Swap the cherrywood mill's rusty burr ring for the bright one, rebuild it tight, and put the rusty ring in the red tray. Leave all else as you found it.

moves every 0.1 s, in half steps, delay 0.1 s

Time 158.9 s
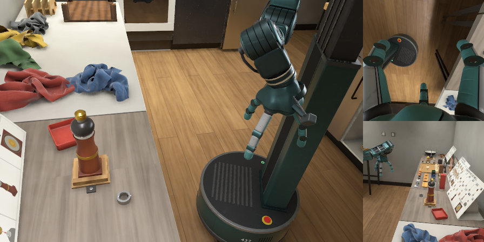C539 R562610376500600500401500517148t500416653i573542653m427542653e572565438

hold
R500494500
R500480500e500482500
R500464500e500464500
R500454500e500456500
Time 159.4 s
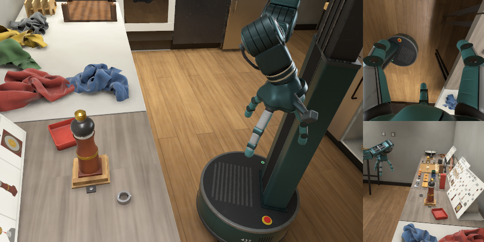C539 R562606376500600500401500517148t500416653i573542653m427542653e572561438

R501454502e500458500
R501460502e500460500
R500476500e501468502
hold
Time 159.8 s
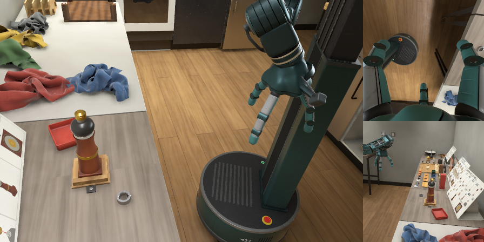C539 R562598376500600500401500517148t500416653i573542653m427542653e572554438

hold
hold
hold
hold
B502500503
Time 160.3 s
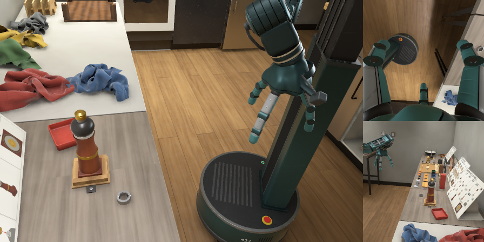C539 R562598376500600500401500517148t500416653i573542653m427542653e572553438

B508500512
B516500526
B525501541
R496502499 B533502554
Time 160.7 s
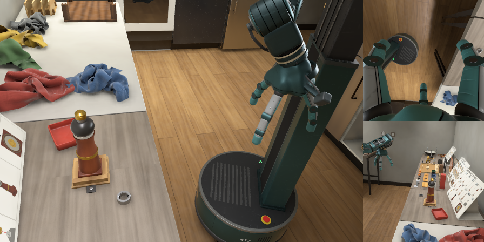C539 R563597375500600500401500513148t500416653i573542653m427542653e570553437

B539502563
B543503568
R500500500 B546503573
B546503573
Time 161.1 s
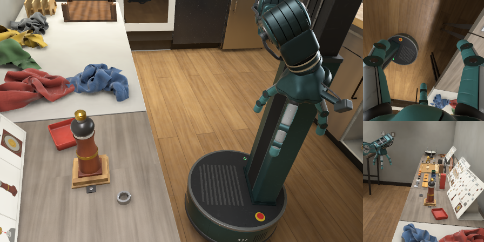C539 R569598367500600500400500492148t500416653i573542653m427542653e563553429

B543503568
B539502562
B534502553
B527501543
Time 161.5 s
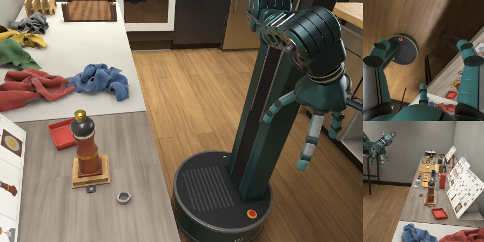C539 R576598362500600500404500473148t500416653i573542653m427542653e558553421

B518501529
R503498501 B509501514
R501498502
hold
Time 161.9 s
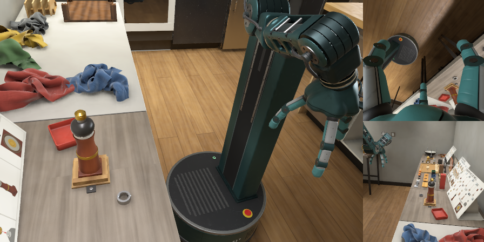C539 R579598360500600500406500465148t500416653i573542653m427542653e557553418

hold
R500500500
hold
hold
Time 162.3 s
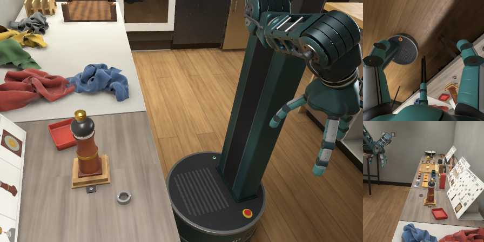C539 R579597360500600500406500465148t500416653i573542653m427542653e557553418

hold
hold
R484500497501510502500t500504500i497498500m503498500 B500500500
R461500489504522505500t500509500i492495500m508495500
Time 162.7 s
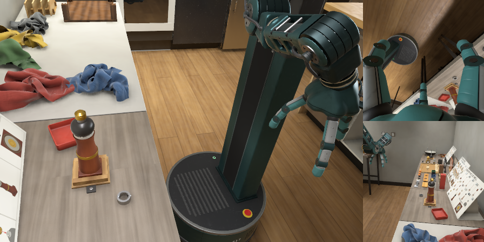C539 R579598360500600500406500465148t500416653i573542653m427542653e557553418

R427502483507538510500t500512500i490494500m510494500
R402502477509550514500t500510500i491495500m509495500
R383500477509562516500t500507500i491495500m509495500
R372500482511570515500t500505500i491495500m509495500
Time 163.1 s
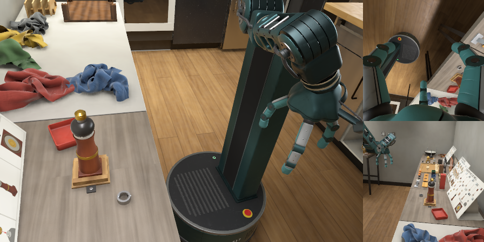C539 R565598357494600506401494491128t500428653i562536653m437536653e551551417

R369500490511572515500t500505500i491495500m509495500
R366498495511572515500t500506500i491495500m509495500
R366496501509572514500t500507500i490495500m510495500
R366496507508574512500t500508500i490494500m510494500
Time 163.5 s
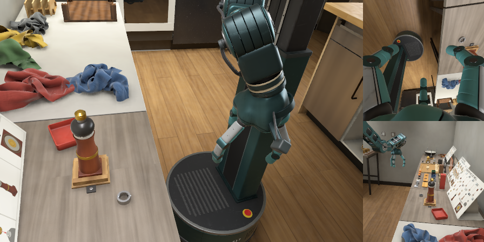C539 R537598355490597520411482542108t500435653i552530653m448530653e539548415

R366496516508574512500t500508500i490494500m510494500
R366494522506574513500t500508500i490494500m510494500
R368494528504572511500t500508500i490494500m510494500
R370494533503572510500t500508500i489494500m511494500
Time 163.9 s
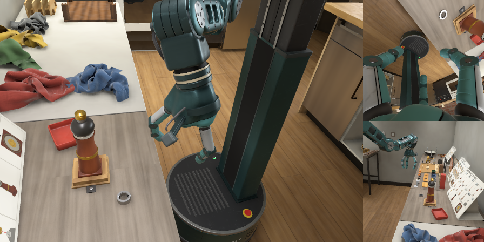C539 R508597358496595530448472581083t500444653i541523653m459523653e526544415

R372494539503572510500t500510500i489494500m511494500
R373494543501572510500t500512500i489494500m511494500
R377494548499568511500t500512500i495497500m505497500
R382494552499564509500t500513500i495497500m505497500
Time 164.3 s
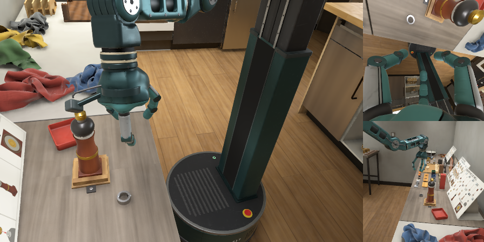C539 R480596366507595532500468595056t500456653i528516653m472516653e512540419

R394492551499560509500t500513500
R408494546499552509500t500505498i491495497m509495497
R432496537498538507500t500519492i474485486m526485486
R455496525497524505500t500504499i496498499m504498499
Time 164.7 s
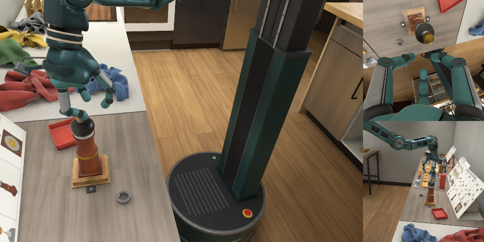C539 R457594377515595526543470585038t500471653i523513653m477513653e501536425

R476498512499512504500t500515495i486492493m514492493
Rt500494504i514508507m486508507
Rt500494503
R502500499
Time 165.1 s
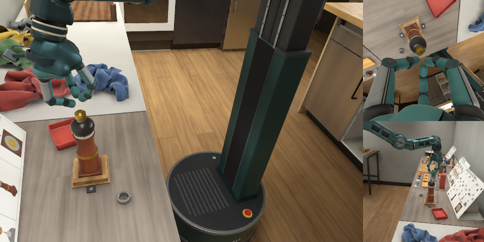C539 R450594380516596523554472579009t500483648i509505647m491505647e499536427

R500502500t500498502i505503502m495503502
R499514503502500499500t500501500
R497528503t500501500
R497536503501502497500
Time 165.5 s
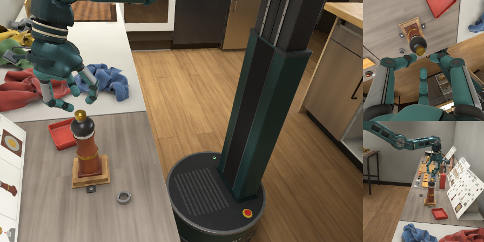C539 R451595380515596523554472579033t500475653i521512653m479512653e499535427

R496540501
R498538501500500500500
R500530500
R499516498
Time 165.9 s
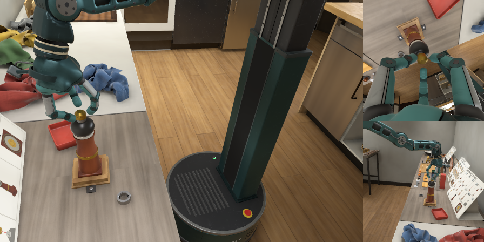C539 R450604381517596524554470579033t500475652i522512653m479512653e497532426

hold
R500500500
hold
hold
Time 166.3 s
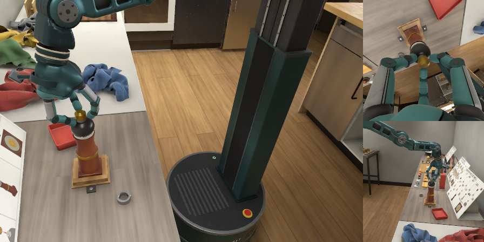C539 R450605381516596524554471579033t500475652i522512653m479512653e497531425

Rt500503500i497498500m503498500
Rt500505500i495497500m505497500
Rt500505500
Rt500501500i498499500m501499500
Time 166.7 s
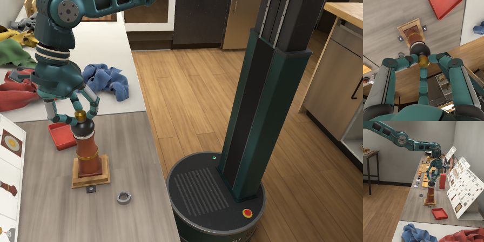C539 R450605381516596524554471579026t500478652i519511653m482511653e497531425

Rt500505498i493496497m506496497
Rt500510495i486492493m513492493
R500500500500492500500t500515493i481489489m519489489
R501500497500454500500
R504500499500412500500t500510496i486492492m513492493
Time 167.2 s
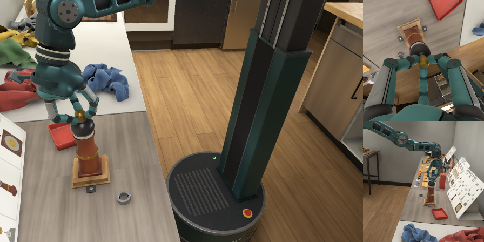C539 R450606381515596525549471582021t500481652i517510652m484509652e497531425

R504498499500392500500
R504498499500388500500t500511495i485491491m514492492
R504500501500388500500t500513494i483490490m516491491
R505500503500388500500t500514493i481489488m518489489
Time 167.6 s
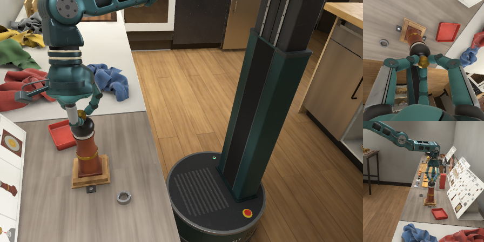C539 R450606381492596528476471593021t500481652i516509652m484509652e497532425

R504498505500388500500t500515493i480488488m519489488
R504498505502388499500
R501498504502388499500
R501498504502388499500
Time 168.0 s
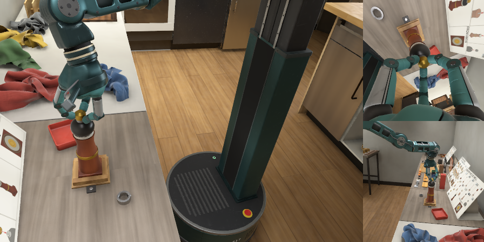C539 R450606381473595513415470544021t500481651i516509652m484509652e498534426

R500498506500388500500
R500498506500388500500
R499498504502388499500
R497498503502388499500
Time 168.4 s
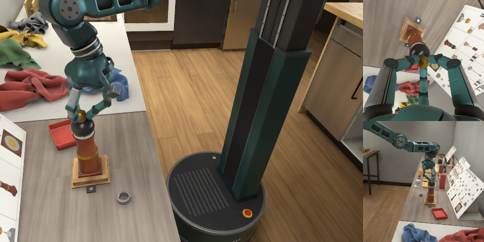C539 R450606382473596489411470466021t500481651i516509652m484509652e498534427

R497498503500388500500
R496498501501388502500
R496498501501388502500
R497498499500388500500
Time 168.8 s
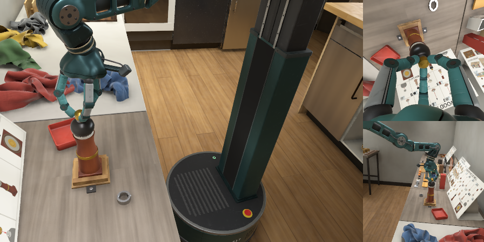C539 R450606382492596472475471408021t500481651i516509652m484509652e497533426

R496498499500388500500
R495498497498388501500
R497498497498388501500
R497498497499388503500
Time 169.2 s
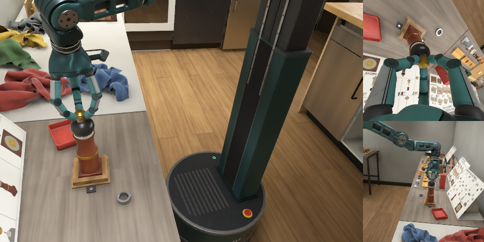C539 R450606382514595474543470415021t500481651i516509652m484509652e496532426

R499498496499388503500
R498498494500388500500
R498498494500388500500
R500498494498388501500
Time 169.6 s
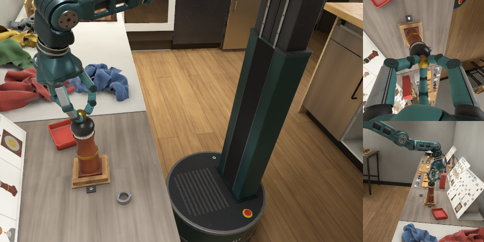C539 R450605381529595493592470475021t500481651i516509652m484509652e496530425

R501498496498388501500
R501498496498396501500
R499498498498434501500
hold
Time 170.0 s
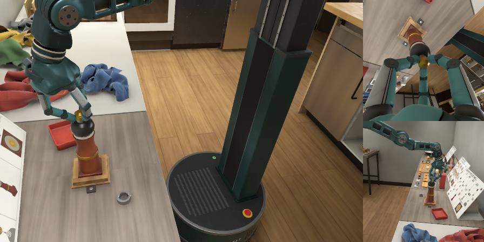C539 R450605381525596515582471549021t500481651i516509652m484509652e497531425

Rt500512494i483490490m516491491
Rt500510496i486491492m513493493
hold
hold
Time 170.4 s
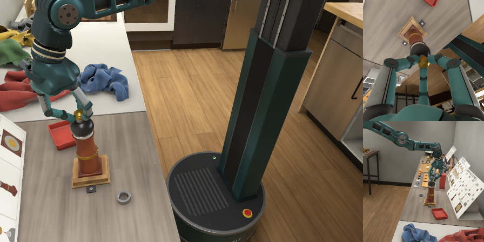C539 R449605381525596515582471550021t500481652i516509652m484509652e497531425

R503498501
hold
hold
hold
R500496500502504499500t500505498i493495496m507496497
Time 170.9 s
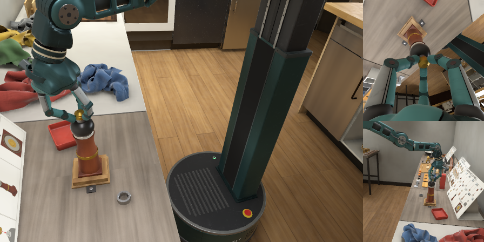C539 R450605381525596515582471550021t500481652i516509652m484509652e497532426

R500496500502516499500t500501500i499500500m501500500
R501498502500554500500t500499500i501500500m499500500
R500498506500590500500t500498500i501501500m499501500
R501500508499608498500t500497499i501501499m499501499
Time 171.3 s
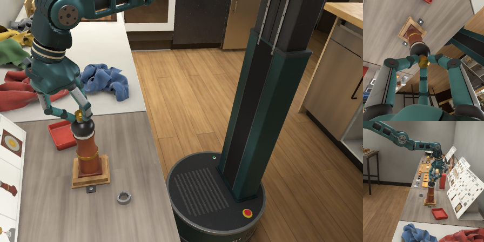C539 R450605381527596510589471534024t500480652i518510653m483510653e497531425

R500500506500612500500t500498500i502501500
R501500504502612499500m499501500
R503500503502610499500m499501500
R503500503500610500500
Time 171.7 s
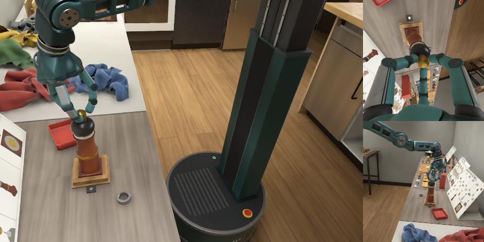C539 R450605381527595487586470458028t500477652i519511652m481511652e497532426

R506500504500610500500t500499500i501501500m499501500
R505498503502612499500m499501500
R506500500501610497500
R504500501500610500500
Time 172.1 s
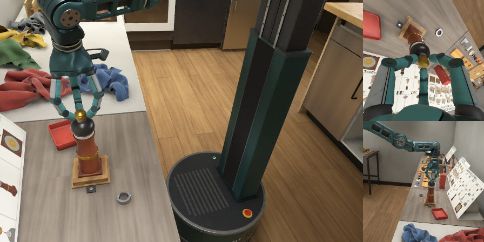C539 R450605382508596471527470408030t500477652i520512652m480512652e498534427

R504500501500610500500
R504500499499612498500
R503498497499612498500
R503498497500610500500
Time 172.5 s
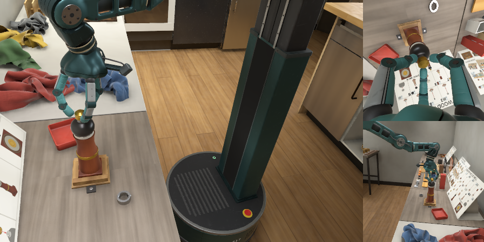C539 R451605381484595474450470419031t500476652i521512652m479512652e498535427

R501500497500610500500
R501502497499610498500
R499500496499612498500
R499500496500612500500
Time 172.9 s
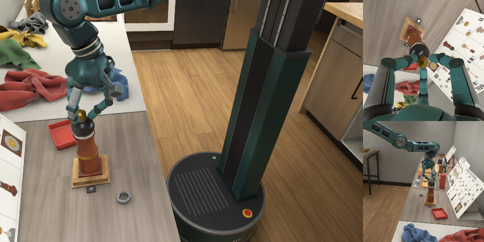C539 R451605381471595494406470481031t500476652i521512652m479512652e498534426

R497500497500612500500
R497500497500610500500
R495498497498610501500
R495500497498610501500
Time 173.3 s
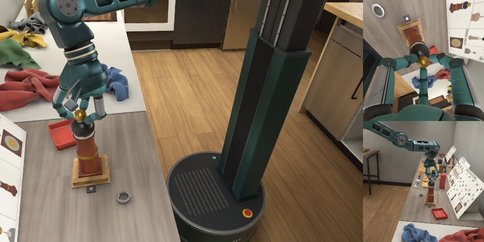C539 R451605381476595518423470557031t500476652i521512652m479512652e497532425

R496500499500610500500
R496500499500610500500
R496502499500612500500
R494500500501612502500
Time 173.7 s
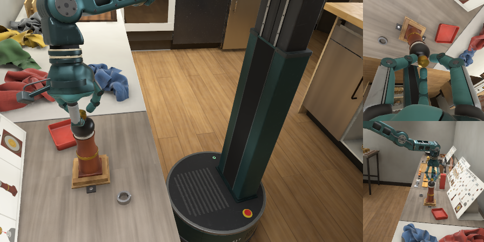C539 R450605381497595530490470595031t500476652i521512652m479512652e497531425

R496498499499602503500
R497500499498564501500
R500502500500524500500
hold
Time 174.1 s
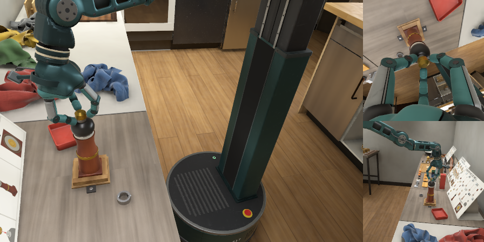C539 R450605381517596524553470580031t500476652i521512652m479512652e496530425

hold
hold
hold
Rt500504500i496498500m503498500
hold
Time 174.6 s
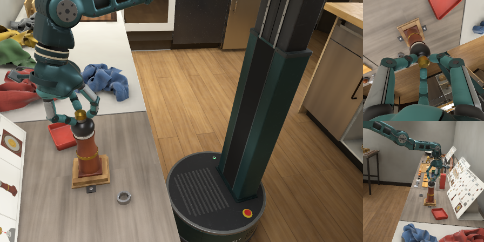C539 R450605381517595525554470579031t500476652i521512652m479512652e496530425

Ri496498500m503498500
Ri497498498m502499499
Rt500504498i493496496m506496497
Rt500506497i490495495m509495496
R502498499500476500500
R504498499500430500500
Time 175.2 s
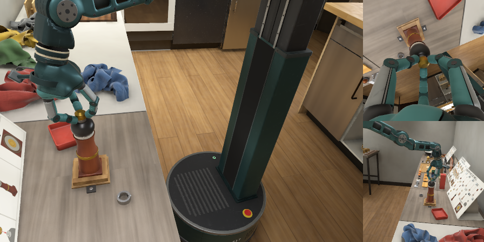C539 R450605381516595525552470580022t500481651i517510652m483510651e496530425

R506498498498398501500
R506498498498390501500t500506498i491495496m508495496
R504498501500388500500t500507497i489494495m510494495
R505498503500388500500t500508497i488493494m511494495
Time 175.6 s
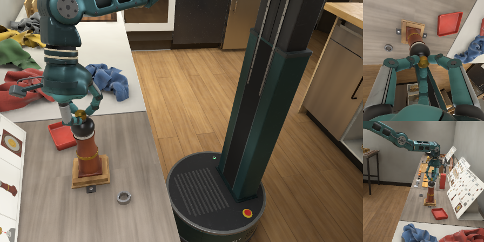C539 R450605381498596529496471596022t500481651i517510652m483510651e497533426

R505498503499388498500i487493493m512493494
R503498503499388498500
R502498506500388500500
R502498506500388500500i488493494
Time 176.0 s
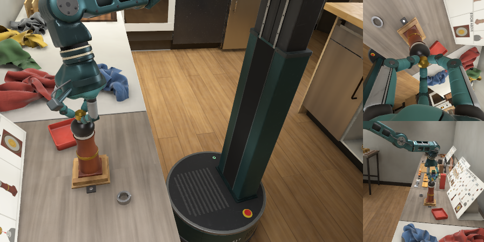C539 R450605381477596518426471561021t500482651i516509652m484509651e498533426

R502498506502388499500
R501498504502388499500
R499498504500388500500
R499498504500388500500
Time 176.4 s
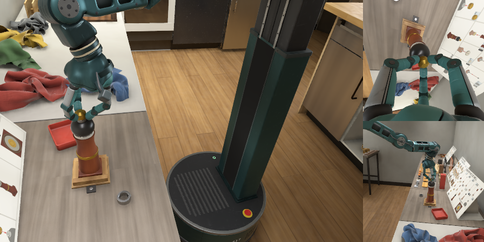C539 R451605381471596495406471485021t500482651i516509652m484509651e498534426

R499498504501388502500
R497498503501388502500
R496498501500388500500
R496498501502388499500
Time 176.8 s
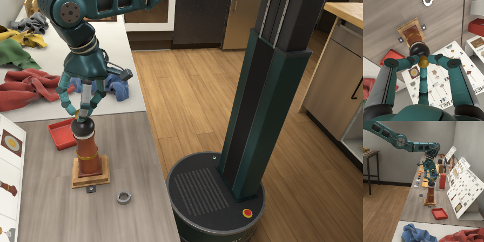C539 R450605382487595473456470415021t500482651i516510652m484509651e497534427

R496498499501388502500
R496498499501388502500
R497498499501388502500
R497498497500388500500
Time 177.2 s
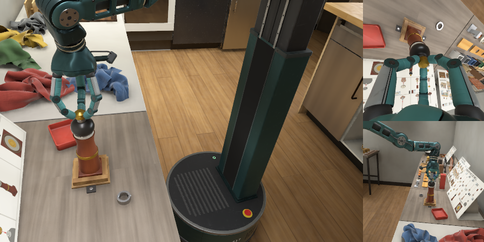C539 R450605382508596472524471408021t500482651i516510652m484509651e497533426

R496498495500388500500
R496498495498388501500
R500498494498388501500
R501498496498388501500
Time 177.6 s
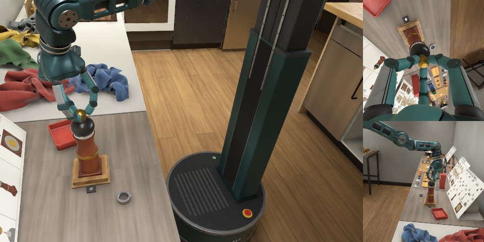C539 R450605381527596487585470456021t500481651i516510652m484509651e496531426

R501498496498388501500
R501498496498388501500
R501498496498414501500
R499498498500458500500
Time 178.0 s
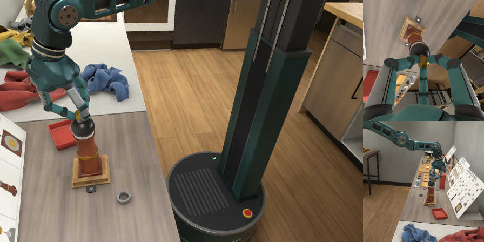C539 R450605381528596511589470534021t500481651i516510652m484509651e497531425

Rt500506497i490494495m510495495
Rt500505498i492495496m508496496
Ri492495496
R501498502498504501500t500503499i496497498m504498498
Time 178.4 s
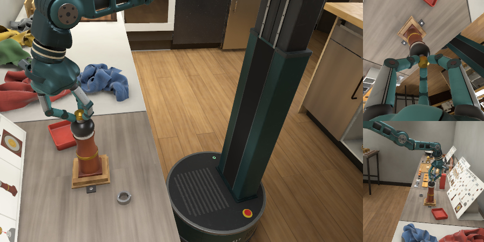C539 R450605381525596516581470550021t500481651i517510652m483510651e496530425

R501500502498510501500t500501500i499500500m501500500
R499500504500534500500t500499500i501500500m499500500
R499500504502574499500t500498500i501501500m499501500
R499500504500602500500t500498500i501501500m498501500
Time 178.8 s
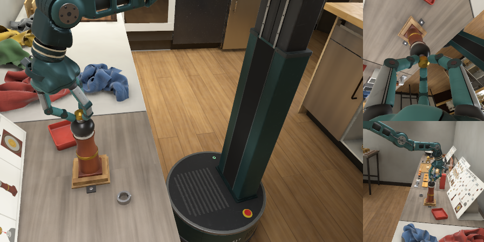C539 R450605381526596512587471541024t500480652i518510652m482510652e497532426

R502500506500610500500
R502502506500610500500
R501500504500610500500
R504500505502612499500t500499500i501501500
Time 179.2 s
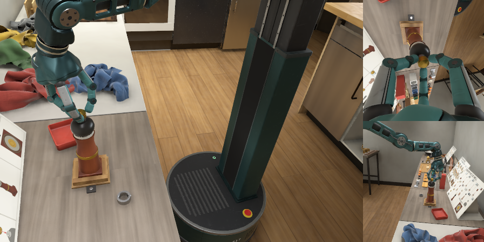C539 R450605381527596489590471467027t500478652i519511652m481511652e497533426

R505500503502612499500t500498500i502501500m499501500
R504500501500610500500
R504498501500610500500
R505498503499612498500
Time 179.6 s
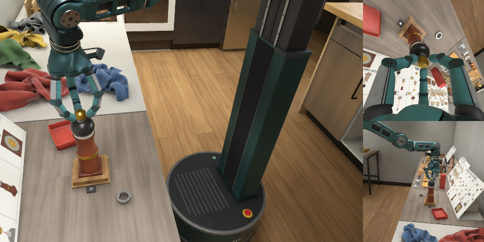C539 R450605381510596473536471412030t500477652i520512652m480512652e498534426

R506498500499610498500t500499500
R504500501501610497500
R504500499502610499500
R501500497500612500500
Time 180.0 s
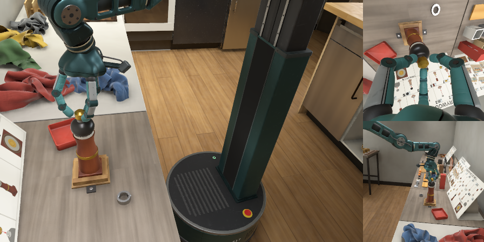C539 R451605381487596474459471414031t500476652i521512652m479512652e498534426

R503500497500612500500
R501500497499610498500
R501500497500610500500
R499500496500612500500
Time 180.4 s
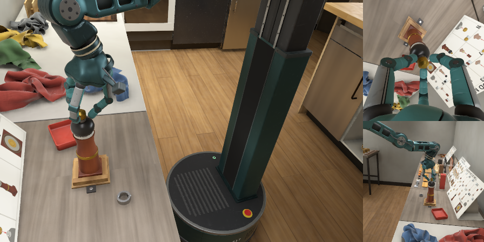C539 R451605381472596492409471472031t500476652i521512652m479512652e498533426

R499500496498612501500
R497498497498610501500
R497500497500610500500
R495500497500610500500
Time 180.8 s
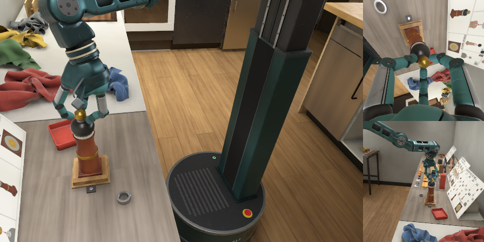C539 R451605381475596515418470549031t500476652i521512652m479512652e498533426

R495500497498610501500
R494500500498612501500
R496500499500612500500
R496500499500610500500
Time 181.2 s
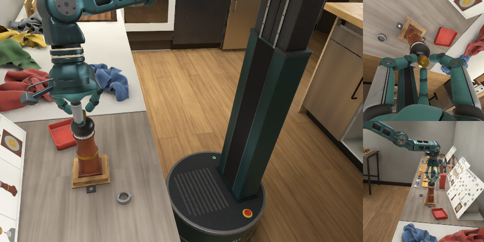C539 R450605381494596529480471594031t500476652i521512652m479512652e497532425

R496500499500610500500
R496500499499586503500
R497500499499542503500
hold
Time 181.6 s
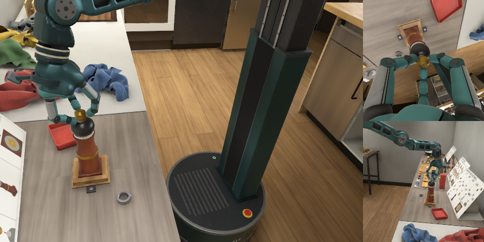C539 R450605381516596525551471581031t500476652i521512652m479512652e496531425

hold
hold
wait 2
R500502500
hold
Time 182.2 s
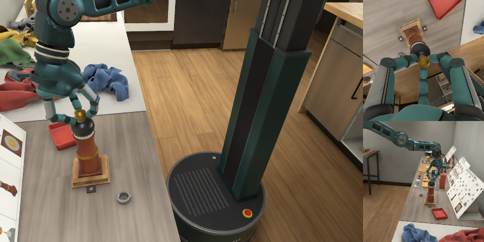C539 R450605381516596524554471579031t500476652i521512652m479512652e497531425

hold
hold
Rt500504500i496498500m504498500
hold
Ri496498500
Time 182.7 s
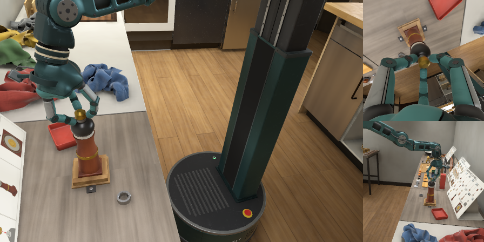C539 R450605381516596524554471579028t500477652i519511652m481511652e497531425

Rt500500499i498499499m501499499
Rt500503499i494496497m505497498
Rt500507497i489494494m510494495
Rt500509496i487492493m513493493
Rm512493494
R502498499500476500500t500505498i490494495m509495495
R504498499500430500500t500503499i492495496m507496497
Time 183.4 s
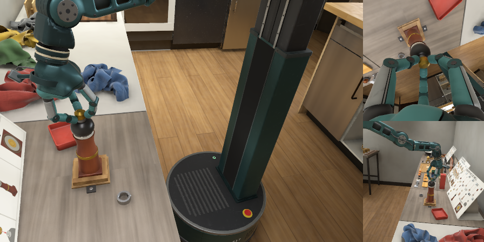C539 R450605381516596524553471580022t500481651i517510652m484509651e497531425

R506498498500398500500
R506498500500390500500t500504498i491495495m508496496
R504498501500388500500t500506498i489494495m509495496
R504498501500388500500t500507497i488493494m511494495
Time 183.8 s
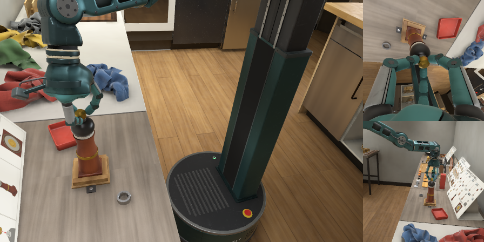C539 R450605381495596529486471595022t500481651i517510652m484510651e497532426

R505498503500388500500m511494494
R503498503502388499500i487493493
R502498506502388499500
R502498506499388498500
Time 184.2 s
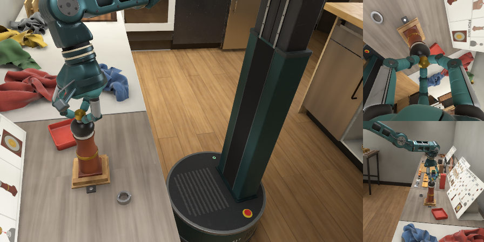C539 R451605381475595516420470553021t500481651i517510652m484509651e498533426

R500498506500388500500
R499498504502388499500
R499498504502388499500
R499498504500388500500
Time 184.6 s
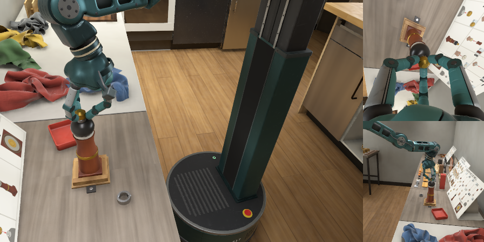C539 R450605381473596490410471466021t500481651i517510652m484509651e497533426

R497498503501388502500
R497498503501388502500
R496498501500388500500
R496498501500388500500
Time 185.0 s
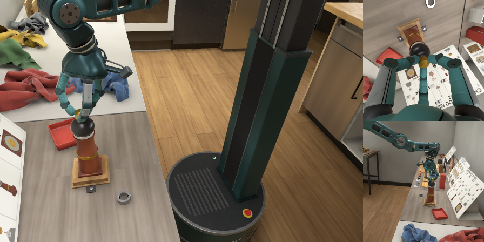C539 R450605382487596474456471415021t500481651i517510652m484509651e498534427

R496498499501388502500
R495498497501388502500m511495495
R497498497501388502500
R497498497498388501500m511495495
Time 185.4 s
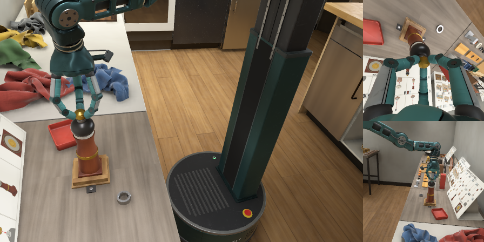C539 R450605382511596473533471410021t500481651i517510652m484509651e497533426

R498498494498386501500m511495495
R498498494498388501500m511495495
R498498494498388501500m511495494
R498498494498388501500m511495494
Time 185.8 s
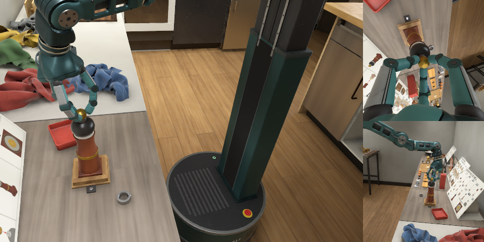C539 R450605381528595489589470465021t500481651i517510652m484509651e497532426

R501498496499388503500m511495494
R503498495498388501500m511495495
R501498496500412500500m511496495
R499498498500458500500m511496495
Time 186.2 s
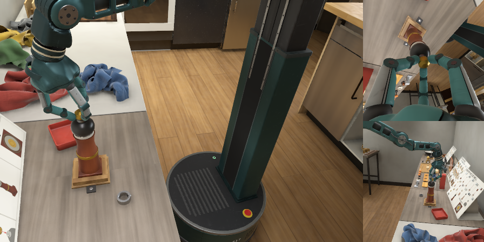C539 R450605381527596513586470541021t500481651i517510652m484509651e497531426

R500498500498490501500t500505498i489494495m509497496
Rt500503499i491495496m507498497
Rm507498497
Rm508498497
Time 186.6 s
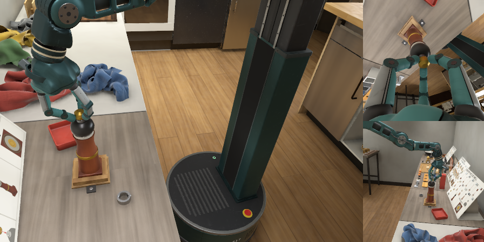C539 R450605381525596515582471550022t500481651i517510652m484509651e497532426

Rt500504498m508498497
R500498500m508498497
R500496500i491495496m508498497
Rm508498497
Rm508498497
Rm508498497
Rm508498497
Rt500503499i493496497m506499498
R500498500500504500500t500501500i498499499m502500499
R501498502502518499500t500499500i501500500m499500500
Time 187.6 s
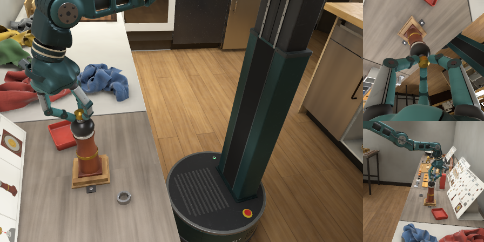C539 R450605381525596514582471549023t500481651i518510652m483510652e497532426

R499498504502554499500t500499500i501501500m499501500
R500498506500590500500t500498500i501501500m499501500
R500500506500608500500
R502502506500612500500
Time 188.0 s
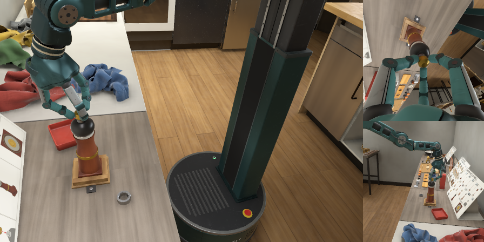C539 R450604381529596501595471506026t500479651i519511652m482511652e497532426

R501500504500610500500t500501500
R504500505502610499500t500501500i501501500m499501500
R503498503502612499500
R505500503502612499500t500499500
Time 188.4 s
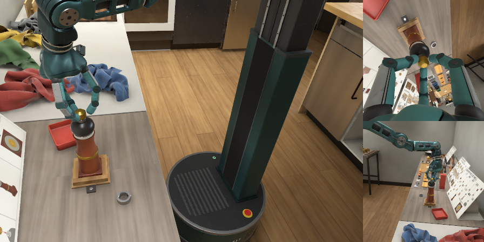C539 R450604382519596477561471427027t500479651i520512652m481511652e497533426

R505500503500610500500
R504500501500610500500
R504500501500610500500
R506500498499610498500t500499501m499501500
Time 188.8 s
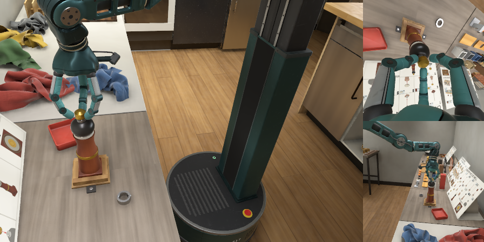C539 R450605382498596470497470405029t500478651i520512652m480511652e498534427

R506500498499610498500t500498501
R502498499499612498500i501500500
R502500499500612500500
R501500497500610500500
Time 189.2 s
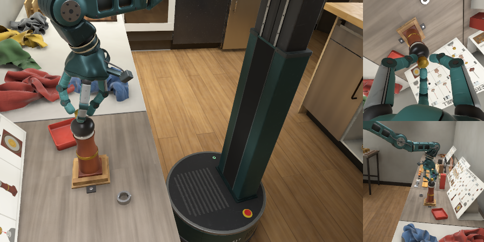C539 R451605381477595481428470438031t500476652i521512652m480512652e498535427

R501500496499610498500
R499498496499612498500
R499500496500612500500
R499500496500610500500
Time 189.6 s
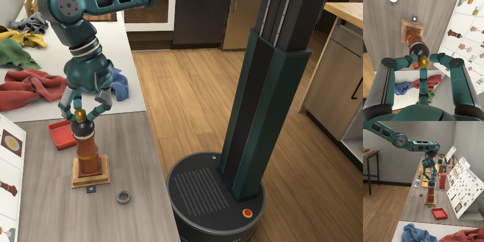C539 R451604381471596504405470512031t500476652i521512652m479512652e498533426

R497500497500610500500
R495500497498612501500
R495500497498612501500
R496500499500610500500
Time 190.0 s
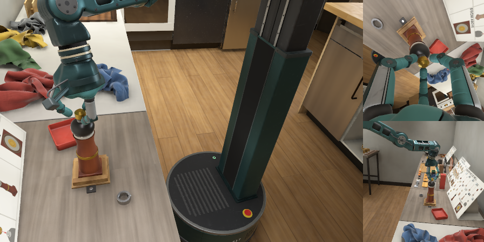C539 R450605381483596524445470578031t500476652i521512652m479512652e497532425

R494498500500610500500
R496500499498610501500
R496502499498610501500
R496502501500602500500
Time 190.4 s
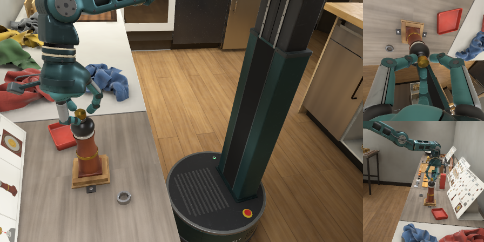C539 R450604381506596529520471594031t500476652i521512652m479512652e497531425

R497500499501566502500
hold
hold
R500500500500500500500
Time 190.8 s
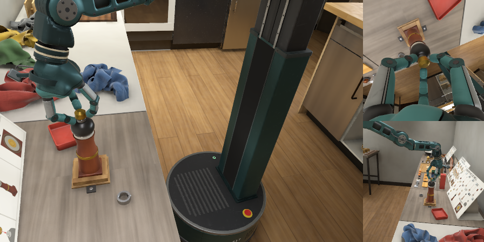C539 R450605381516596524554471579031t500476652i521512653m479512652e497531425

hold
hold
Rt500502500i498499500m502499500
Rt500505500i496497500m504498500
hold
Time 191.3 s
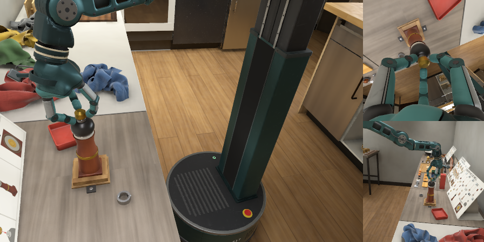C539 R450605381516596524554471579030t500477652i520512653m480512652e497531425

Rt500501499i498499499m502499499
Rt500504498i494496497m506497497
Rt500507496i489494494m511494494
R500500500500492500500t500509496i487492493m513492493
R504498499500452500500
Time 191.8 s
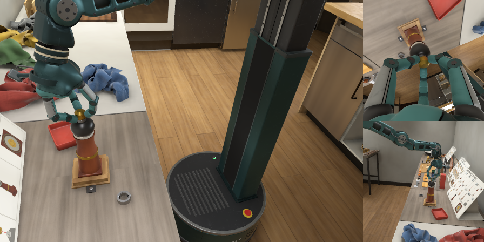C539 R450605381516596524554471579022t500482651i517510652m483510651e497531425

R506498500500410500500m512493494
R506498500500392500500
R504498501499388498500
R505498503499388498500
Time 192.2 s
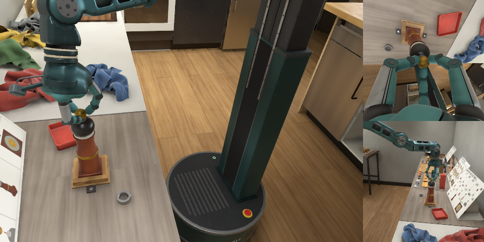C539 R450605381498596530496470595021t500482651i517510651m483510651e497533426

R505498503500388500500
R505498503500388500500
R504498505500388500500
R502498506502388499500
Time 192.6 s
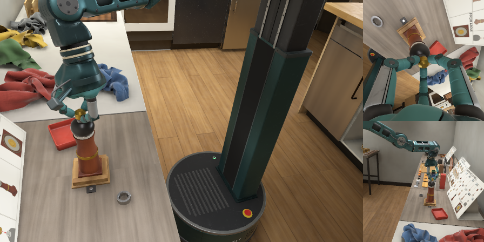C539 R450605381477596518426471560021t500482651i517510651m483510651e498534426

R502498506502388499500
R501498504502388499500
R499498504500388500500
R499498504500388500500
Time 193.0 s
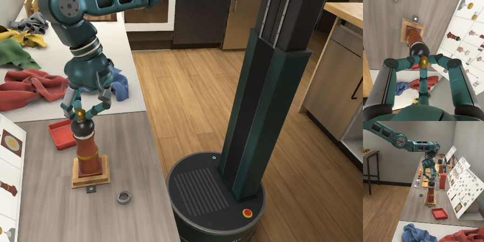C539 R450605381471595492408470475021t500482651i517510651m483510651e498534427

R497498505500388500500
R497498503500388500500
R496498501501388502500
R496498501501388502500
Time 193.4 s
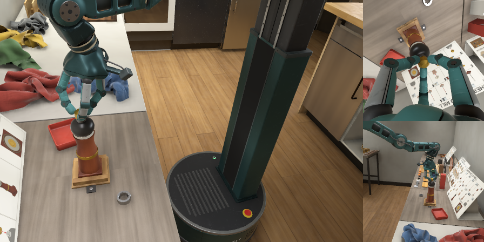C539 R450605382484595475448470420021t500482651i517510651m483510651e498535427

R496498501502388499500
R496498499500388500500
R495498497501388502500
R497498497501388502500
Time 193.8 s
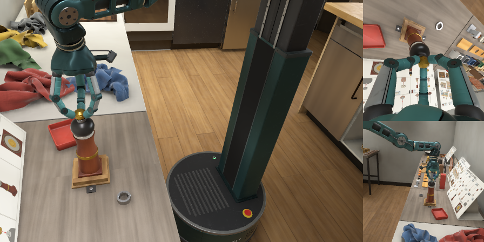C539 R450605382511596472534470411021t500482651i517510651m483510651e497533426

R499498496500388500500
R498498494498388501500
R498498494498388501500
R499498496498388501500
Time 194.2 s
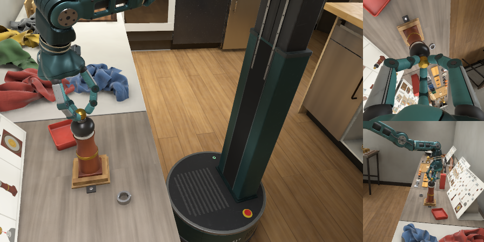C539 R450605381527595487585470457021t500482651i517510651m483510651e497532426

R501498496498390501500
R501498496498390501500
R501498496498396501500
R499498498499434503500
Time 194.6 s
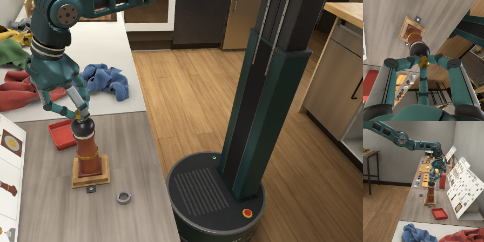C539 R450604381528595510589470533021t500482651i517510651m483510651e496531426

R500498500501476502500
R501498502500496500500
hold
hold
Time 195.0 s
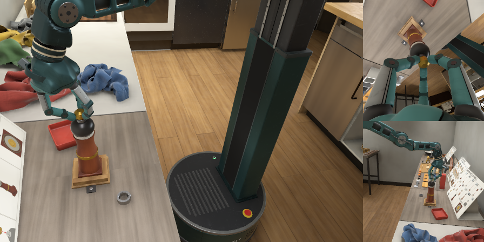C539 R450605381524596515581471550021t500482651i517510651m483510651e497532426

R500498500499506498500t500506498i491495496m509495496
R501496502499520498500t500502500i497498499m503498499
R501496504500558500500t500499500i501500500m499500500
R499498504502594499500t500499500i501501500
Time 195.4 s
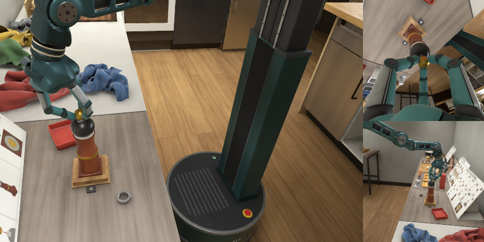C539 R450604381527596512587471540023t500481651i517510652m483510652e497532426

R500498506502612499500t500498499m499501499
R502498506500616500500
R504502505500616500500
R503500503500614500500
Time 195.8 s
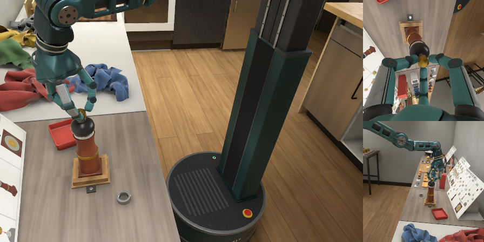C539 R450604381527595488588470464026t500479651i518511652m481511651e497533426

R503500503502614499500i501501499
R505500503502614499500
R505500503500616500500i501500500
R507500502500616500500
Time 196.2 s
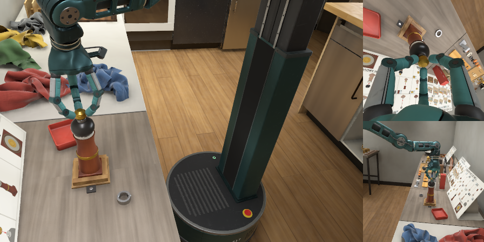C539 R450604382505595471520470407027t500479651i519511651m481511651e498535427

R504498501499614498500t500499501m499500501
R504498499499614498500
R503500497499616498500i501500500
R503500497501616497500t500499500m499500500
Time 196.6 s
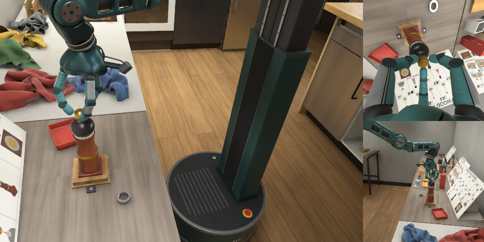C539 R451604382484595474451470418028t500478652i519511652m480511652e498535427

R501500497502614499500t500498501i501501501
R501500497500614500500
R501500497500616500500m499501501
R499500498500616500500
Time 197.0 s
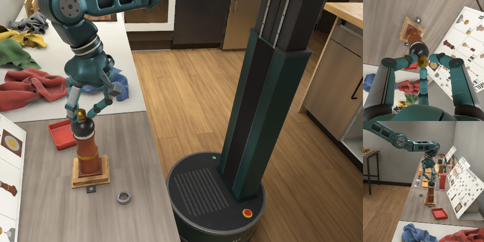C539 R451604381470595495406470484031t500476652i521512653m480512652e498534426

R497500497498616501500
R497500497498608501500
R497500499497566499500
R499500498499524498500
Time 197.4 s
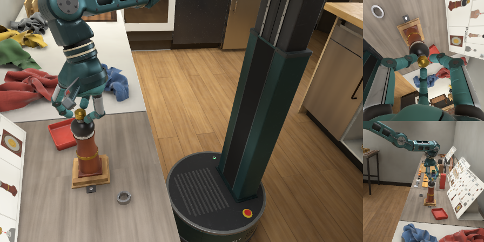C539 R451604381476595518423470556032t500476653i521512653m479512653e498533426

hold
R500498500
hold
hold
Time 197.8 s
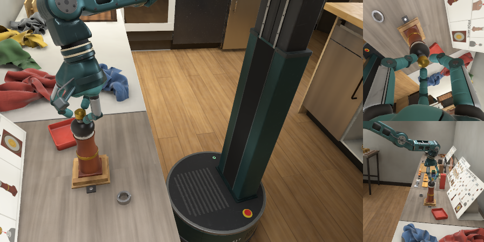C539 R451604381477596519425471560032t500476653i521512653m479512653e497532425

hold
hold
R498500501
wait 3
Rt500505500i496497500m505497500
Rt500504499i495497498m505497498
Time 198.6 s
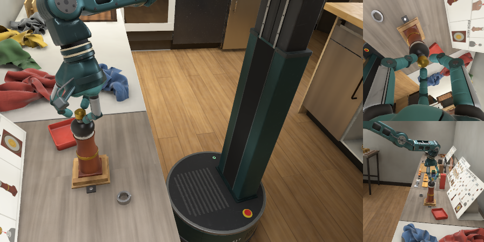C539 R450604381477596519425471559032t500476653i521512653m479512653e497532426

Rt500502500i498499500m502499500
Rt500501499i498499499m502499499
Rt500505498i494497497m506496497
Rt500509497i489494495m511494495
R501500502500474500500t500510496i488493494m512493494
R501500504498428501500
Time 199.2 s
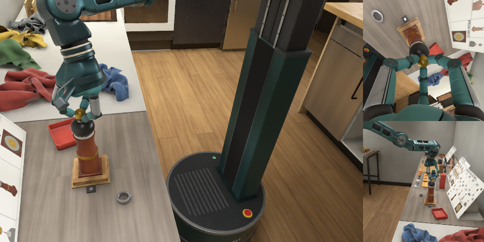C539 R450604381477596519425471559022t500480652i517510652m483510652e497532426

R501500504498394501500
R502500506500384500500t500509496i488493494m512493494
R500500506500384500500
R497500505500384500500
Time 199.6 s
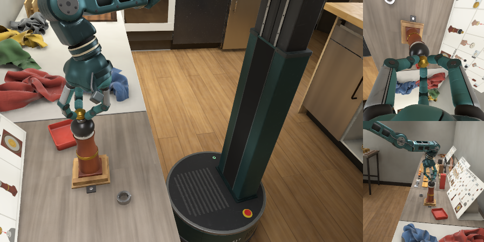C539 R450604381470596499404470500021t500481652i516509651m483510652e498534426

R497500505501384502500
R497500503501382502500
R497500503503382501500
R496500501502384499500
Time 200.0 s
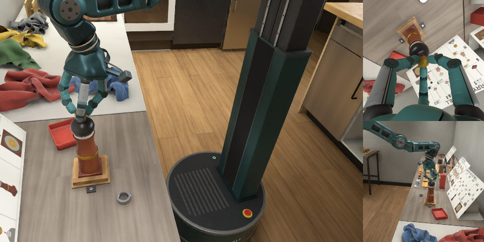C539 R450604382481595476439470427021t500481651i516509652m484509652e498535427

R496500499500384500500
R496500499500384500500
R496500499501382502500
R495500497501382502500
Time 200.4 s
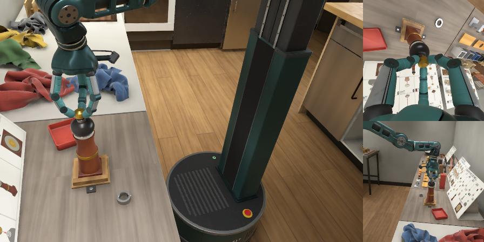C539 R450604382506595471516470406021t500481651i516509652m484509651e497533427

R496500495500384500500
R496500495500384500500
R498500494498384501500
R498500494498384501500
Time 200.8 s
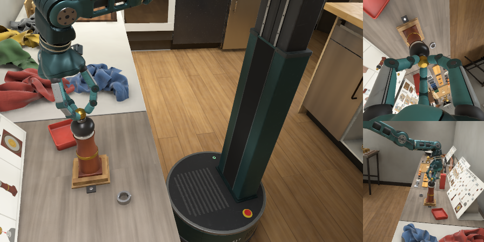C539 R450604381528595489587470462021t500481651i516509652m484509652e496531426

R501500496499384503500
R501500496499384503500
R501498496498408501500
R499496498500456500500
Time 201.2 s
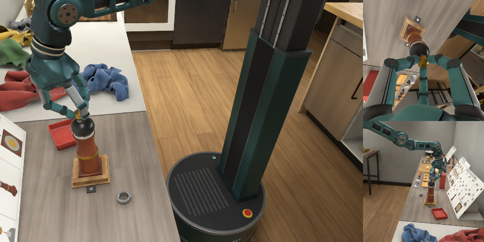C539 R450604381528596511590470533021t500481652i516509651m484509652e497531425

R498492501500490500500
R498490501
R500490500
R501496502500500500500
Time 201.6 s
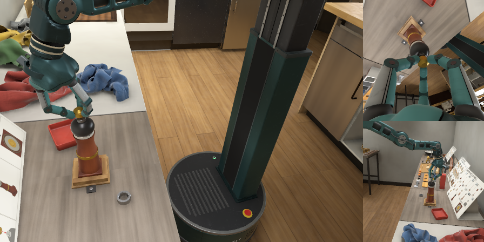C539 R449602381525596516581470550021t500481652i516509651m484509652e497531425

hold
R500500500
R500498500
R500490500
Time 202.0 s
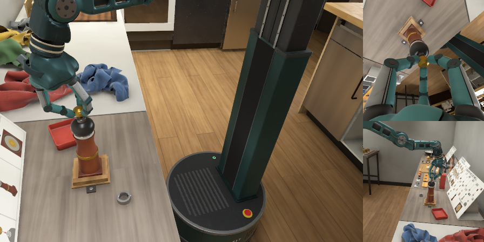C539 R449602381525596516581470550021t500481652i516509651m484509652e497532426

R501474502
R504468513
R510474532499504503500
R520488557497508505500
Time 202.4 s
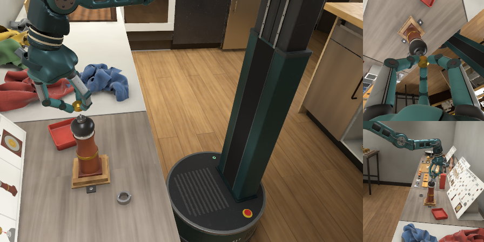C539 R450598382525596516582471550021t500481652i516509651m484509652e498535427

R529504579496510506500
R532528586496510508500
R528558579498510507500
R523580564498512507500
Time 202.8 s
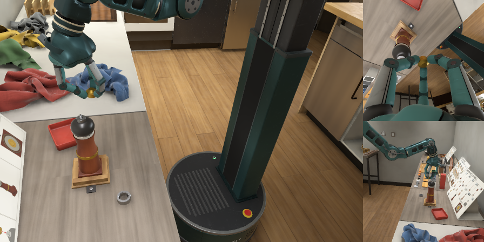C539 R455599396520597511586477545021t500481652i516509651m484509652e507554440

R519592553496512508500
R517594547496510508500
R517592545496510508500
R515580541498508507500
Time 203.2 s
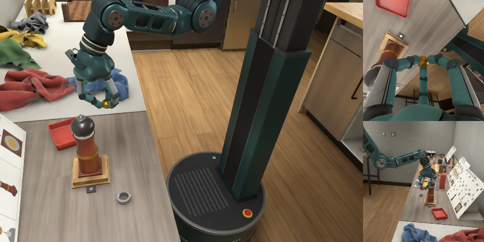C539 R459617409516599507591483539021t500481652i516509651m484509652e518566452

R510560532498506507500
R506536519499504504500
hold
R500502500
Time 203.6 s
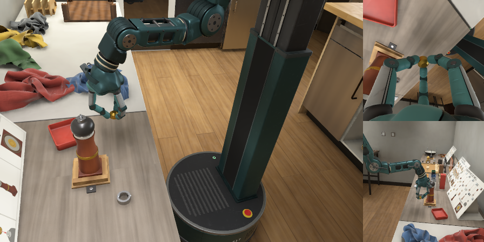C539 R462631416512599505593487534021t500481652i516509651m484509652e525570458

hold
R500500500
R500502500498500501500
R500514500e501516502
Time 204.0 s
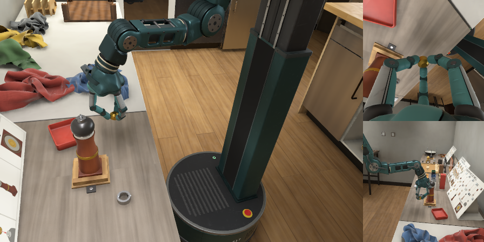C539 R462631416512599505593487534021t500481652i516509651m484509652e525570458

R500530500e500532500
R500544500e500542500
R500552500e499542498
R500550500e499540498
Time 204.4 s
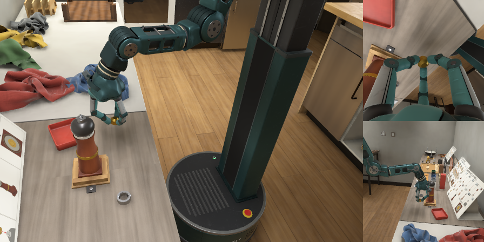C539 R462639415512599504593488534021t500481652i516509651m484509652e525578458

R500542500i487492493m512494494e500540500
R500536500i487492493m512494494e500540500
R500536500m512494494e500540500
R500528500i488492493m512494494e500540500
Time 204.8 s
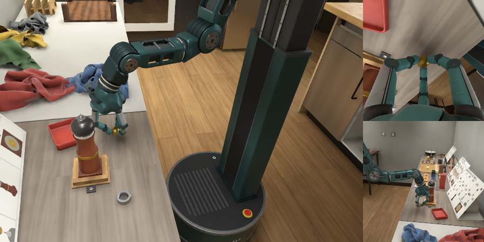C539 R462648416512599504593488534021t500481652i516509651m484509652e525586458

R500514500m512494494e500528500
Rm512494494
Rm512494494
Rm512494495
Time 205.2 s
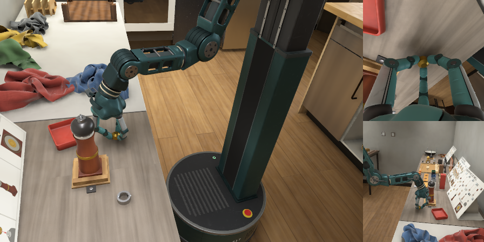C539 R462651415512599504593488534021t500481652i516509651m484509652e525590458

hold
hold
R500508500
R500514500
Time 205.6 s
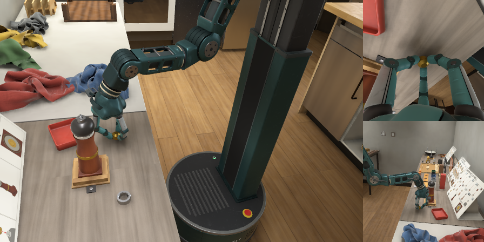C539 R462651416512599504593488534021t500481652i516509651m484510652e525590458

R500516500
R500512500m512494494
R500506500
R500502500
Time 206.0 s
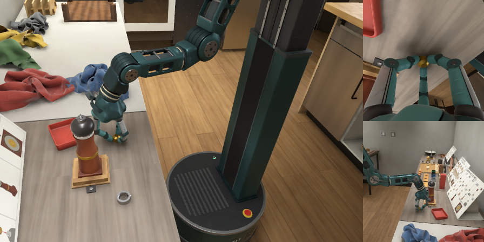C539 R462654415512599504593488534021t500481652i516509651m484510652e525590458

hold
hold
Rt500505498i493496497m507497497
R500498500t500501500i499500500m501500500
R500496500t500499500i501500500m499500500
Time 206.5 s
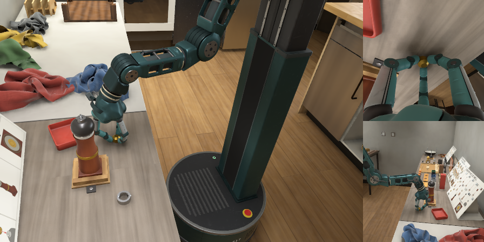C539 R462654415512599504593488534022t500481652i516509651m483510652e525590458

R500494500t500498500i501501500m499501500
R500480500t500498499i501501499m498501499
R499462498t500498500i502501500
R497436490501500502500t500492500i507504500m492504500
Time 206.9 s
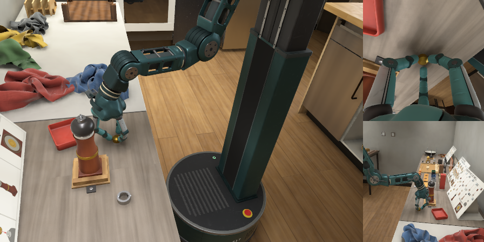C539 R462651415511599504593488534026t500478652i518510651m482511652e525590458

R495414483501498502500t500486501i512507501m488507501
R492402475499496503500t500482501i516509501m484509501
R490402470499494503500t500485500i514508500m487508500
R488402464499494504500i509505500m491505500
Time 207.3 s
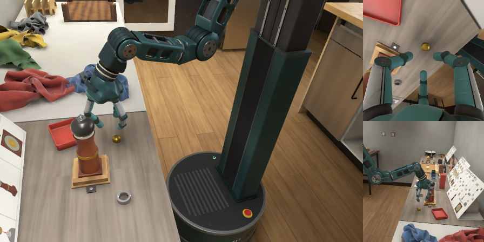C539 R460633411509600503593490536056t500463653i531518652m469518653e523589456

R488402464499494504500i505503500
R488400464499492503500t500499500
R488402462497492503500
R485410454497494505500
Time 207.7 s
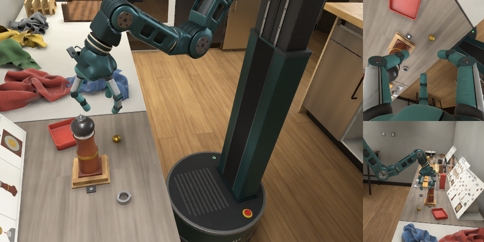C539 R458611403505600502591494541070t500457652i537521652m463522652e516583448

R482424443497494505500
R476454426499492504500
R473488416499494504500
R478526431497496503500
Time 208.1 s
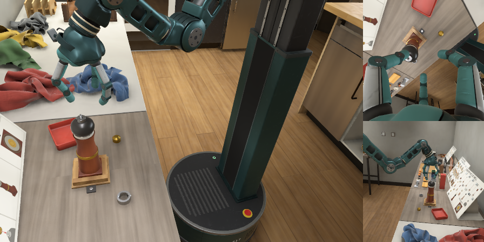C539 R453598390502600502589498546070t500457652i537522652m463522652e509574438

R485556454497496503500
R493578479
R496586495
R499586503
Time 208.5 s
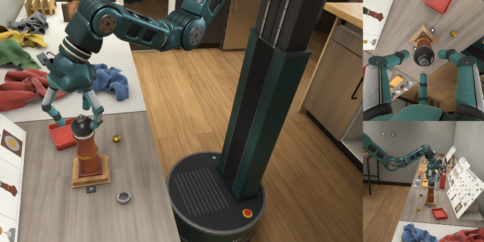C539 R450612381500600501588499548070t500457652i537522652m463522652e510572435

R501578502
R501562502
R500542500
R500520500
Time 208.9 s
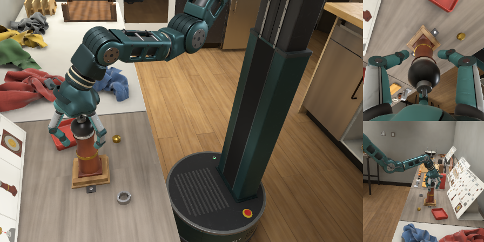C539 R450625381500600500588500548070t500457652i537522652m463522652e511574436

hold
hold
hold
R501502502t500502500i498499500m502499500
Rt500508500i493496500m507496500
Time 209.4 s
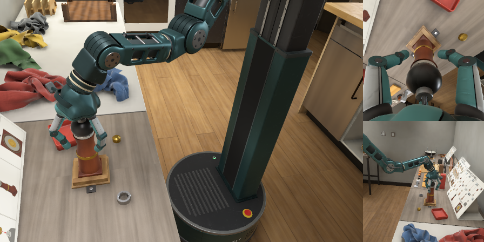C539 R450627381500600500588500548070t500457652i537522652m463522652e512575436

R499500503t500512500i490494500m510494500
Rt500512500i490494500m510494500
Rt500511500i490494500m510494500
R500498500t500503499i496497499m505497499
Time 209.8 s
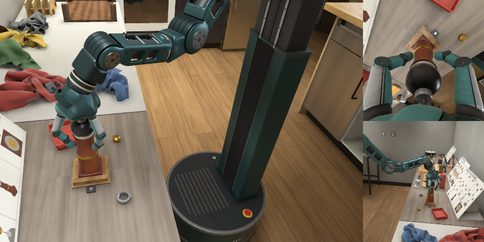C539 R450627381500600500588500548047t500469652i528516652m472516653e512575437

R502494499t500501500i499499500m501499500
R500490500t500503499i498499499m503498499
Rt500508498i491495497m509495497
Rt500513496i484491494m515491494
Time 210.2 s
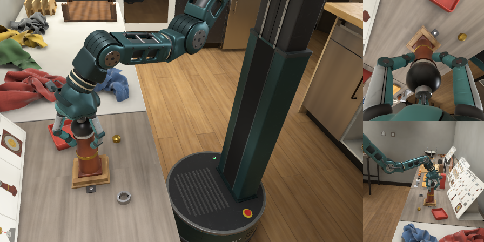C539 R450626381500600500588500548041t500472652i525515652m475514652e511575437

Rt500514495i483490492m517490492
Ri484490493
R500496500t500509497i489493496m511493496
R502486499
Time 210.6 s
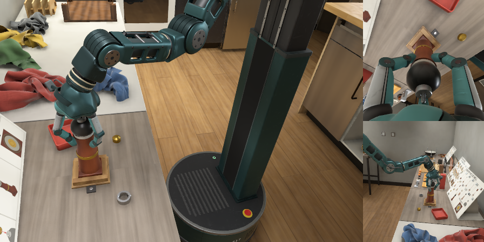C539 R450625381500600500588500548038t500473652i524514652m476514652e511575437

R502470499
R502448499
R500428500i488493495m512493495
R500416500t500511496i486492494m514492494
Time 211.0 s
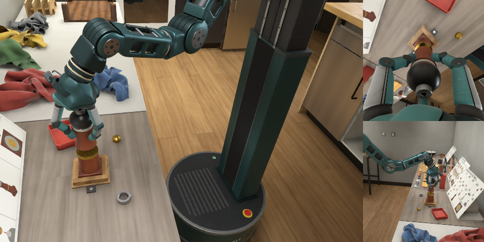C539 R450615381500600500588500548039t500473652i524514652m476514652e511573436

R500414500t500512495i484491493m516491493
R500414500t500513495i484490493
R500416500
R503430503499502498500
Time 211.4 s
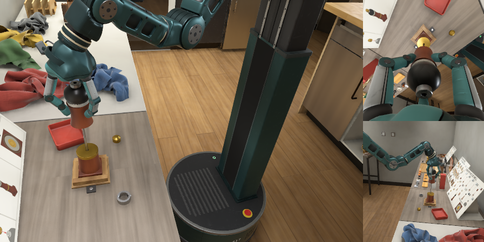C539 R450597381500600500588500548038t500473652i524514652m476514652e507569432

R511450509499504498500
R521480519500508500500
R532510528502512499500
R546536538502518499500
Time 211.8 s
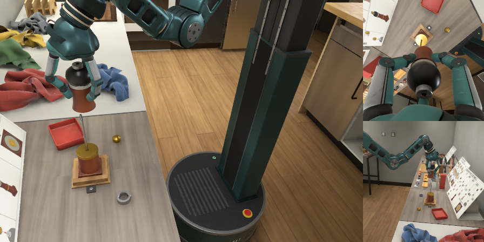C539 R454592385500600500591500542038t500473652i524514652m476514652e509570433

R555552546500520500500
R560564550500522500500
R561566552501524497500
R555570547501524497500
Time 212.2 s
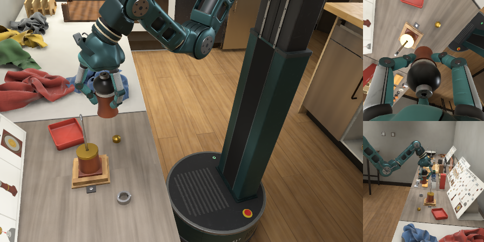C539 R465603394500600499596500529038t500473652i524514652m476514652e517580440

R548576539500522500500
R541582531500522500500
R535584524502522499500
R529584518502520499500
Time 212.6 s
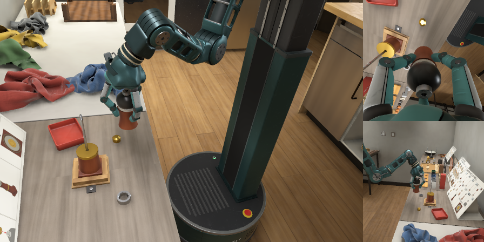C539 R476622402500600500599500510038t500473652i524514652m476514652e531590452

R523582514500516500500
R516576510500510500500
R508570506500506500500
R503562503
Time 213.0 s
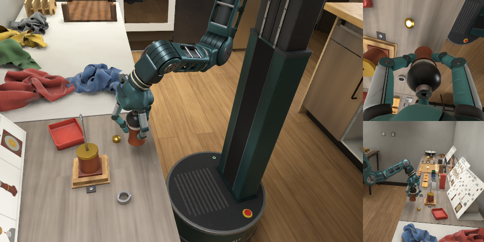C539 R480639405500600500600500501038t500473652i524514652m476514652e536593457

R502552499
R500534500
R500520500
hold
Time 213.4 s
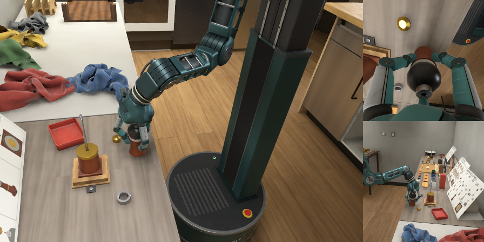C539 R480647405500600500600500501038t500473652i524514652m476514652e537593458

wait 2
R500500500i485490493
Rt500503500i493495498m508496498
Rt500482506i513507505m487508505
Rt500462505i530517504m470517504
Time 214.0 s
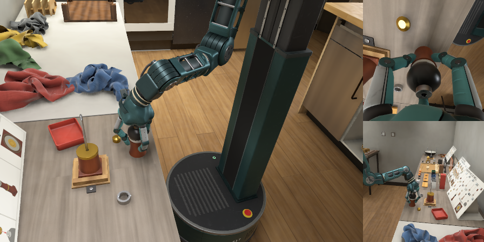C539 R480648404500600500600500501038t500473652i524514652m476514652e537593458

Rt500448499i541523502m459523502
Rt500462496i535520497m466520497
Rt500478495i524514495m475514495
Ri513507496
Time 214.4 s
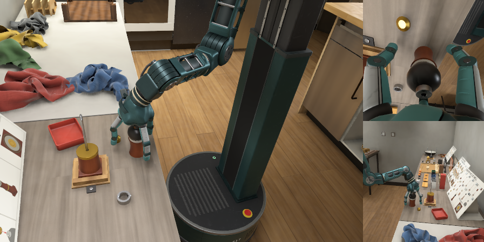C539 R480648404500600500600500501127t500424655i560535656m440535657e537593458

Rt500497499
Rt500498499
hold
hold
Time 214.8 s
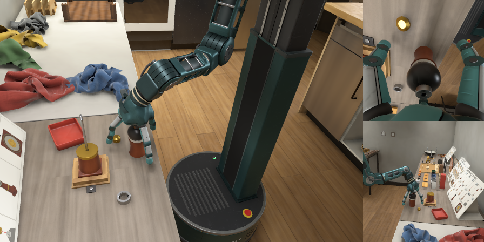C539 R480648404500600500600500501148t500416653i573542653m427542653e537593458

R500484500t500510500i495497500m505497500
R500464500t500513501i490494500m510494500
R500438500t500512500i490494500
R498420501t500508499i491495499m508495499
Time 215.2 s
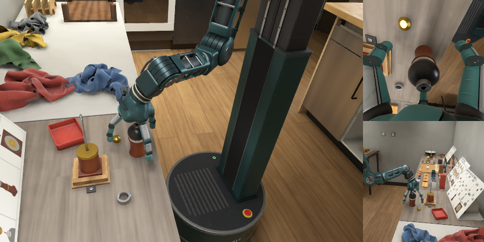C539 R480644404500600500600500501138t500424653i568539653m432539653e537593458

R491420499498498501500i491495499m509495499
R482432497492498502500t500504500i490494500m509495500
R462458493485494507500t500505500i489494500m510494500
R443486491478490511500t500507500i489494500m510494500
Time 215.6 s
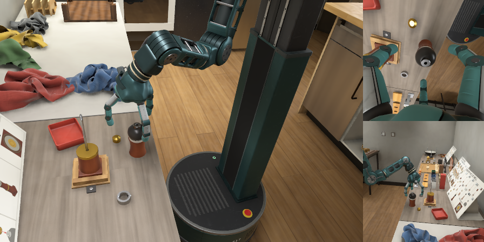C539 R478628404499600497600501502115t500432652i556532652m443533652e535592456

R436510489473490513500t500508500i489494500m510494500
R438528489471490514500t500508500i495497500m509495500
R442542483473490513500t500508500i496498500m504498500
R446548477475492512500t500508500i498499500m503498500
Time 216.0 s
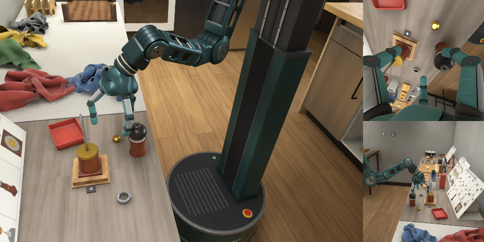C539 R465629401491597478599511508091t500441652i544525652m455526653e533592460

R459542469482494510500t500503500i499500500m501500500
R471534461t500510500i483490497m518490497
R478528457497500503500t500502500i499499500m501499500
R482524457498500501500t500510499i491495498m509495498
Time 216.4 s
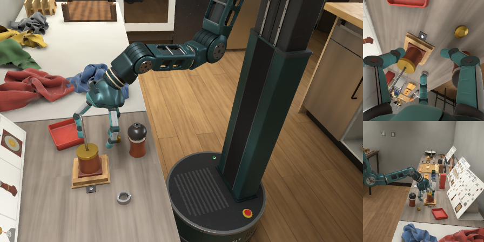C539 R455638393487593466598518511071t500451652i536521651m464521652e529591458

R488520462t500499500i508504501m492504501
R491516471
R493508485t500497501
R498502494
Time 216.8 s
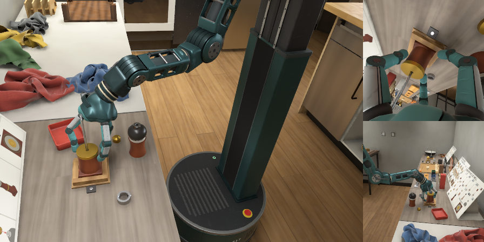C539 R452642387487593466598518511075t500453652i539522652m461522652e525589453

hold
hold
Rt500511500m510494500
hold
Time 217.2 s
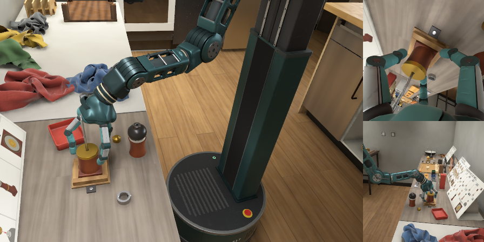C539 R452642386487593465598518511079t500452653i542524652m459524652e525588453

hold
Rt500505499
Rt500507498m506497499
Rt500509498m508495498
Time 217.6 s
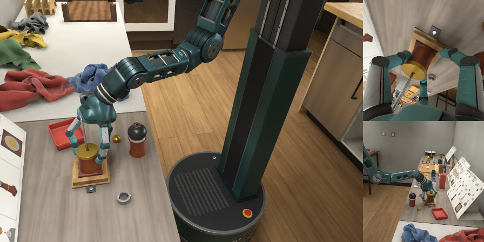C539 R452642386487593465598518511069t500460653i542524652m465520653e525588453

Rt500511498m510494498
Rt500512497m512493497
R501500502t500513497m515492496
Rt500513497m516490496
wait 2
R500482500
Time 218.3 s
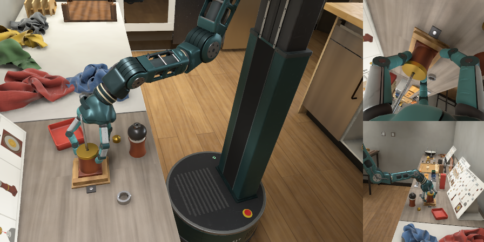C539 R452642386487593465598518511067t500462653i542524652m466520653e525588453

R498462501
R497434499t500501500m503498499
R500412500t500501499m505497498
R500402500t500502499m507496497
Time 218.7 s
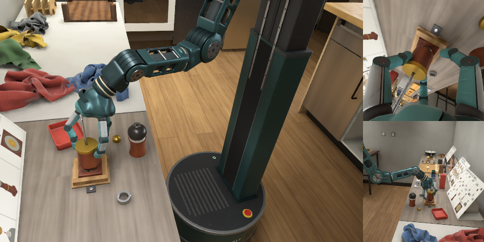C539 R452632386487593465598518511068t500462653i542524652m465520653e525588452

R499402498t500505498m509495496
R497402499t500507498m511494496
R497402499t500510498m511493497
R500404500
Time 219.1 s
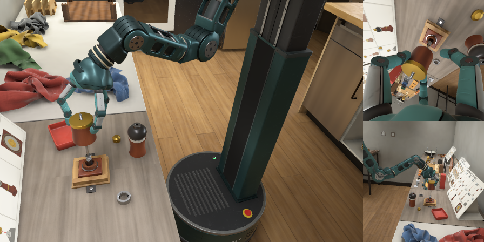C539 R452614386486593465598519511067t500460653i542524652m467519652e522586450

R501406504500502500500
R504426513500510500500
R508452525500520500500
R511486534500528500500
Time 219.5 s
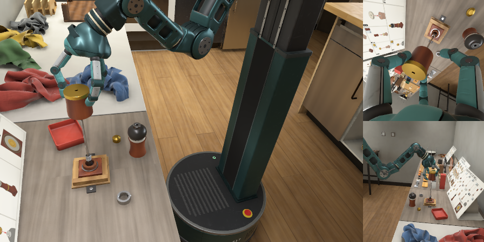C539 R452595387485593466598519508067t500461653i542524652m467519652e517582445

R513512542500532500500
R515530546502536499500
R512536544502536499500
R512538544500536500500
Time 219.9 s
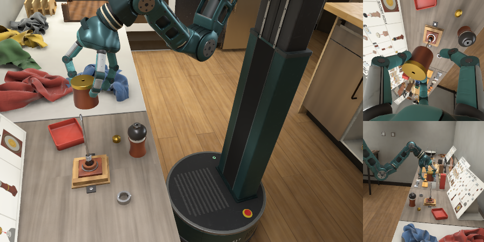C539 R455597397476593471596519481067t500461653i542524652m467519652e523586449

R514538544500536500500
R512536544500536500500
R510538543502536499500
R505538542502536499500
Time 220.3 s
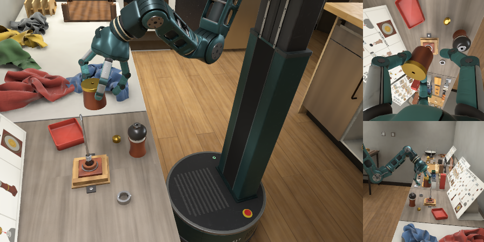C539 R457605407469593478588519456067t500461653i542524652m467519652e529590453

R503540541500536500500
R500542540500536500500
R495542537500536500500
R493542536502536499500
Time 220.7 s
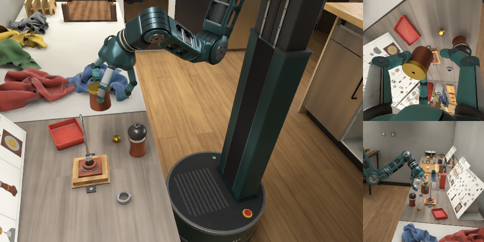C539 R457614416465593487573518434067t500461653i542524652m467519652e531591456

R491544537502536499500
R486544536500536500500
R484544535500536500500
R483546533500536500500
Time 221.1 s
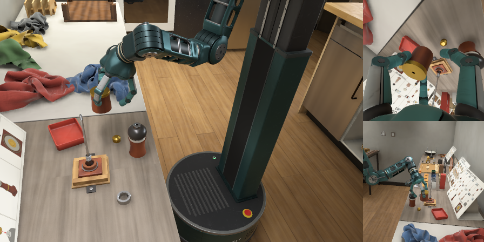C539 R455622423463593496555519419067t500461653i542524652m467519652e531591456

R484550530500536500500
R485558526500530500500
R490568520500522500500
R495570512500512500500
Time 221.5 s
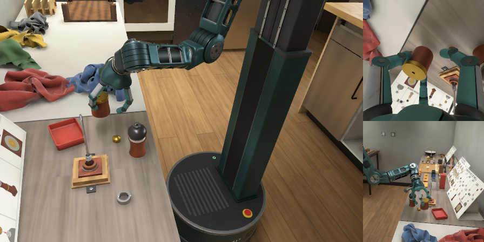C539 R452634430463593505533518407067t500461653i542524652m467519652e527590455

R499562504
R500544500
R502526499
R502512499
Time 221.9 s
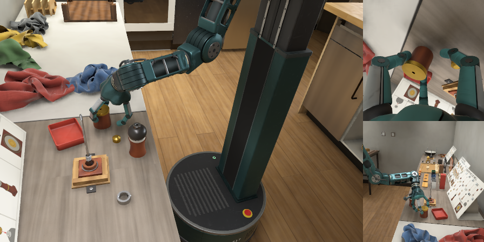C539 R451647431463593507528518406067t500461653i542524652m467519652e526589454

hold
hold
Rt500490500m491505500
Rt500481499m484509499
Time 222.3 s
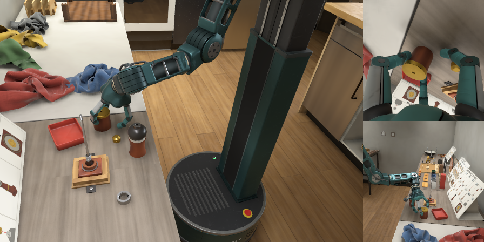C539 R451649431463593507528518406067t500461653i542524652m467519652e526589454

Rt500474497m478513498
Rt500489499m489506499
Rt500504501m501499501
Rt500512502m508495502
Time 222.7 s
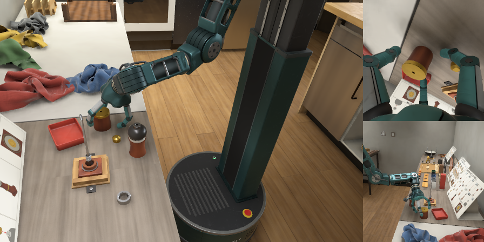C539 R451648431463593507528518406093t500442652i542524652m450529651e526589454

Rm508495501
Rt500505500
hold
hold
hold
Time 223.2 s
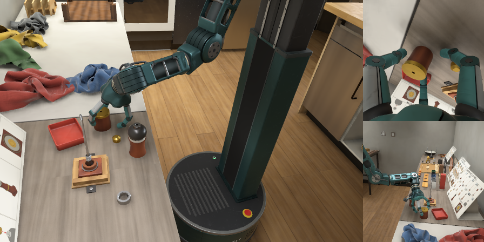C539 R451649431463593507528518406080t500451652i542524652m458524652e526589454

R506484500t500505499i495497498m505497499
R515468495500498500500t500510492i490494491m510494492
R524456488500490500500t500512489i490494489m510494489
R526452481500482500500t500512486i489494487m511494486
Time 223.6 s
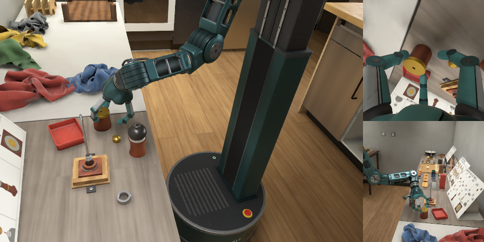C539 R453644431463593507529518406064t500459648i534520647m465520648e527590455

R520464477500474500500t500506497i491495492m509495491
R510480474500468500500t500495507i491495495m509495495
R506494473500464500500t500491510i492495498m509495498
R502500472500464500500i495497499m505497499
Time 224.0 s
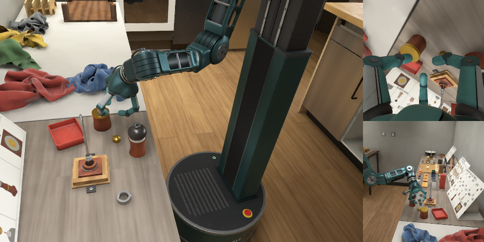C539 R457637425463593499548518414044t500463646i523514637m476514637e532592458

R500504475500464500500i495497500m505497500
R500504475500464500500t500509494i495497498m504497498
R500504475500466500500t500524481i484491489m516491489
R500504473498466501500t500512488i499500500m501500500
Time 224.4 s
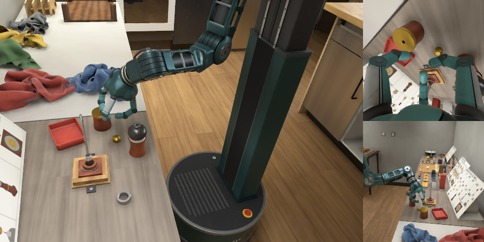C539 R457638419465593490569519430034t500463646i517510636m483510635e535593460

R498504473498464501500t500508494
R498506475500464500500t500502501
R500506475500464500500
R500504475498464501500t500505497i495497497m505497497
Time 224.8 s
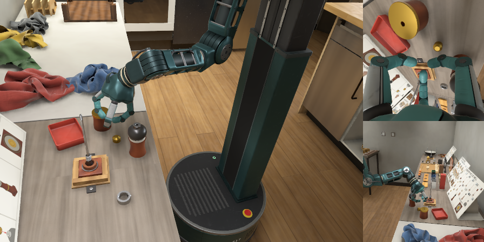C539 R457639413469593481585518451024t500477637i516509636m483510636e536594462

R498504475498466501500t500502500i501501501m499500501
R498504475499466503500
R498504473501464502500m497502502
R500506473500464500500
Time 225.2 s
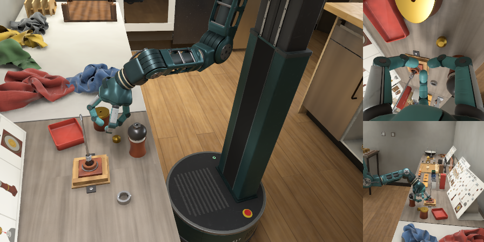C539 R457640407474593473595519475023t500480636i517510636m483510636e537594464

R500506473499464498500
R500506475500466500500
R498502475498468501500
R500504479498472501500
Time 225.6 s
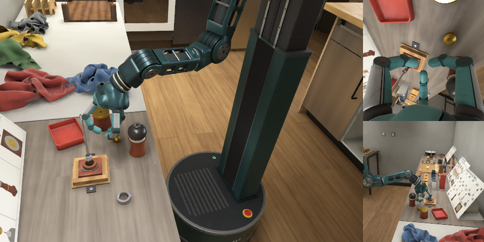C539 R457641401483593468598519501024t500480637i518510637m483510637e535594463

R498502488498482501500
hold
hold
hold
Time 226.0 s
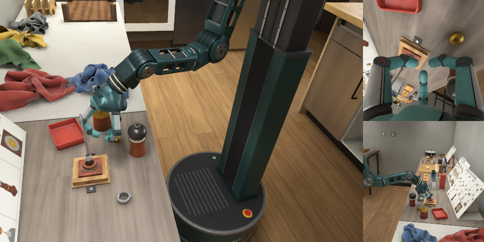C539 R457642399486593465598519512024t500480637i518510637m483510637e533593463

Rt500493509m498501507
Rm493504508
Rt500494508m493504508
Rt500497504m491505508
Rt500498502m492505507
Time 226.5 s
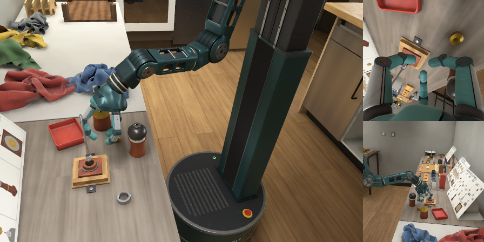C539 R457642399486593465598519511034t500472646i518510637m476514645e533593463

Rm492505506
hold
Rm497502502
Rt500499501
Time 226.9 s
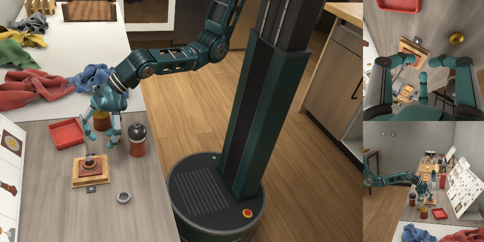C539 R457642399486593465598519511041t500471648i518510637m468519652e533593463

Rt500493504
Rt500492505
hold
R499500498
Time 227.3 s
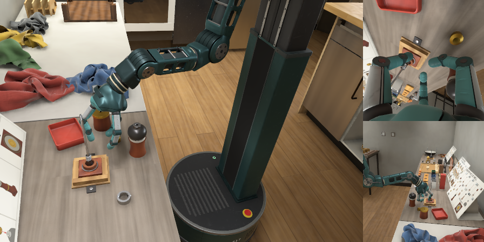C539 R457642399486593465598519511047t500464652i518510637m467519653e533593463

R496504489
R492510475
R488512468
R486514464
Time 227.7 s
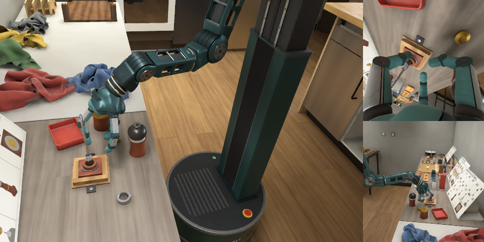C539 R456643396486593465598519511048t500463653i518510637m467519653e532593461

R487514466
R488514468
R489514472
R493514479
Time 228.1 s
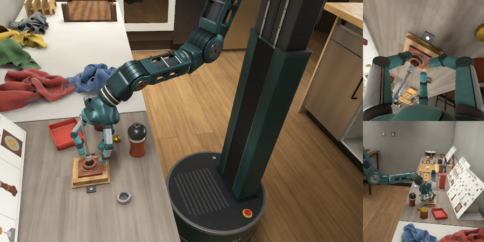C539 R453646388486593465598519511048t500463653i518510637m467519653e527590456

R495514485
R494512487
R498506492
R499502498
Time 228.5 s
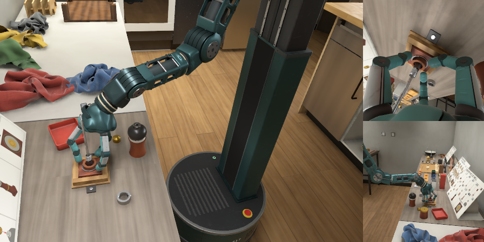C539 R451649385486593465598519511048t500463653i518510637m467519653e524588452

hold
hold
Rt500512500m511493500
hold
hold
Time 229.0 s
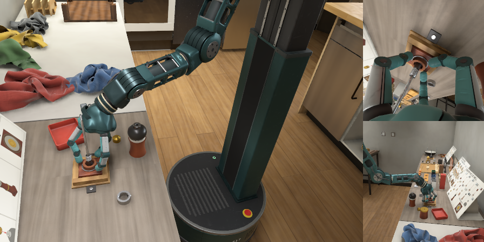C539 R451649385486593465598519511040t500469653i518510637m471517653e524588452

hold
Rt500504499m506496499
Rt500506498m509495497
Rt500507498m511493497
Rt500509497m513493495
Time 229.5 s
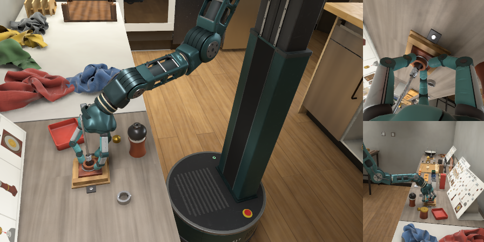C539 R451649385486593465598519511034t500473653i518510637m476514653e524588452

Rt500510496m514492494
Rt500511496m515491493
hold
hold
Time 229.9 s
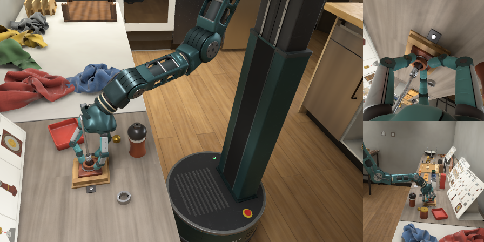C539 R452649385486593465598519511033t500473653i518510637m477513653e524588452

R501484502
R500462500
R500434500
R500412500t500502499m502499499
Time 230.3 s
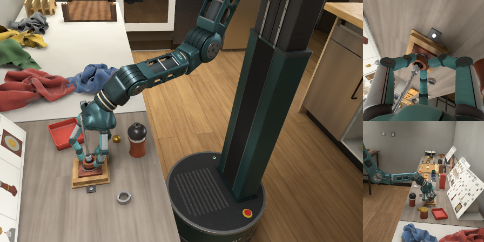C539 R451646385486593465598519511033t500473653i518510637m477513653e525588452

R499398498t500504499
R499394498t500505498m504498498
R499394498t500507498m506496497
R499396498t500508497m509495496
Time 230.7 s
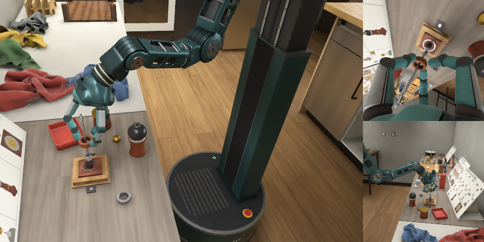C539 R452625385486592465597519511034t500473653i518510637m475514653e524588452

R497396499t500509497m511494496
R496402501
R486422515503500497500
R472448532505500496500t500501500m503498500
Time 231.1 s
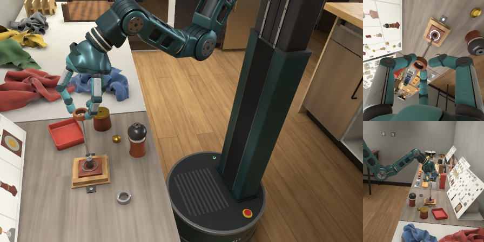C539 R451603385486592465597519511033t500474653i518510637m476514653e519584447

R454474555510500497500m505497500
R441492571511498496500t500503499m507496499
R435502580511498494500t500505498m509495497
R435508580513500496500t500507497m510494495
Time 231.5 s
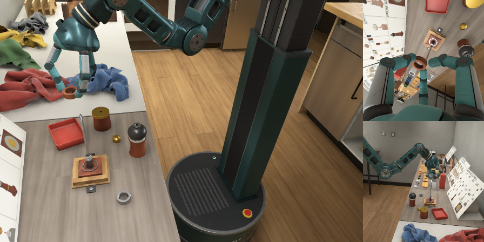C539 R441596398489595471598515513034t500472653i518510637m476514654e509579449

R443532571515500495500t500509496m511494494
R451556558515498495500
R467580542513498496500
R478594528513500496500
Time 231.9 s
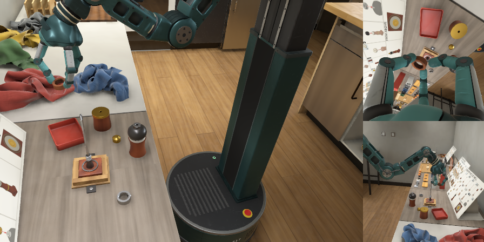C539 R430603412493598480598510515033t500473653i518510637m477513652e504578453

R483602520513500496500
R485602518512500498500
R485598518512500498500
R487592517511500496500
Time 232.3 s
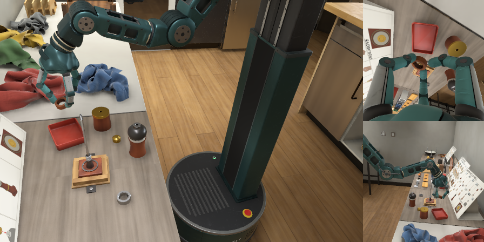C539 R426624417497599490599505517033t500473652i518510637m477513652e504578454

R490570514508500498500
R492546509504500501500
R497522503
hold
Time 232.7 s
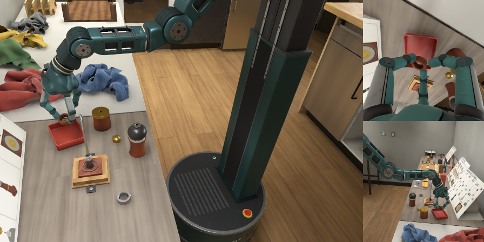C539 R424641421499600497599501517033t500473652i518510637m477513652e501576454

hold
hold
R500500500
R500508500
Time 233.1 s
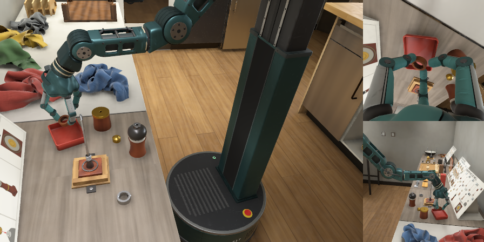C539 R424641420499600497599502517033t500473652i518510637m477513652e501576454

R499520498500498500500
R499534498
R501544497
R502542499
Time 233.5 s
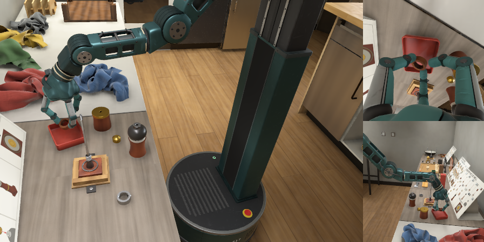C539 R424645420499600497598502518033t500473652i518510637m477513652e500575453

R500530500
R500518500
hold
hold
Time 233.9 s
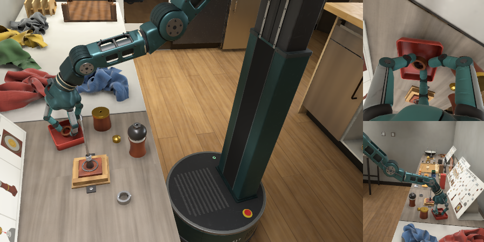C539 R424652420499600497598502518033t500473652i518510637m477513652e498573452

hold
hold
Rt500488500m489506500
Rt500481499m484509499
Rt500476498m483510499
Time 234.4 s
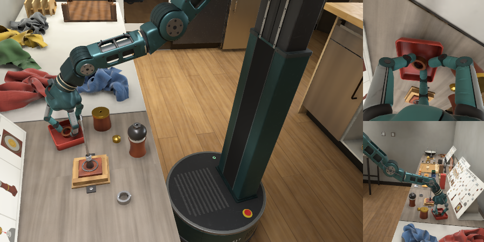C539 R424652420499600497598502518038t500468652i518510637m474515652e498573452

Rt500493500m492504500
Rt500507501m503498501
Rt500514501m507496501
hold
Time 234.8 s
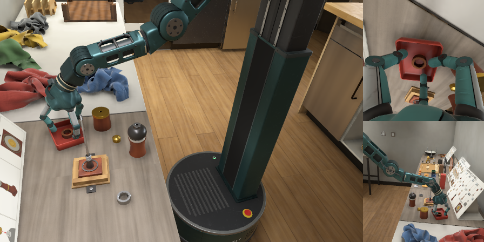C539 R424652420499600497598502518052t500458652i518510637m464521652e498573452

Rt500504500m504498500
hold
hold
R500482500
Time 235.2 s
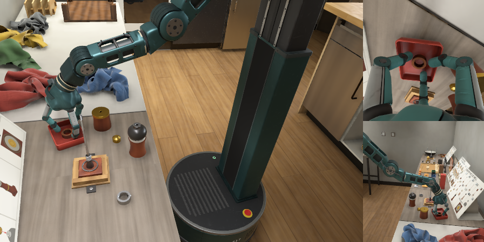C539 R424652420499600497598502518044t500465652i518510637m469518652e498573452

R500462500
R510436497
R523418493498500501500
R544414486494498502500
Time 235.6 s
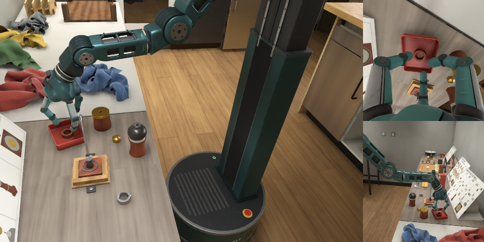C539 R425642420498600496598502518044t500465653i518510637m470518652e501576453

R562420482492498502500
R574426476490500501500
R578434469490500501500
R580446460490498501500
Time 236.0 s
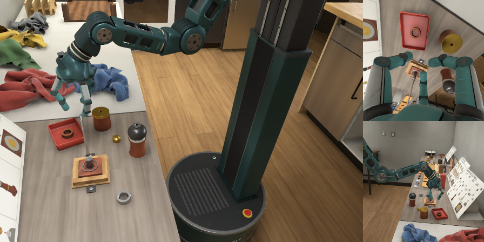C539 R438625415496599490598506518044t500465653i518510637m470518652e512584456

R580460449490498501500
R581478438490498501500
R581492432490498501500
R578502429490498501500
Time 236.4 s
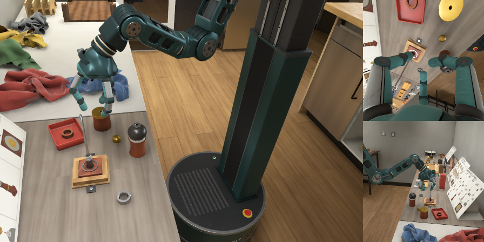C539 R456618403494598482598510519044t500465653i518510637m470518652e523588455

R575510426490500503500
R566526424490500503500
R556544425488498502500
R543564432488498502500
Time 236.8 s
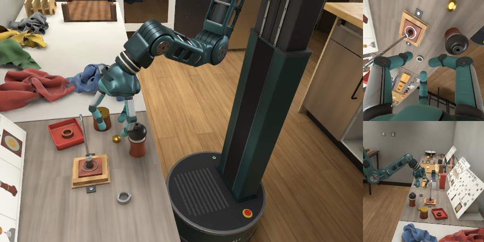C539 R471621387491596475597514519044t500465653i518510637m470518652e531590453

R532576435489498504500
R523580440489498504500
R518576446490498503500
R514558458492500502500
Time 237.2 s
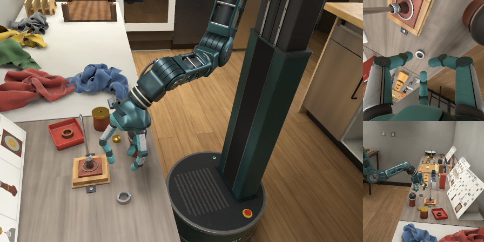C539 R477638373490594468597517519044t500465653i518510637m470518652e535591452

R508538472494500502500
R504520486
hold
hold
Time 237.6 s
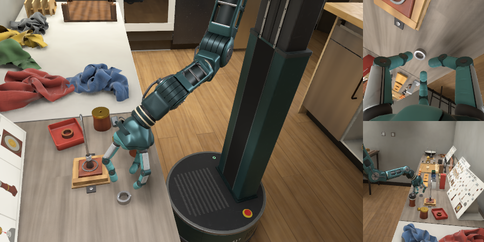C539 R479645367489593465597519519044t500465653i518510637m470518652e535590449

hold
R497514497
R495530491
R493538485
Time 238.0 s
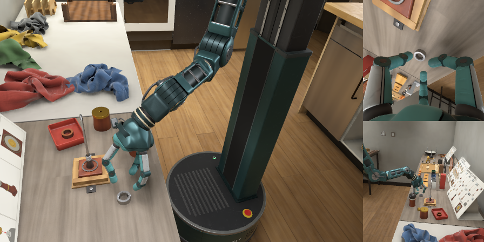C539 R479648367489593465597519518044t500465653i518510637m470518652e534589447

R496540487498500501500
R496534489
R498526492
R498512494
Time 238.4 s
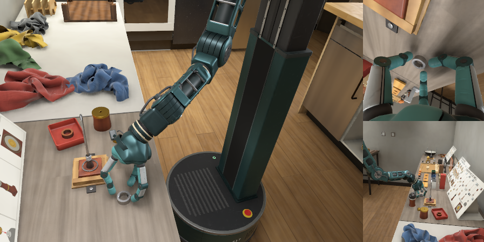C539 R478655364489593464596519518044t500465653i518510637m470518652e532587444

hold
R500500500
hold
Rt500510500m508495500
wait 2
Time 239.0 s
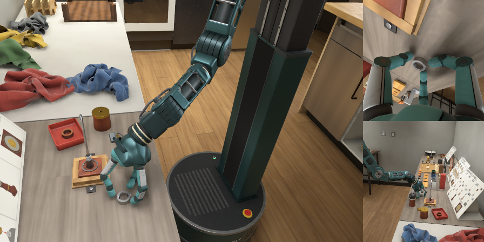C539 R478656364489593464596519518038t500469653i518510637m473516652e532587443

Rt500504500m505497500
Rt500505499m508496499
Rt500507498m511494498
Rt500509497m513493496
Rt500510496m514492495
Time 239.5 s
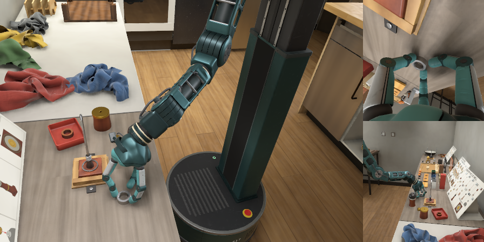C539 R478656364489593464596519518034t500473653i518510637m476514654e532587443

Rt500512495m515491493
Rt500513494m517490491
hold
hold
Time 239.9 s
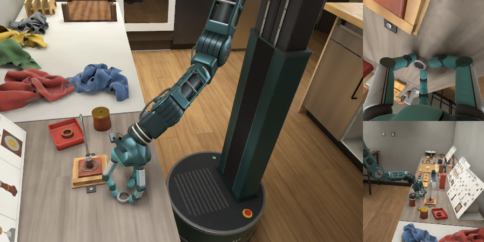C539 R478656364489593464596519518033t500473653i518510637m477513653e532587443

Rt500503500m502499499
R500498500t500504500
R500484500t500506500m503498499
R498466501t500509498m506497498
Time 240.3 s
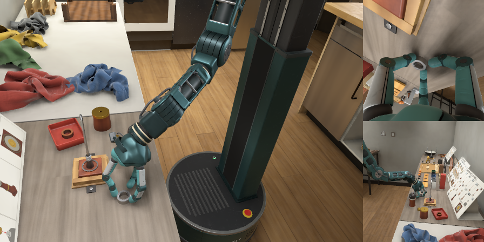C539 R478655364489593464596519518034t500473654i518510637m475514653e532587444

R495440504t500510497m508495497
R490418507500502500500t500510495m511493496
R483406514
R478404517500502500500
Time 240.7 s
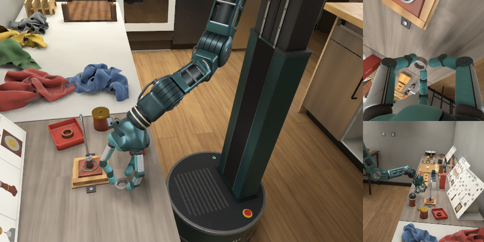C539 R476638366488593464597519517033t500475653i518510637m475515653e533588446

R476404518500502500500t500499500m506497499
R474404517502504499500m508495498
R473404519m511494496
R473404519500502500500t500504499m512493495
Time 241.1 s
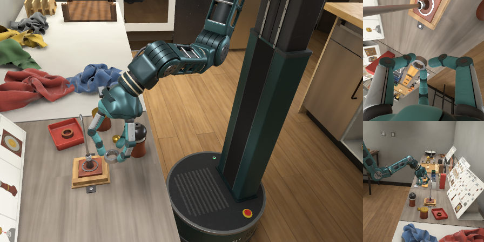C539 R470618370487593465597519515034t500471653i518510637m477513653e530587445

R473404521500504500500t500508498m512493495
R468410525t500513496
R454430534
R441454544500504500500
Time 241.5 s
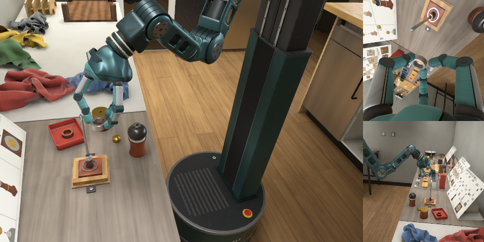C539 R464600374486593465597519514033t500470654i518510637m479512652e525584443

R439484547t500507497m498501500
R446506542t500510496m497502500
R465524528t500513495
R485530513500502500500t500513496m502499499
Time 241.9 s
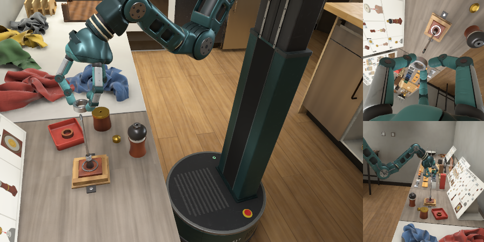C539 R452598384486593465597519512034t500475652i518510637m474515653e518583445

R497520503m508495498
Rt500504499m516491496
R500500500
hold
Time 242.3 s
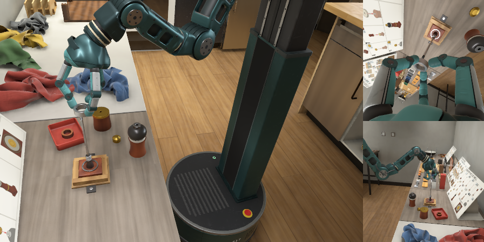C539 R451602385486593465598519511033t500478651i518510637m472516654e518583446

R498502501t500496501
R496512501497500499500t500496501
R492528502493500498500t500497500
R492554502493500498500t500504498
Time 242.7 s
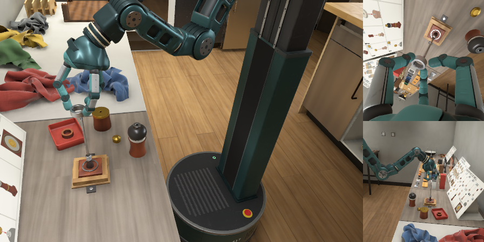C539 R451604385487592464598519511034t500469654i518510637m479512653e519584447

R495572504494500500500t500511496
R499584503494500502500t500517494
R501588502
R501584502497500503500
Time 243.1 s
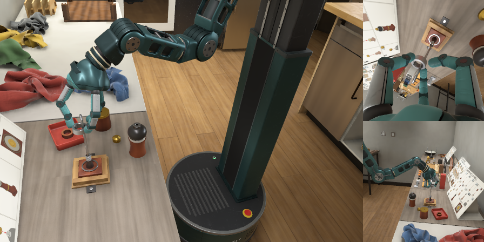C539 R450620385487591460598519510033t500471653i518510637m478513653e522587452

R501576502495500504500t500505500
R501566502494500502500t500505500
R501554502494500502500t500506500
R501546502t500510498
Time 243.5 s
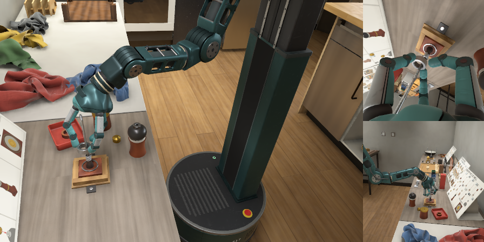C539 R450635385486589457597520510033t500471654i518510637m478513653e525589455

R501544502496500501500t500512496
R501542502496500501500t500515494
R503540503498500501500
R500520500t500495501
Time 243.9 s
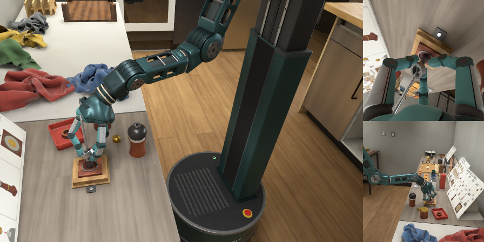C539 R450645385485588454597522509021t500484650i518510637m483510651e526590456

R498506501t500483504
Rt500475505
Rt500480503
Rt500499500
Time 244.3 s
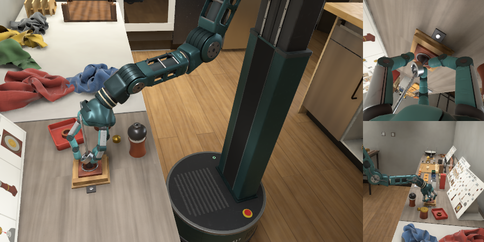C539 R450646385485587454597522510034t500464654i518510637m483510651e526590456

Rt500511498
R500504500506500500500t500514498
R502508499512502498500t500509499
R503510497514502498500
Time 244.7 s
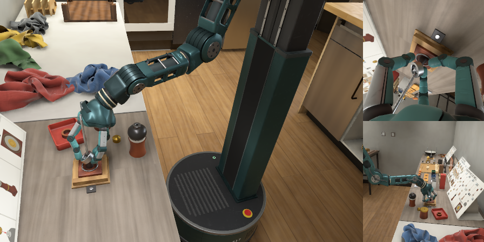C539 R450647385485589457597522510028t500472653i518510637m484509651e526589455

R505510496514500498500
R503506497512500498500
R502502499
Rt500501499
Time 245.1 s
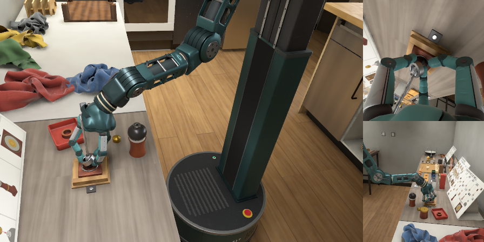C539 R451648385486593465597519511025t500474653i518510637m486508650e524588452

hold
Rt500502498
hold
hold
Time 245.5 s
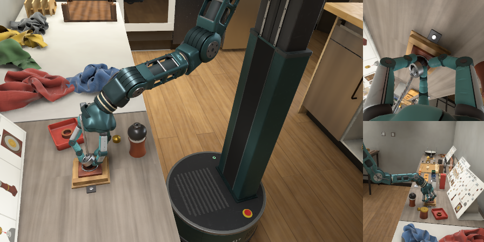C539 R451648385486593465598519511025t500475652i518510637m486508650e524588452

R500502500t500501500
Rt500500501
Rt500500502
Rt500500502
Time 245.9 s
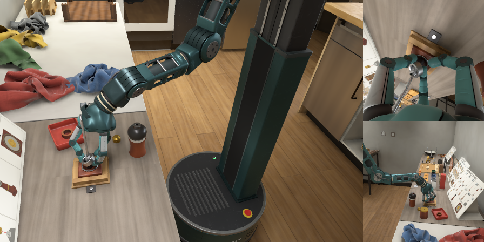C539 R451648385486593465597519511025t500475652i518510637m486508650e524588452

hold
Rt500493501m495503500
Rt500475500m485509500
Rt500476499m486508498
Rm486508497
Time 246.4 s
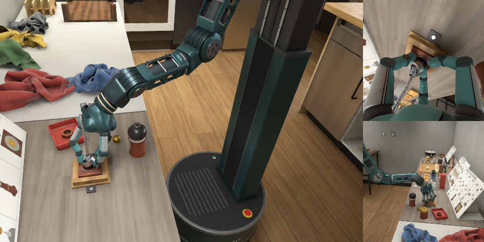C539 R451649385486593465598519511040t500460654i518510637m478512650e524588452

Rm483510498
Rt500500499m482511501
Rm488507504
Rm496502504
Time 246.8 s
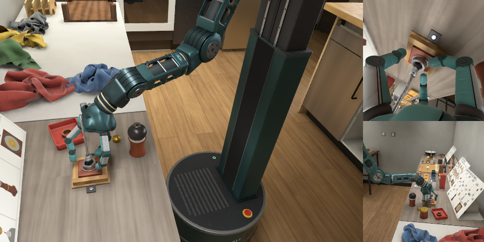C539 R451649385486593465598519511059t500450653i518510637m462522648e524588452

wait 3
Rt500501500
hold
hold
R499502498
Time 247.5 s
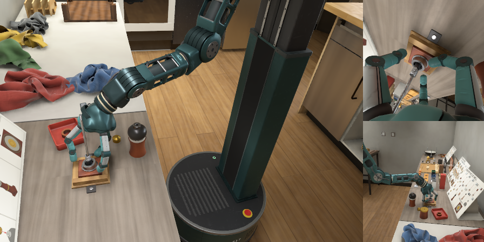C539 R451649385486593465597519511061t500452652i518510637m458524652e524588452

hold
R499502498
hold
R500500500
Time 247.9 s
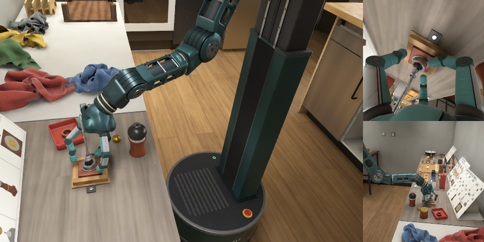C539 R451649385486593465597519511061t500452652i518510637m458524652e524588452

hold
Rt500506500m505497500
Rt500523500m518489501
hold
Rm515491500
Rt500505500
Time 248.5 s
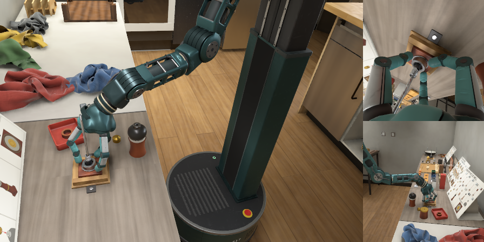C539 R451649385486593465597519511040t500470653i518510637m471517653e524588452

Rt500504500m506497499
Rt500506499m509495498
Rt500508498m511494497
Rt500509497m513492495
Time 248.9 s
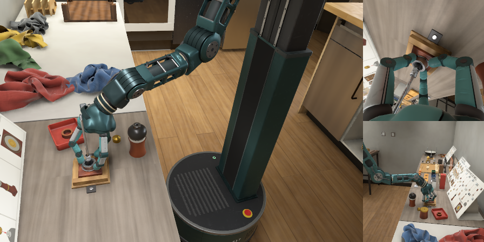C539 R451649385486593465597519511034t500473653i518510637m475514654e524588452

Rt500510496m515491494
Rt500510495m517490492
hold
hold
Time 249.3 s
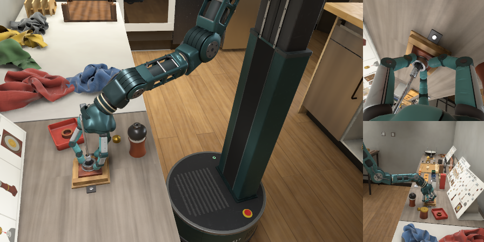C539 R451649385486593465598519511033t500474653i518510637m476514653e524588452

R501494502499500503500
R501488504496500508500
R501486504490502516500
R502488506488502521500
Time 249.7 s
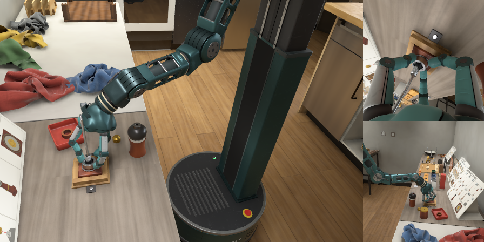C539 R451648385484592464597522511033t500473652i518510637m477514653e525588453

R501492504490500516500
hold
hold
hold
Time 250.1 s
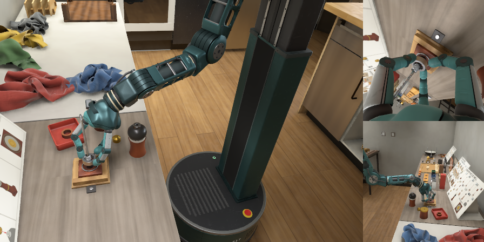C539 R451646386474587458594532509033t500473652i518510637m477513653e529591456

hold
R501502496514500491500
R501506491524498484500
R499508490517498488500
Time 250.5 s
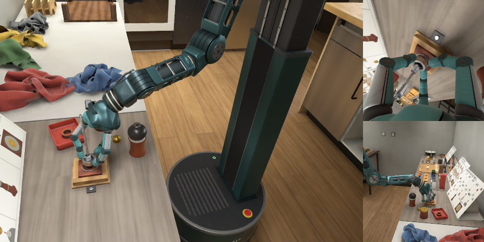C539 R451647386476589462595529510033t500473652i518510637m477513653e528590455

R499512496507500496500
hold
R500502500
R499502498t500502500m502499499
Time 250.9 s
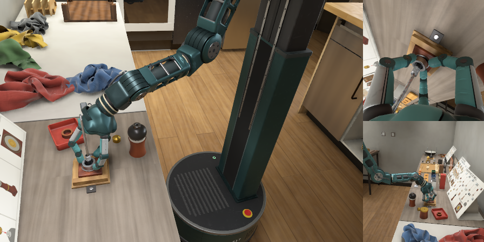C539 R451648384481593469596524513033t500473652i518510637m477514653e525588451

R499502498t500503501m503498499
R499504498496500501500t500505501m505497498
R500506500492500502500t500507499m507496497
R501506504489500504500t500509497m509495496
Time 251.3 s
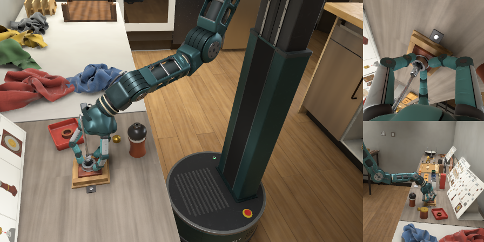C539 R451649384481593468596524512034t500472654i518510637m476514653e525588451

R503506503489500506500t500510495m511494496
R501506502
hold
Rt500501499m504498500
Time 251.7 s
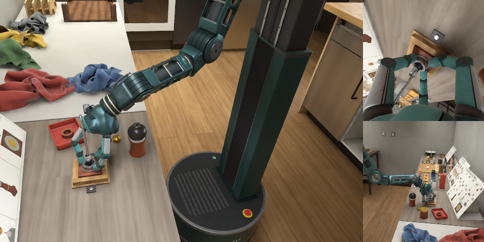C539 R451649384478590462595528511033t500474653i518510637m476514653e527589453

Rm506497499
Rt500488499m493504500
Rt500471498m481511499
Rt500471497
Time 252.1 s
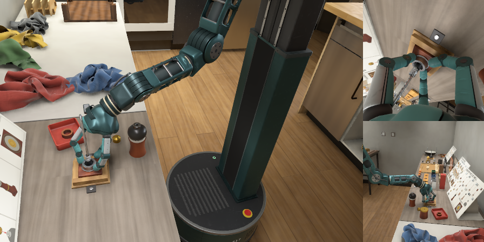C539 R451649384478590462595528511035t500471653i518510637m476514653e527589453

Rt500479498m479512499
Rt500499500m486508498
Rt500507502m497502500
Rt500508502m504498501
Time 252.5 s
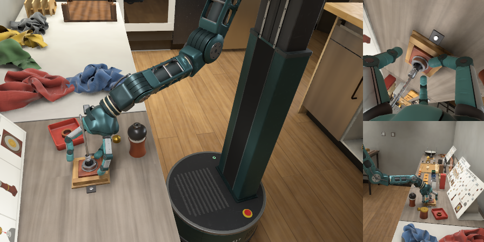C539 R451650384478590462596528511071t500443651i518510637m453527652e527589453

Rt500505501m507496501
hold
hold
hold
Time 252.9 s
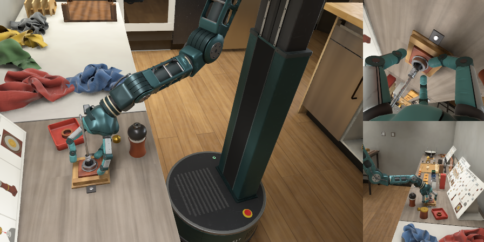C539 R451650384478590462596528511062t500451652i518510637m458524652e527589453

R506488513
R511476528500502500500
R518464549499508498500
R521458560499514498500
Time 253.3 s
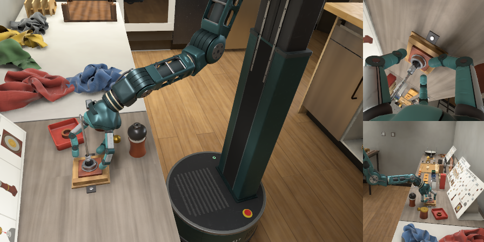C539 R453647388478590462596527509062t500451652i518510637m458524652e529591456

R519466559499524498500
R514478550499532498500
R510488539499534498500
R508494531501536497500
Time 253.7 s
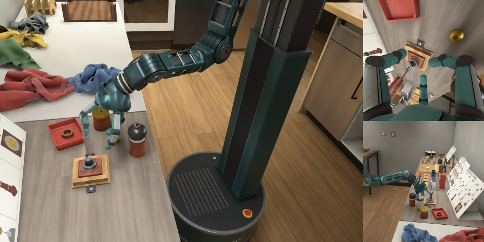C539 R456640401472590466596526491062t500451652i518510637m458524652e537594464

R505498530501536496500
R505498530499536498500
R505498530499536498500
R505496530499536498500
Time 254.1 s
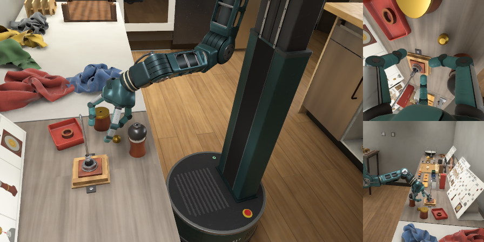C539 R458639407466590474590524465062t500451652i518510637m458524652e539594464

R505496528501536496500
R505498528501536496500
R505500528501536497500
R505500528501536497500
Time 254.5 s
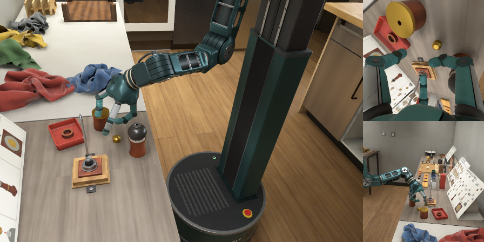C539 R459639414462591483578522442062t500451652i518510637m458524652e538594463

R505498528499536496500
R505496528499536496500
R505498528501536497500
R505498528501536497500
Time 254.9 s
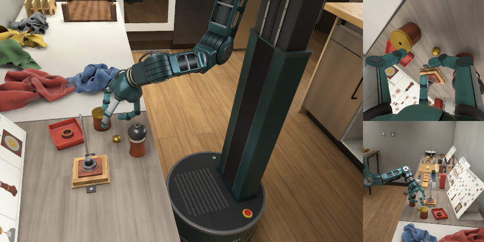C539 R460638421460592495557520421062t500451652i518510637m458524652e536593460

R505498528499536496500
R505498528499534496500
R504498526501532497500
R504498524501530497500
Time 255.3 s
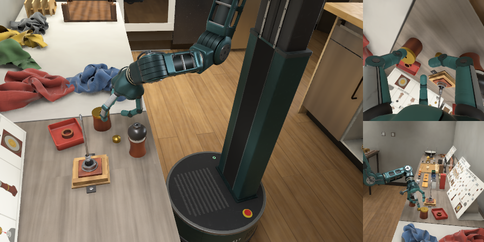C539 R461638427462592504536519408062t500451652i518510637m458524652e533592458

R500500515499518498500
R499500504499506498500
hold
hold
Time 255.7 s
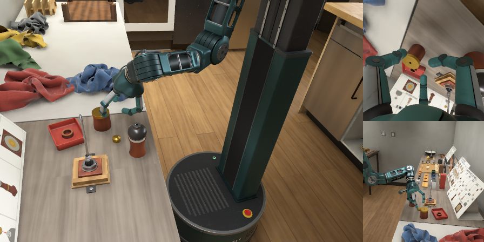C539 R461638429464593507528518406062t500451652i518510637m458524652e532592457

R492510501
R482520502
R474530504
R470534505
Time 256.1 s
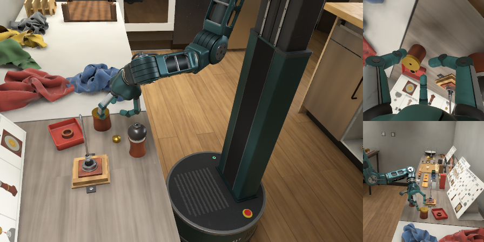C539 R459641430464593507528518406062t500451652i518510637m458524652e531591456

R472530505
R476524504
R482520504
R486516502
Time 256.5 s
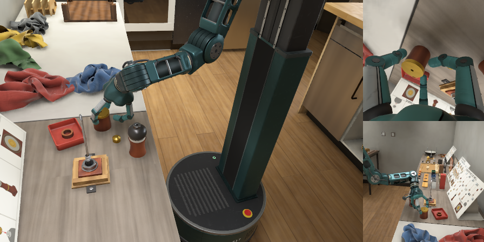C539 R453647431464593507528518406062t500451652i518510637m458524652e527590455

R492510501
hold
hold
R501498502
hold
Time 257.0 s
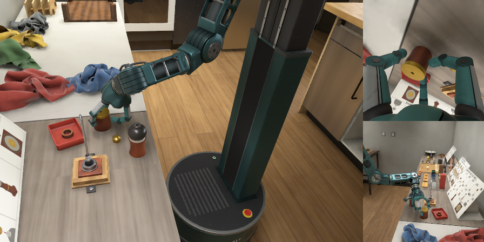C539 R452649431464593507528518406062t500451652i518510637m458524652e526589454

hold
Rt500511500m508495500
Rt500512500m510494500
hold
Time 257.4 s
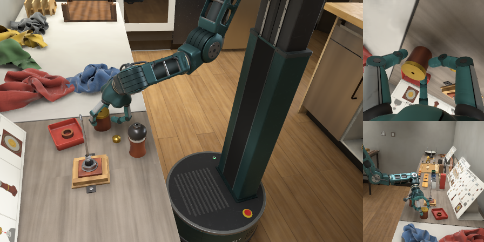C539 R452649431464593507528518406056t500456653i518510637m461522652e526589454

Rt500505500
Rt500506499m506496499
Rt500509499m509495499
Rt500510498m512493498
Rt500511498m514492498
Rt500512497m516491496
Rt500512496m518490495
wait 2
R500484500
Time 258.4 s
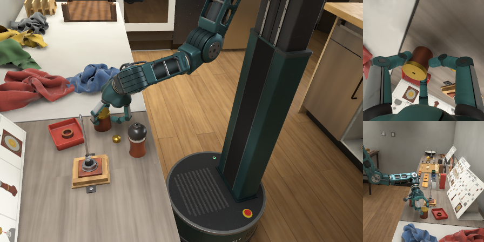C539 R452648431464593507528518406048t500463653i518510637m466520653e526589454

R501464497500498500500
R502436493501490502500
R506416487501480502500
R510416484500472500500
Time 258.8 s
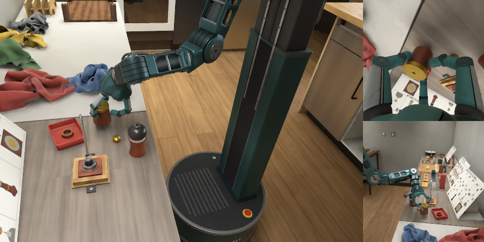C539 R452639430463593505533519407048t500462652i518510637m466519653e527590455

R510424480502468499500
R510430478502466499500
R510432478500464500500
R510432478500464500500
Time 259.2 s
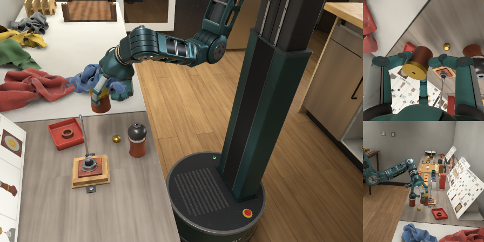C539 R454622425463593497554519418048t500462652i518510637m466519653e530591457

R512432477500466500500
R512432477498466501500
R510432478498464501500
R509434476500464500500
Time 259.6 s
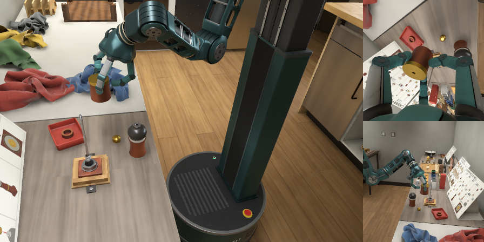C539 R457606420466593485576518438048t500462652i518510637m466519653e530591456

R507438475500466500500
R505446469500466500500
R501454464500464500500
R497462457500464500500
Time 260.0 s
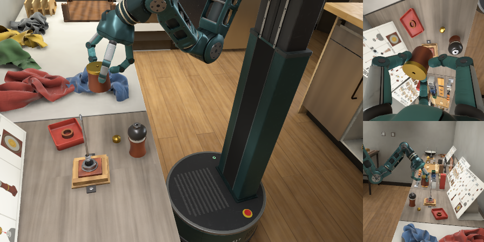C539 R458595414470593479588519457048t500462652i518510637m466519653e527589453

R491470452500466500500
R487482445500466500500
R485490440498466501500
R481494435497464499500
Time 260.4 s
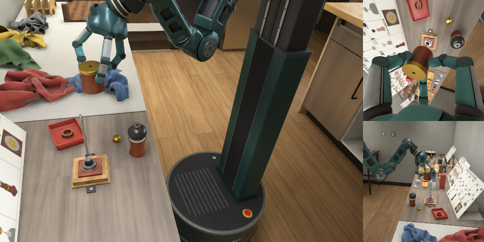C539 R456589401477593471597519485048t500462652i518510637m466519653e520585448

R481502433497466499500
R482520438498468501500
R485540448498472501500
R490554468498482501500
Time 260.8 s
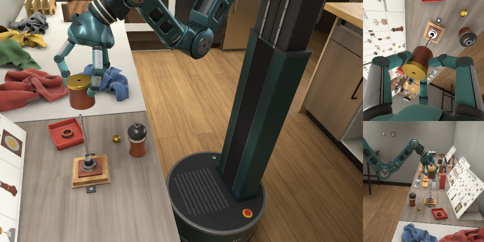C539 R452592389485593467598518506048t500462652i518510637m466519653e517582445

R495560485
R501556496
R503544501
R501524502
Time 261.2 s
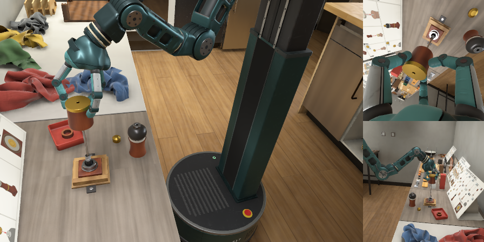C539 R451604385487593466598518511048t500462652i518510637m466519653e519584447

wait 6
R500498500
hold
hold
R500500500
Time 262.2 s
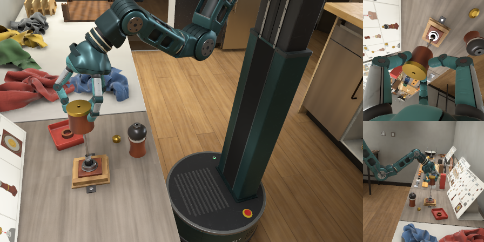C539 R451606385486593466598518511048t500462652i518510637m466519653e520585448

R500506500499500498500
R500510500
R501510502499500498500
R501508502
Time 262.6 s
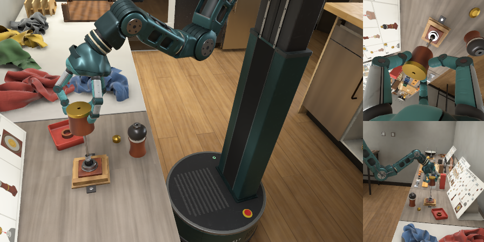C539 R451607385487593465598517511048t500462652i518510637m466519653e520585448

hold
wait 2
R500502500
R500506500
R501510502
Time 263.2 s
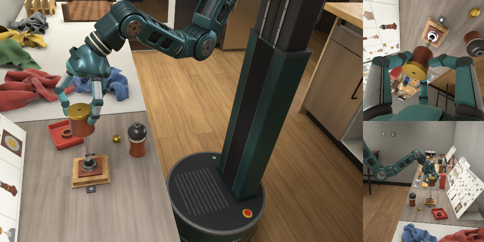C539 R451608385488593465598517511048t500462652i518510637m466519653e520585448

R501510502
R500508500
hold
hold
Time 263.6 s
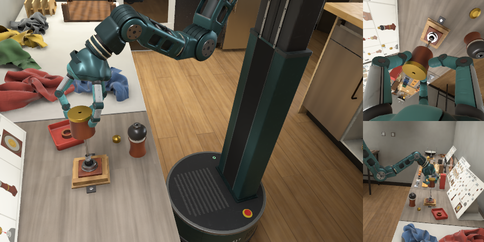C539 R451611386488593465598517511048t500462652i518510637m466519653e521585449

hold
R501502502492498502500
R503504501489498504500
R503506503489500504500
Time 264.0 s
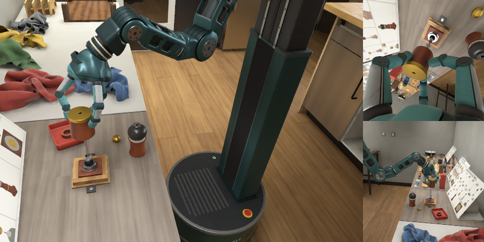C539 R452611386487591461598519511048t500462652i518510637m466519653e522587451

R501504502491500505500
R501508502
R500510500498500501500
R500518500502500499500
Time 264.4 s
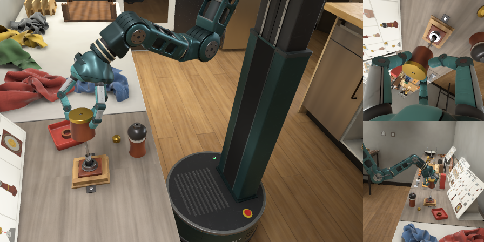C539 R452613386485589458597521510048t500462652i518510637m466519653e524588453

R500526500506500498500
R499540498510500497500
R499556498511500494500
R499566498507500496500
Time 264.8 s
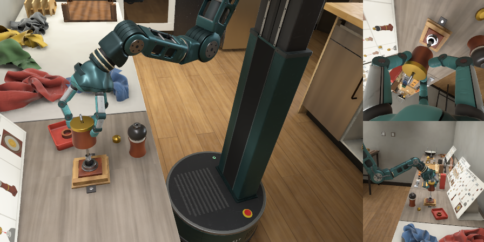C539 R452622386488592463598518512048t500462652i518510637m466519653e523588452

R500568500
R501566502
R502558499
R500542500
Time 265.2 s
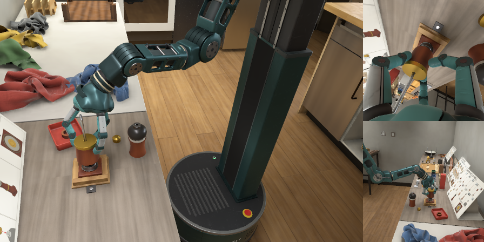C539 R452635385488593464598517512048t500462652i518510637m466519653e524588453

R500528500
R501514502
hold
hold
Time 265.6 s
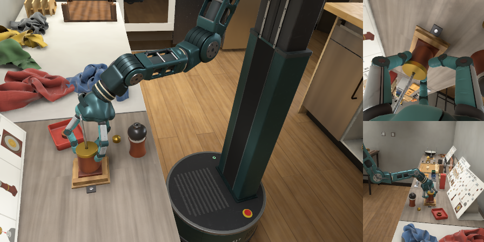C539 R452640385488593464598517512048t500462652i518510637m466519653e524588453

hold
R500502500502500499500
R499504498
R499506498
R500508500
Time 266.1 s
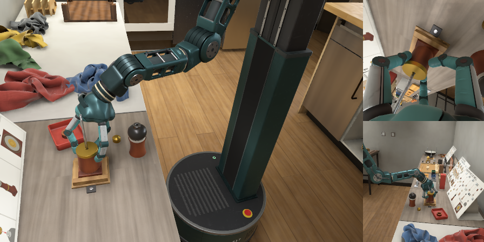C539 R452641385488593465598517512048t500462652i518510637m466519653e524588452

R500506500
hold
R500500500
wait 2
Rt500499501i502501503m499500500
Rt500487503i514508511m490506502
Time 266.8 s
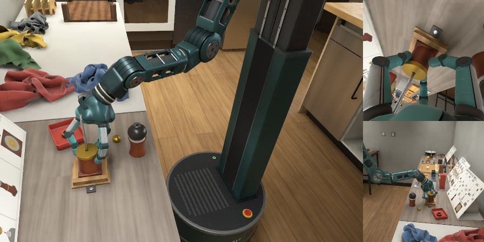C539 R452642385488593465598517512048t500462652i518510637m466519653e524588452

Rt500472504i534519518m475514503
Rt500464501i548527513m466520500
Rt500468497i542524504m470517497
Rt500479496
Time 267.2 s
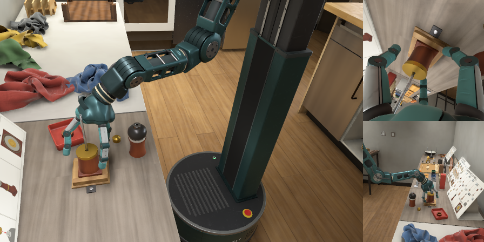C539 R452642385488593465598517512131t500426655i562536655m435538655e524588452

Ri511506497
hold
hold
hold
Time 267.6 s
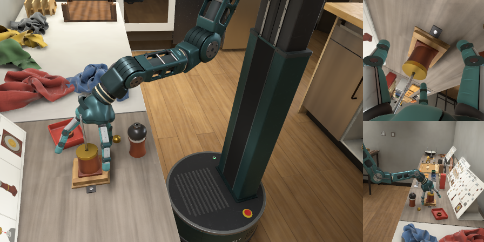C539 R452642385488593465598517512148t500415653i573542652m428542653e524588452

R504490513t500507500i497498500m502499500
R512478530t500513500i492495500m507496500
R520462548502502499500i489494500m509495499
R522446556504502499500t500509499i490494500m509495499
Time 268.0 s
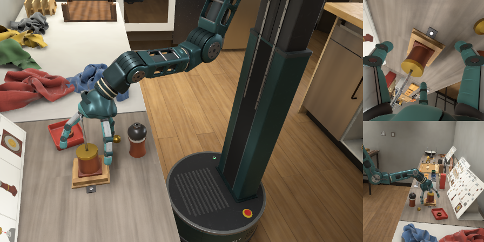C539 R453639390488593465598517512137t500425653i567539653m432539653e526589455

R520434542511504496500t500505500i490494500m509495500
R520434523520506491500t500505500i490494500m510494500
R538452513524508488500t500505500i490494500m510494500
R562476516527510487500t500506500i490494500m510494500
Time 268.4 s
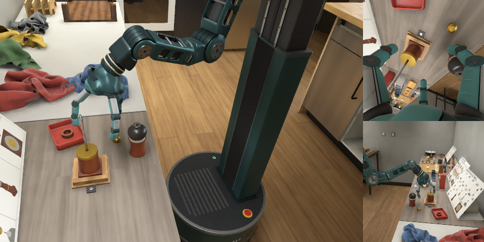C539 R458626398490596475599512509114t500433653i555531653m444532653e528591457

R581492522530510488500t500507500i490494500m510494500
R588496524530510488500t500508500i490494500m510494500
R574498520524508490500t500508500i490494500m510494500
R549500514517506493500t500508500i496498500m504498500
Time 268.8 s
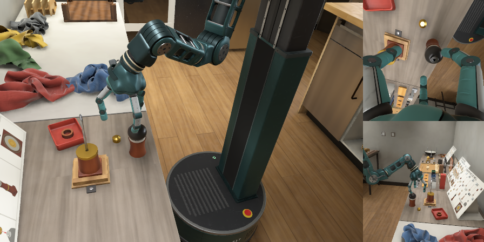C539 R475624403497600495600503503090t500441653i543525653m456526653e532591455

R523502507t500508500i496498500m504497500
Rt500509500m504498500
Rt500503499i494496499m506496499
Rt500519496i474485492m526485492
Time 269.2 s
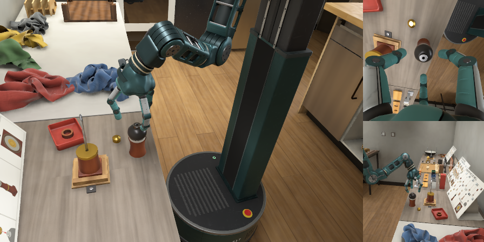C539 R480624405499600500600501501075t500452653i538522653m461522653e534591454

R502502499t500504500i501500500m501500500
R501516497t500513498i490494497m510494497
R499534498t500495502i514508503m487507503
R499556498
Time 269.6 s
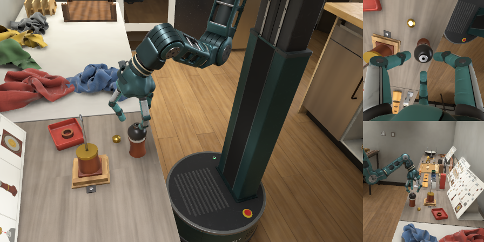C539 R480626404500600500600500502051t500463651i528516650m472516650e534591454

R500572500499500498500i510506502
R500578500
R500576500
R500558500
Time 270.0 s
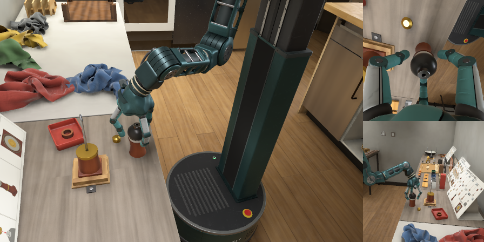C539 R480644404501600500600499502069t500457653i537521652m463521652e536593457

R500540500
R500520500
hold
hold
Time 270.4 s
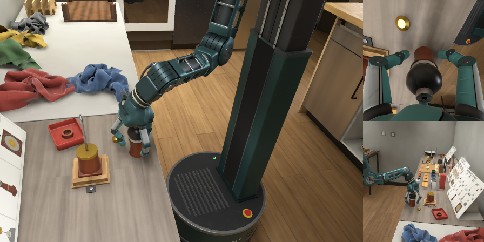C539 R480649404501600500600499502069t500457653i537522652m463521652e537593457

Rt500503500i498499500m502499500
R501500502t500509500i493496500m507496500
Rt500512500i490494500m510494500
Rt500512500i490494500m510494500
Rt500506500i490494500m510494500
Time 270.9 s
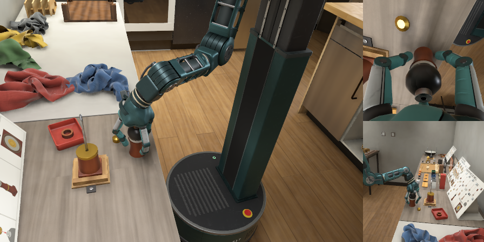C539 R480649404501600500600499502052t500467653i530518652m470517652e537593458

Rt500506500i496498500m504498500
Rt500501500i496498500m504498500
Rt500504499i497498499m504498499
Rt500509496i490494496m510494496
Rt500514495i484491493m516491493
Rt500514494m516491492
Rt500513495i485491493
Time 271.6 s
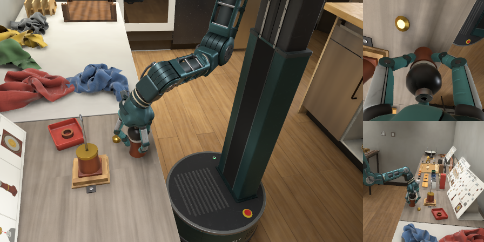C539 R480649404501600500600499502039t500472652i524514652m476514652e537593458

hold
Rm515491493
R500498500
R500494500
R500490500
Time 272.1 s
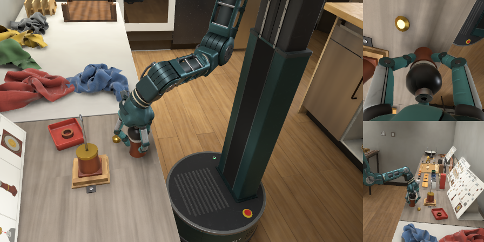C539 R480649405501600500600499502038t500473652i524514652m476514652e537593458

R500492500
hold
hold
R500486500
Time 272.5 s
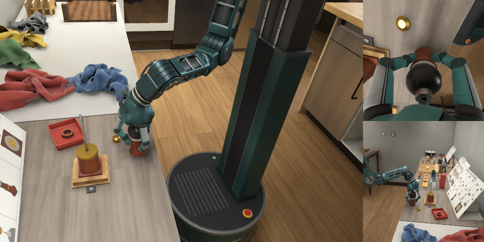C539 R480648405501600500600499502038t500473652i524514652m476514652e537593458

R500468500
R499448503500498500500
R499430503500494500500
R499414504500490500500
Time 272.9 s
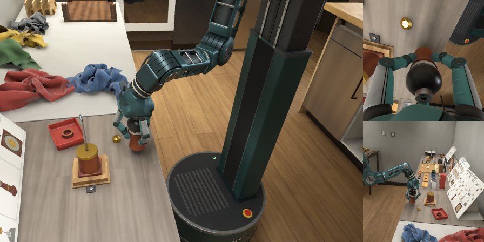C539 R480640405500600500600500503038t500473652i524514652m476514652e537593458

R496404506502486499500
R488402502502480499500
R480404492502478499500
R467416477500478500500
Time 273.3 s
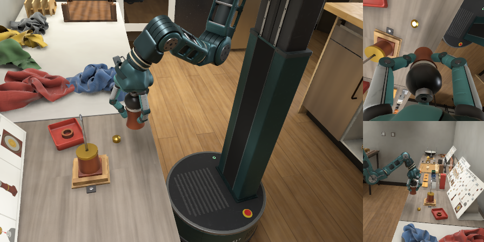C539 R478619405500600500599500515038t500473652i524514652m476514652e534591455

R455430464500480500500
R445440454502480499500
R442446449502482499500
R441450447500482500500
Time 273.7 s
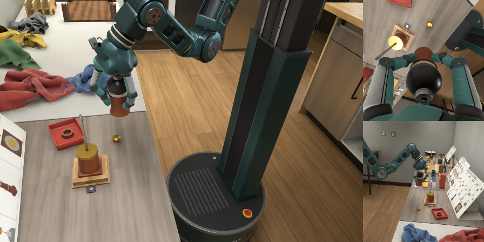C539 R468605397500600501595499530038t500473652i524514652m476514652e523585445

R441452447498482501500
R445454453498484501500
R450458455498484501500
R459474465501486502500
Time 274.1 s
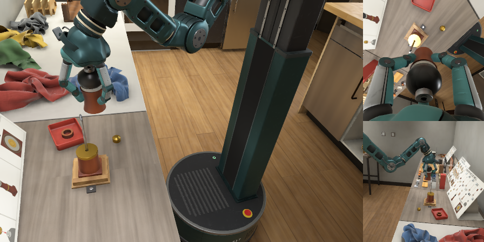C539 R456595386500600501591499542038t500473652i524514652m476514652e511573435

R471492474499490503500
R484512484
R494520494
R498516501500500500500
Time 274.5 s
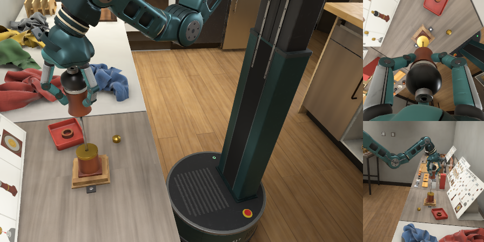C539 R450594381500600501588500547038t500473652i524514652m476514652e507567431

hold
hold
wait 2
R502502499
R502506499
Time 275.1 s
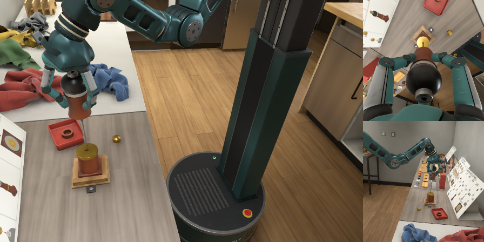C539 R450596381500600501588500547038t500473652i524514652m476514652e507568431

R500508500
R500508500
R500508500501500502500
R502506499501500504500
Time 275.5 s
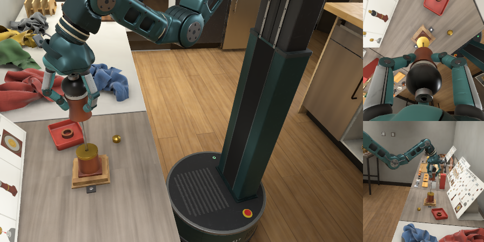C539 R450598381500600501588500547038t500473652i524514652m476514652e508568432

R504508499501500504500
R506508498502500506500
R504510499
R504510499503500501500
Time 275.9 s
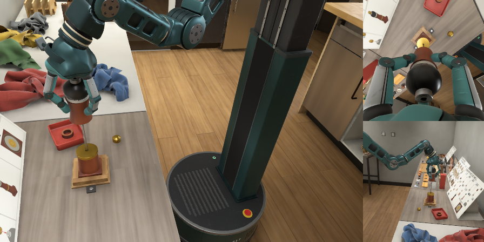C539 R451600381497600503588502547038t500473652i524514652m476514652e509570432

R502510499
R500508500
hold
hold
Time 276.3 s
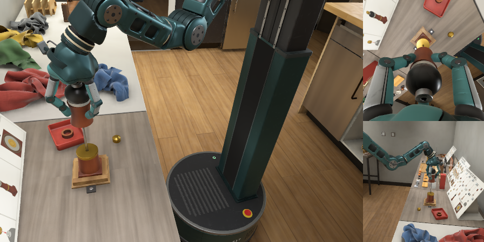C539 R451602381496600504588502547038t500473652i524514652m476514652e510570432

hold
R498510501497500497500
R497522503493500492500
R497536503493500490500
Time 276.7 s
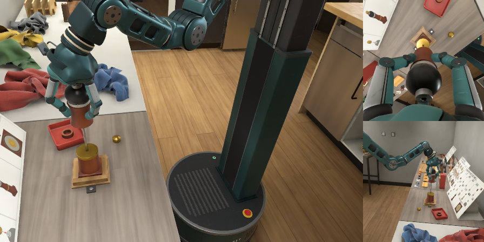C539 R451603381497600503588501547038t500473652i524514652m476514652e510570432

R496544501496500493500
R498538501497500497500
R502526499
R502518499
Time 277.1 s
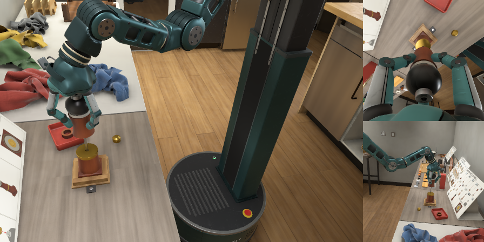C539 R450611381502600499588498547038t500473652i524514652m476514652e509572435

R500516500
R500516500
R500514500
R502514499
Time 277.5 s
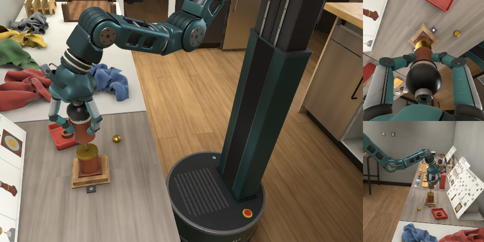C539 R450615381502600499588499547038t500473652i524514652m476514652e510573436

R502514499
R500512500
R500510500
R500506500
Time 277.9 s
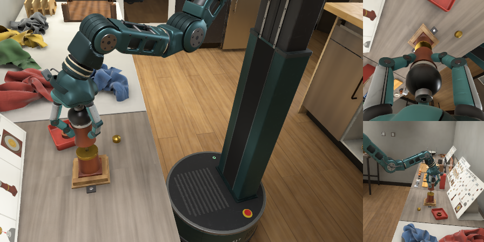C539 R450618381502600499588499547038t500473652i524514652m476514652e510573436

R500502500
hold
hold
R500508500501500502500
R502516499
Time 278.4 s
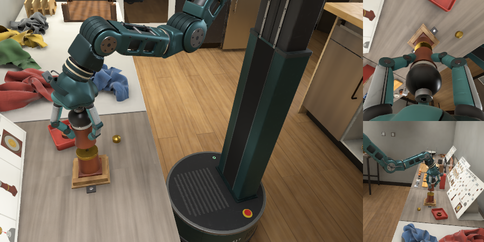C539 R450619381502600499588499547038t500473652i524514652m476514652e510574436

R502518499503500501500
R500516500
R500516500501500502500
R501516502
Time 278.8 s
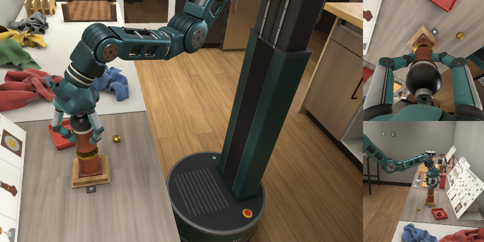C539 R450623381501600500588499547038t500473652i524514652m476514652e511574436

R500516500
R500516500
R500510500
hold
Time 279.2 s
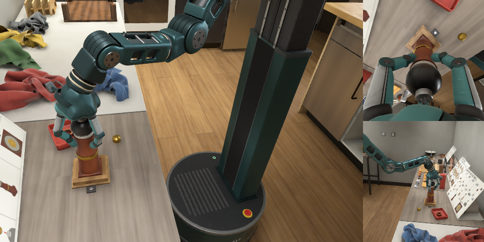C539 R450627381500600500588500547038t500473652i524514652m476514652e511574436

hold
Rt500506498i492496497m508496497
Rt500501500i500500501m501500500
Rt500499500i501500500m499500500
Rt500499500i501501500m499501500
Rt500498500i502501500m498501500
Rt500497500i502501500m498501500
Rt500491500i507504500m493504500
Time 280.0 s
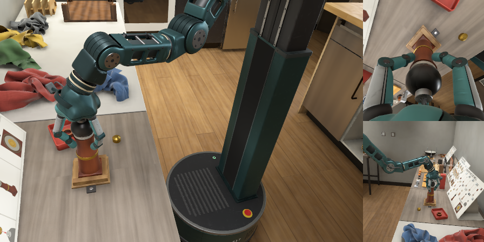C539 R450627381500600500588500547043t500470653i526515652m474515652e511574436

Rt500488500i510506500m490506500
hold
hold
hold
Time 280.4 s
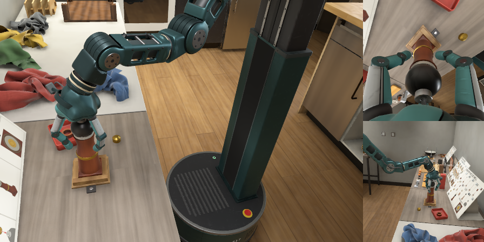C539 R450627381500600500588500547065t500458653i535520653m465520652e511575436

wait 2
R500498500
hold
R500498500
R500490500
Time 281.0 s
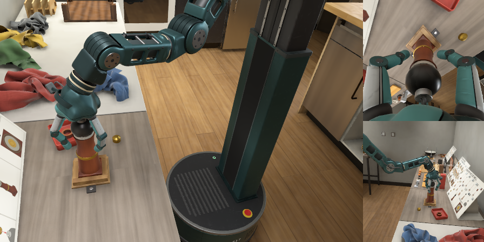C539 R450627381500600500588500547068t500458653i536521653m464521652e511574436

R500474500
R500454500
R500434500
R499416503
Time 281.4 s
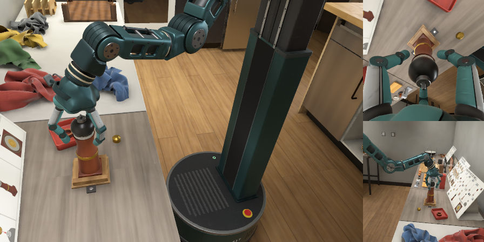C539 R450620381500600500588500547068t500458653i536521653m464521652e511574436

R499406504
R505416517
R513440540501502497500
R521474565501506497500
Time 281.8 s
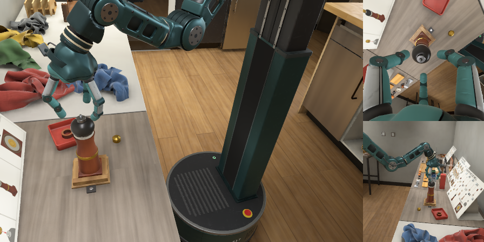C539 R451601384500600500588500547068t500458653i536521653m464521652e509571434

R526506582501508497500
R526538582503508495500
R521568567503508495500
R517588553503508497500
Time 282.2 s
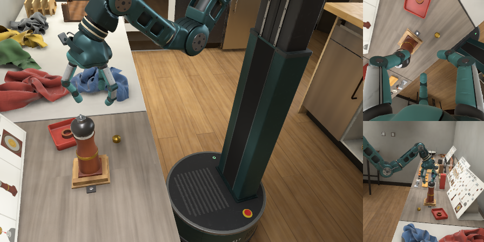C539 R456605400502600500591498542068t500458653i536521653m464521652e513579443

R515596546501506497500
R513596542501506497500
R513594542501508497500
R512592538
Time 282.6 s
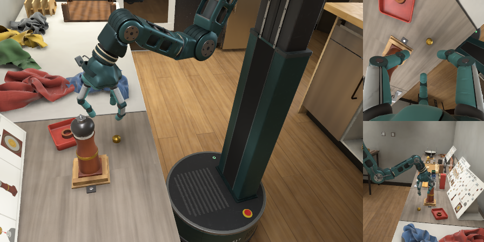C539 R460628411505600501593495537068t500458653i536521653m464521652e523589456

R509590529500504500500
R505576517500504500500
R502558508
R501534502
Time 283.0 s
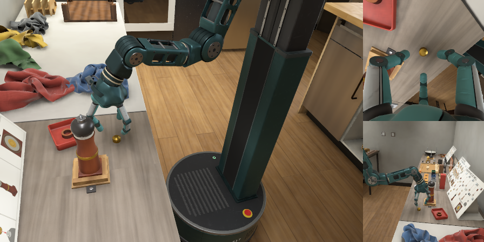C539 R461643415505600502594495534068t500458653i536521653m464521652e527591459

R501514502
hold
hold
hold
R502512499t500506500i495497500m505497500
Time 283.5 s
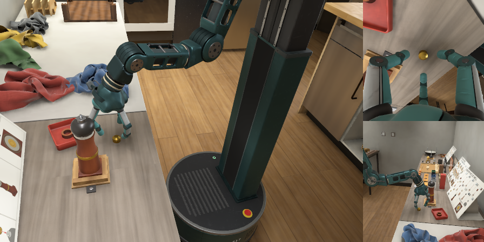C539 R461646416505600501594495534068t500458653i536521653m464521652e528591460

R502524499t500512500i490494500m509495500
R502530499t500512500i489494500m510494500
R500530500t500513500i489494500m510494500
R500526500t500513500i489494500m510494500
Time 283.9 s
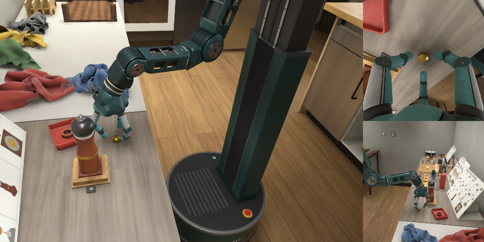C539 R462650415505600501594495534050t500468653i529516653m471517652e528591460

R500520500t500508500i490494500m510494500
R500512500t500506500i495497500m504498500
Ri497498500m504497500
Rt500504498i496498498m503498498
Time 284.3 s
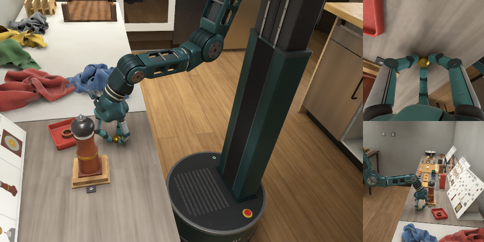C539 R462655415505600501594495534026t500479653i518510653m481511652e528591460

Rt500507497i491495496m508496497
hold
Rt500507497i491495495m508495496
Ri491495495
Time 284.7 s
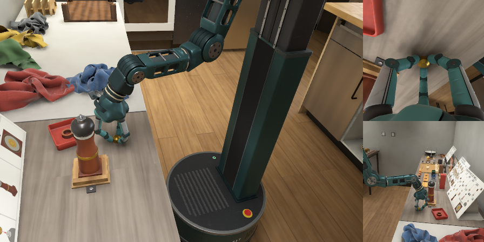C539 R462655415505600501594495534022t500481652i517510652m483510652e528591460

Rt500507497
Rm508495496
Rt500508497i490494496
hold
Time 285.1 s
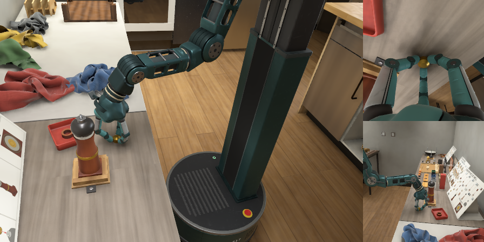C539 R462655415505600501594495534021t500481652i516509652m483510652e528591460

Ri490494495
Rt500508496i489494494m509494495
R500490500e499492498
R500474500t500509496m510494495e500476500
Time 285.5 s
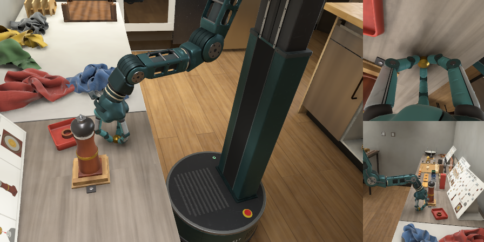C539 R462655415505600501594495534021t500482652i516509652m483510651e528591460

R500460500i489493494e500462500
R501450502e500456500
R501446502i488493494e500456500
R500452500t500510496m511493495e500458500
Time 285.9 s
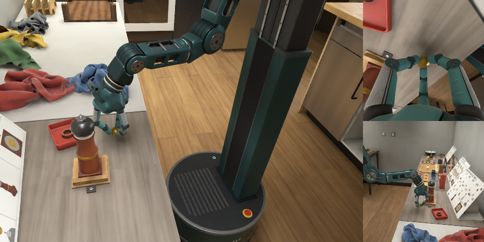C539 R462645416505600501594495534021t500482652i516509652m483510651e528585460

R500460500e499460498
R500462500e499460498
R500466500e499458498
R500480500e499466498
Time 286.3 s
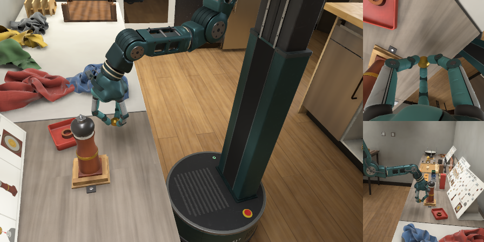C539 R462636416505600501594495534021t500482652i516509652m483510652e528576460

hold
hold
hold
hold
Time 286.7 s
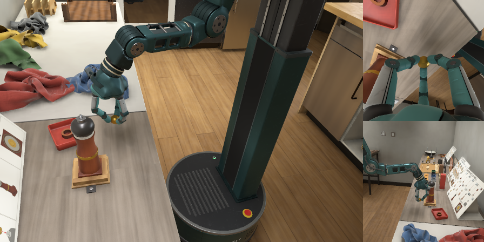C539 R462635416505600501594495534021t500482652i516509652m483510652e528571460

R501496497
R500484494
R496470487500498500500
R491448478500494500500
R488430470500492500500
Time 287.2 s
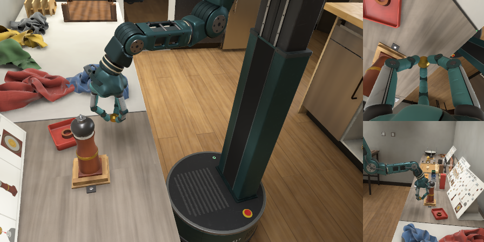C539 R461630414505600501593495535021t500482652i516509652m483510652e527571459

R488418464500492500500
R487414460500490500500
R487412458500490500500
R485416454500490500500
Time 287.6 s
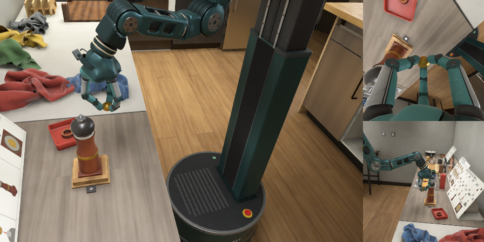C539 R459615407504600502591496541021t500482652i516509652m483510652e523568454

R482424443500490500500
R477438434500490500500
R474458426500490500500
R474476424500492500500
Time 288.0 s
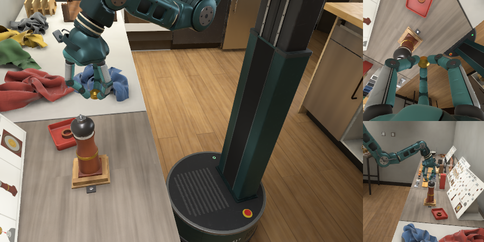C539 R454598393504600502587496548021t500482652i516509652m483510652e513558441

R479488440498494501500
R487496460498496501500
R494500481
hold
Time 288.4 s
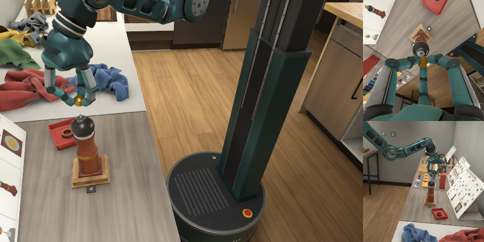C539 R450596382504600502585495552021t500482652i516509652m483510652e509552435

hold
R500510500
R500522500
R500528500
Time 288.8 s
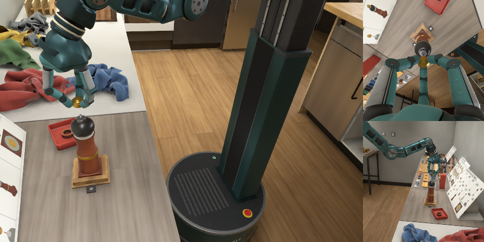C539 R450597381504600502585496552021t500482652i516509652m483510652e509552435

R500528500499500503500
R500522500
R502516499
R502510499
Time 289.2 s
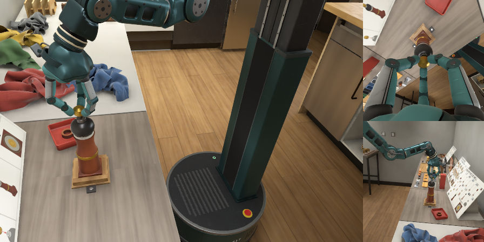C539 R450602381503600501585497552021t500482652i516509652m483510652e510553436

R500508500
hold
hold
R500498500
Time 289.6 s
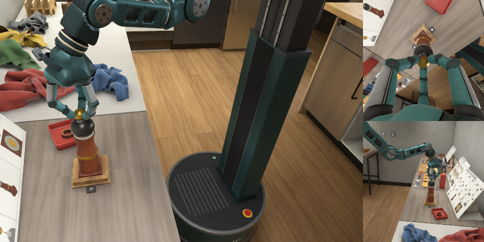C539 R450604381503600501585497552021t500482652i516509652m483510652e510553436

hold
Rt500507497i491494496m509495496
R500500500501500497500t500502499i497498499m503498499
R499500498504500494500t500499500i501500500m499500500
R497500499507500489500t500499500m499501500
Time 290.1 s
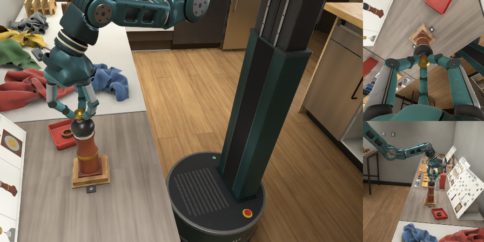C539 R450604381504600502585496552022t500481652i517510652m483510652e510553436

R497502497508500487500t500498500i501501500m498501500
R497502499510500484500t500498500i502501500m498501500
R497502499511500482500t500497500m498501500
R497502497511500482500i502501499m499500500
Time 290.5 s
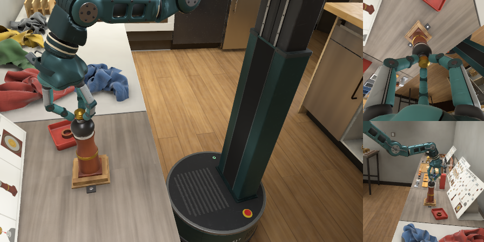C539 R450604381514599509584483551027t500479652i519511653m481511652e505546432

R497500499510500486500
R498500501507500489500
R500500500504500492500t500499500
Rm499500500
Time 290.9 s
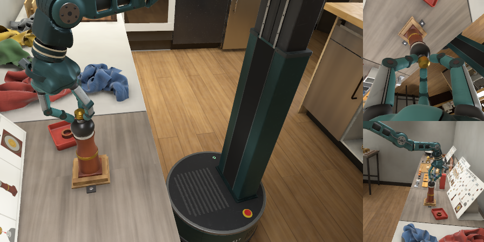C539 R450605381525596515582471550030t500477652i521512652m480511652e497533426

Rt500499500
hold
hold
Rt500505500i497498500m504498500
hold
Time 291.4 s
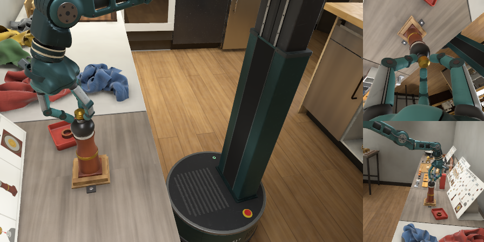C539 R450605381525596515582471550031t500476652i521512652m480512652e496530425

Ri497498501
Rt500501500i501500500m501500500
Rt500503498i496498498m504498498
Rt500507497i491495496m508495496
Rt500509496i488493494m511494494
Ri489494495
R499498503500524500500
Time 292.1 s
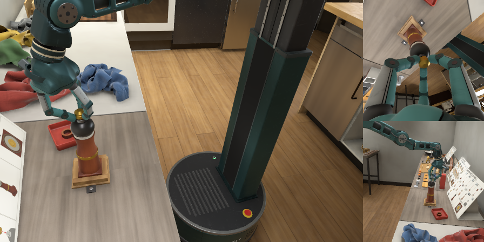C539 R450605381525596515582471550022t500482652i518510652m484509652e496530425

R499498504500568500500
R497500505500600500500m510494495
R500500506500612500500t500508496i488493494m511494494
R502498506500612500500
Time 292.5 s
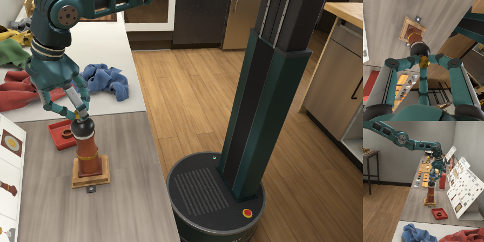C539 R449605381530596500596470501021t500482652i518510652m484509651e496531426

R504498505502612499500
R503500503502612499500
R505498503502612499500
R505498503500612500500
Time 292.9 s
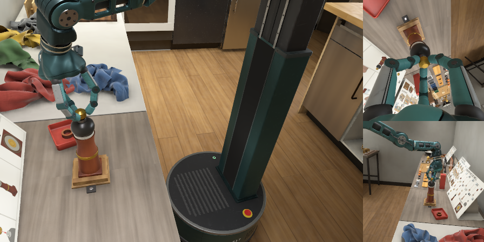C539 R449605381522596480572471437021t500482651i518510652m484509651e497532426

R507500502500612500500
R506498500499612498500
R506500500499612498500
R504500499500612500500
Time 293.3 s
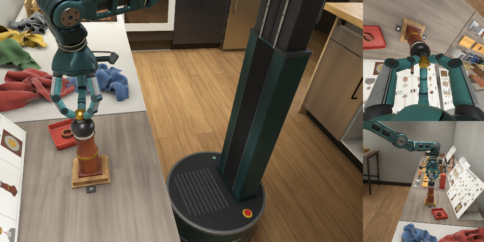C539 R450605381500595470501470405021t500482651i518510652m484509651e498533426

R506500498501612497500
R503500497499612498500
R501500497500612500500
R501500496500612500500
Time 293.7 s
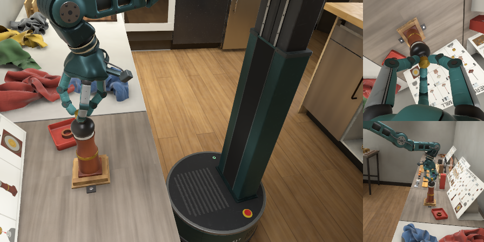C539 R450605381476596483423471443021t500482651i518510652m484509651e498533426

R501500496500612500500
R499500496498612501500
R497500497498612501500
R497500497498612501500
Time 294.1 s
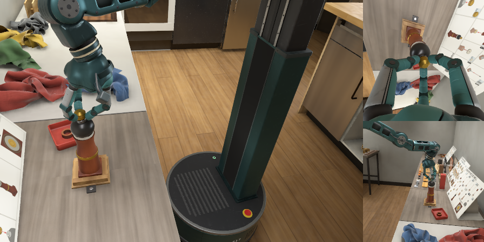C539 R451605381471595506406470519021t500482651i517510651m484509651e498533426

R496500495500612500500
R494500496500612500500
R495500497498612501500
R493500498498612501500
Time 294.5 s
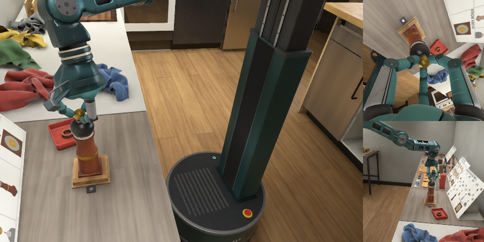C539 R450605381483595524443470577021t500482651i517510651m484509651e497530425

R494500500498612501500
R496500499501612502500
R496500499501612502500
R496500499500586500500
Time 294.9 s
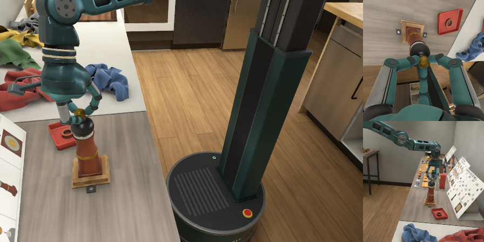C539 R450605381506596529519470594021t500482651i517510651m484509651e496530425

R498500501498542501500
hold
Ri487493493m511495495
hold
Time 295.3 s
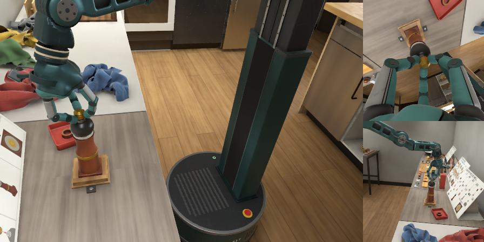C539 R450605381516596523554471579021t500482651i517510651m484509651e497531425

hold
R500498500502494499500t500506498i491494495m508496496
R500498500502482499500t500502500i497498499m503499499
R502498499502446499500t500499500i501500500m499500500
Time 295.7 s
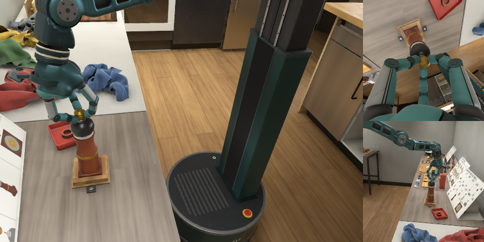C539 R450605381516596525551471581021t500482651i518510651m484509651e496530425

R506500498500410500500
R506500498500392500500t500498500i501501500m499501500
R504500501500388500500t500498500
R503498501499388498500
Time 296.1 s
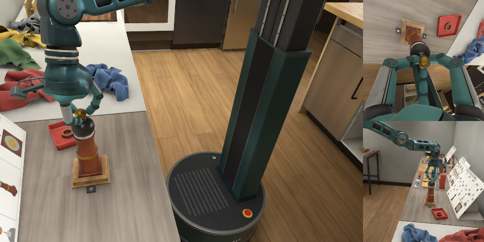C539 R450605380493595529481470593026t500480652i520511652m481511652e497531425

R503500503499390498500m500500499
R504500505500390500500
R502502508500388500500
R502500506502388499500
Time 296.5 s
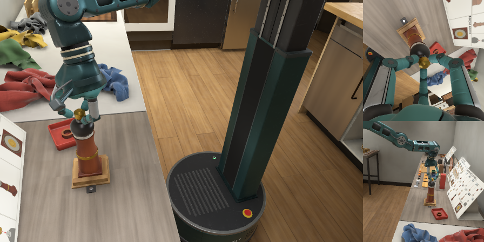C539 R450605381476595517424470557027t500479652i520511652m480511651e498533426

R502500506502390499500
R500500506502390499500m502499499
R499500509502390499500
R498500507502388499500
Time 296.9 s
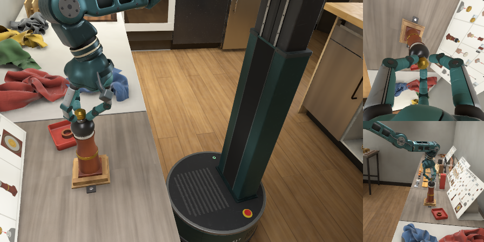C539 R450605381471595491408470473028t500479652i520511652m481511651e498534426

R497500505502388499500
R497500503500390500500m502499500
R497500503500390500500t500501499m501500500
R496500501501388502500
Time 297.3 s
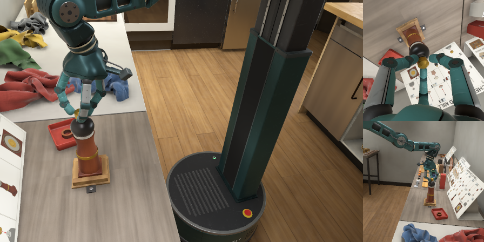C539 R450605381485595474449470419027t500478652i520511652m482511651e497533426

R496498499501388502500
R496500499501388502500
R496500499500390500500
R497500497500390500500t500501500
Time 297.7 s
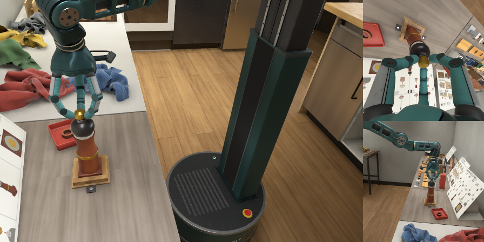C539 R450605382512595472535470411026t500479651i520511652m482510651e497532426

R496500495501388502500
R499500496501388502500
R499500496501390502500
R498500494500390500500
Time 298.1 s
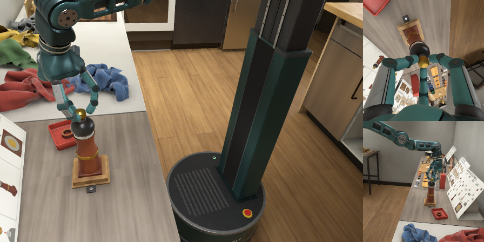C539 R450605381528595490589470467026t500479651i520511652m482510651e496530425

R500500494500390500500
R500500494498390501500
R501502496498398501500
R499502498498436501500
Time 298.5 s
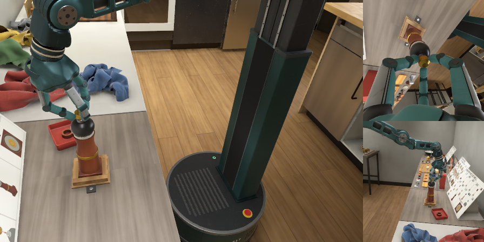C539 R450605381528595511589470534026t500479651i520512652m482510651e496529425

R498500501498476501500i499499499
R498500501500496500500
hold
hold
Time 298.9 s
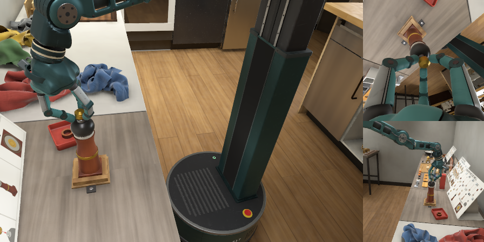C539 R450605381525595516581470550026t500479651i520511651m482510651e496529425

R500500500t500500502i501501501m499500502
Rt500502501i502501501m501499501
Rm502499501
Rt500503499i495497499m504498499
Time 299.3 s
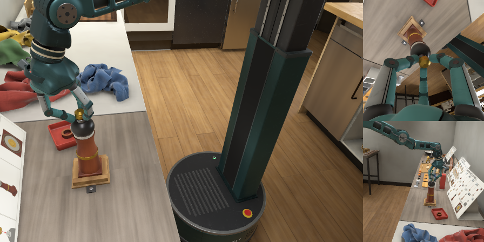C539 R449605381525596516581470550026t500480652i521512652m482510652e496529425

Rt500506497i489494496m508495496
Rt500507497i489494496m509495496
R500500500500508500500t500505498i492496497m507496497
R501500502500546500500t500505498i492495496m508495496
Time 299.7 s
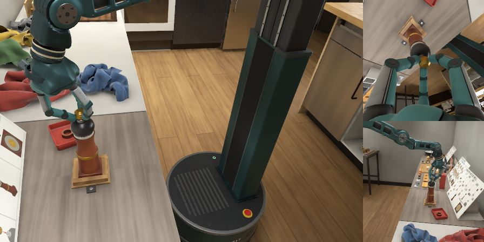C539 R450605381526595515582470548022t500483651i518511652m484509652e496529425

R499500504500588500500t500505498i491495496
R500500506500610500500
R502500506500612500500t500507497i490494495m509494495
R504500505500612500500t500508496i488493494m511493494
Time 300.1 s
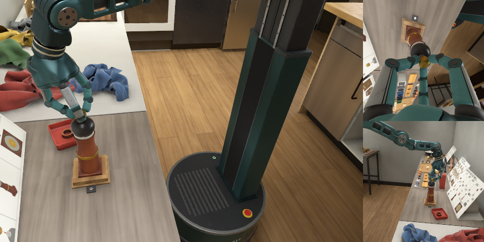C539 R449605381530595497595470491021t500482652i518510652m484509652e496530425

R504500505502612499500
R503500503502612499500t500508496m511493494
R505500503502612499500m511493494
R507500502502612499500i488493494m511493494
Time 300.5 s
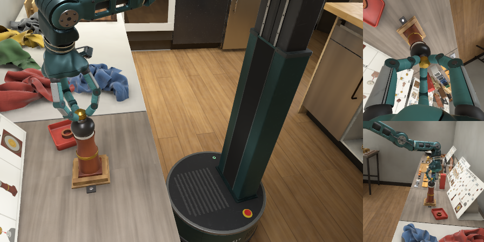C539 R449605381517595476557470423021t500483651i518510652m484509651e497532426

R506500500500612500500
R506500500500612500500
R506500500499612498500
R506500498499612498500
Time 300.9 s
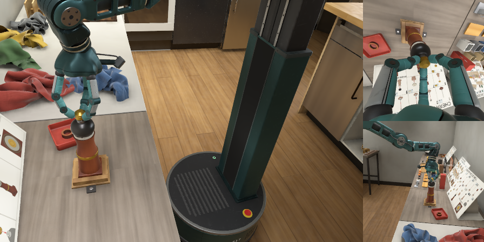C539 R450605381490595472471470409021t500483651i518510652m484509651e498534426

R503500497499612498500
R503500497499612498500
R501500497499612498500
R499500496500612500500
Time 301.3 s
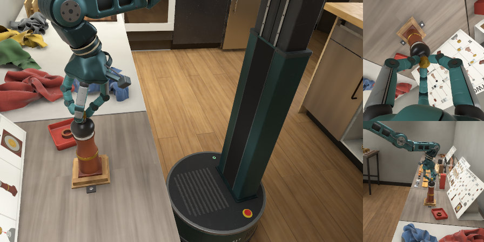C539 R451605381473596488413470461021t500483651i518510652m484509651e498533426

R499500496500612500500
R498500494500612500500
R496500495498612501500
R496500495498612501500
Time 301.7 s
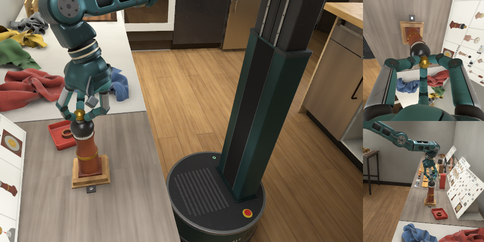C539 R451605381472595510409470529021t500483651i518510652m484509651e497532425

R495500497498612501500
R495500497498612501500i487493494m511492494
R495500497500612500500m511492494
R493500498500612500500t500507497m511492494
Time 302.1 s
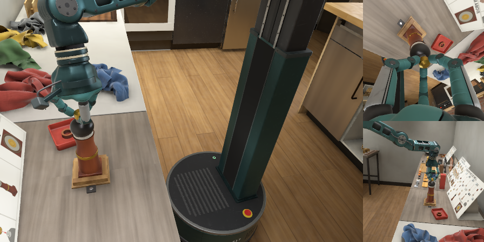C539 R450605381488595527461470587021t500483651i518510652m484509651e497531425

R494500500498612501500m511492494
R494500500499612503500m511492494
R496500501501604502500m511492494
R498500501500564500500m511492494
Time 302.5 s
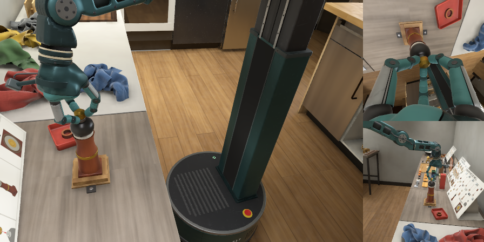C539 R450605381514595526546470584021t500483651i518510652m484509651e496529425

R497500499498522501500m511492494
R499500498501504502500m511492494
Rm511492494
Rm510492494
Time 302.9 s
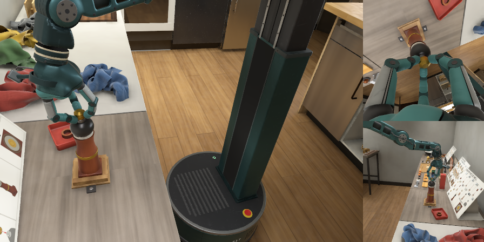C539 R450605380516596524554471579021t500483651i518510652m484509651e496529425

R500500500500498500500t500506498i490495496m508494496
R500500500500494500500t500502500i497498499m503498499
R501500502499482498500t500499500i501500500m499500500
R503500501499446498500t500499500m499501500
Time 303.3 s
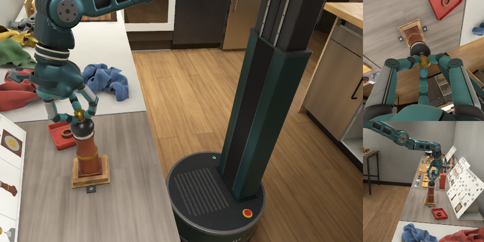C539 R450605380515596525551471581022t500482652i518511652m484509652e496530425

R504500501500410500500t500498499i501501499m499501499
R506500500500392500500t500498499m499501499
R506500500500388500500i502501500
R504500501500388500500t500499500
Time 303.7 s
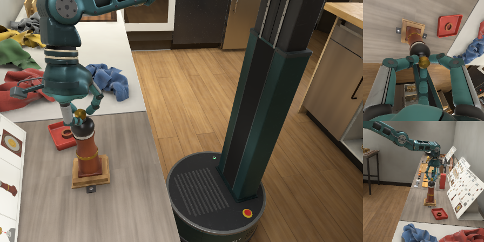C539 R450605381497596529491470595026t500480651i520511651m482511651e497531425

R503500503500388500500i499500500
R504500505499390498500
R502500506499390498500
R501500504500390500500
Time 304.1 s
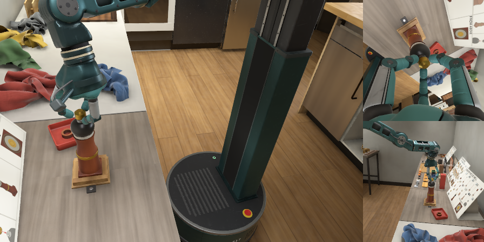C539 R450605381475596515418471549027t500479651i519511651m481511651e497532426

R502500506500390500500
R502498506502390499500
R499498504502388499500
R499500503500388500500
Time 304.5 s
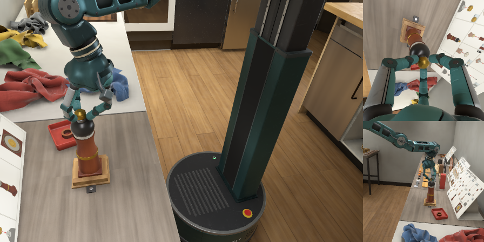C539 R450605381471596494406470482027t500479651i519511651m481511651e498533426

R497500503500390500500t500498501i501501501m499501501
R497500505500390500500
R497500503500390500500
R498500501501388502500t500499500
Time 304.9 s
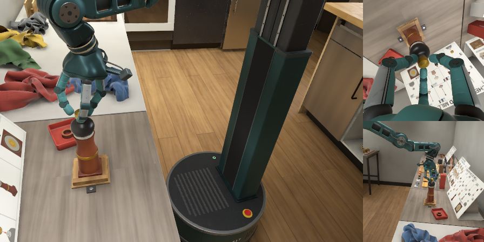C539 R450605382485595474450470419030t500477652i520512652m480512652e497533427

R497498499501388502500
R497500499503388501500t500499500m499500500
R496500499502390499500i501500500
R497500497500390500500
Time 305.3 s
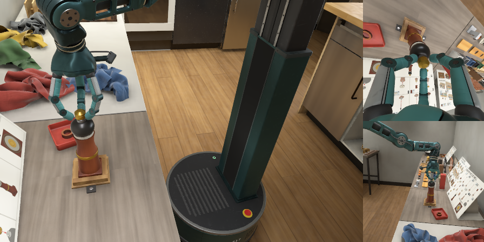C539 R450605382508596472527471408031t500476652i520512652m480512652e497533426

R497500497498390501500
R499502496501388502500
R496500495501388502500
R498500494500390500500
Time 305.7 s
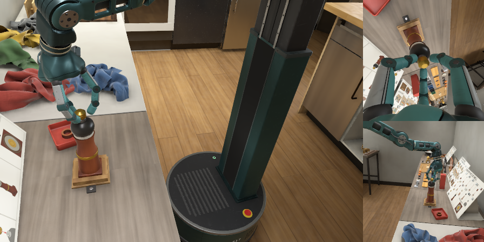C539 R450605381526596487586471458032t500476652i521512652m479512652e497531426

R498500494498390501500
R501500496498390501500
R501500497498398501500
R499500496498436501500
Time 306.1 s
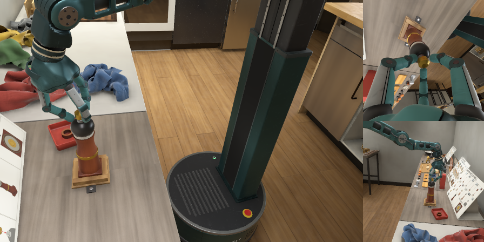C539 R450605381528595510589470534032t500476652i521512652m479512652e496530425

R497500499500476500500
R498500501500496500500
hold
hold
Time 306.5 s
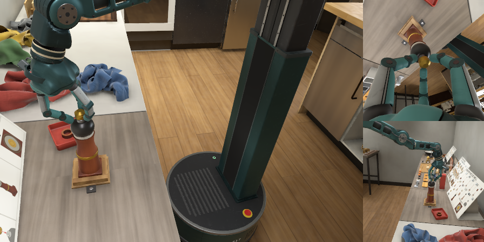C539 R449605381525596515581471551032t500476652i521512652m479512652e496529425

Rt500502500i498499500m502499500
Rt500504500i496498500m504498500
hold
Rt500500501i499499500m501500500
Rt500503499i495497498m504498498
Rt500506497i491495495m508495496
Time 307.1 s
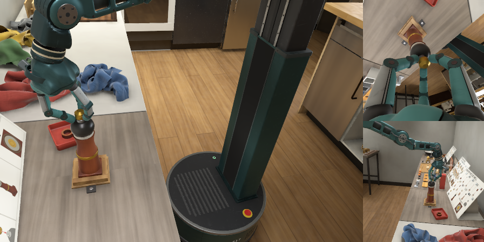C539 R449605381525596515581471550026t500479652i519511653m482511652e496529425

R500500500500508500500t500504498i494497497m505497498
R501498502500546500500m505497498
R499498504500588500500t500503498i493496497m506496497
R500498506500610500500t500505498i492495496m508495496
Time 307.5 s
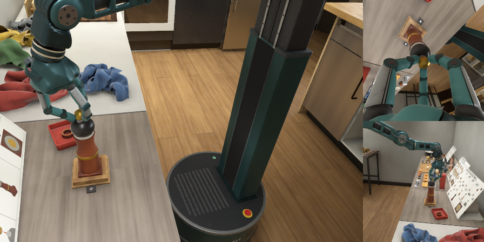C539 R450605381528596509591471530023t500481651i517510652m483510652e496530425

R502498506500612500500m509495496
R501500504502612499500t500506498i491495496m510494495
R503498503502612499500t500507497i490494495m511493494
R503498503502612499500i489494495m512493494
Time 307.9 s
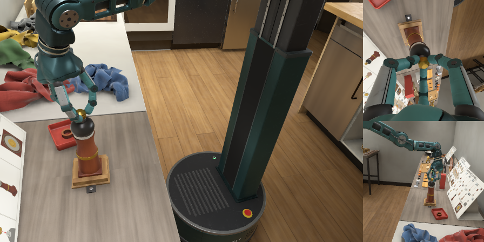C539 R449605381526595485583470453022t500481651i517510651m483510652e497532426

R505500503502612499500t500507497
R505498503500612500500
R507498502500612500500
R506498500499612498500
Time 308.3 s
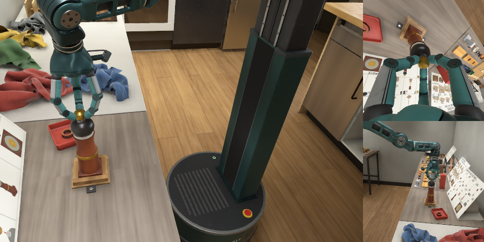C539 R450605382505596471521471407021t500481651i516509651m483510652e497533426

R506500498499612498500
R506498498499612498500
R505498496499612498500
R503500497499612498500
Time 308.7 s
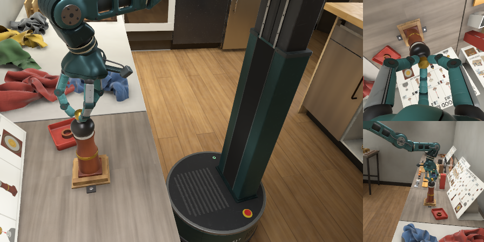C539 R450605381482596476445470422021t500481651i516509651m483510652e498534426

R501500497500612500500
R501498496500612500500
R501498496499612498500
R499500496497612499500
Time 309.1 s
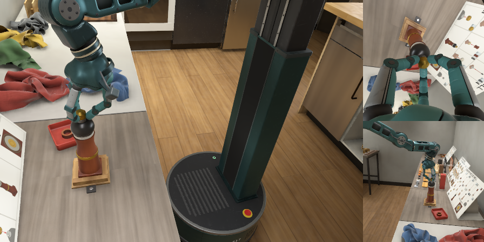C539 R451605381471596497405470489021t500481651i516509651m483510652e498533426

R497500497498614501500
R499500496500612500500
R497500497500612500500
R497500497500612500500i489495495m512492493
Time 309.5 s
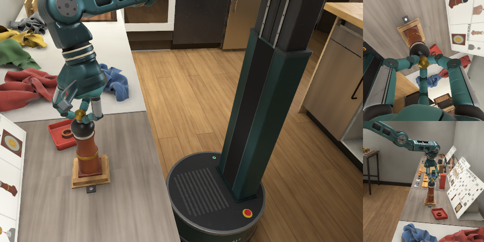C539 R450605381478596520429471564021t500481651i516509651m483510652e497531425

R495500497500612500500
R495500497501612502500
R496500499501612502500
R496500501499610503500
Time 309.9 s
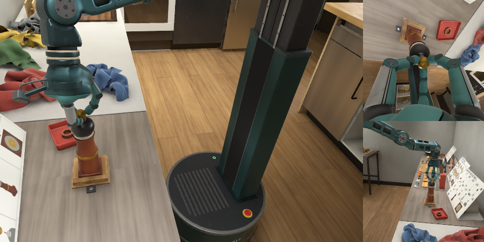C539 R450606381503595530510470595021t500481651i516509651m483510651e496529425

R496500501498604501500
R497500499500566500500
R499500498500524500500
Rt500505498i491496496m510493494
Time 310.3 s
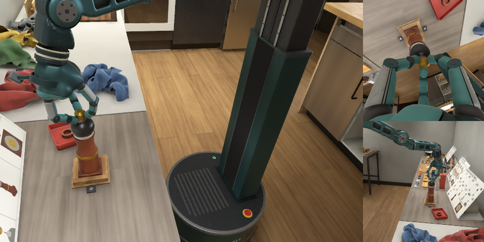C539 R450606381517596524554471579021t500481651i516509651m483510651e496529425

R500500500t500503499i493497497m508494495
Rt500502499i495498498m506496497
R500498500500494500500t500501500i498499499m502498499
R502498499500482500500t500500499i501500500m500500501
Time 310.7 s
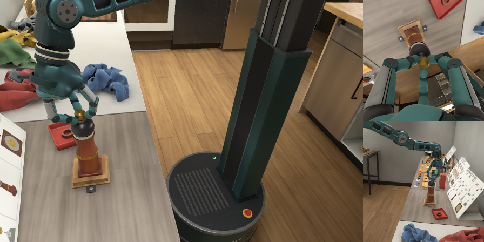C539 R450606381517596524554471579022t500481651i517510652m483510651e496530425

R504500499503446501500t500499500m499500500
R506500498502408499500t500498500i501501500m499501500
R506498498500392500500
R504498501498390501500t500499500
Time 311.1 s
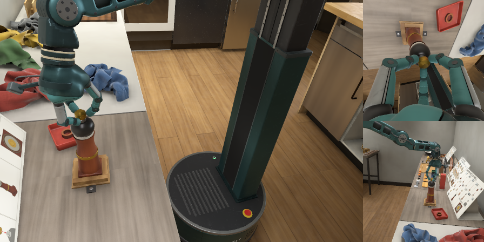C539 R450605380503595530510470595026t500479651i519511652m482511652e497530425

R505500503499388498500
R504500505499388498500
R501500504500390500500i499500499
R504502505500390500500
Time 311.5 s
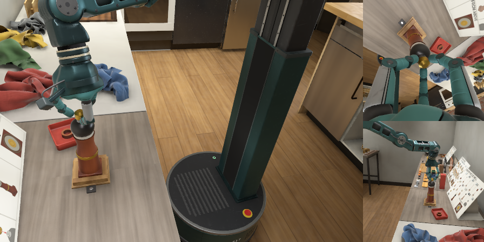C539 R450605381480596522437471572027t500479651i519511652m481511652e497532426

R503498503500390500500i501501500m499500500
R502500506502390499500t500499501
R500500506502390499500
R499500504500390500500
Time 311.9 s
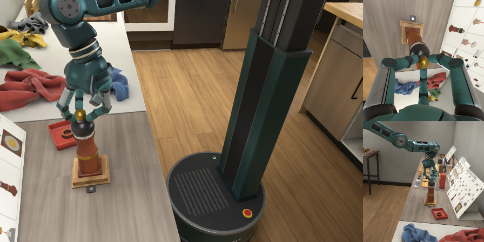C539 R450605381470595500405470502028t500478652i519511652m480511652e498533426

R499500504500388500500t500499500i501501501m499501500
R499500504502388499500t500499500
R497498503502390499500t500499500
R496500501500390500500t500499500
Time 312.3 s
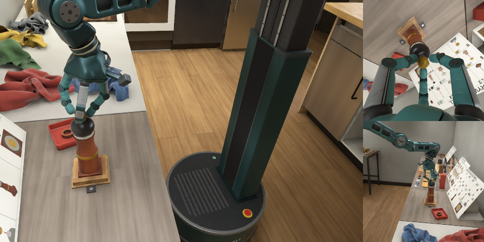C539 R450605382480596478434471431031t500477652i521512652m479512652e497533427

R496500501500388500500
R496500501501388502500
R497498499501388502500
R497500499500390500500
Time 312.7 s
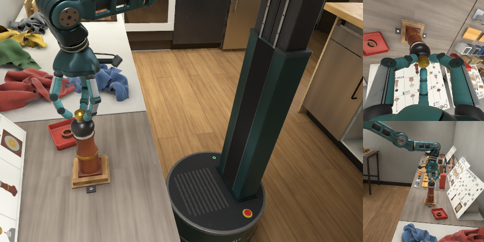C539 R450605382502595470507470405031t500476652i521512652m479512652e497532426

R497500497500390500500
R497500497501390502500
R498500494501390502500
R498500494500390500500
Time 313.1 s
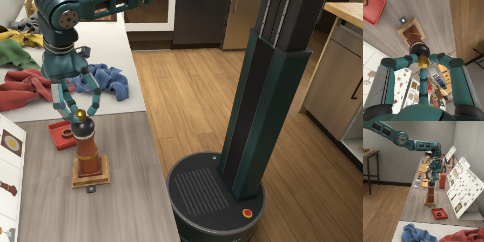C539 R450605381523596482575470440031t500476652i521512652m479512652e496531426

R498500494500388500500
R498500494498388501500
R501502496498390501500
R499500496498398501500
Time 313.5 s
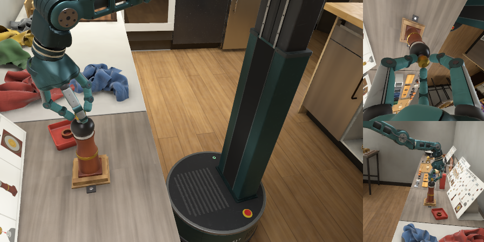C539 R450605381530595505594470515031t500476652i521512652m479512652e496529425

R499500498499436503500
R498500501501476502500
R501502502500496500500
hold
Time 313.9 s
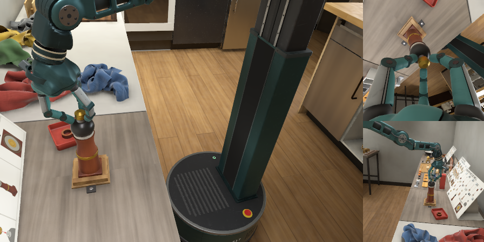C539 R450605381524596516581471551031t500476652i521512652m479512652e496530425

hold
Rt500502500i498499500m502499500
Rt500504500i496497500m504498500
hold
Rt500504500i496498500m504498500
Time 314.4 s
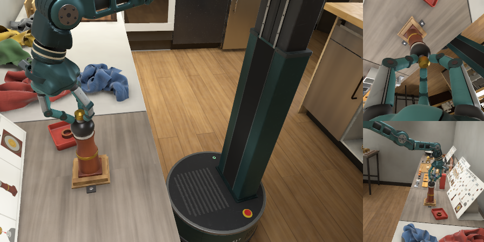C539 R450605381525596516581471550027t500479652i519511653m481511652e496530425

Rt500501499i496498498m503498498
Rt500505497i491495495m508496496
R500500500500508500500t500508496i487493493m511494494
R499500503500548500500i488493494
R499498504499588498500i489494494
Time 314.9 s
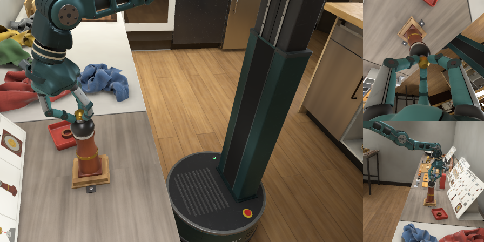C539 R450606381525596515582471548022t500481651i517510652m483510651e496530425

R499498504500608500500t500506497
R499500504500612500500t500508497i487493493m511494494
R502498506500612500500t500509496i486492492m513493493
R504498505502612499500t500510495i484491491m514492492
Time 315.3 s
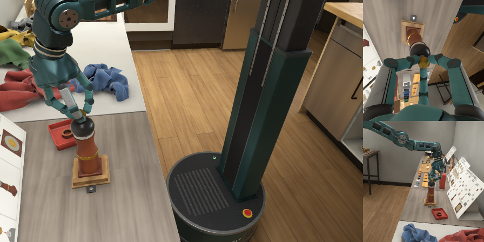C539 R449606381529596494594470481021t500481651i517510652m484509651e496531426

R503500503502612499500
R505498503500612500500
R505498503500612500500t500510496
R506498500499612498500
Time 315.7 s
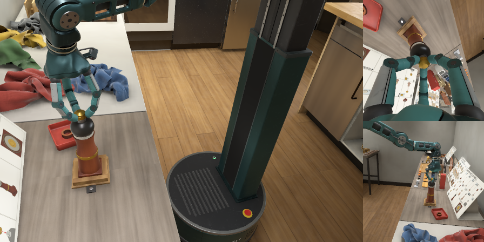C539 R450606382511596473540471413021t500482651i517510652m484509651e497533426

R506498500499612498500
R506498500500612500500
R506500498500612500500
R503500497499612498500
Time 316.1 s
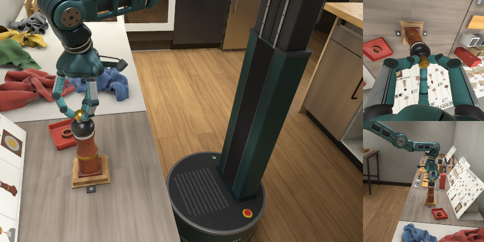C539 R450606381490595472471470409021t500482651i517510652m484509651e498534427

R503498497499612498500
R501500497499612498500
R501500496500612500500
R499500496500612500500
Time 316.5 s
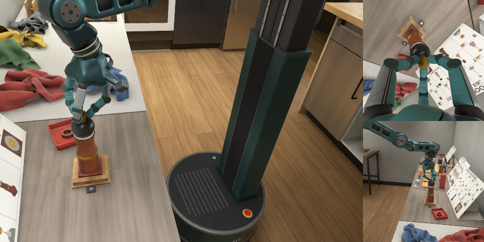C539 R450606381472596491409471470021t500482651i517510652m484509651e497532425

R499498496498612501500
R497500497498612501500
R497500497498612501500
R497500497500612500500
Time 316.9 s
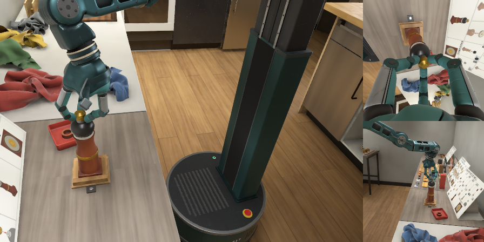C539 R451606381473596512412470538021t500482651i517510652m484509651e497532425

R495500497500612500500
R495498497500612500500
R493498498499612503500
R493500498499612503500
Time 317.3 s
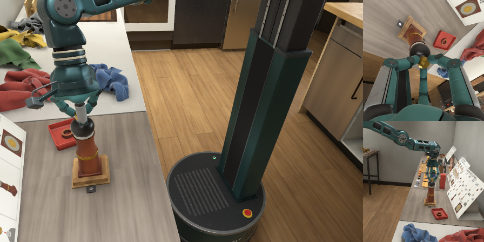C539 R450606381492595529470470591021t500482651i517510652m484509651e496529425

R496500499500612500500
R496500501500604500500
R497500499501564502500
R499500498501522502500
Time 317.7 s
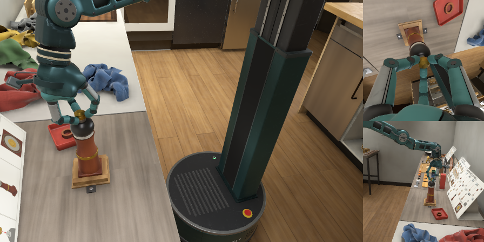C539 R450606381515596526546470584021t500482651i517510652m484509651e496529425

Rt500508497i487492493m512493494
R502500499500500500500t500505498i489494495m509495496
hold
Rt500506497
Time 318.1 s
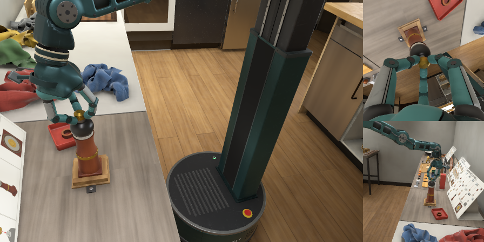C539 R450606380516596524554471579021t500481651i517510652m484509651e496529425

R501500502
hold
R500500500500496500500t500503499i494497498m505497498
R500498500500492500500t500500501i499500500m501500500
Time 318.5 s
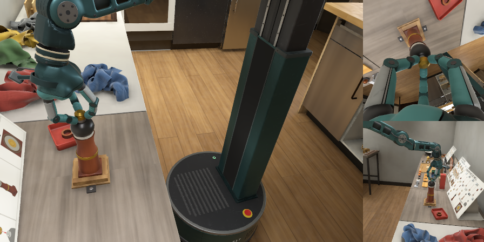C539 R450606381517596524554471579021t500482651i517510652m484509651e496530425

R502498499502466499500t500499500i501500500m499500500
R504500499502424499500t500498500i501501500m499501500
R504500499500394500500i501501499m499501499
R506502500500384500500
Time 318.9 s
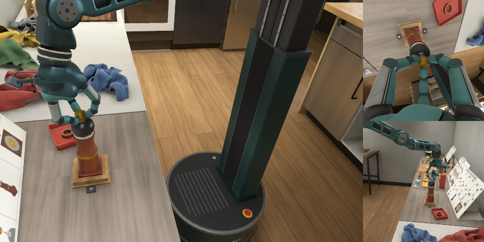C539 R450606381509595529529470591025t500480651i519511653m482510652e496529425

R505500503500384500500
R505498503499384498500
R503500503499384498500
R502500506499384498500
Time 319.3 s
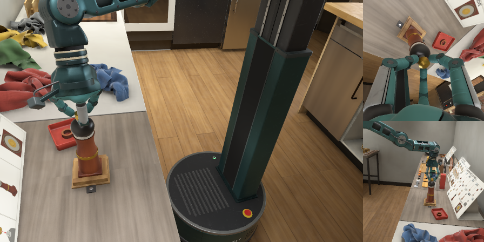C539 R450606381481595523441470575027t500479651i519511652m481511651e497532425

R502500506500386500500
R502500506500386500500
R502500506502384499500
R500500506502384499500
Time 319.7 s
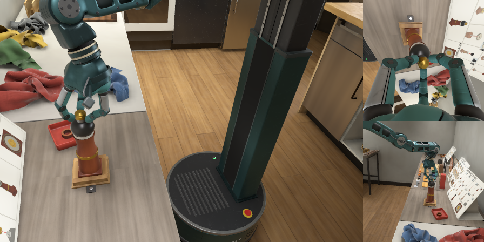C539 R450606381470595504406470515027t500479651i519511652m481511651e498534426

R497498505500386500500
R497500503500386500500i501501501
R499500503502384499500t500499500m499501500
R496500501500384500500i501501500m499501501
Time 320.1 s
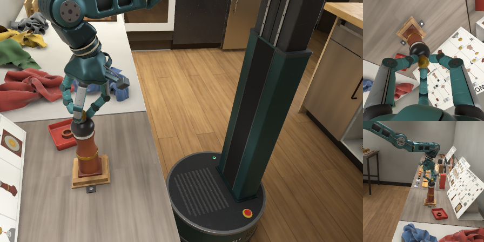C539 R450606382480595478435470431027t500478652i520511652m481511651e497533426

R496500501500384500500t500499500
R496500501501384502500t500499501
R497498499501384502500t500498501m499500501
R497500497500386500500
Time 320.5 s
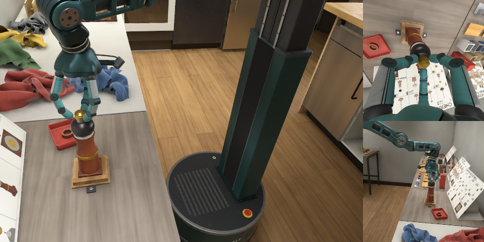C539 R450606382504595470511470405030t500477652i520512652m480512652e497533426

R497500497500386500500
R497500497501384502500i501500501
R496500495501384502500
R498500494500386500500
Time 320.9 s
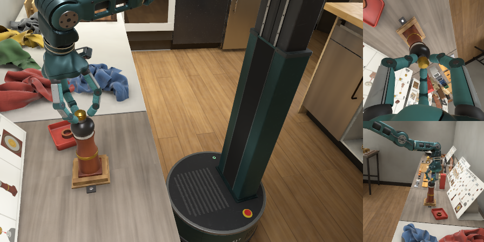C539 R450606382523595481573470438031t500476652i520512652m479512653e496531426

R499500496498412501500
R497500499499456503500
hold
R500500500
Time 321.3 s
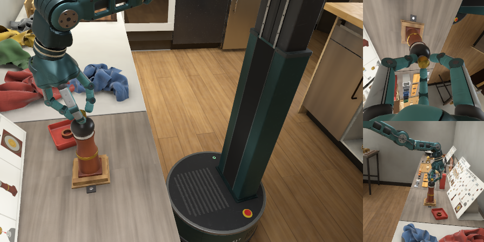C539 R449606381529596498595470492032t500476652i521512653m479512653e496530425

hold
Rt500505500i495497500m505497500
hold
Rt500505500
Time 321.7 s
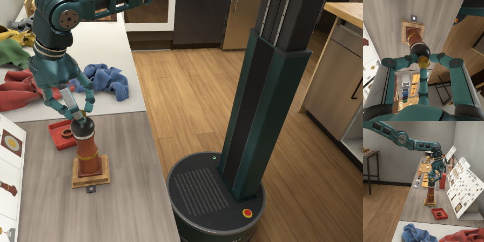C539 R449606381529596498595471493028t500478653i519511653m481511653e496531425

Rt500505497i492496496m507496496
Rt500512494i483490490m516491490
Rt500518490i477487485m523487485
R500498500500526500500t500518491i476486485m524486485
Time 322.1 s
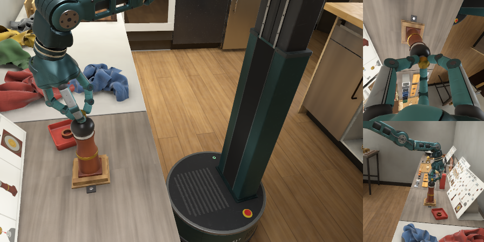C539 R450606381529596498595471492021t500481652i516509652m484509652e496531425

R503498501500570500500t500518491m524486485
R503498503500602500500
R504498505500612500500
R504498505500614500500
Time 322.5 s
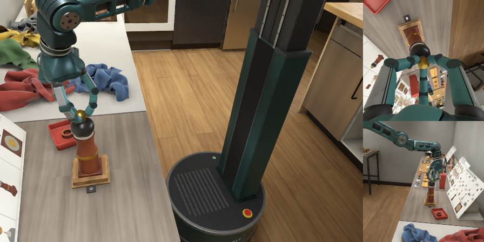C539 R450606381521596480571471436020t500482651i516509652m484509652e497532426

R505498503499614498500
R504498501499614498500
R504498501499614498500
R506498500499614498500
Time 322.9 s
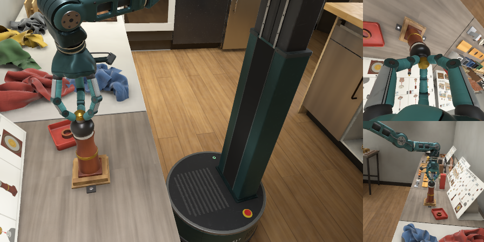C539 R450606382502596470509470405020t500482651i516509652m484509652e497533426

R506498498499614498500
R505498496499614498500
R503498497500614500500
R503498497500614500500
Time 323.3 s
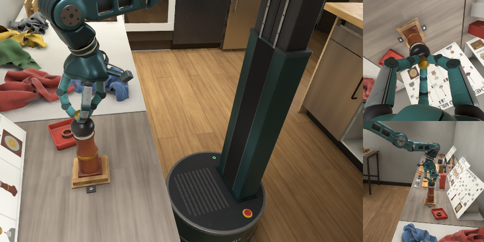C539 R450606381479596479434470431020t500482651i515509652m483510652e498533426

R501498496498614501500m525485483
R501498496497614499500
R499498496497614499500t500511495i484491491m519488489
R499498496500604500500i485492491m518489489
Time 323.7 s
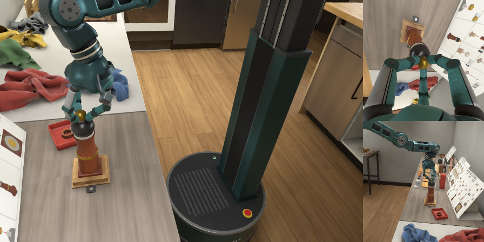C539 R451606381471596505405471514020t500483651i515509651m483510652e497532426

R499500498500588500500t500513494i482491490m521487487
R499500498498576501500t500512495i483491491m520488488
R497500499498570501500t500514494i481490489m523486486
R497500499500570500500t500515492i479489487m525485483
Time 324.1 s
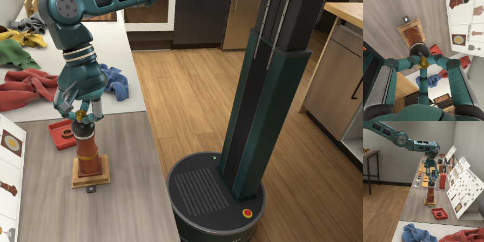C539 R451606381477596519426471560020t500483651i515509652m483510652e497532425

R497500499500570500500t500516492i477488486m526484482
R497500499501570502500i477488486m526484482
R496500499501570502500i477488486m526484482
R497500499501572502500i477489486m526484482
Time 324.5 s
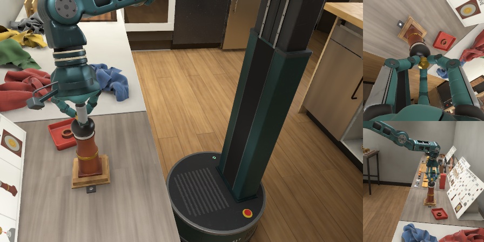C539 R450606381492596528471470591020t500483651i515509652m483510652e496530425

R497498499500572500500i477489486m526484482
R496498499500570500500i477489486m526484482
R496500499501570502500i477489485m526484482
R498500501501572502500i476489485m526484482
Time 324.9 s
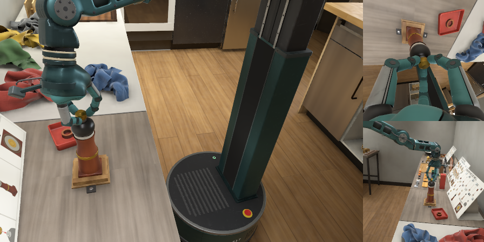C539 R450606381505596529514471595020t500483651i516509652m484509652e496529425

R498498501501572502500i475488484
R496498501500556500500i474488484m525485483
R498498501500528500500i475488485m525485483
Ri474488485
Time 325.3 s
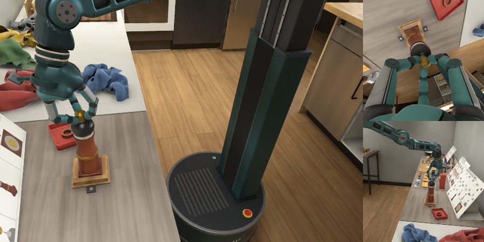C539 R450606380517596524553471580020t500484651i517510652m484509652e496529425

Rt499514493i474488485
Ri474488485
Ri474488484
Ri473488484
R501498504i473488484m525486483
Ri473488484m526486483
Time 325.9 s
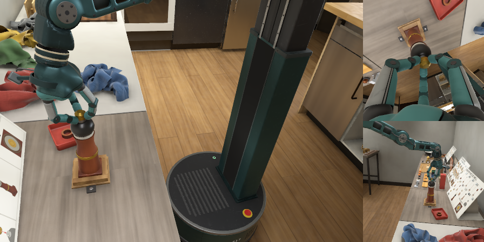C539 R450606380517596524554471579020t500484651i517510652m484509652e496529425

Ri473488484m526486483
Ri473489484m526487483
Ri473489484m526487483
Rt500510495i479491489m520490488
Rt500504499i492497497m507496497
Rt500499500i501500500m499500500
Rt500499500
Rt500498500i501501500m499501500
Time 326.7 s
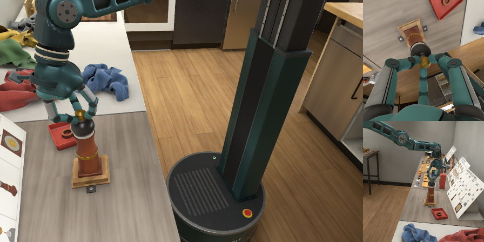C539 R450606381517596524554471579023t500483651i519511653m483510653e496530425

Rt500498500i501501500m498501500
Rt500494500i504502500m495503500
Rt500486500i509505499m490506499
Rt500478500i513507499m486508500
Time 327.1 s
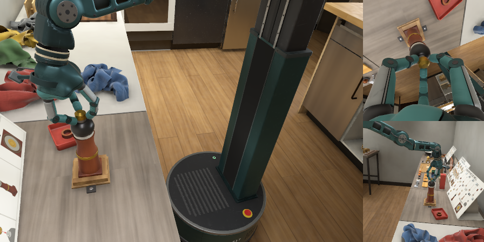C539 R450606381517596524554471579031t500478651i521512653m480512653e496530425

Rt500486501
hold
hold
Rt500501500
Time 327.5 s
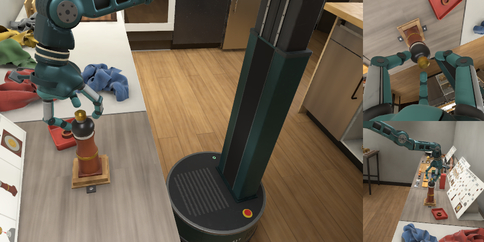C539 R450606381517596524554471579060t500461652i533519652m467519652e496530425

hold
R500496500
R500482500
R503466503
R509448510
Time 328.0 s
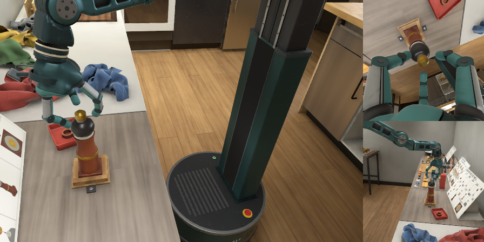C539 R450603381517596524554471579060t500462652i533519652m467519652e497531426

R521436520
R537442536
R552458551
R561468560
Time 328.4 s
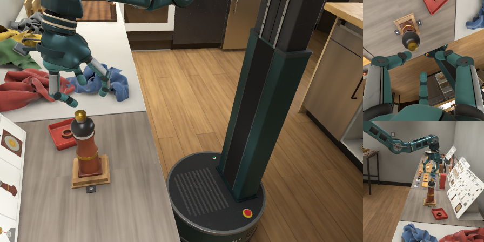C539 R456591386516596523554472579060t500462652i533519652m467519653e502542430

R564470561
R555476554
R539484538
R521492520
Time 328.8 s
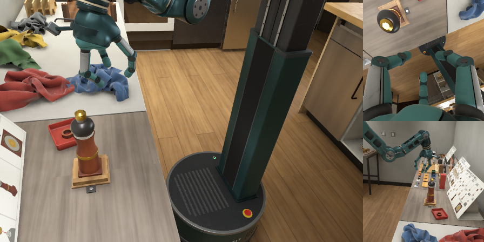C539 R468585398516596523554472579060t500462652i533519652m467519653e510555438

R509498508
hold
hold
hold
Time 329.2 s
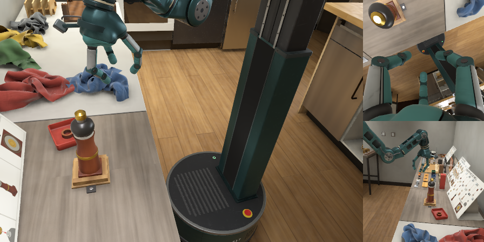C539 R470585400517596524554471579060t500462652i533519652m467519653e512557440

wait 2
R499502498
hold
R499500498
hold
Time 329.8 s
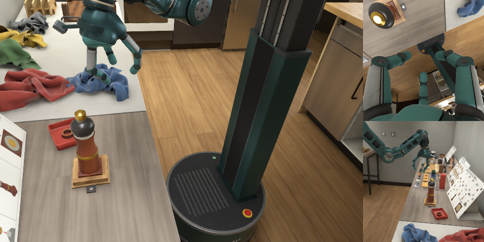C539 R470585400517596524554471579060t500462652i533519652m467519653e511556440

hold
hold
hold
hold
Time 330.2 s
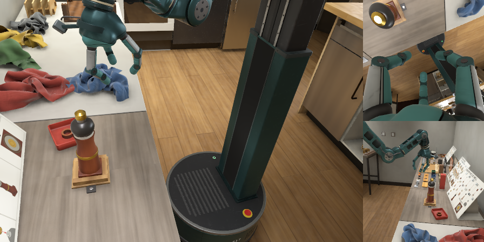C539 R470585400517596524554471579060t500462652i533519652m467519653e511556440

hold
hold
hold
hold
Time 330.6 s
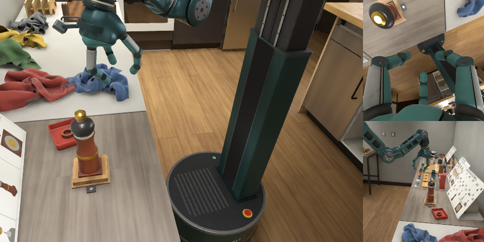C539 R470585400517596524554471579060t500462652i533519652m467519653e511556440

done
